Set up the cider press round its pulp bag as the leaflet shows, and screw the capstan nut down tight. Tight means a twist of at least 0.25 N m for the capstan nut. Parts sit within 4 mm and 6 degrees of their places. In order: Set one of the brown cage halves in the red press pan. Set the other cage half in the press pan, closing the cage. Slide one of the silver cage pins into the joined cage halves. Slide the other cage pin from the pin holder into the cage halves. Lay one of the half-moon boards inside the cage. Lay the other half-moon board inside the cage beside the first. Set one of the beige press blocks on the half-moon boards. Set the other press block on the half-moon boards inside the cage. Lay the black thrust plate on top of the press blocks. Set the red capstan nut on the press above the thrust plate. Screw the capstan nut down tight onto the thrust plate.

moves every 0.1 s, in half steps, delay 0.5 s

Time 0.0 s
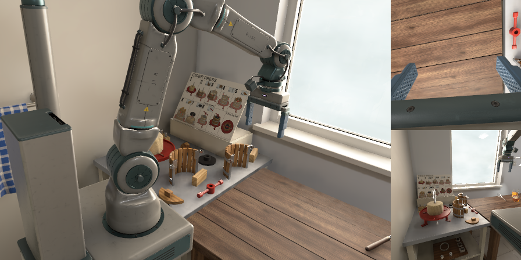C523 R560594463500600500434500575110e486508423

hold
B499500502
B498500507
B496500516
B493500525
B491500534
B489500541
R498500502 B487499548
B485499554
B483499561
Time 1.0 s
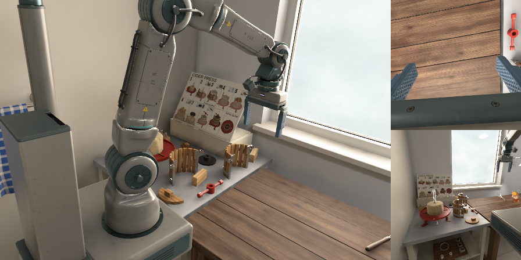C523 R557594466499600500431500572110e485508423

B481499566
B479499572
B478498577
B477498582
B477498585
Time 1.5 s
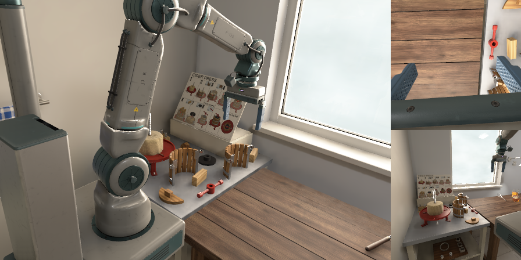C523 R542594476500600500421500561110e478508423

B476498586
R500500500 B475498589
B474498590
B474498591
B475498591
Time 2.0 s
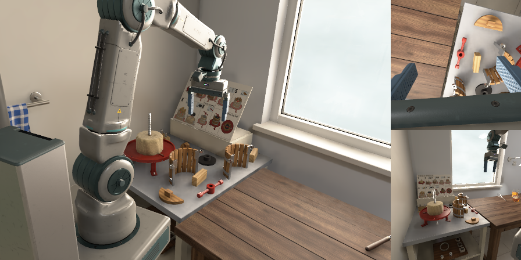C523 R514594488500600499408500539110e466508420

B475497590
B475497588
B476498585
B477498580
B478498577
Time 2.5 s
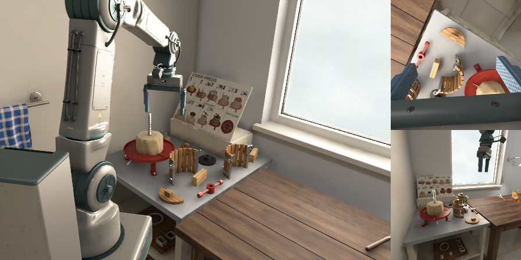C523 R473594491500600499400500506110e450508411

B479498574
B481498568
B483498562
B484498555
B486499548
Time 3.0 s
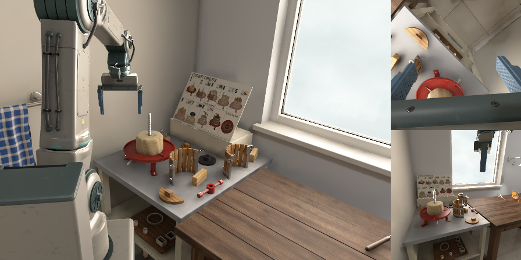C523 R439594483500600499403500476110e440508399

R502500500 B488499541
B491499534
R502500502 B493499528
B495499520
B497499512
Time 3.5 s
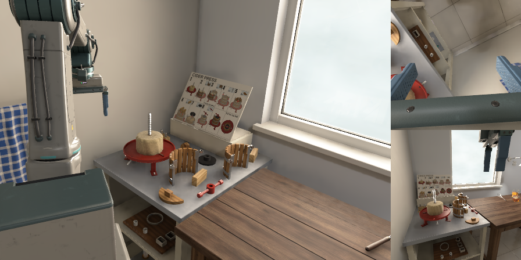C523 R418594472500600499410500457110e436508391

B499499507
B503499513
B507499528
B511500547
B514500562
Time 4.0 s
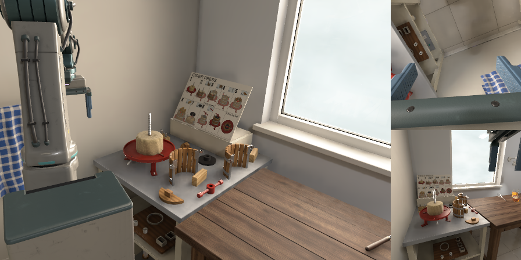C523 R409594465500600500414500448110e434508385

B517500573
R498500500 B519501580
B519501585
B519501586
B518501581
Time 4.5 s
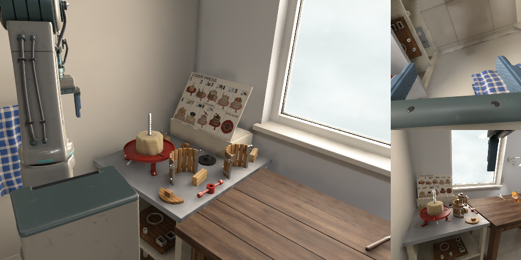C523 R398594464500600499419500442110e431508386

B517501573
R500500500 B514500562
B511500547
B507500531
hold
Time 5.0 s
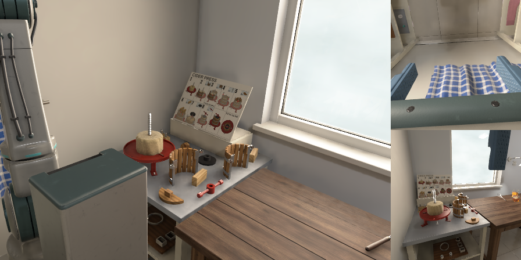C523 R365594455500600500436500423110e418508388

R504500502 B503500499
B505500487
B508500479
B511499473
R500500502 B514499467
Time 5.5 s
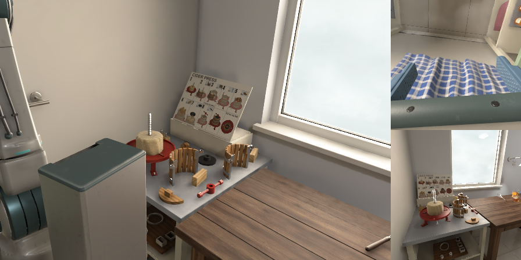C523 R346594444501600500450500413110e408508387

B518499461
B520499456
B523499449
R502500500 B525499443
B527498437
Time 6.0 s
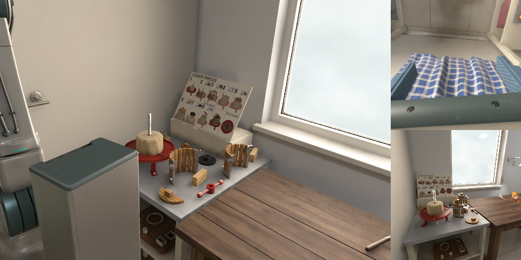C523 R349594453500600500444500417110e406508391

B529498432
B531498427
B533498424
R500500502 B535497419
B536497415
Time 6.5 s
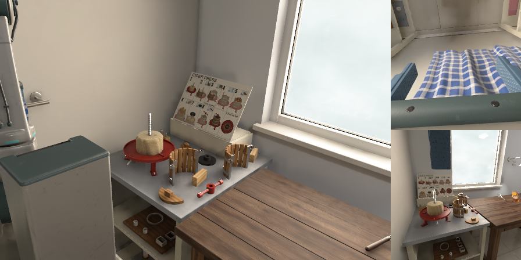C523 R358594475500600500429500429110e402508403

B537497413
R502500500 B537497412
B538497410
B538496409
B538496409
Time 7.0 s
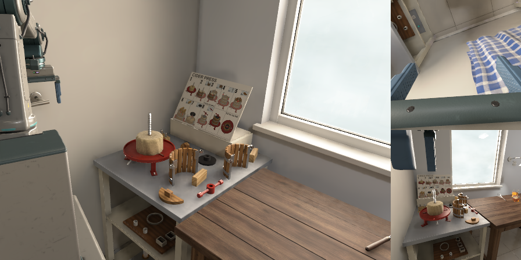C523 R378594502500600500413500452110e400508422

B538496410
B537496414
B536497416
B535497420
B533497423
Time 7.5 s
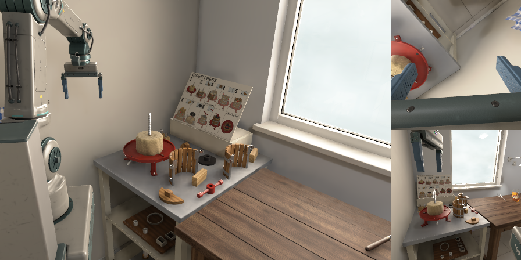C523 R406594524500600499402500478110e403508438

B532497426
B530497431
B528498437
R498500500 B525498443
B523498449
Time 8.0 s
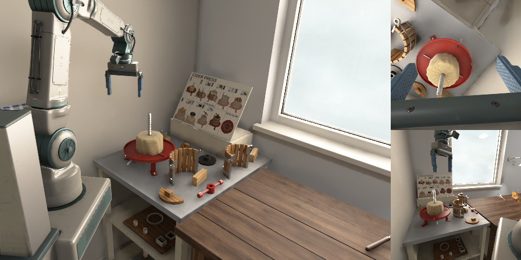C523 R440594537500600499400500509110e413508456

B520498453
B518498460
B515499467
B512499474
R498500502 B508499481
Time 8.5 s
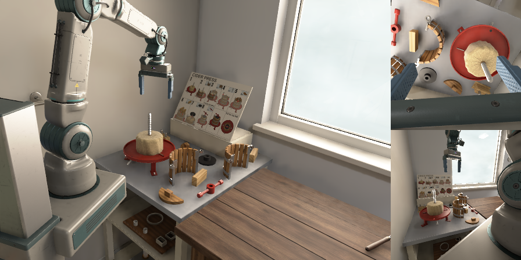C523 R470594540500600499405500532110e424508468

B505499487
B502499493
hold
hold
R497500506500506500500 B500500500
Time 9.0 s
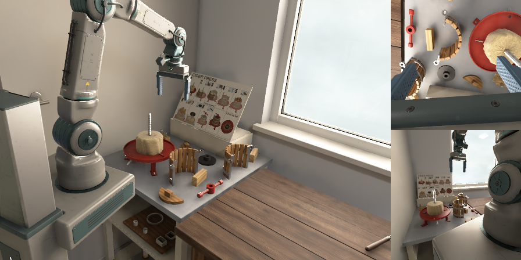C523 R486594539500600499411500545110e432508474

R495500516500516500460
R487500531500530500460
R484502541500540500460
R487512535500536500466
R492528521500524500500
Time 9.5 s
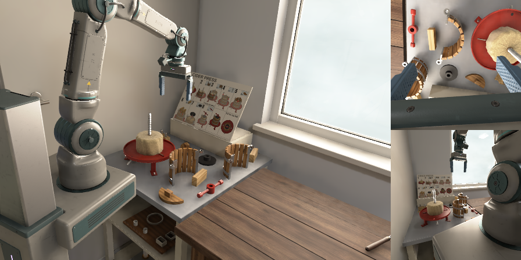C523 R487594539500600500411500546110e433508475

R497558510
R500586504
R500614502
R502628500
R502634498500500498500
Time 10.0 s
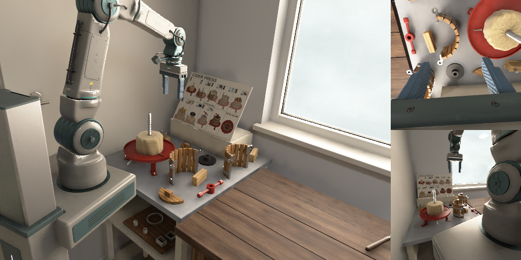C523 R484595546500600499426500567070e434509478

R502630500
R500614500
R500592500
R500558498
R500530500
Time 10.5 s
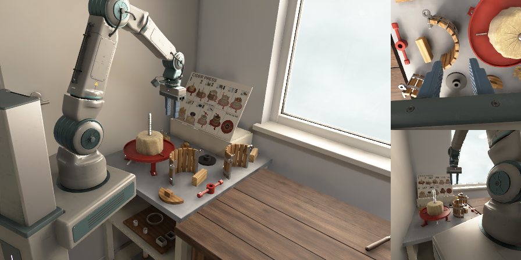C523 R484624547500600499427500569036e442513489

R500510500
hold
hold
hold
R507510507
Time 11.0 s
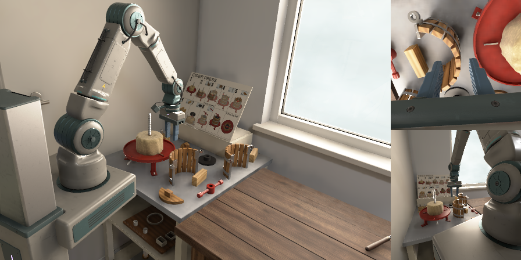C523 R484644547500600499427501569036e449520499

R515522515
R524542524
R526556528500502500500
R520566522
R511564513
R506552505
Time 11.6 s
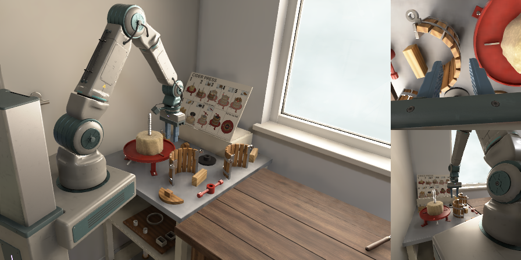C523 R485647548500600499427500569036e451521501

R502538500
R500522500
hold
hold
hold
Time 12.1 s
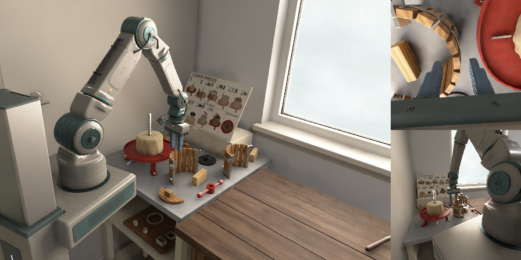C523 R489661553500600499428500570036e458531511

R500500498500500500464
hold
hold
hold
R500496500
R500494500
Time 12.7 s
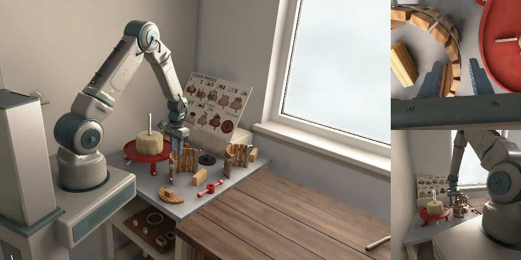C523 R489664553500600500428500570036e459533512

R500486500
R498468498500498500500
R493448491500494500500
R482424476500486500500
R467408463500474500500
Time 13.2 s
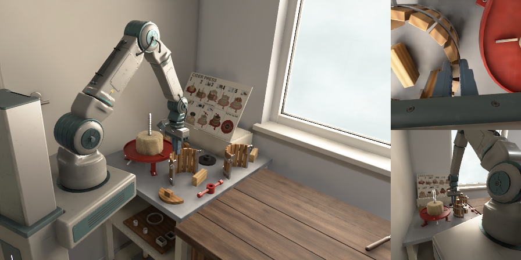C523 R489664552500600500428500570010e459533512

R448400447500460500500
R435400438500450500500
R427402441498440500500
R422408451498436500500
R419424467498432500500
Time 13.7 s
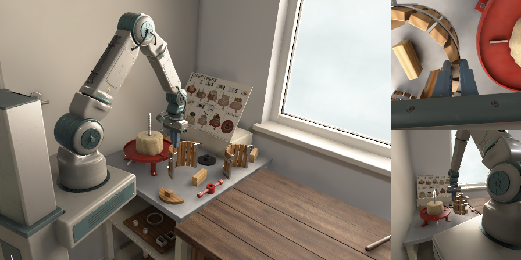C523 R486650548500600500422500562010e453523502

R419444481500432500500
R424468501500432500500
R426486520498434500500
R426496538498434500500
R429498554500434500500
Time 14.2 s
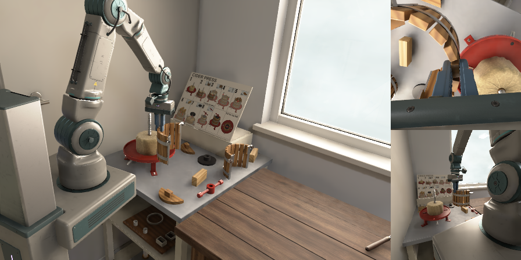C523 R470628536500600500402500522010e438510483

R432498566500436500500
R439500573500442500500
R452506566500454500500
R465516553502466500500
R481530534502478500500
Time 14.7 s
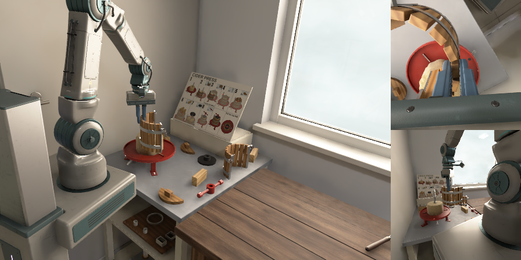C523 R451623540500600500407500464010e428507475

R492544519
R497550508500496500500
R500548502
R500534498
R500518498
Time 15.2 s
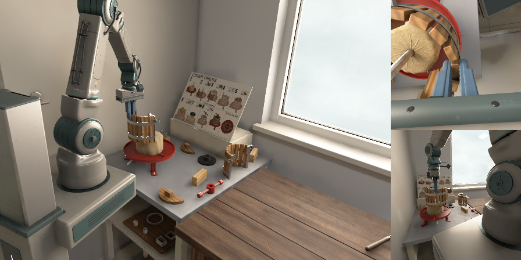C523 R438625555500600500430500429010e432510486

hold
hold
hold
R502506502
R504514504
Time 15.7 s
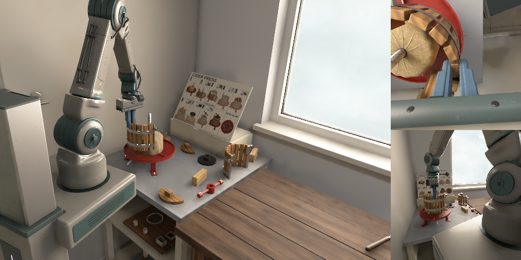C523 R437636557500600500432500427010e436514495

R505522507
R505526507
R505528507
R505528507
R503528506
R503526506
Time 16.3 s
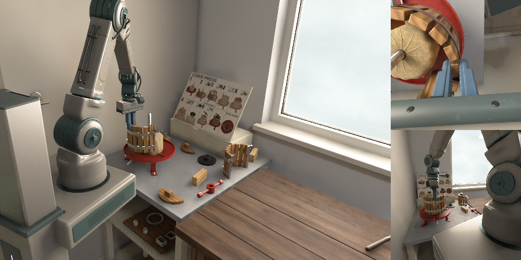C523 R438638557500600500432500427010e436515496

R509516511
R517506516
R519504516
R517504514
R513504511
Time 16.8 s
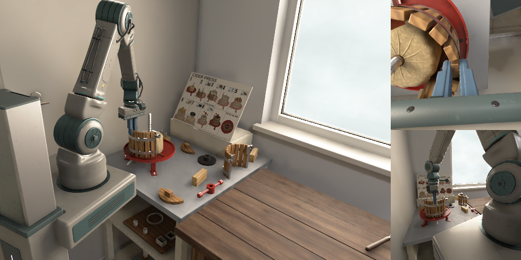C523 R439646559500600500432500427010e439519503

R509504509
R505504507
hold
hold
R502504500
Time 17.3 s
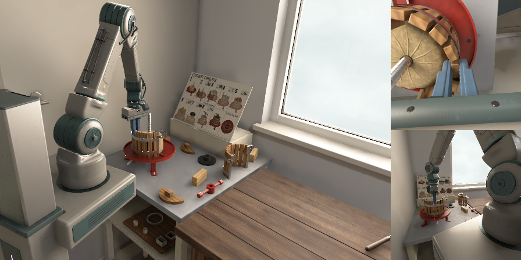C523 R442647563500600500432500427010e441521505

hold
R500498500
hold
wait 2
R500500500500500500514
hold
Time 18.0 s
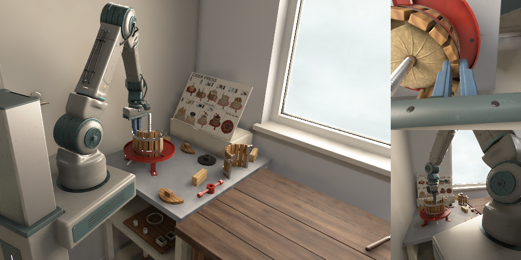C523 R443647563500600500432500427010e441521506

hold
hold
R502490500
R506478499500502500512
R521464494500508500500
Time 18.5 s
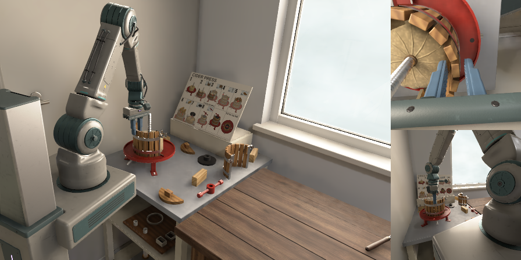C523 R443647563500600500432500427024e441521506

R539460485500516500500
R572472478500530500500
R601488473500542500500
R623500473500552500500
R631500475500554500500
R632500479500556500500
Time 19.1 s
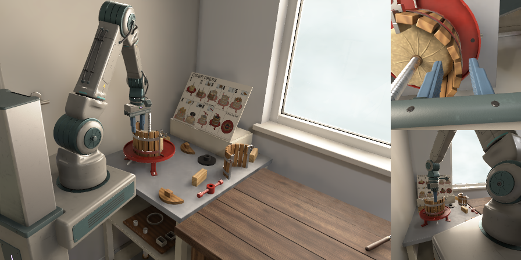C523 R447641562500600500428500431036e441518501

R632498485500556498500
R633500494500556498500
R633498500500554500500
R632500506500556500500
R631500512500556498500
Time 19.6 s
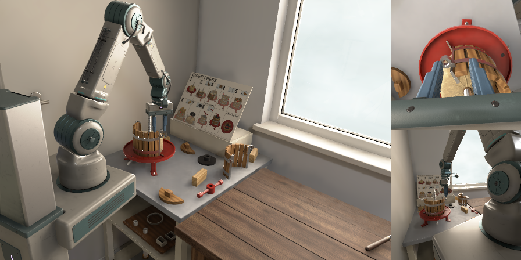C523 R476639556500600500406500467036e450519498

R629500519500556498500
R630500525502554498500
R630510529502554498500
R625526535500554500500
R609548538500548500500
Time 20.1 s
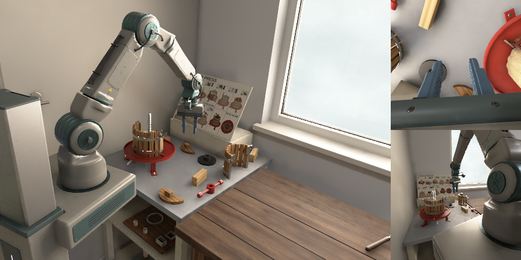C523 R506639556500600500401500510036e460526501

R589564534500538498500
R558554521502524498500
R529534513502512498500
R510514505
hold
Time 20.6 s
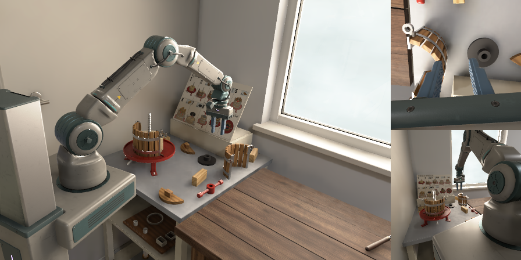C523 R538642563499600499417500555036e475544510

hold
R500500500500500500500
hold
hold
R507510509
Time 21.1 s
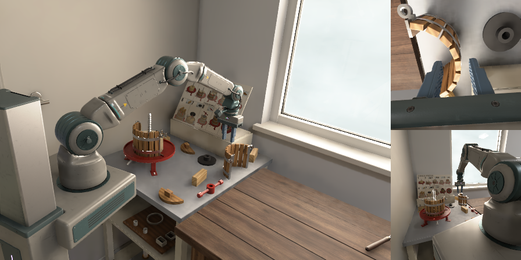C523 R549652567500600500426500567036e484561516

R515520517
R518540522
R515550517500502500500
R507550511
R504540504
R502522500
hold
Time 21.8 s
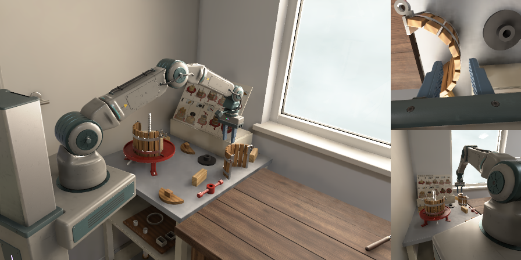C523 R550654568500600500426500567036e485565517

R500500500
hold
hold
R500498500500500500464
hold
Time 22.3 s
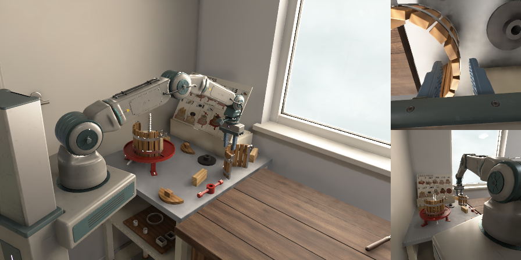C523 R552665571500600500427500568036e488575519

hold
hold
R500498500
R502492500
R500476500
R496454502500504498500
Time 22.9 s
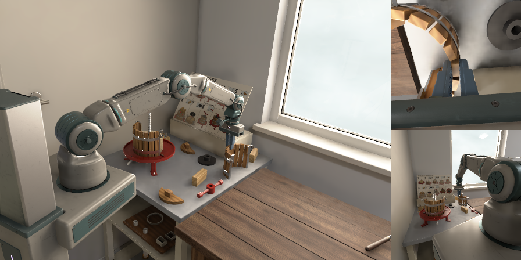C523 R552664571500600500427500568010e488575519

R482430504500510498500
R465410509500518500500
R447396513500528500500
R426392520500540500500
R410394524500550500500
R403398528500554500500
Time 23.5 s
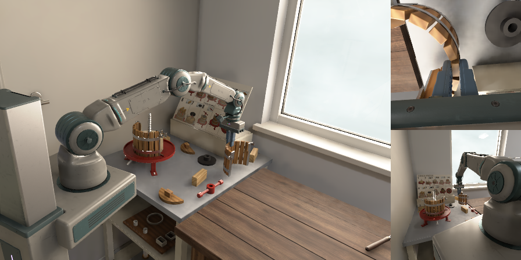C523 R551657571501600500429500570010e486569519

R401410529500556500500
R399426529500556500500
R397450529500556502500
R399472529500556502500
R401490529500556500500
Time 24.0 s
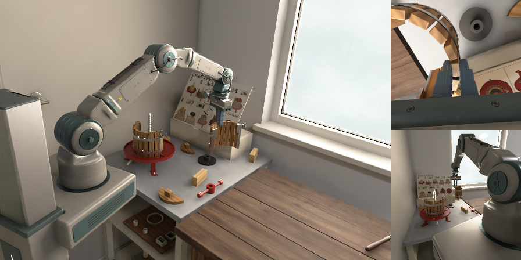C523 R533631577501600500458500591010e470547519

R401496529500556500500
R399498529500556500500
R399498529500556502500
R403500528500554500500
R407500528500552500500
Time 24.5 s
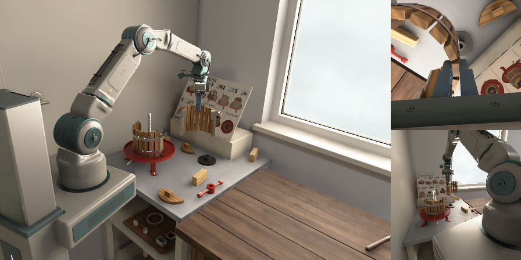C523 R510620583500600500501500600010e455537519

R416512523500546500500
R434526518500538502500
R455544512500526502500
R475560508500516500500
R488566503
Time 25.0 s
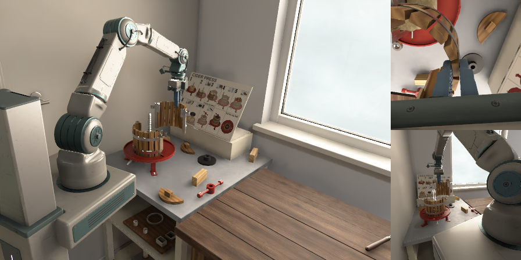C523 R483620591501600500551500586010e436531522

R496560502
R500544500
R502526500
R500512498
hold
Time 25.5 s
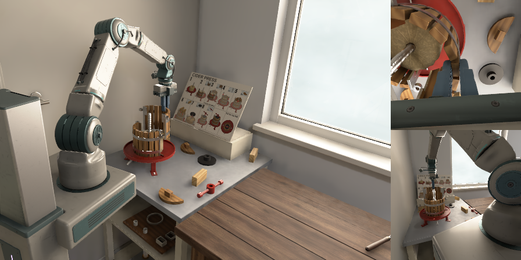C523 R472631594501600500568500573010e431533525

hold
R500496500
hold
hold
hold
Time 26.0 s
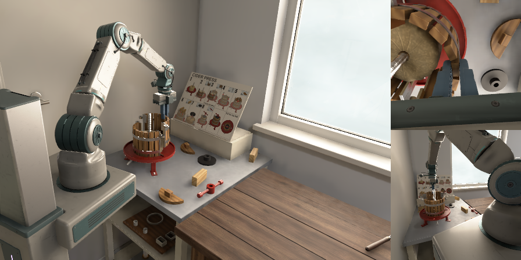C523 R472639594501600500568500573010e431537528

R500506498
R502516498
R502524496
R502526496
R500528496
R498528496
R491518489
R485506483
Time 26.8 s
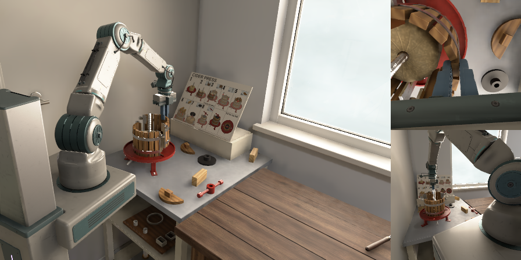C523 R472641594501600500568500573010e432538529

R482504480
R485504485
R489504487
R491504489
hold
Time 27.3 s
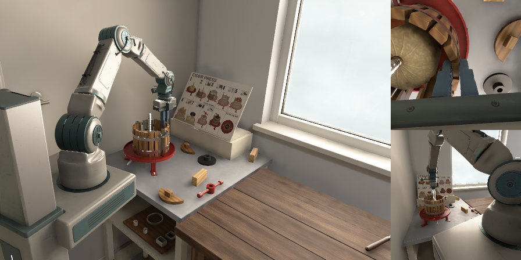C523 R472647592500600500568500573010e431539530

hold
hold
R500498500
hold
hold
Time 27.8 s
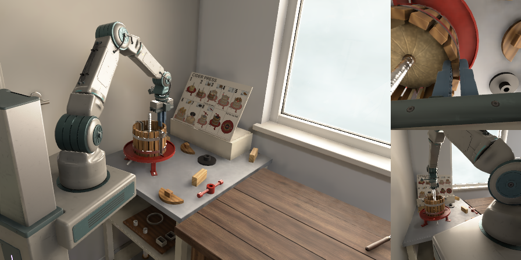C523 R469647589500600500568500573010e430536528

hold
R500500500500500500514
hold
hold
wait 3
R500490500
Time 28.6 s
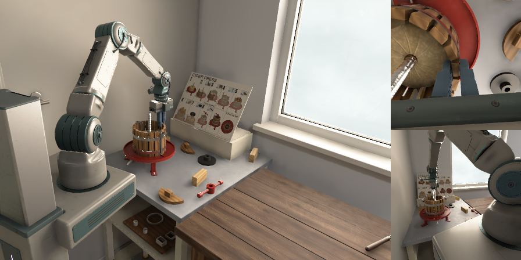C523 R468647589500600500568500573024e430536528

R500480502500500502512
R501464512504498504500
R504460528507496507500
R507468553513494513500
R510488573516492520500
R514502592520490526500
R513510600522488528500
R513526604524488528500
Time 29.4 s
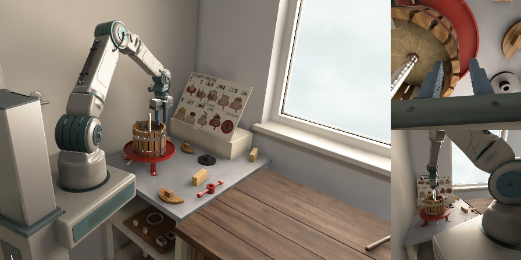C523 R469642591499600501568500574036e431535527

R513550600524488528500
R511580585520490526500
R508598565514492521500
R504598541511496513500
R502584520
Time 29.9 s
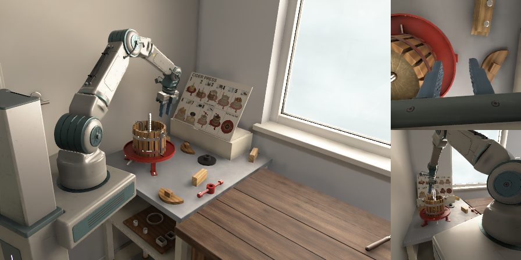C523 R471640611479597515561501579036e446548533

R501556506504500502500
R500532502
hold
hold
R498500500
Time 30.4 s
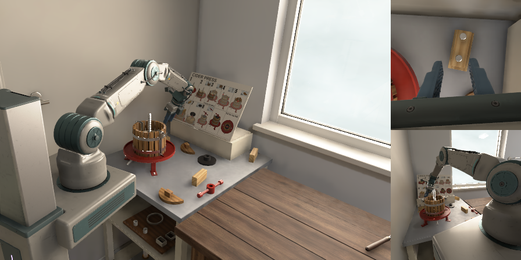C523 R474660628462589525556501583036e458574541

hold
hold
R494510501
R486522505
R484538505
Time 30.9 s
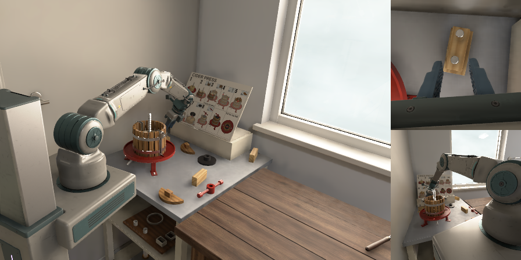C523 R474666628461588526556500583036e459577542

R490546505
R496544502
R498534500
R500520498
hold
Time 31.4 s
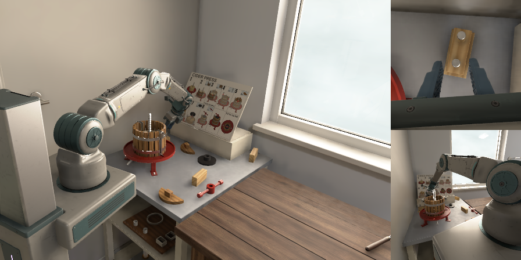C523 R471670629461588526556500583036e458580543

hold
hold
R500500500500500500464
hold
hold
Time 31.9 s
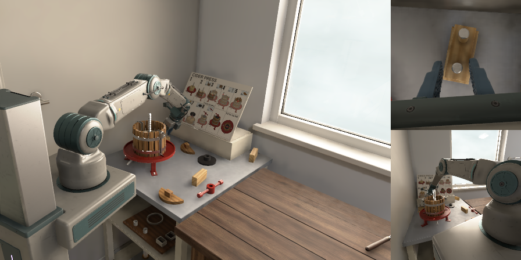C523 R471678629461588526556500583036e458584544

hold
R500498500
R500496500
R500488500
R500468500
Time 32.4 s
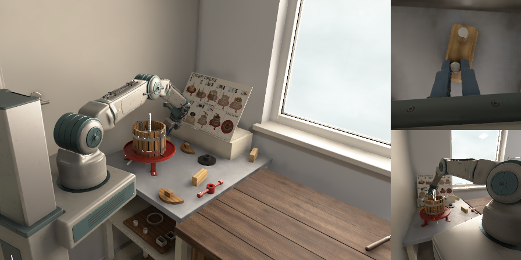C523 R471678629461588526556500583013e458585544

R500446498
R496422496500498500500
R493408491500492500500
R482398480500480500500
R471398467498468500500
R454398452498452500500
R443400437498438500500
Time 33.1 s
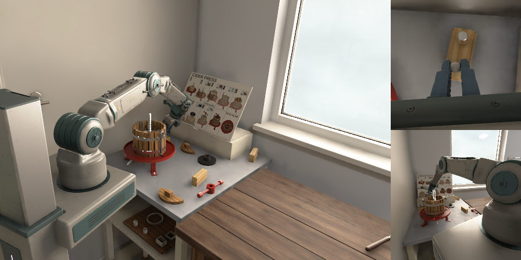C523 R471672629461588526556500583013e458580543

R436402426498428502500
R433410422498424502500
R431432420498422502500
R431454420498422500500
R436476424498424500500
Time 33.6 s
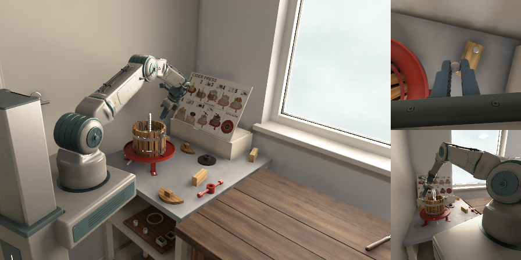C523 R465648623457589518538500593013e455563539

R444490431498430500500
R455500444498444502500
R467502459498458500500
R482504476498474500500
R489506489500486500500
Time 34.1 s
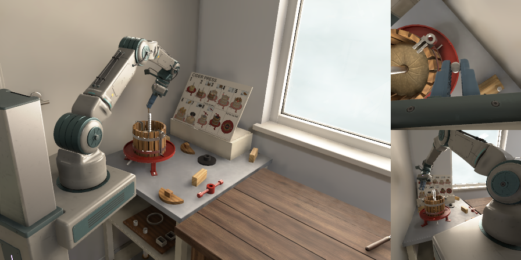C523 R447627602456589486469500595013e446545531

R496506496
hold
hold
R502508500
R502516500
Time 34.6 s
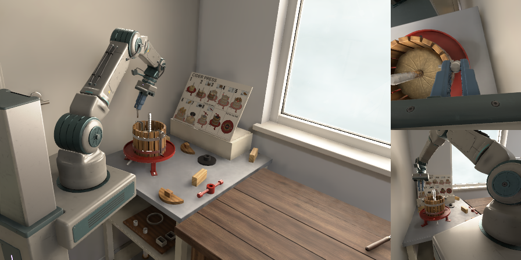C523 R439627592465588469435501576013e441541530

R502524500
R500526500
R500528500
R500526500
R500528500
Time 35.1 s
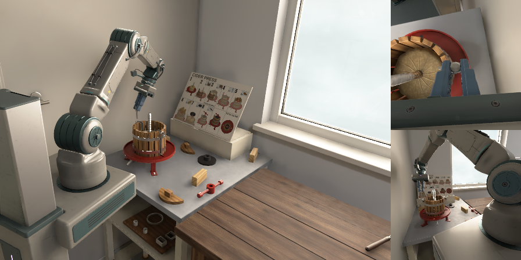C523 R438629591465588469434500575013e442542530

R500528500
R500526498
R502522498
R502518500
R500514500
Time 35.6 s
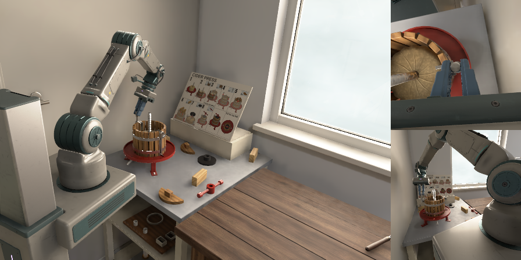C523 R438636591465588469434500576013e442545532

R500508500
hold
hold
R500500500
hold
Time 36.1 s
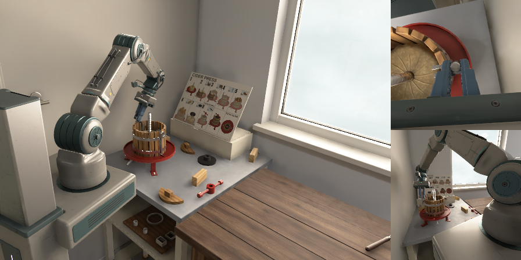C523 R439641591465588469434500576013e443547534

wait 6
R500500500500500500512
hold
hold
hold
hold
hold
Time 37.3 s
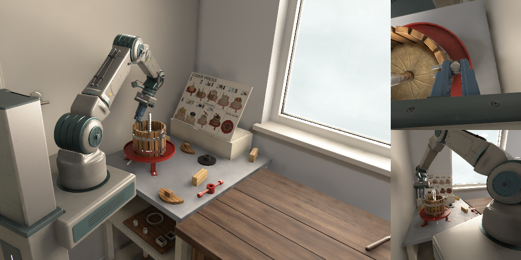C523 R439641591465588469434500576015e443547534

R500490500
R502480500500498500511
R514466503502492496500
R527462508507484493500
R550472520513468487500
R567490532520454484500
R576502545526444482500
R575504557532438483500
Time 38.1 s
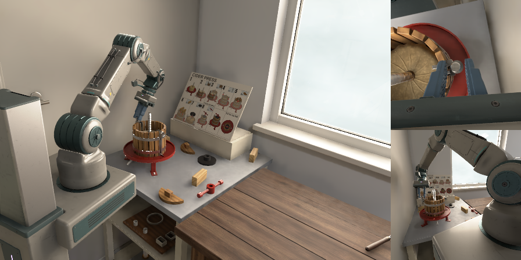C523 R439639591465588469434500575029e443546533

R569512564533436485500
R558526573535436487500
R547552580537436491500
R534576587539434495500
R520602592538434501500
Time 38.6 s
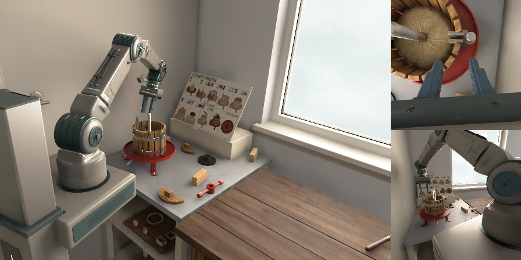C523 R452635598483595473415500552036e443546533

R510612595536438505500
R501604584532446507500
R494584570525458508500
R494554544518474506500
R496530524510486503500
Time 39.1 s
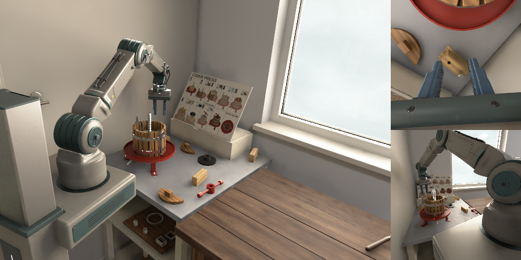C523 R465646618500600503400500493036e449556537

R497510510
hold
hold
hold
hold
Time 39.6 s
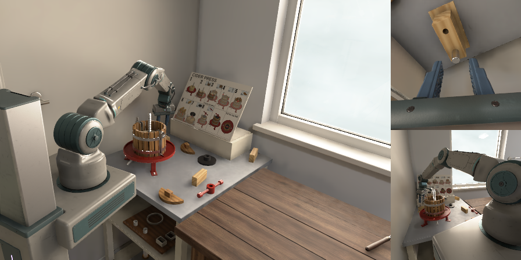C523 R465667635490597522409500458036e456575543

R497508508
R493518513
R491532515
R493540511
R497540506
R500532502
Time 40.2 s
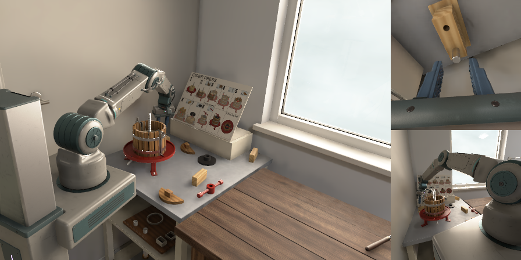C523 R465667636489597523410500456036e456576543

R502516500
hold
hold
hold
R500500500500498500465
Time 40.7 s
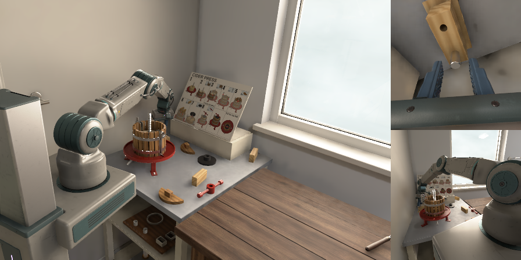C523 R464676639489597523410500457036e454585546

hold
hold
hold
R500496500
R500492500500502500500
R500476500
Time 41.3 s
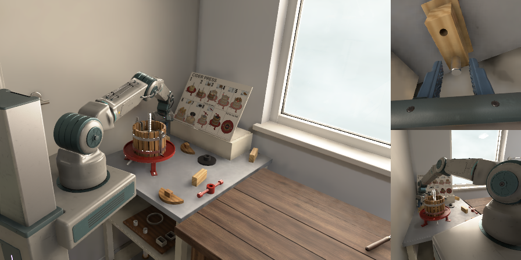C523 R464677639489597523410500456018e455585546

R500452498
R500424496
R501404490
R502394476
R504392456
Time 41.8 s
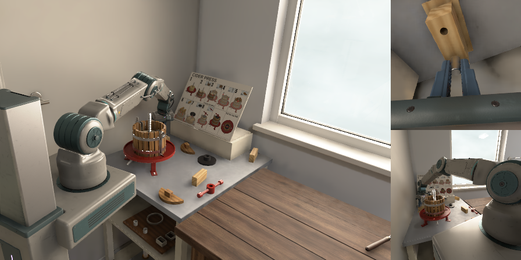C523 R464675639489597523410500457013e454584545

R508390432
R512390413
R513398399
R513414393498500502500
R512438391
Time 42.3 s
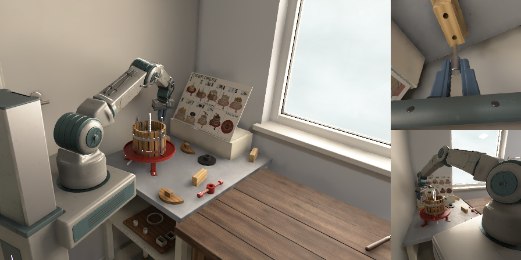C523 R464655636489597523410501457013e455571542

R512464391
R512484389
R514494391
R514498391
R514502391
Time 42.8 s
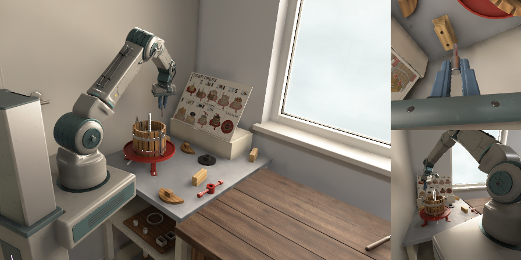C523 R467631613489597523410500457013e457541522

R511502393
R511500397
R510498411
R508500428
R506504452
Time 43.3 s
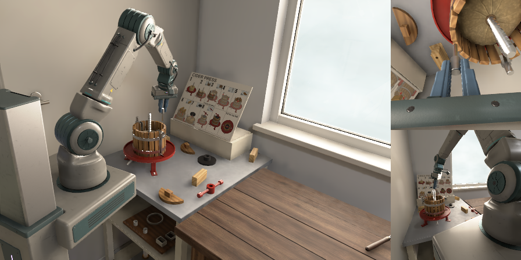C523 R470627585489597523410500456013e457524501

R504506474
R503506488
hold
hold
hold
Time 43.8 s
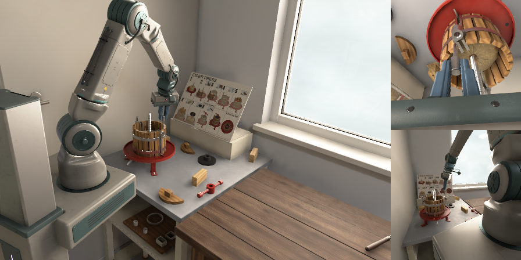C523 R472627563489597523410500456013e453516486

R497508506
R495516510
R497526508
R500530502
R500532500
R500532500
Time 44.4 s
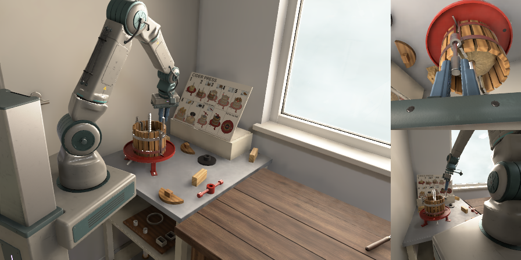C523 R473629561489597523410500456013e453516485

R500532500
R500530498
R500524498
R500518500
hold
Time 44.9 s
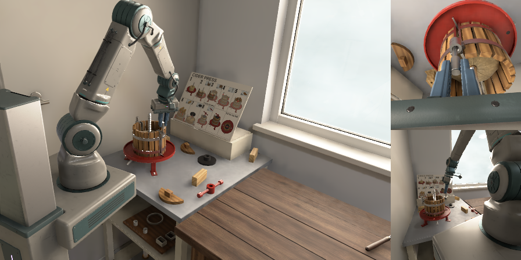C523 R472635562489597523410500456013e456518488

hold
R500504500500500500511
hold
hold
hold
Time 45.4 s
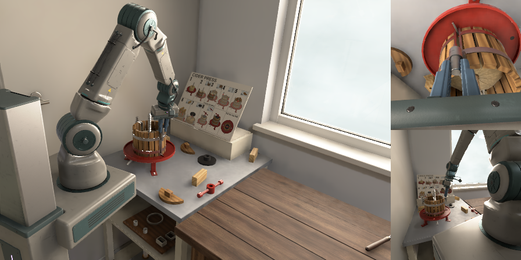C523 R472641562489597523410500456013e459520491

hold
hold
R500492500
R500482500
R500466500
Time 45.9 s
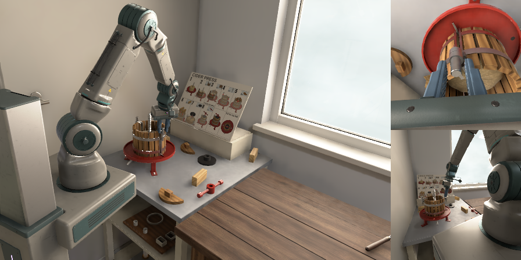C523 R472642562489597523410500456024e460521491

R502456504500502500527
R507460515500512500500
R514474527500522500500
R524488546500538500500
R533496563500552500500
R541500578502566500500
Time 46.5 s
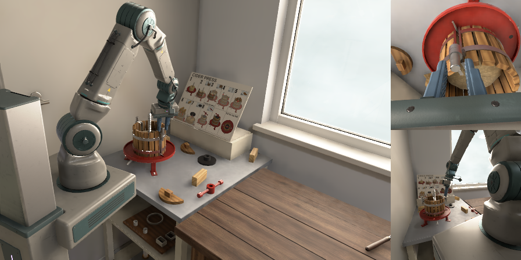C523 R472638562489597523410500456024e458519489

R545504586502574500500
R548512591502576500500
R548526591500578498500
R550550591500578498500
R546570590500578498500
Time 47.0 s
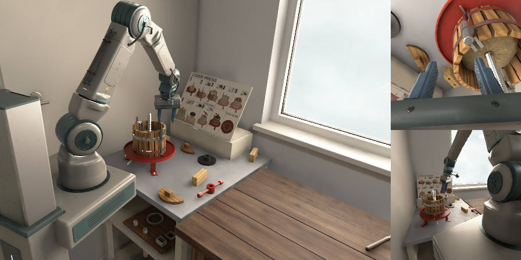C523 R477632570495597525402500480051e454519493

R546590588502576498500
R545600584502574498500
R540602572502564498500
R531594559502552498500
R521576540502536500500
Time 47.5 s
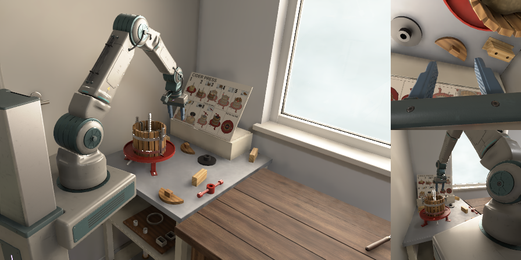C523 R490640595512597522413500550051e449534520

R512558523500522500500
R507536509500510500500
R504518502
R502506500
hold
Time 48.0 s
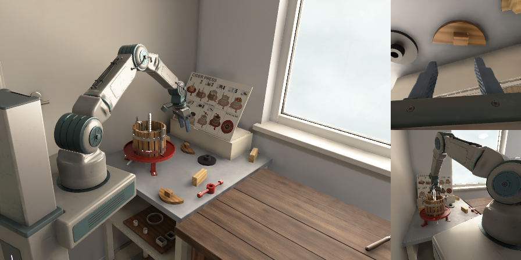C523 R499663613523597512453500588051e447563542

hold
hold
hold
R502516500
R506534503
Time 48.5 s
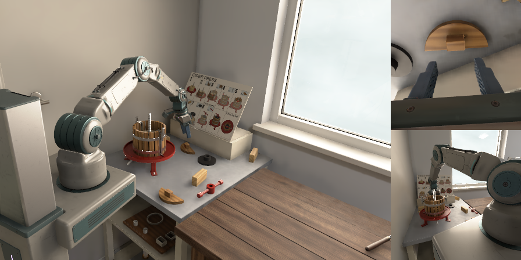C523 R500670615523597510459500591051e447568544

R506556503500502500500
R506564503
R502560500
R502544500
R500524500
hold
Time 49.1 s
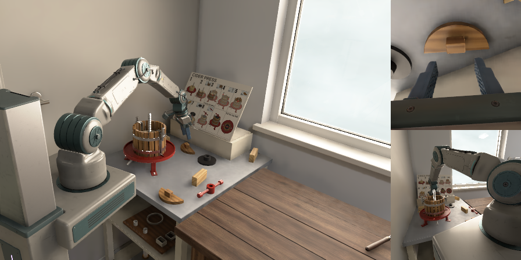C523 R501673615523597510459500591051e448570544

hold
hold
hold
R500500500500500500460
R500500500500500500460
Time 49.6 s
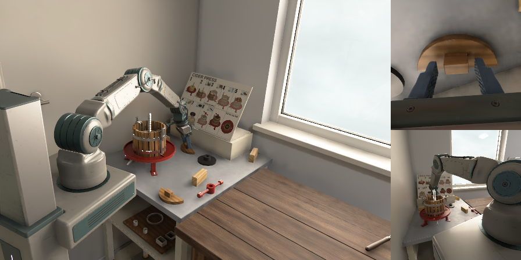C523 R502686615523597510460500591051e449580547

R500500500500500500460
R500500498500500500490
R500498500500500500490
R500494500500500500490
R500486500
R500466498
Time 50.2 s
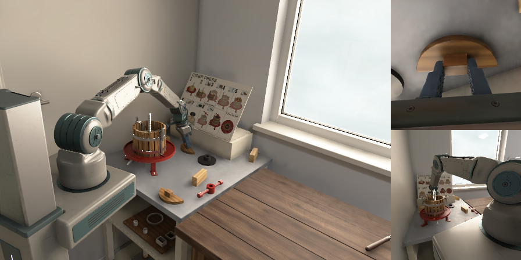C523 R502686615523597510460500591031e449580546

R500442498
R500418500
R500402500
R498396498
R495394493
R483394484500498500500
R472394473500494500500
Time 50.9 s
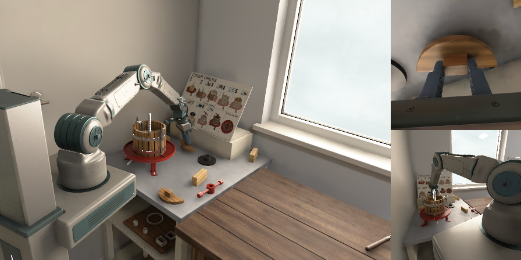C523 R502679615523597510459500591031e449575545

R453394460500490500500
R438394448498486500500
R427396437498484500500
R422398433500484502500
R420408431500484502500
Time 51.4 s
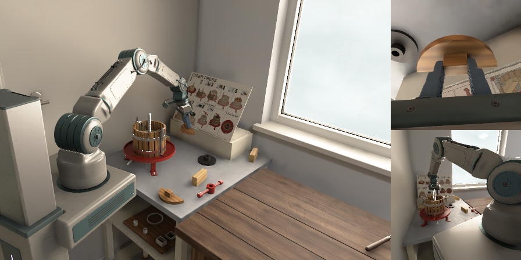C523 R500651613524597511458500591031e444553538

R420422431498482502500
R420448431498482500500
R420472431498482500500
R420490431498484500500
R420496433500484502500
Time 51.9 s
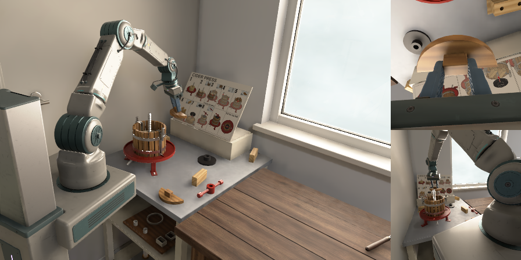C523 R485628601522596514448500586031e434532523

R425500437500484502500
R433502442500484500500
R448512455498488500500
R461524468498492500500
R479542482
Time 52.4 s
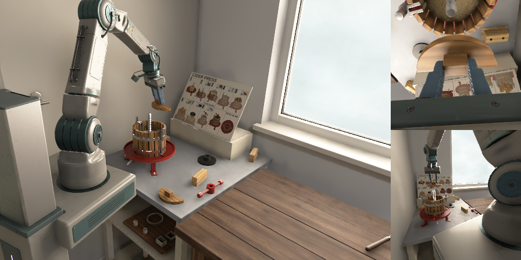C523 R465615584520597517436500577031e425516502

R491556493500498500500
R498562498
R500556500
R500538500
R500520500
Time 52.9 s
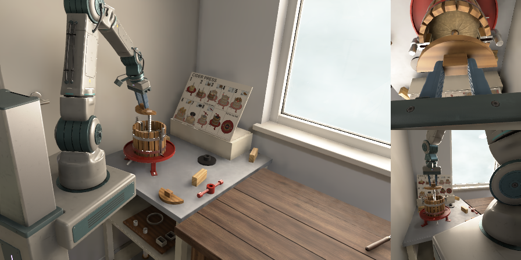C523 R450617571518597518428500569031e421510490

R500506500
hold
hold
R508506503502498498500
R516516503504498496500
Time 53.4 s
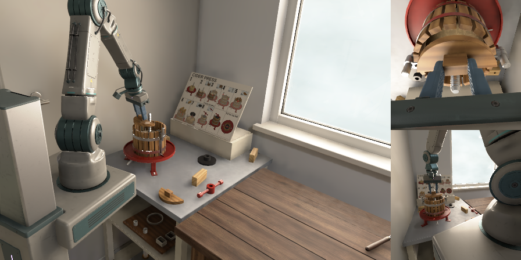C523 R448631570518597519427500568031e421513497

R514530503
R506540503
R500544500
R500546498
R500542500
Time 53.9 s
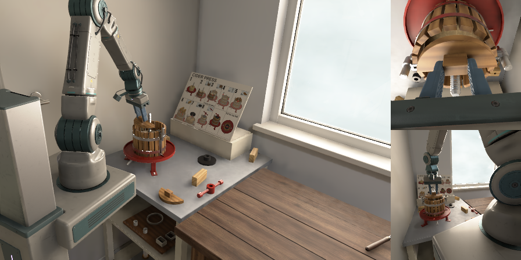C523 R449632570518596520426500568031e421514498

R500536500
R500526500
R500518500
hold
R500504500
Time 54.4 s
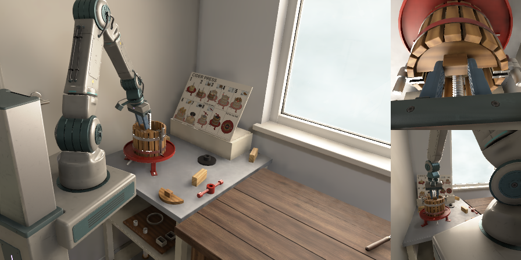C523 R451644570519596520426500568031e421518506

hold
hold
R500500500
hold
hold
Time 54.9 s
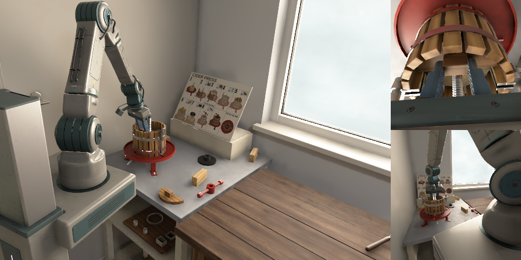C523 R451647571519596521426500568031e421520509

hold
R500500500500500500510
R500500500500500500508
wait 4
R500496500
R500488498
R500466498
R500442498
R502420496
R509410491500500500512
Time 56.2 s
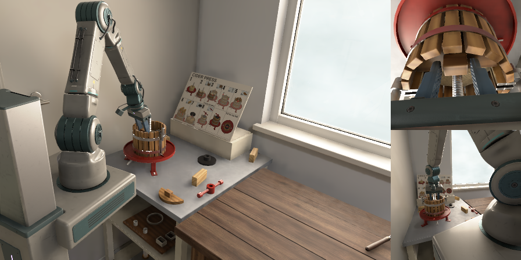C523 R451647571519596521426500568039e421520509

R524418480500502500500
R539436467500506500500
R557464451498508502500
R568484438498510502500
R577496426500510500500
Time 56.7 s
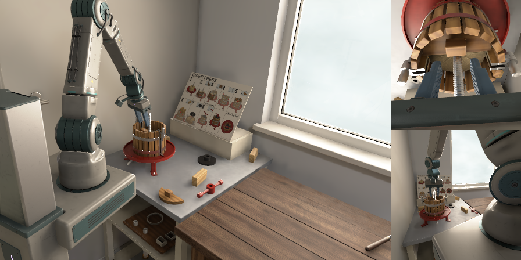C523 R451632570519596521426500568051e421514497

R575498420500510500500
R571500418500510500500
R569502418498512500500
R568502414498512500500
R562502411498510500500
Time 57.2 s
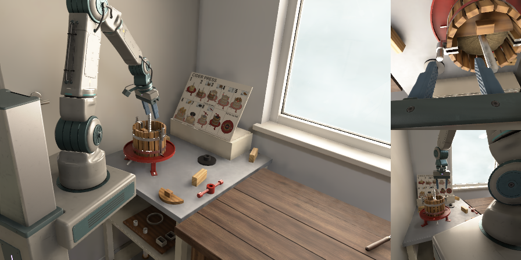C523 R463623559520596519430500572051e424510487

R560504409500510500500
R554512408500512500500
R552530406500512500500
R548550406498510500500
R547574402498510500500
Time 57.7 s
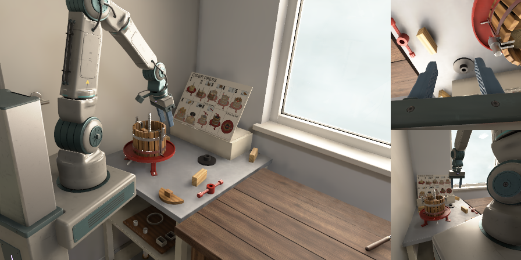C523 R483623536521596517438500578051e428507476

R543588403498510500500
R536584413498510500500
R527572426498508500500
R522564436500506500500
R520564435500506500500
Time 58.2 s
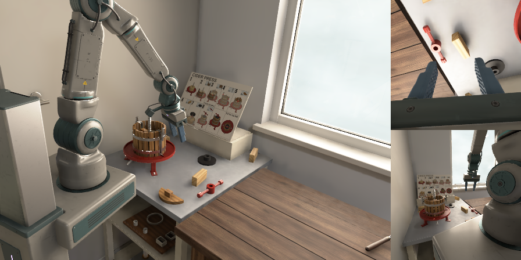C523 R495633512522596515445500584051e434508475

R520568431498508500500
R518568429498508500500
R514562435500506500500
R511554443500504500500
R507538461500504500500
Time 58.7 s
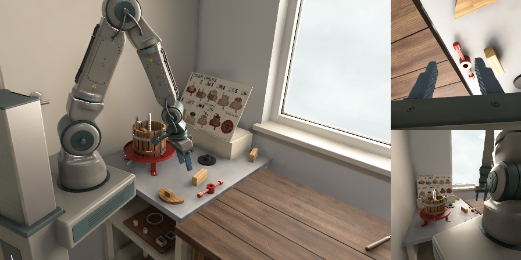C523 R502651494523597513451500587051e456514472

R504522478
hold
R500502496
hold
hold
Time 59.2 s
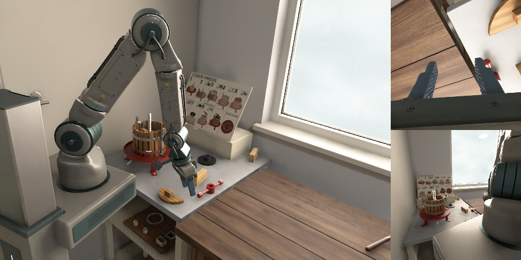C523 R505665480523597511455500589051e473522460

hold
B500500503
B498500513
B496500529
R498500502 B494500548
B493500562
B491499571
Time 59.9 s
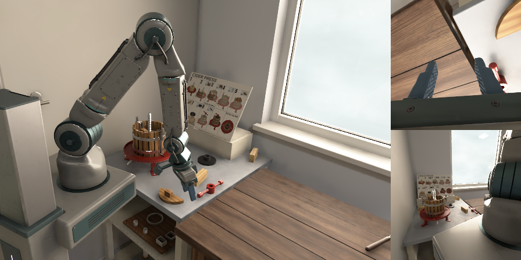C523 R506667478523597511456500590051e476524457

B491499574
R500498500 B491499573
B492499565
B493500554
B495500538
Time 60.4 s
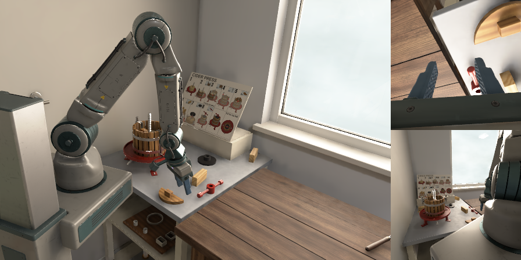C523 R499667489522597514444500583051e474524462

B497500521
hold
R502500498
hold
hold
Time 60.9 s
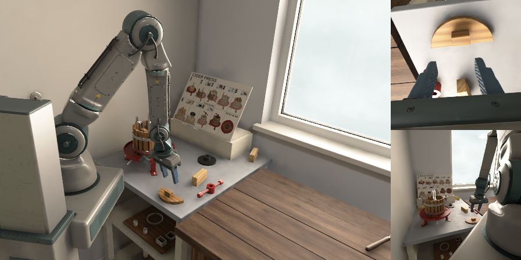C523 R485667504518597519426500568051e465524473

hold
R502512500
R502526500
R504546502
R504560502
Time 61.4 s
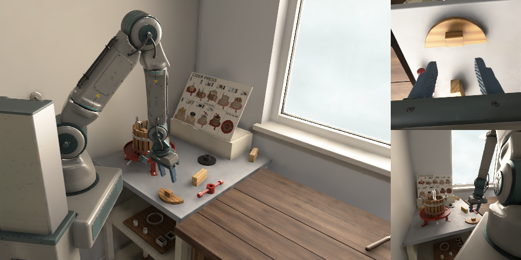C523 R484667504517597519425500567051e465524473

R502564500
R502558500
R500546500
R498534500
R498518500
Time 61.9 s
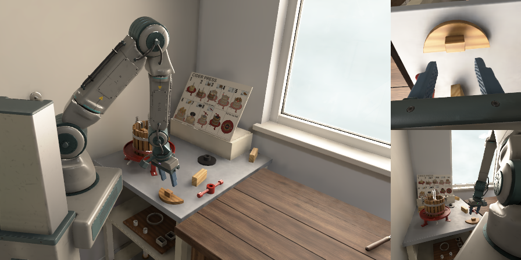C523 R485675505517597519426500567051e473532475

R500506500
hold
hold
R500500500498500500460
R500500500498500500460
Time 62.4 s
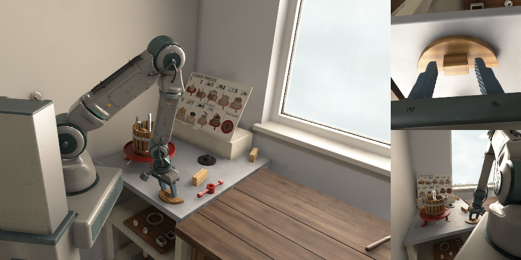C523 R485685505517597520426500567051e482541477

R500500500500500500463
hold
R500498498
R500492500
R500482502
R501456506500496500500
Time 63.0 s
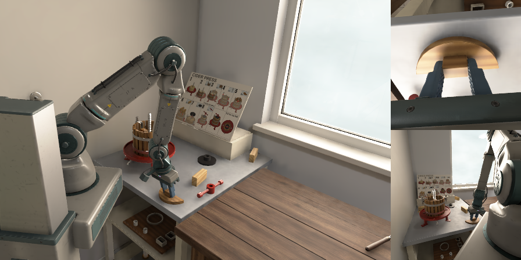C523 R485685505517597519426500567031e482542478

R501430514500488500500
R503402532500470500500
R506390551500452500500
R508382573500434500500
R507382583500422500500
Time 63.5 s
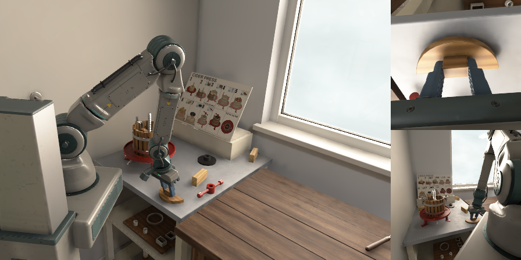C523 R485683505517597519426500567031e479538477

R504384589500414500500e444462477
R500386588500412502500e464476481
R496392590500412502500e483490488
R492404586500412502500
R489434583500410502500
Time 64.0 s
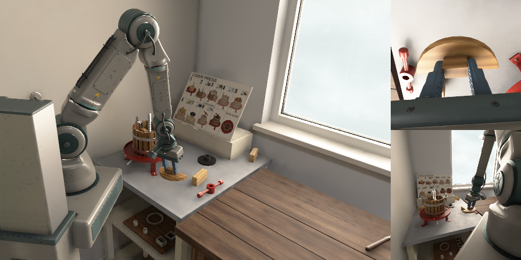C523 R486658517509597524406500534031e457519473

R485462583500410502500
R483486583500412500500
R479496580500412500500
R475502578500412500500
R473502578500412500500
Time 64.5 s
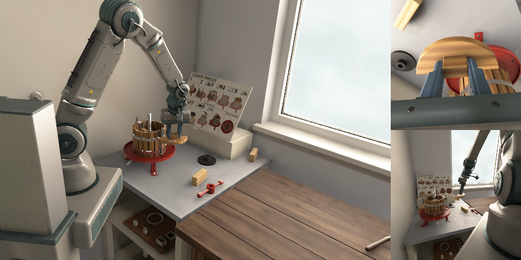C523 R486631538490597523409500459031e453517472

R469502578500412500500
R465500575500412500500
R461500575500412500500
R461500573500414500500
R460502571500416500500
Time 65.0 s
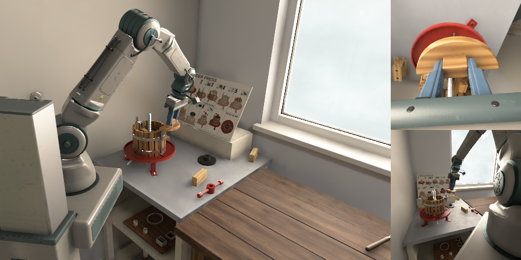C523 R482628556477597511457499410031e464526481

R460504563500424500500
R468512549500440500500
R477520536500456500500
R486524519500476500500
R493520507500490500500
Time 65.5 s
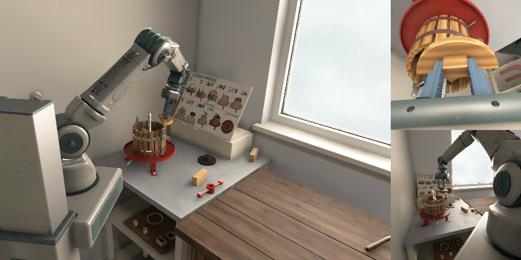C523 R472628577476597490539500408031e469543504

R500512500
R500504500
R500500500500500500500
hold
hold
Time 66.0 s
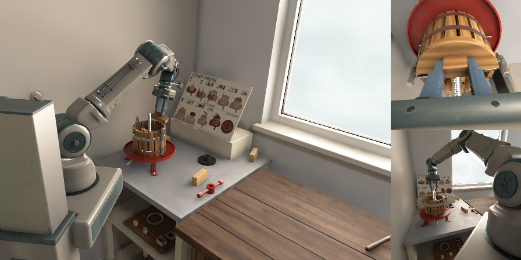C523 R466632587482597481572499431031e466552514

R493502493
R483504486
R474508478500498500500
R474510478
R481522482
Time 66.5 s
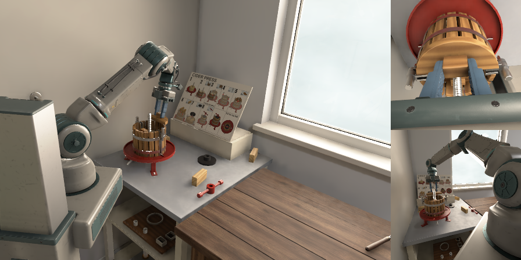C523 R466633587483597481573499431031e466552514

R493536493
R500544498
R500544500
R500538500
R500532500
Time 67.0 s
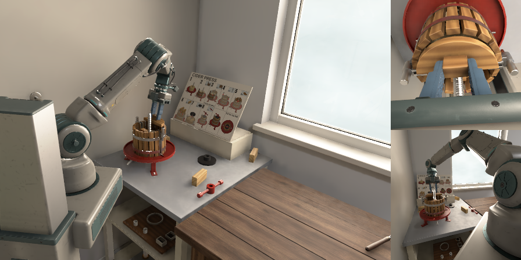C523 R461636583483597481573499432031e466548512

R500526500
R500518500
hold
hold
R500502500500500500510
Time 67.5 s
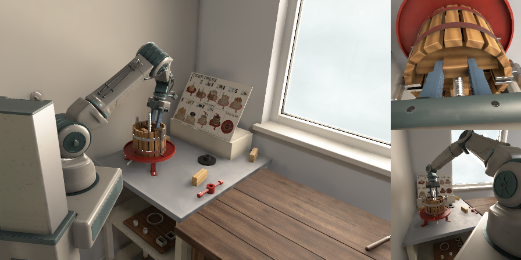C523 R461646582483596480573499432031e467553514

R500502500500500500508
hold
hold
hold
hold
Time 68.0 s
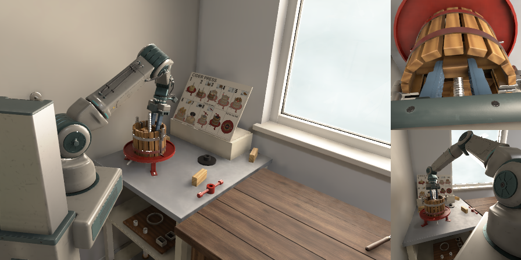C523 R461648582482597481573500432031e468554514

R500494500
R500486500
R500466500
R502446498
R506436497500504500500
R513442489500510498540e500472474
R526460480502520496540
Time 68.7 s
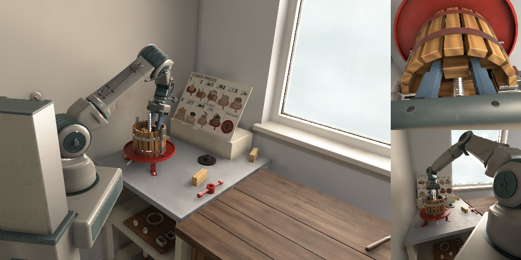C523 R461648582482596481573500432039e468554514

R541478465504528496540
R558492453505540494531
R571498446505548492500
R579502441505554490500
R582504439505556490500
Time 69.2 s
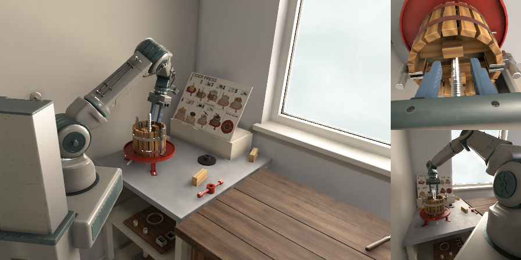C523 R462636582482597481571500430051e467548510

R584518435503556490500
R584534435503556490500
R584556435501556488500
R584574437501556488500
R584590435499556488500
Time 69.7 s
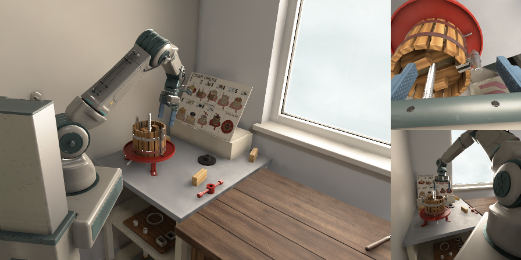C523 R479634569484598493538499408110e470537494

R586598435499556490500
R580596437497552490500
R573588442497548490500
R558570453497538492500
R543552466499530494500
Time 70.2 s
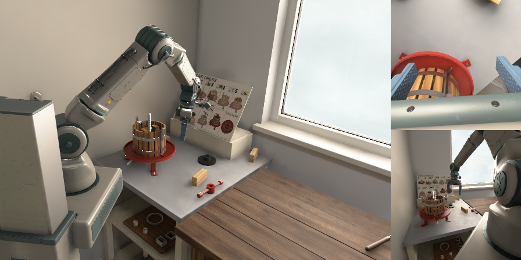C523 R500646553491600501490500401110e474538487

R526530480498518496500
R511516491
R504504498500502498500
hold
hold
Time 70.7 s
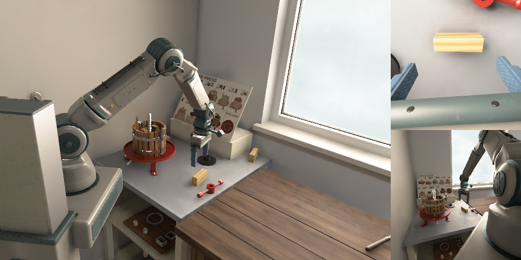C523 R518668538498600500451499413110e482547489

hold
hold
R490508503
R481518508500498500500
R479536510
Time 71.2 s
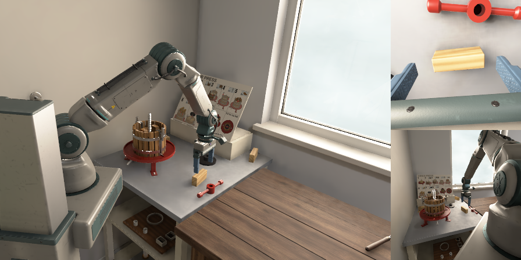C523 R520671537500600500445500416110e482548489

R483548509498498500500
R492548503
R496536502
R500520500
hold
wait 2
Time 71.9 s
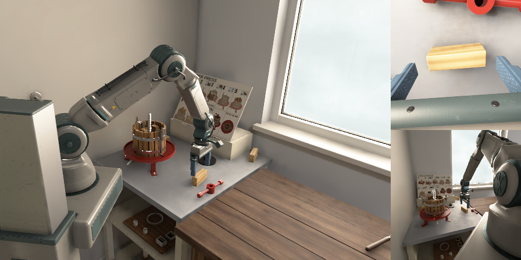C523 R517677538500600499446500416110e482551493

hold
R500500500500500500460
R500500500500500500460
R500500500500500500460
R500500500500500500490
R500498500500500500490
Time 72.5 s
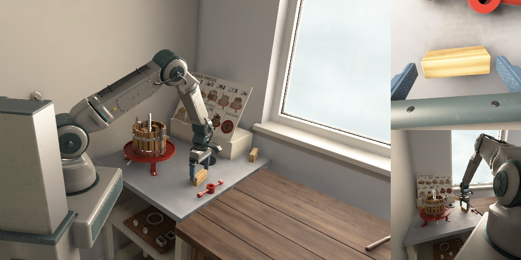C523 R516682538500600499446499416110e483554495

R500494500500500500490
R500486500
R500468500
R498446500
R498422500
R496408500
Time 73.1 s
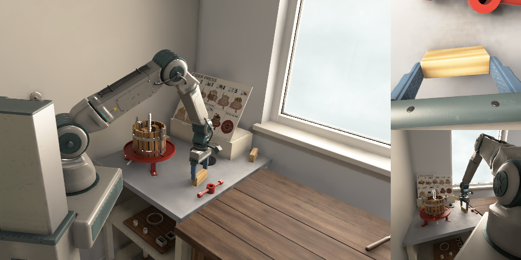C523 R516682538500600499446499416089e483554495

R492400505
R483398511500502500500
R466398521500504500500
R449398530500506500500
R432398540500506500500
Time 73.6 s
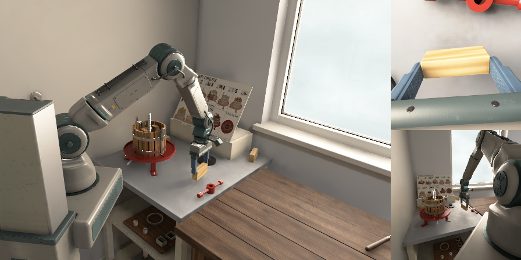C523 R516672538500600499446499416089e481547492

R422400547500506500500
R413408553500508502500
R411422554502508502500
R411446552502508502500
R411468550500508500500
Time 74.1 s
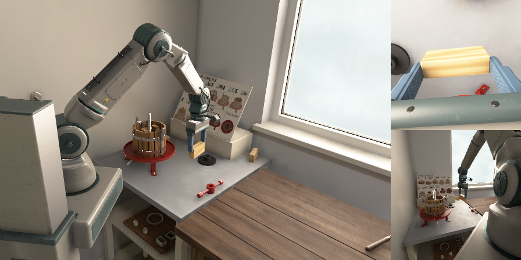C523 R510647542501600499445500417089e469533487

R411486552500508500500
R413496555500508500500
R417502551500508502500
R424504545500508502500
R439512537502506500500
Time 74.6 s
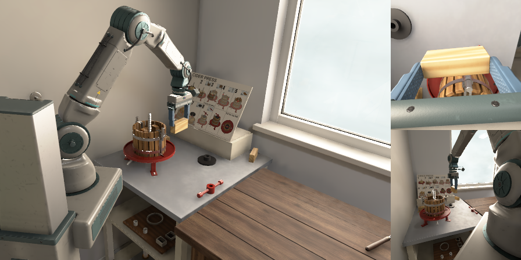C523 R489626555500600500439500421089e453522487

R453520528502504500500e496510522
R473524516
R487518509500502500500
R496510502
hold
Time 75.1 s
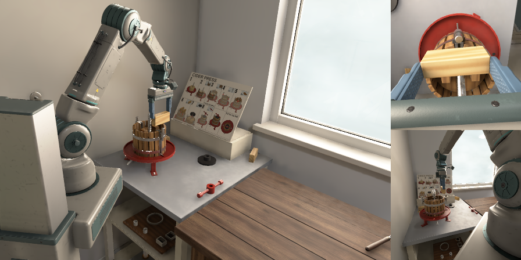C523 R468625567500600499434499425089e446522494

hold
hold
R502510502
R504522504
R504536502
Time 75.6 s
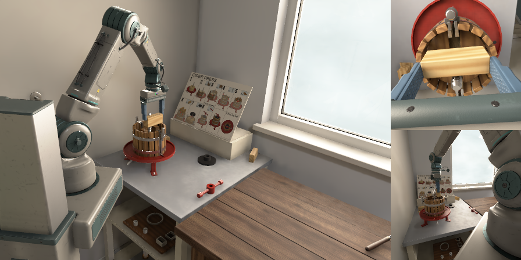C523 R461629571500600500432500427089e445523498

R502542500
R498540500
R498536500
R500528500
R502518500
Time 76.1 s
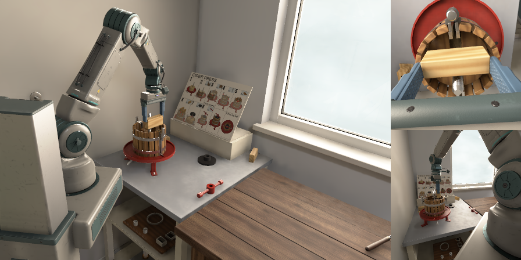C523 R461633572500600500432500427089e446525500

R502508500
hold
hold
R500502500500498500510
R500502500500498500506
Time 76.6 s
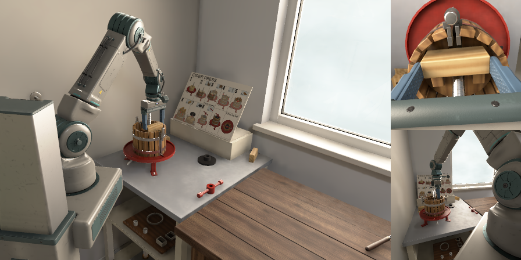C523 R461641572500600500432500427089e448528503

hold
hold
hold
hold
R500492500
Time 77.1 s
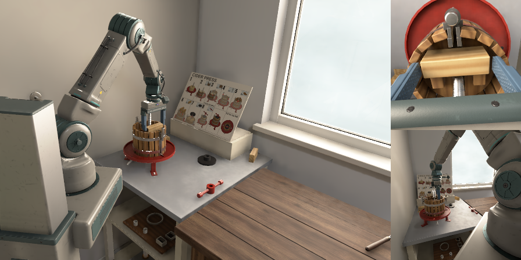C523 R461642572500600500432500426097e448528503

R500480500500500500460
R500458500500500500460
R500446500500500500460
R498450500500500500490
R498468500500500500490
R500484500500500500490
hold
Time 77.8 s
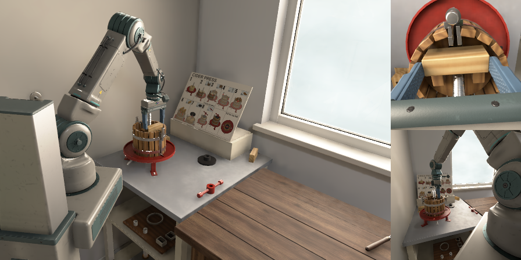C523 R461638572500600500433500426089e447527502

hold
hold
hold
hold
B497500497
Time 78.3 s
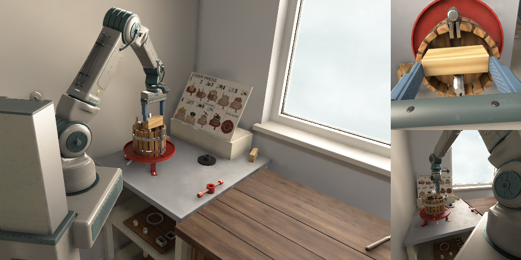C523 R461630572500600500433500426089e446524499

B490500486
B479501469
R502498496 B468501450
B458502438
R505498494 B452503430
R505502492 B449504423
B449504424
B452503431
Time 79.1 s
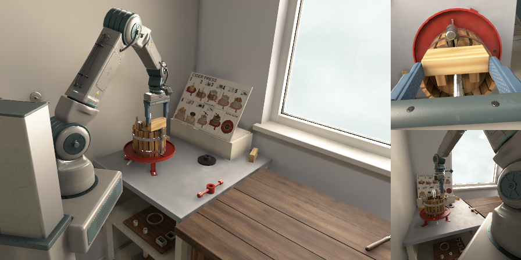C523 R470630561500600500427500431090e449524489

B458502440
B466502451
B476501464
R500500502 B487501482
R498500504 B501500493
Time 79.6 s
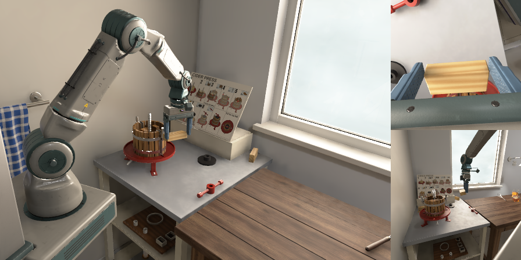C523 R495630517500600500412500452089e456524453

R497500506 B516500490
B531500477
R504502502 B544499464
B555498454
B563497449
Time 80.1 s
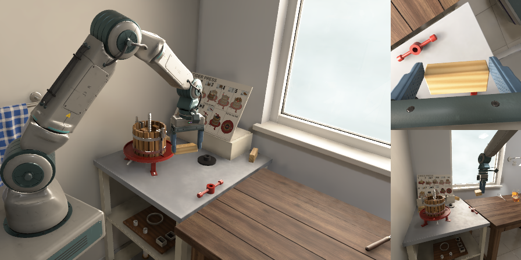C523 R501630496500600500408500462089e456524437

R502500500 B567497448
B567497448
B563497451
B556497456
B546498465
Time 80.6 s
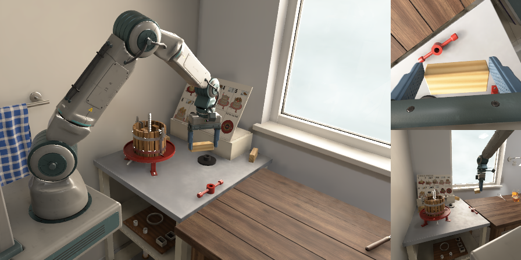C523 R523630503500600500404500473089e472524450

B533499476
B519499487
R496498500
hold
hold
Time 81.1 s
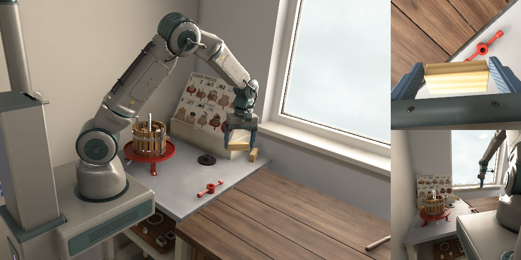C523 R556630507500600500401500488089e496524462

hold
hold
hold
R500500502 B500500500
R503500508502502500500
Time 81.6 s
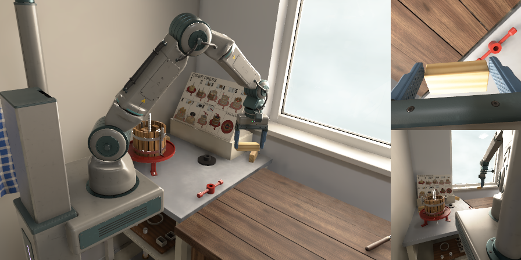C523 R560630507500600500400500491089e500524464

R506500525504506500500
R510498541508508501500
R518500564512512499500
R525500582516516499500
R527502599518520500500
R529502605520522498500
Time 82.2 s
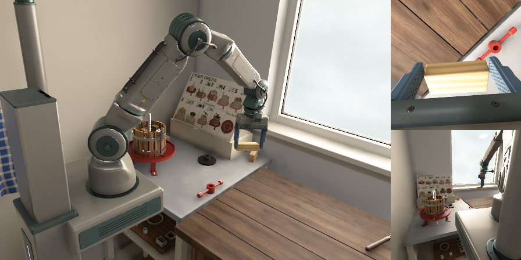C523 R560630508500600500400500491089e500524464

R531512607520522498500
R533526605522522496500
R533550605520522496500
R533568605521522494500
R533586607521520494500
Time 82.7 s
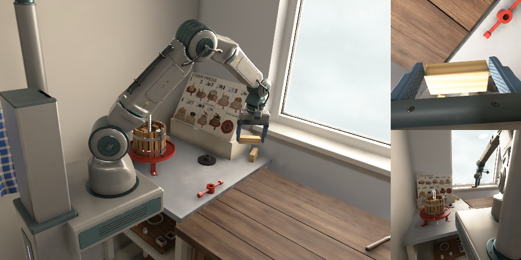C523 R566631527500599512400500505089e506531471

R535596605521520494500
R533598599521520494500
R530590591519520492500
R524572572515516493500
R517554556511512493500
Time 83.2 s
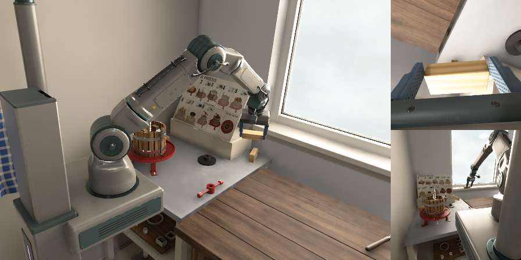C523 R574641554507596528403500524089e515546484

R511532533
R507516517504504498500
hold
hold
hold
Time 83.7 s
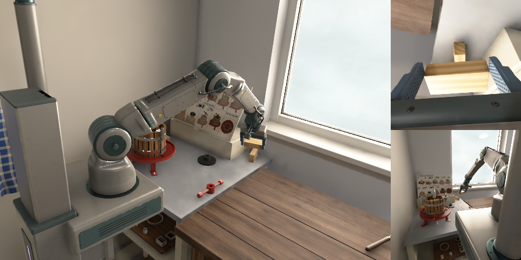C523 R580662575516591539408500538089e520563496

hold
R503504510500500498500
R508508523500502498500
R512516541
R518522552500504500500
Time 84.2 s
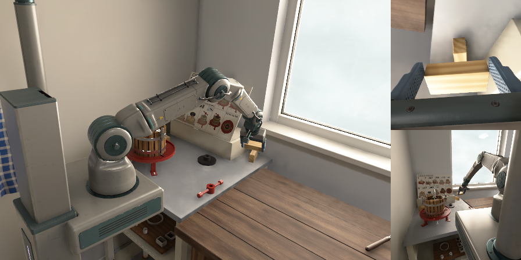C523 R582666579519589541409500542089e520568500

R519532558500506500500
R517538556
R511544539
R508546519500502498500
R503540506
R500538500
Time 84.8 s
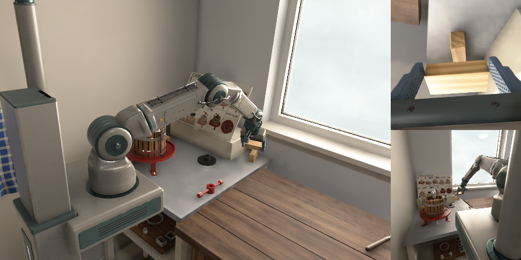C523 R585669586520589541410500543089e520576505

R500540498
hold
hold
hold
R494518495496494502500
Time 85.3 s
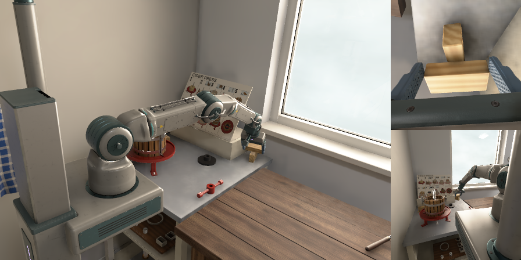C523 R587677595522589541411501546090e518592512

R494516495498490502500
hold
hold
R494512495
R494504495
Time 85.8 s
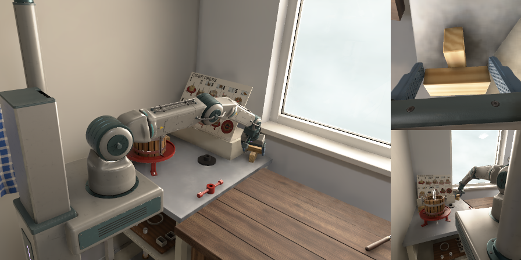C523 R588680595522588541411501545089e518594512

R493482493496500504500
R489454491
R477420484
R462404473500502500500
R443398461500504500500
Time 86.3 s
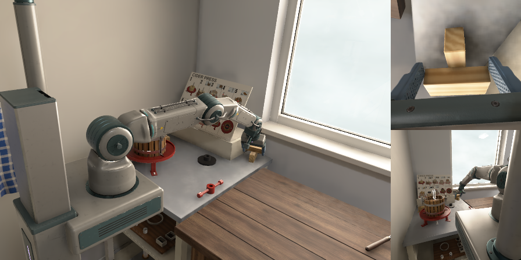C523 R588680594520588542409501542089e519594512

R428398454500506500500
R416396450500506500500
R408396450500506502500
R404398453498506502500
R404398455498506502500
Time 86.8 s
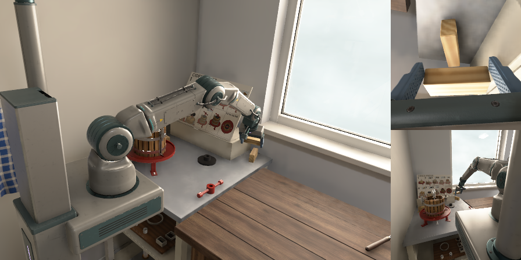C523 R582665591520589541410501543089e518577508

R403396459500506502500
R405398464500506502500
R404408470500506500500
R402422475500506500500
R402444477500506502500
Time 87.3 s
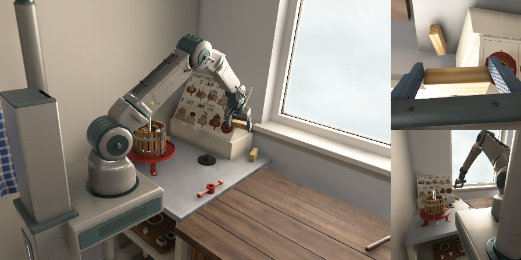C523 R560639579522589540412501547089e503541498

R403466479500506502500
R405486484500506502500
R403496487498506500500
R402500491500506500500
R402500495500506500500
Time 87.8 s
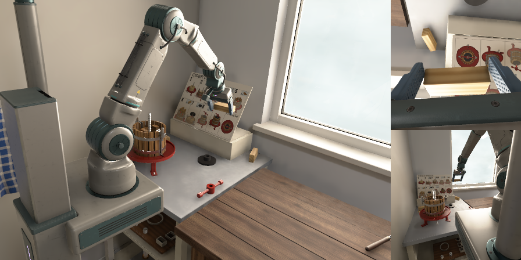C523 R533615570525589539415501552089e476517485

R404500500500506502500
R403500504500506500500
R401502505500506500500
R401500509500506500500
R400500513500508502500
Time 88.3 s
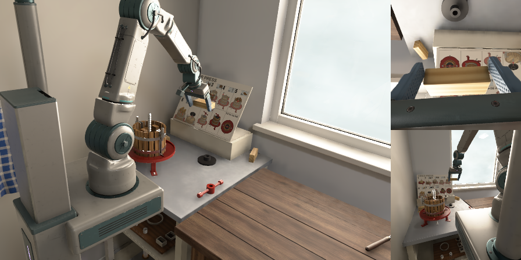C523 R509613567526589537418501557089e460511480

R402500517500508502500
R400500521500506500500
R399500525500506500500
R399500527500506500500
R401500529500506500500
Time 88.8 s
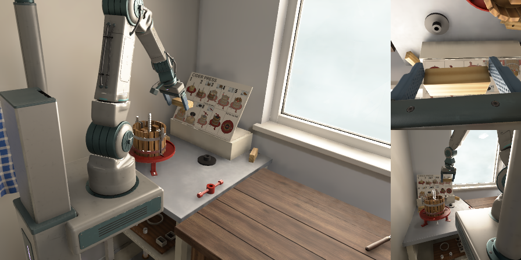C523 R484613569528589536421501562089e450509479

R409500532500504500500
R419504531500504502500
R438514525
R456524518502502500500
R477542510
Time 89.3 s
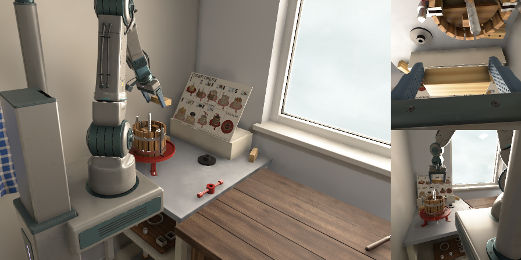C523 R459613575531589534425501566089e443510483

R492556505
R500560500
R500552500
R500536498
R500526500
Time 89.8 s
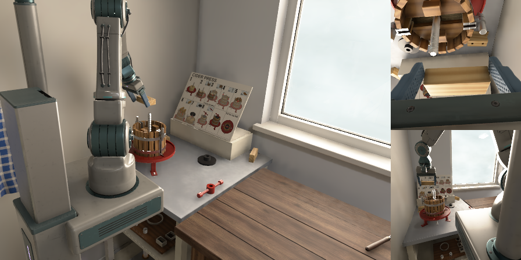C523 R445617580531589533427500568089e439512489

R500518500
R502506500500502502460
R500498498500500500460
R500498500500500500460
R500500500500500500460
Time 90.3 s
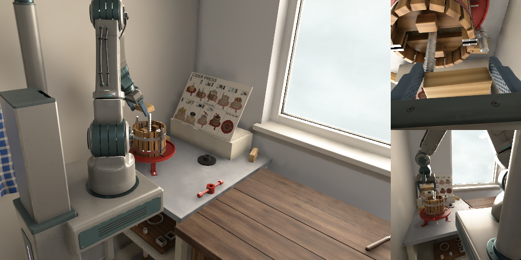C523 R445629581532589533426501568079e436516497

R500500500500500500463
R500502498502500498511
R502504496508500495500
R505506492513500489500
R505506490515500487500
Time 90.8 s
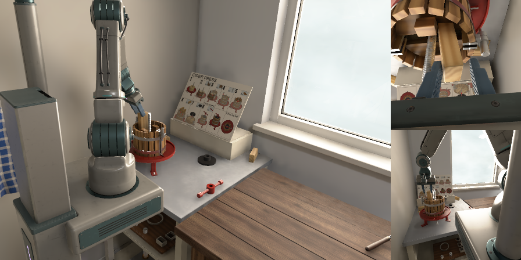C523 R445630581531589533427501568028e436517498

R507506491515500485500
R509508493515500485500
R507510493515500485500
R504510496517502485500
R504508498515502485500
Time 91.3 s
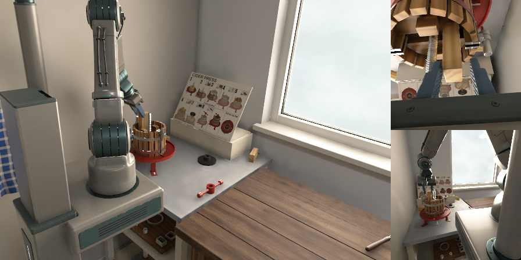C523 R446631579537584539427500568038e431516496

R502508500513500487500
R502506500511500491500
R502504502507500495500
hold
hold
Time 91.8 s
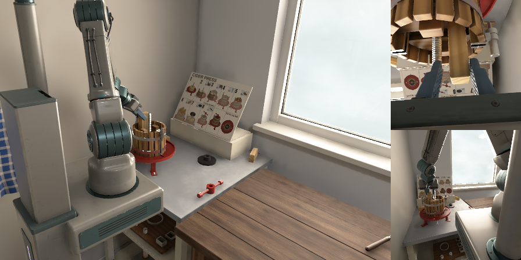C523 R447633578547573550427500568038e422519497

hold
R498498500
R496498500500500500462
hold
hold
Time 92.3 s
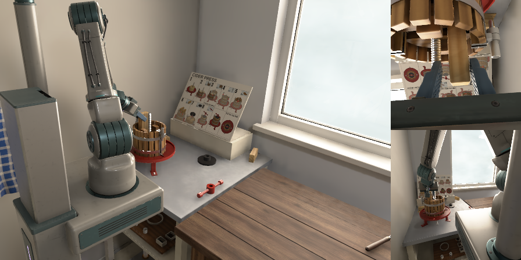C523 R447634578550568553427500568038e419520498

R500500500
R500498500
R500488500
R500476500
R500462500500500502500
R502456500495500506500
R506460503483502515500
R507470507472500526500
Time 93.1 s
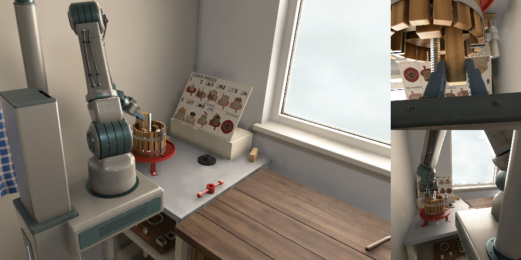C523 R447634578550568553427501568025e419520497

R509482511463500535500
R509490511458500539500
R507496509458500541500
R507500509458498541500
R507504507456498542500
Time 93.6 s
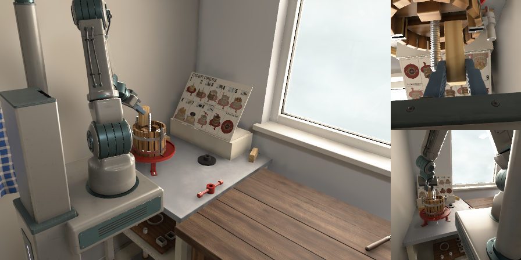C523 R447625579546575547428501569025e428515491

R507508507456498542500
R507510509456500542500
R509510507458500541500
R509512507456500540500
R509514507456498540500
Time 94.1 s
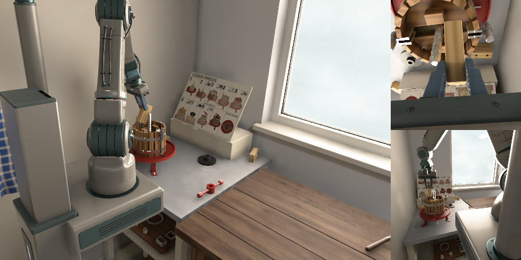C523 R449622581517597517427501569025e445517499

R509518507456500540500
R509520507458500539500
R510522505461500535500
R508526503467500531500
R506526501478500520500
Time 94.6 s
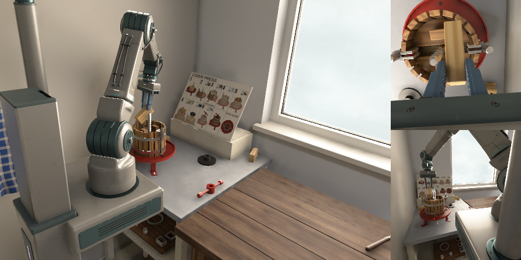C523 R451624583482596480427500568025e460532517

R504524498489500509500
hold
hold
R500500500
hold
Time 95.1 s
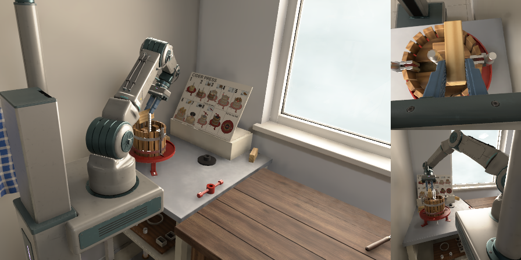C523 R454630585455575452427500568025e470554532

hold
R500510500
R500520500
R500532500
R500536500
R500534498
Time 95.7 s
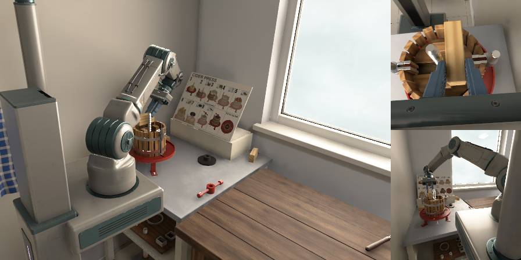C523 R454632585454573450427500568025e471556533

R500544500
R502548498
R500524500
R500504498
hold
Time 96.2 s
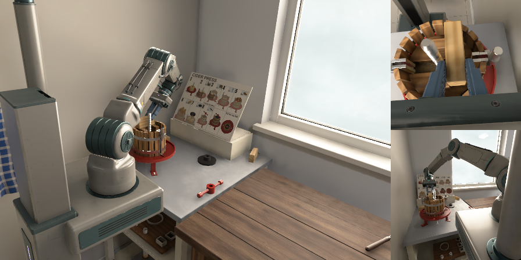C523 R454636585453573450427500568026e471558534

hold
R500500500
hold
hold
hold
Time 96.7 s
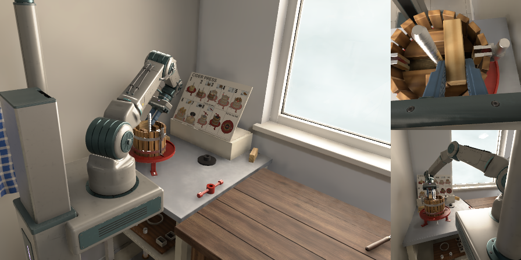C523 R454642585453573450427500568025e471561536

hold
hold
hold
hold
R500500500500500500510
R500500500500500500508
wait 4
R500494500
R500486500
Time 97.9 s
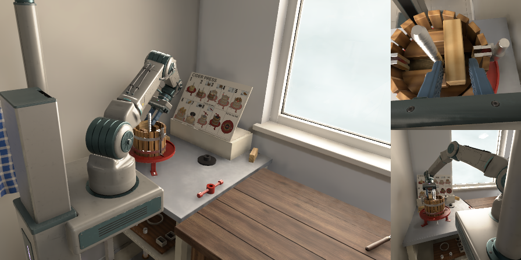C523 R454642585453573450427500568033e471561535

R500464500
R500444498
R500438498
R500448498
R506468501
R514484501502500498513
R534496499507498495500
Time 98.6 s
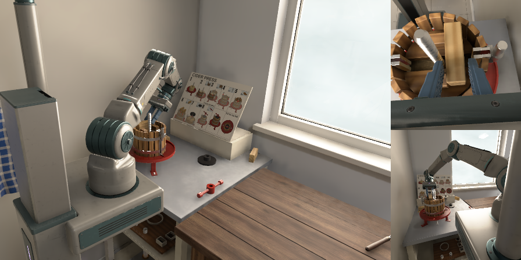C523 R454638585453573450427500568033e471558534

R554502499511496491500
R579504497515494485500
R597504498520492482500
R608502499522492480500
R615504498524492480500
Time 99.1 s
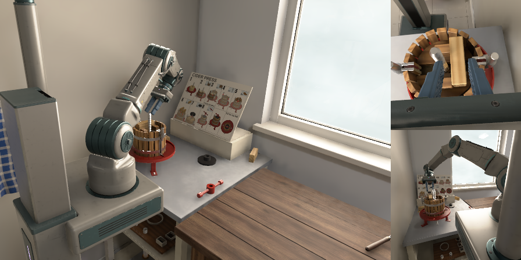C523 R456628585454574451427500568046e471554532

R614504500524492480500
R615502498524492480500
R614502500524492482500
R614500500526492482500
R614500500526492480500
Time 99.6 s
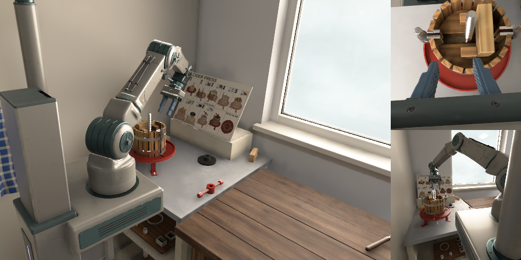C523 R478630585468586461423500564046e476549526

R612500500526492480500
R612500500526492482500
R614502500526492482500
R614504500526492482500
R612510502526492482500
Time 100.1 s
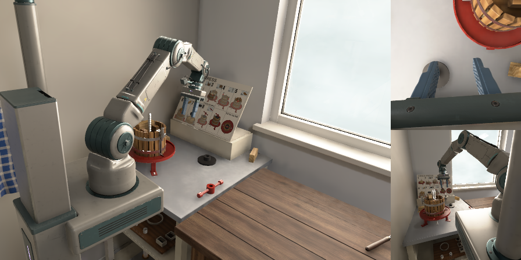C523 R503630585482596477419499559046e482545521

R612526502525492484500
R612546502525492484500
R612570502527492484500
R612586502527490484500
R612600502527492484500
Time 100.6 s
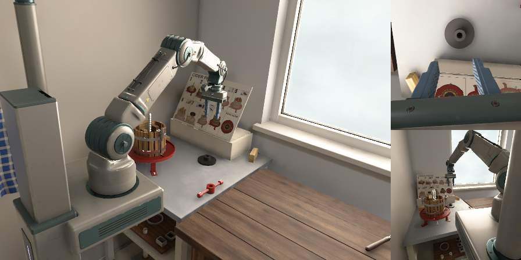C523 R535631585500600500415500553046e492544513

R606604501527492486500
R592604502525492488500
R578596503521494490500
R552580503515496493500
R530560501508498495500
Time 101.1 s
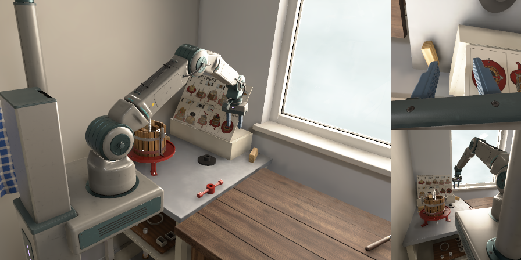C523 R563646585512597523411500546046e507555509

R512534501
R504518500
R500506502502500500500
hold
hold
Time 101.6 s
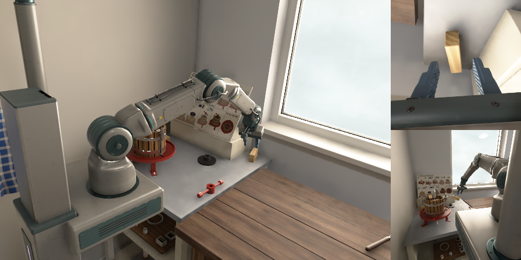C523 R582668585518590539409500542046e518572505

R507504517
R511512531
R516528544
R516538544500502500500
R509542531
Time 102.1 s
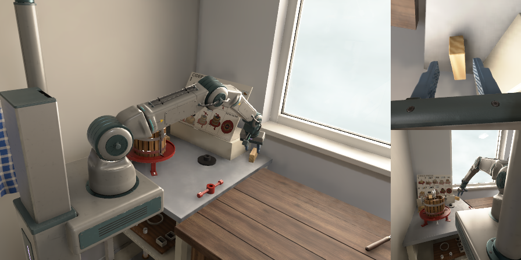C523 R584672585519589541409500542046e520577505

R503538512
R502524500
R502510498500500500500
hold
hold
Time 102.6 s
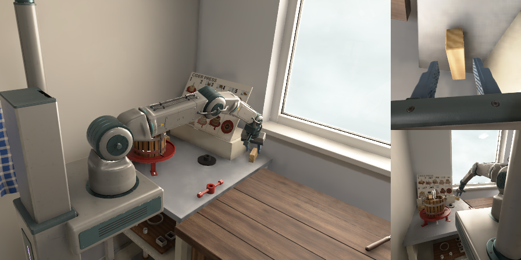C523 R587678594519589541409500542046e518593512

hold
R500500500500500500460
R500500500500500500460
R500500500500500500460
R500500500500500500490
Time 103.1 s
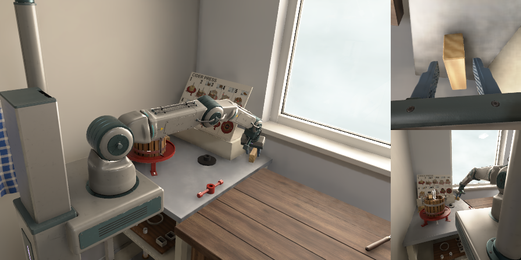C523 R587682594519589541409500542046e518597512

R500496500500500500490
R500492500500500500490
R498478498
R496460496
R489434487500502500500
R478414476
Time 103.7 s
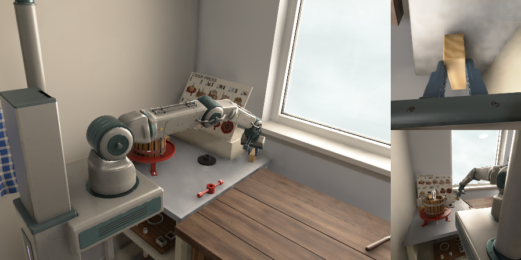C523 R587682594519589541409500542025e518597512

R459402462500504500500
R442398451500504500500
R429398442500506500500
R421398439500506502500
R415398440500506502500
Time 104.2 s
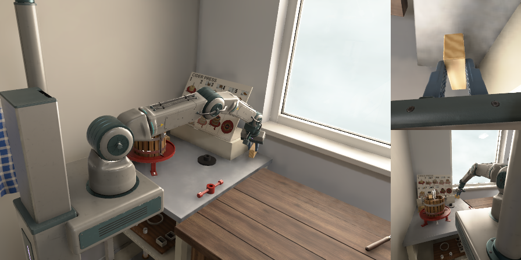C523 R586673593520589541410500543025e518588511

R413398444498506502500
R410404448498506502500
R410414454500506502500
R411432458500506500500
R411454462500508500500
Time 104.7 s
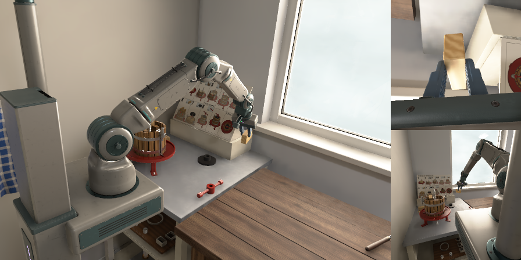C523 R570648580522589541412500547025e510551500

R408476468
R408492472500506502500
R408498476500506502500
R407500480500508502500
R405500484498506500500
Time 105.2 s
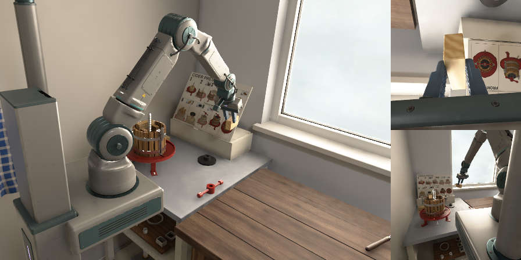C523 R545626567524589539415500552025e486522487

R407500486500506500500
R405500490500506500500
R404498494500506500500
R402500499500506500500
R403500504500508500500
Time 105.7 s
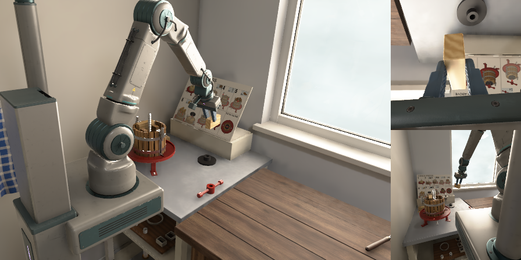C523 R524625561526589538418500557025e473515484

R403500508500508502500
R401500511500506502500
R398500515500506500500
R398500519500506500500
R400502521500506500500
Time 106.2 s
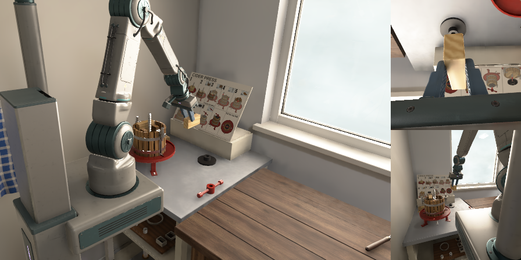C523 R500625559528589536421500561025e455511482

R406502524500506500500
R418508523500506500500
R436518520
R459526514500502502500
R477522508
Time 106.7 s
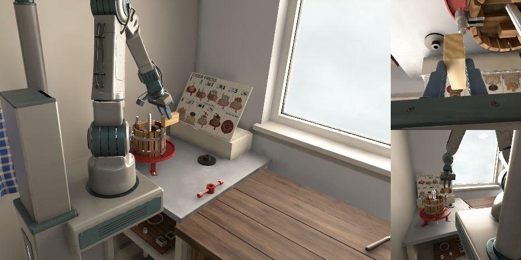C523 R473625563530589534425500566025e440510482

R490512503
hold
hold
R500500500
hold
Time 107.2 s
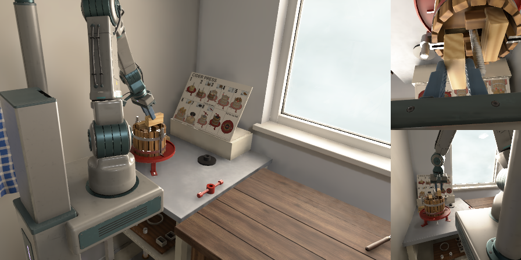C523 R459628567531589533427500568025e434512487

R500502500
R502510500
R502520500
R500532500
R500538500
R500540500
R500534500
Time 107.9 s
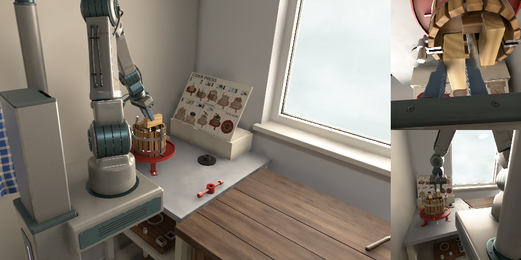C523 R458630568531589533427500568025e433513488

R500526500
R502516498
R500508500
hold
hold
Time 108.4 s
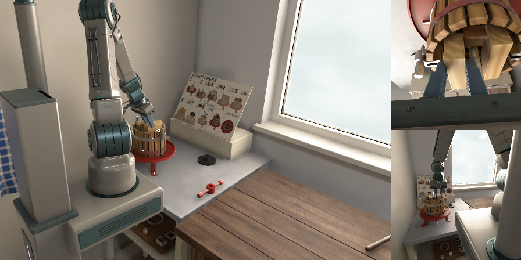C523 R458638568531589533427500568025e429516494

R500502500500500500510
R500502500500500500508
hold
hold
hold
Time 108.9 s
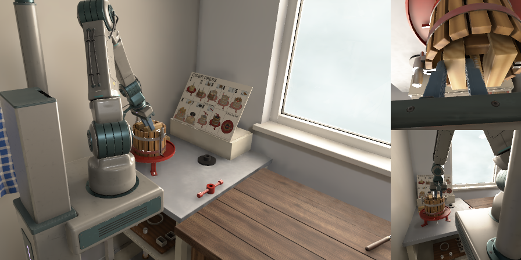C523 R458641568531589533427500568025e426518497

hold
R500494500
R500486500
R500466498
R500448498
R502430498
R504424498500500500525
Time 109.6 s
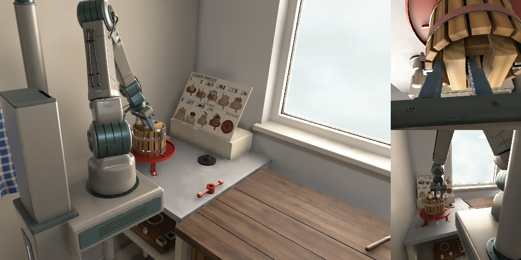C523 R458642568531589533427500568033e426518497

R512434497498500502500
R527452492496502504500
R549474488493502505500
R567492488491504507500
R585506489489504511500
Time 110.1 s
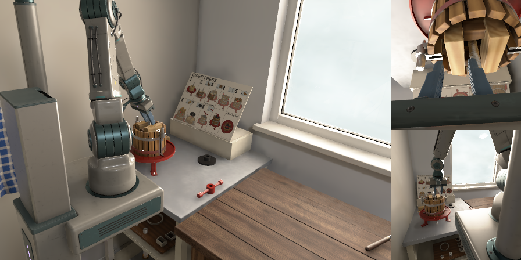C523 R458632567531589533427500568033e431513490

R595520492489504513500
R599538497487504513500
R596558502487504511500
R595578512487504511500
R595592518489504513500
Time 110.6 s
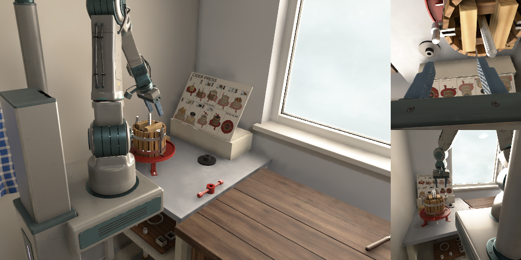C523 R467621566528591529428500569058e440510482

R594600524489504513500
R592602532489504513500
R587602540487504513500
R584602546489504513500
R578596549489504511500
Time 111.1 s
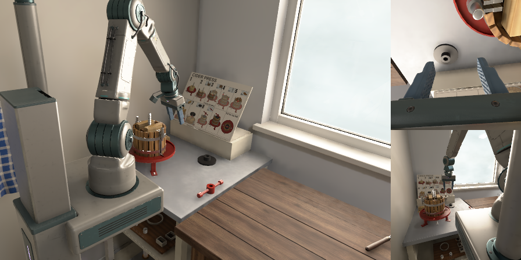C523 R493635566518597516431501572058e456519501

R570588550491504509500
R554570545493502507500
R539552536495502506500
R524528520498500504500
R511514511
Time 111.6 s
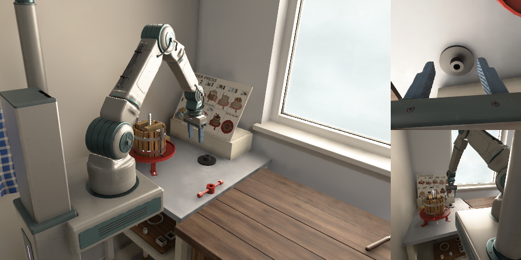C523 R513658574507600506433500574058e475537517

R504502504500500500500
hold
hold
R500500500
hold
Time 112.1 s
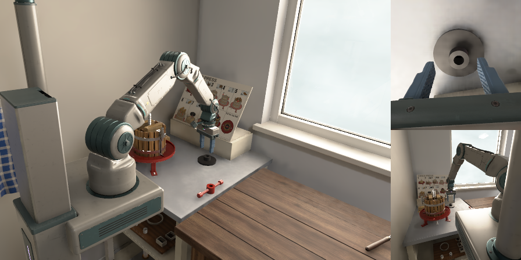C523 R526675584500600500435500576058e487560528

R502506502
R505518507
R507534509
R505550508
R503552506
R502546502
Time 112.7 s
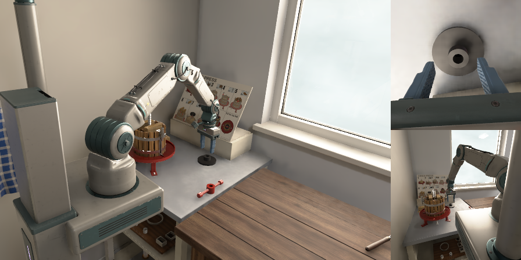C523 R526675584500600500435500576058e487561528

R502528500
R500512500
hold
hold
hold
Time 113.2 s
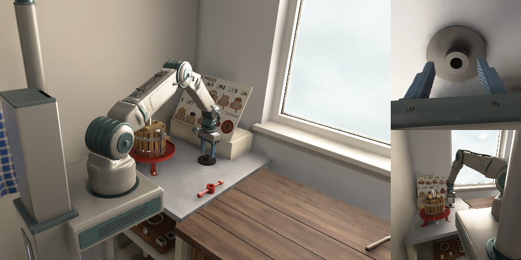C523 R527684586500600500435500576058e489568531

R500500500500500500460
R500500500500500500460
R500500500500500500460
hold
R500498498
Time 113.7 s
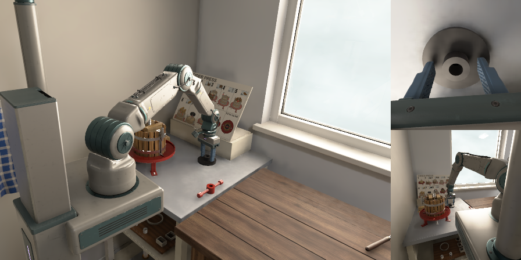C523 R528688586500600500435500576058e489571531

R500494498
R500480498
R502458500
R500432502
R500410500
R492400497
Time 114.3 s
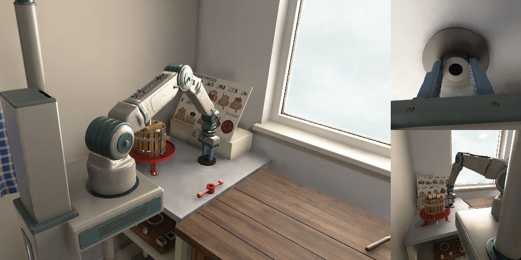C523 R527687586500600500435500576036e489570531

R484396497
R464398495
R446398493
R428398492
R415398488
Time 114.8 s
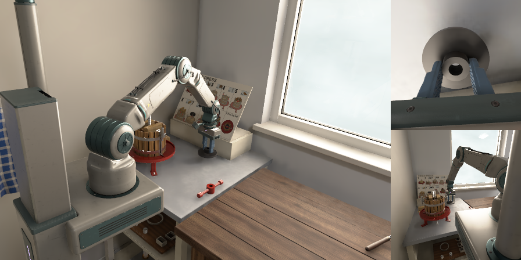C523 R528674586500600500435500576036e488563529

R405400488
R401400485
R401400485
R403402485500500502500
R401414487
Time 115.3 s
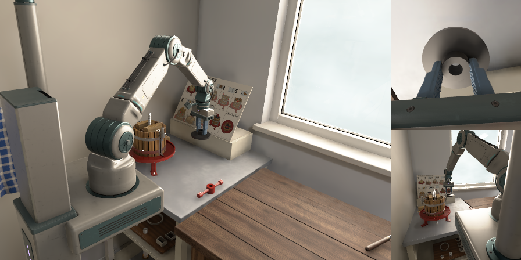C523 R516649585501600500435500576036e478544522

R401432487
R401456487
R403476485
R407490486
R413494488
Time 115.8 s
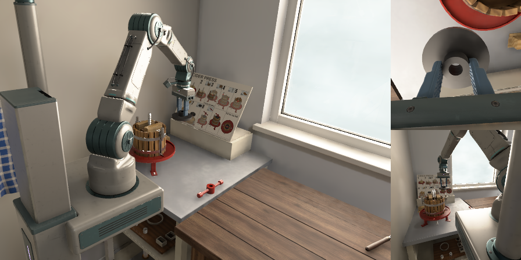C523 R492625581500600500435500576036e463526510

R425496489
R440496493
R462496495
R480496498
R492496497
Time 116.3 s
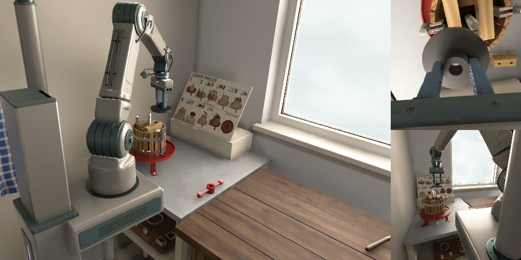C523 R467618578500600500435501576036e452519501

hold
hold
hold
R502506500
R500516502
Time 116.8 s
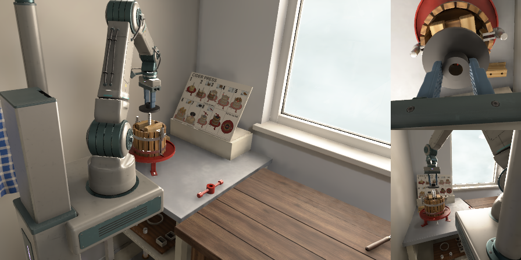C523 R456618577500600500435501576036e447517499

R500526500
R500530500
R500532498
R500532500
R500530500
R500530498
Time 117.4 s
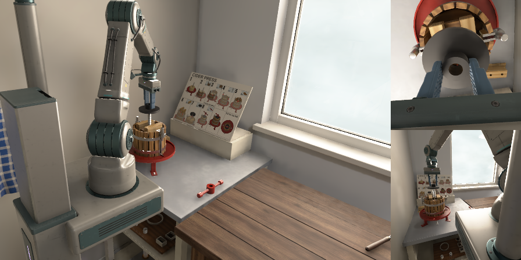C523 R456620577500600500435500576036e447518500

R500530498
R500526500
R500520500
R500512500
R500504498
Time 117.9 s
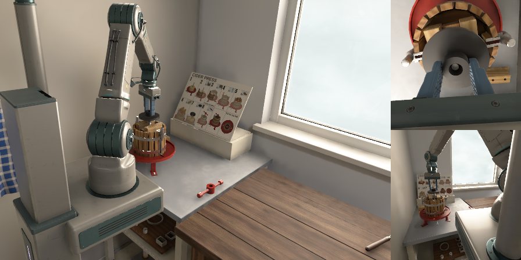C523 R456628577500600500435500576036e448520504

hold
hold
R500502498500500500512
hold
hold
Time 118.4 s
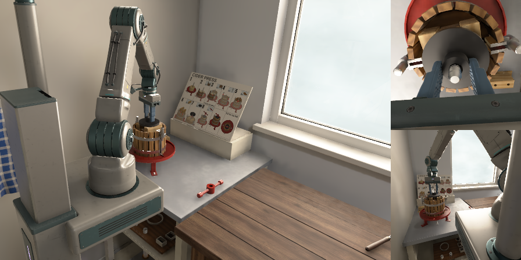C523 R456635577500600500435500576036e448522507

hold
hold
hold
R500492500
R502484500
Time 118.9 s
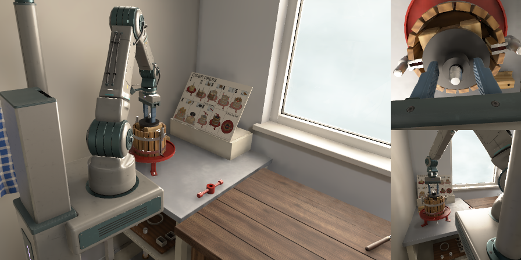C523 R456635577500600500435500576048e448522507

R504464498
R507448495500500500510
R518444483
R531450473500498500500
R550470458
R563486447500498500500
R572498436500498500500
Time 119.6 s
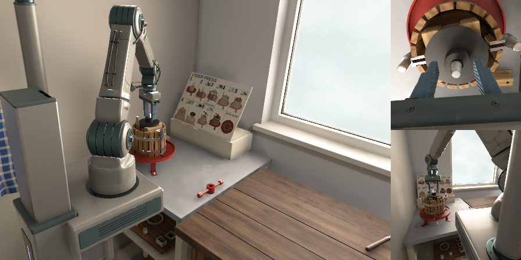C523 R457629576500600500435500576058e448520504

R576500432500496500500
R578506431500496500500
R580514431500496500500
R580532431
R580552431498496500500
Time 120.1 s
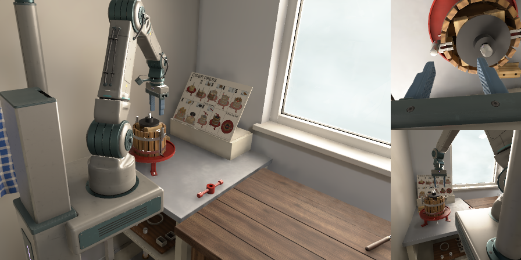C523 R469622566500600500434500575058e451515493

R580574433498496500500
R580590433
R580600431500498500500
R581604429500496498500
R580604431500496498500
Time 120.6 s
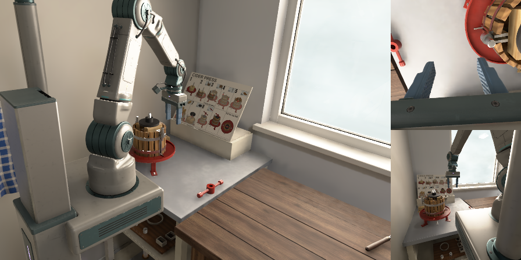C523 R489628548500600500431500572058e458513487

R580602431500496498500
R576598434
R570590440498496500500
R557572451
R541552463
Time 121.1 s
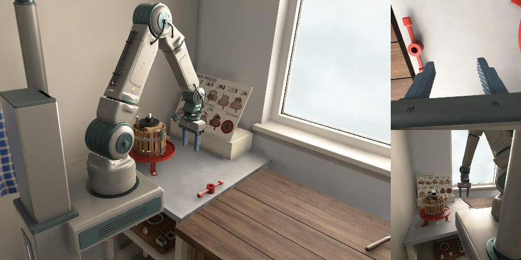C523 R507650533500600500429500570058e470518493

R524530478
R511514491
R504504498
hold
hold
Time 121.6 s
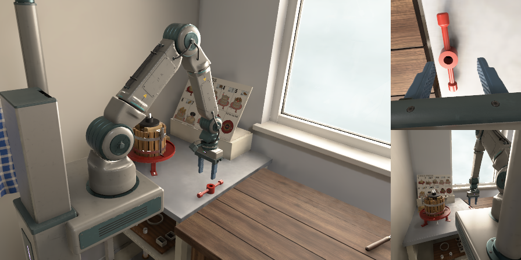C523 R525673517499600499427500569058e495533497

R505512507
R511526513
R515544515500498500500
R511554513
R505552507
R502540502
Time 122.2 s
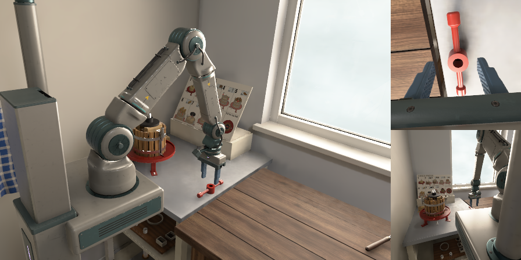C523 R526675516500600499427500569058e497535497

R502522500
R500508500
hold
hold
R500500500500500500460
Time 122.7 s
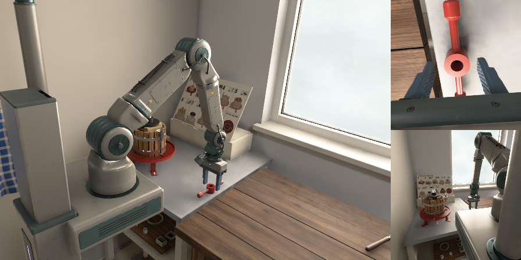C523 R528685519500600499427500568058e503544502

R500500500500500500460
R500500500500500500460
R500500500500500500490
R500498500500500500490
R500494498500500500490
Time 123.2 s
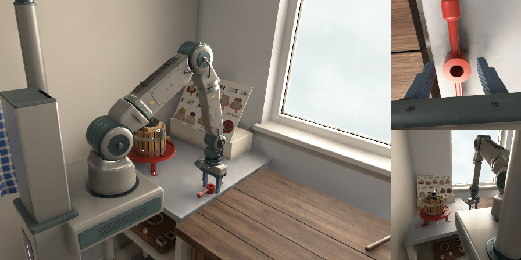C523 R529688519500600500427500568058e504546503

R498478500
R496454502500496500500
R487428511500488500500
R474408522500478500500
R457398534500466500500
R440396547500452500500
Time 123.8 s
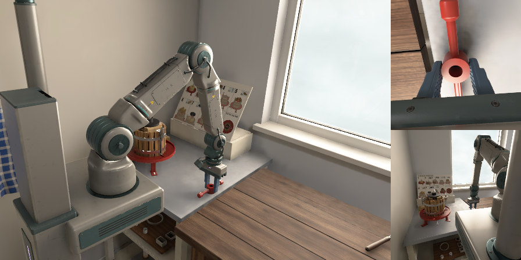C523 R529688519500600500427500568036e504546502

R429396556500442500500
R422396563500436500500
R418396565500434500500
R418396565500434500500
R418396565500434502500
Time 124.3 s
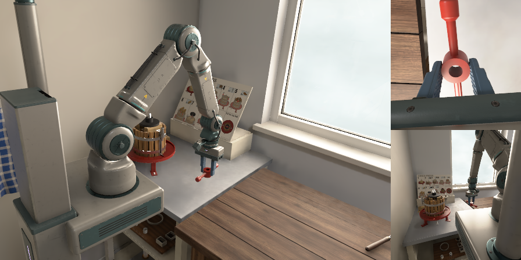C523 R521665525500600500413500549036e489529496

R420396565500432502500
R418402565500432500500
R418412565500432500500
R418432565500434500500
R420456565500434500500
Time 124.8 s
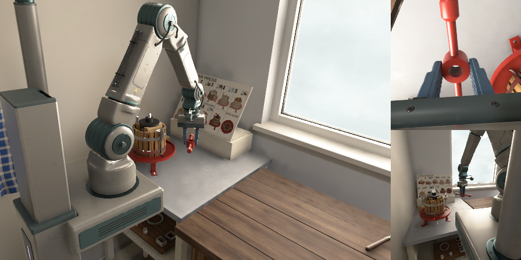C523 R501639541500600500400500494036e472516488

R420478565500434500500
R418492565500432502500
R420498563500434502500
R424500562500438500500
R435500553500448500500
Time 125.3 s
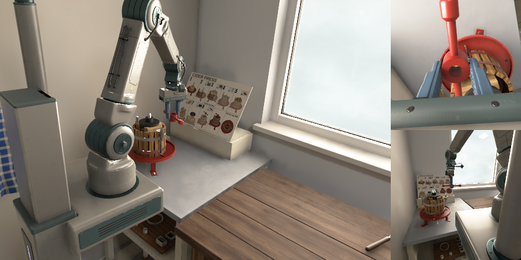C523 R482621556501600500417501444036e464513484

R448498542500458500500
R468498525500472500500
R483498513502484500500
R493498505
R498498502500498500500
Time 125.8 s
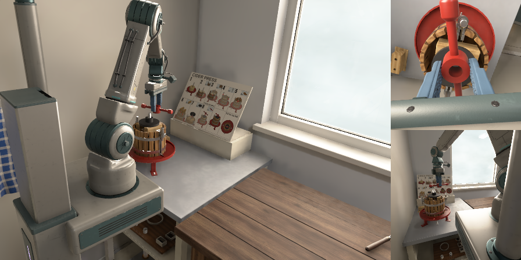C523 R462619572500600500460500408036e464517493

hold
hold
hold
hold
hold
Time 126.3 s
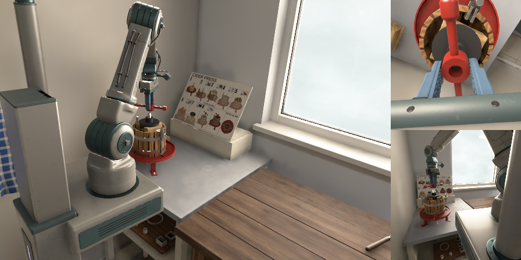C523 R456619577500600500477500403036e464519499

R496504500
R494510499
R494518499
R498520500
R500518498
R500512498
R500510500
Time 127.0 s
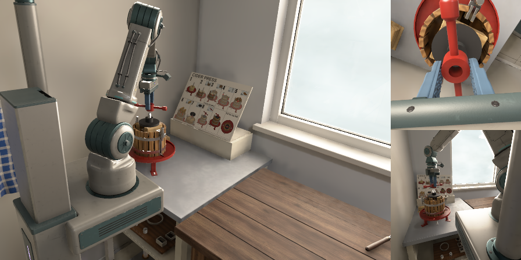C523 R456620577500600500477500403036e464519499

R500508500
hold
hold
R500504500500526500500
R500504500500554500500
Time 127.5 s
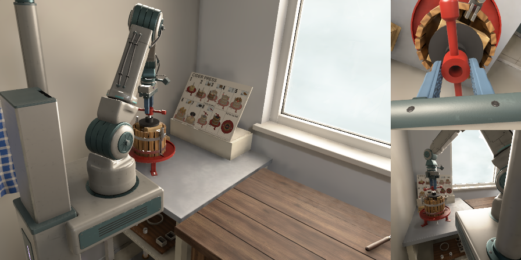C523 R455625577500600500477500403036e464521501

R500504500502582500500
R500504498502598500500
R498502498502608500500
R498502498502610500500
R498502498500612500500
R496502498500612500500
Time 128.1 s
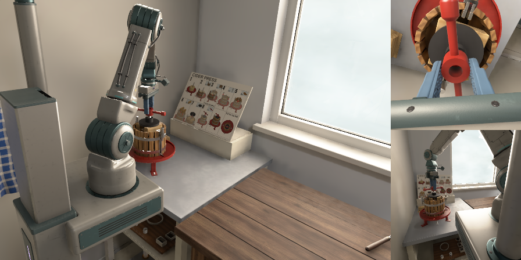C523 R455625577500600500461500408036e463521502

R496502498500610500500
R496502498500610500500
R494502497500610500500
R494502497500610500500
R494502499502610502500
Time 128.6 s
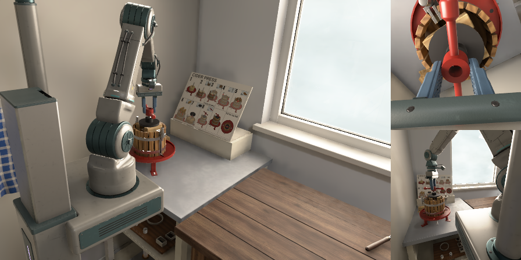C523 R456625577500600500404500473036e457520502

R492500499502608502500
R492500499502598502500
R492500501502582502500
R492500501502550502500
hold
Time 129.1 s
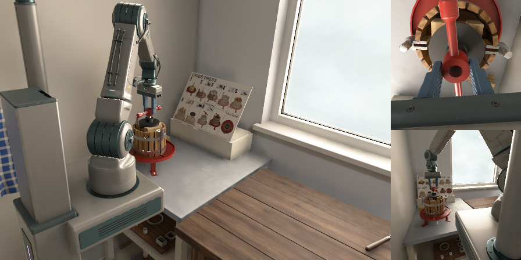C523 R456626577501600500423501563036e451519502

hold
hold
R498498500500500500500
hold
hold
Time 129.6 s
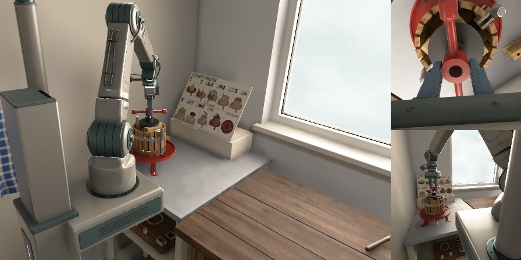C523 R456626576501600500486501599036e446519503

hold
R500498500
hold
hold
hold
R500500500500500500516
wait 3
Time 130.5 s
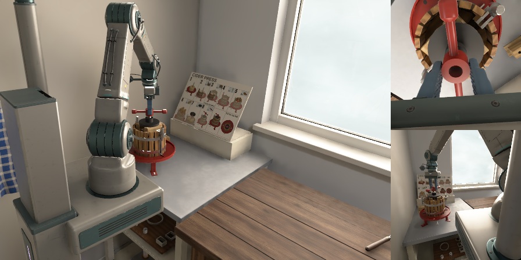C523 R456626576501600499488501599036e446519503

R500496498
R500482500
R500468500
R500464500
R498472504
R492484521
R486494541
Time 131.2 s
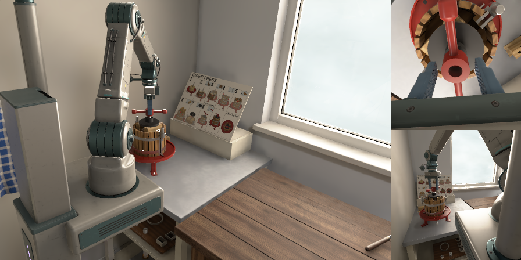C523 R457625576501600499488501599052e446519502

R483500553
R486502549
R491500529502500502500
R495500512
hold
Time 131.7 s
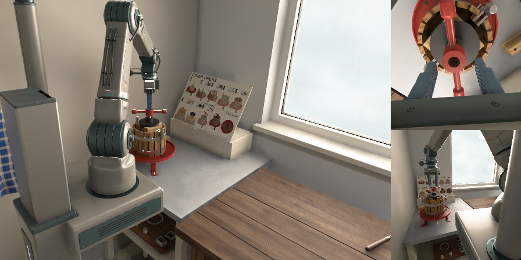C523 R456619579501600500488501599052e445519503

R500500500500500500460
R500500500500500500460
R502500498500500500460
R500498498500500500481
hold
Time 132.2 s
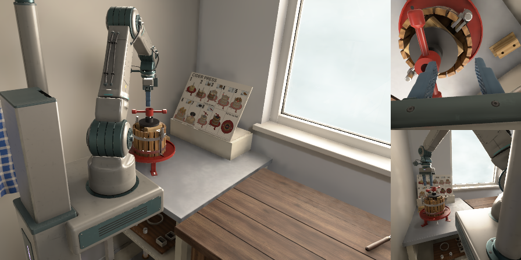C523 R453619587500600500488500599052e445522508

R500500500
R502504500
R508518501
R514532501
R524540500
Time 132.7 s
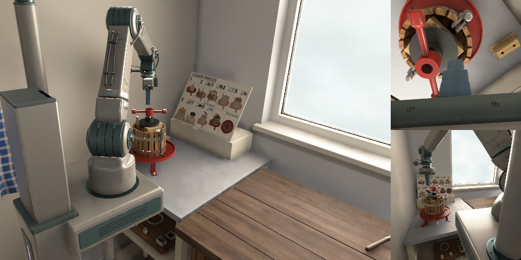C523 R453619587500600500488500599000e445522507

R535534495
R541522486
R542512474
R540504451
R530500434
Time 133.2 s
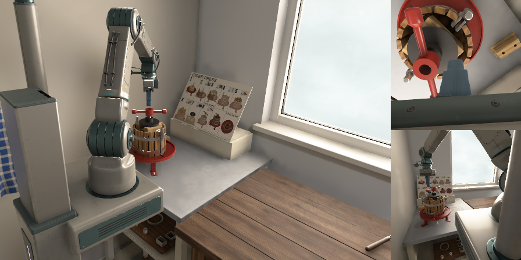C523 R455623587500600500488500599000e446524510

R505500422
R479500422
R449500441
R429502466
R422502499
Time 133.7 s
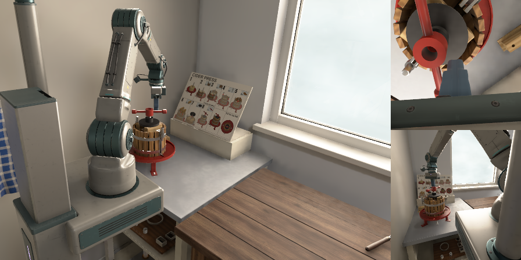C523 R464628581500600500488500599000e450521505

R425500528
R443500555
R468502571
R501502576
R530502573
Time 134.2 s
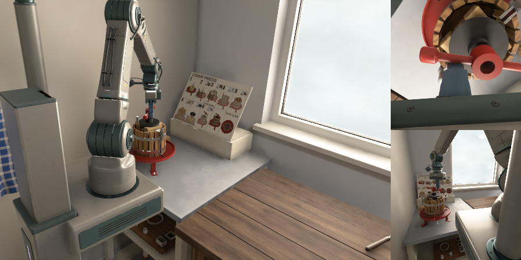C523 R455628567500600500488500599000e445516497

R558500553
R574500529
R581500495
R573502468
R551502440
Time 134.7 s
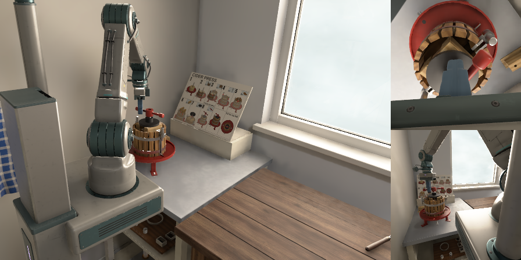C523 R446628581500600499488501599000e443523508

R525500426
R493500421
R466500429
R440502451
R424502477
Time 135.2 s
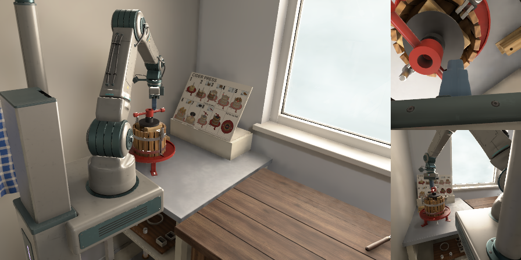C523 R462628584500600500488500599000e449524509

R421502509
R430500538
R452500564
R479502576
R511502577
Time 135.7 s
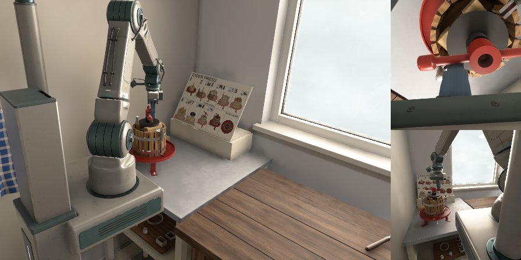C523 R459629568500600500488500599000e448516498

R542502566
R567500542
R579500517
R578500483
R566500456
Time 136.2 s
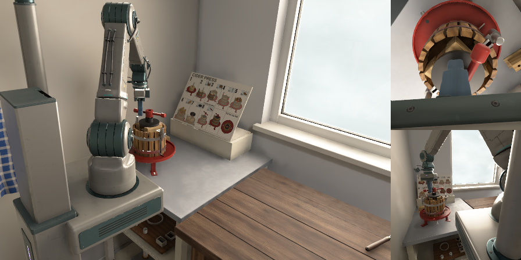C523 R445629577500600500488500599000e443520504

R540500431
R513500423
R483502424
R455502438
R431502462
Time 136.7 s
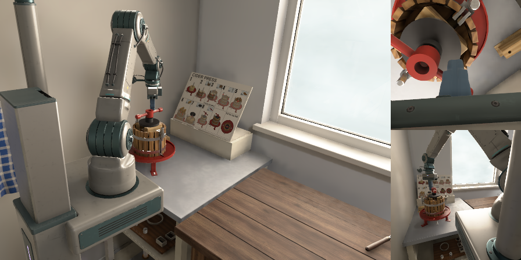C523 R460629586500600500488500599000e449525511

R421500489
R424500521
R439502549
R464502571
R493502578500500500500
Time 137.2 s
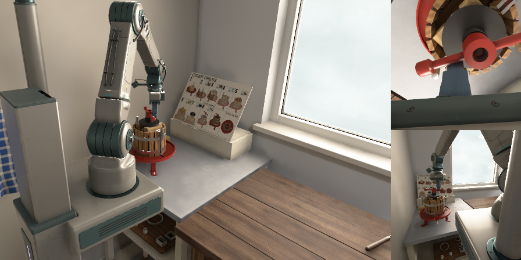C523 R460630568500600500488500599000e447516498

R526500573
R553500557
R573500533
R578502505
R570502478
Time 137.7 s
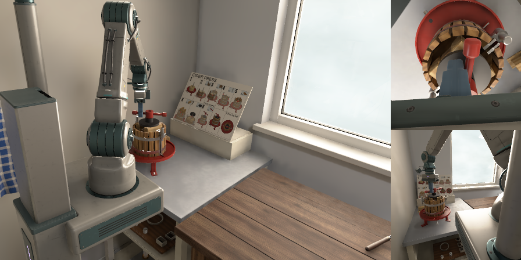C523 R446630575500600500488500599000e443519503

R553500463
R534500455
R518500455
R509500463
R501500470
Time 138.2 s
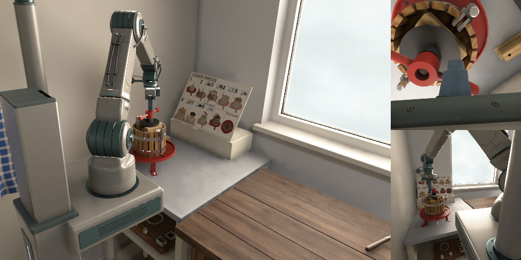C523 R460630586500600500488500599000e449525511

R498500476
R498500474
hold
R500500480
hold
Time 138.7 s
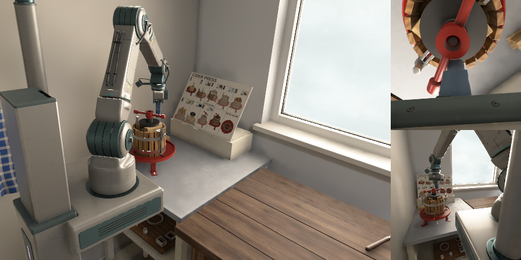C523 R466630577500600501488499599000e451521505

hold
R502500502
R504498520
R504482522
R501464514
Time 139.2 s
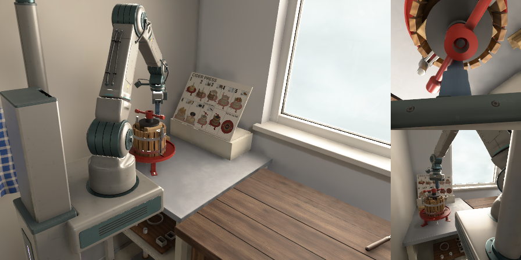C523 R465630575500600502488498599000e451520503

R498442502
R494428497
R484420499
R468420495
R451424492
R439434489500500500540
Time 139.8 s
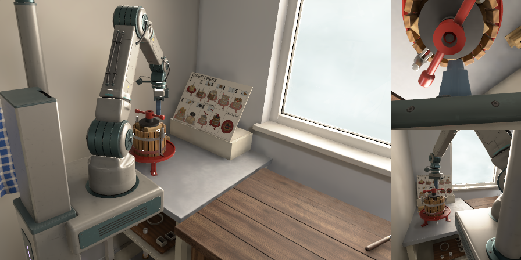C523 R466627579500600500488500599000e451521505

R435442490500500500540
R441448491500500500540
R464466493500500500540
R488488497498500500540
R500500500498500502531
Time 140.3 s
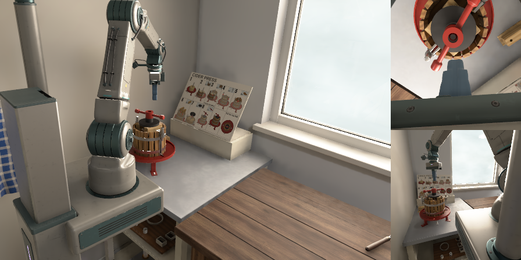C523 R459606577500600500488500599000e447515495

hold
hold
hold
R502500500
hold
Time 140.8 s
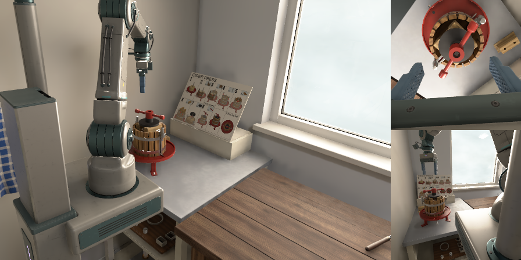C523 R449598576501600500488500599106e444513492

hold
hold
hold
hold
hold
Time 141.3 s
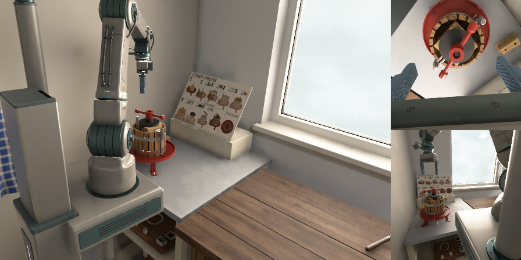C523 R449598576500600500488500599110e445513492

hold
hold
hold
hold
hold
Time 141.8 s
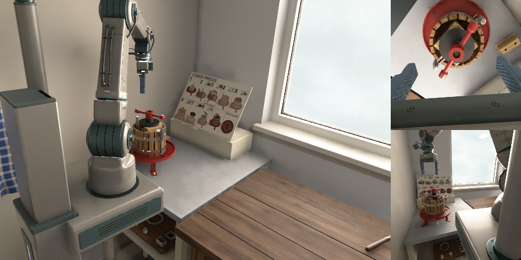C523 R449598576500600500488500599110e445513492

done
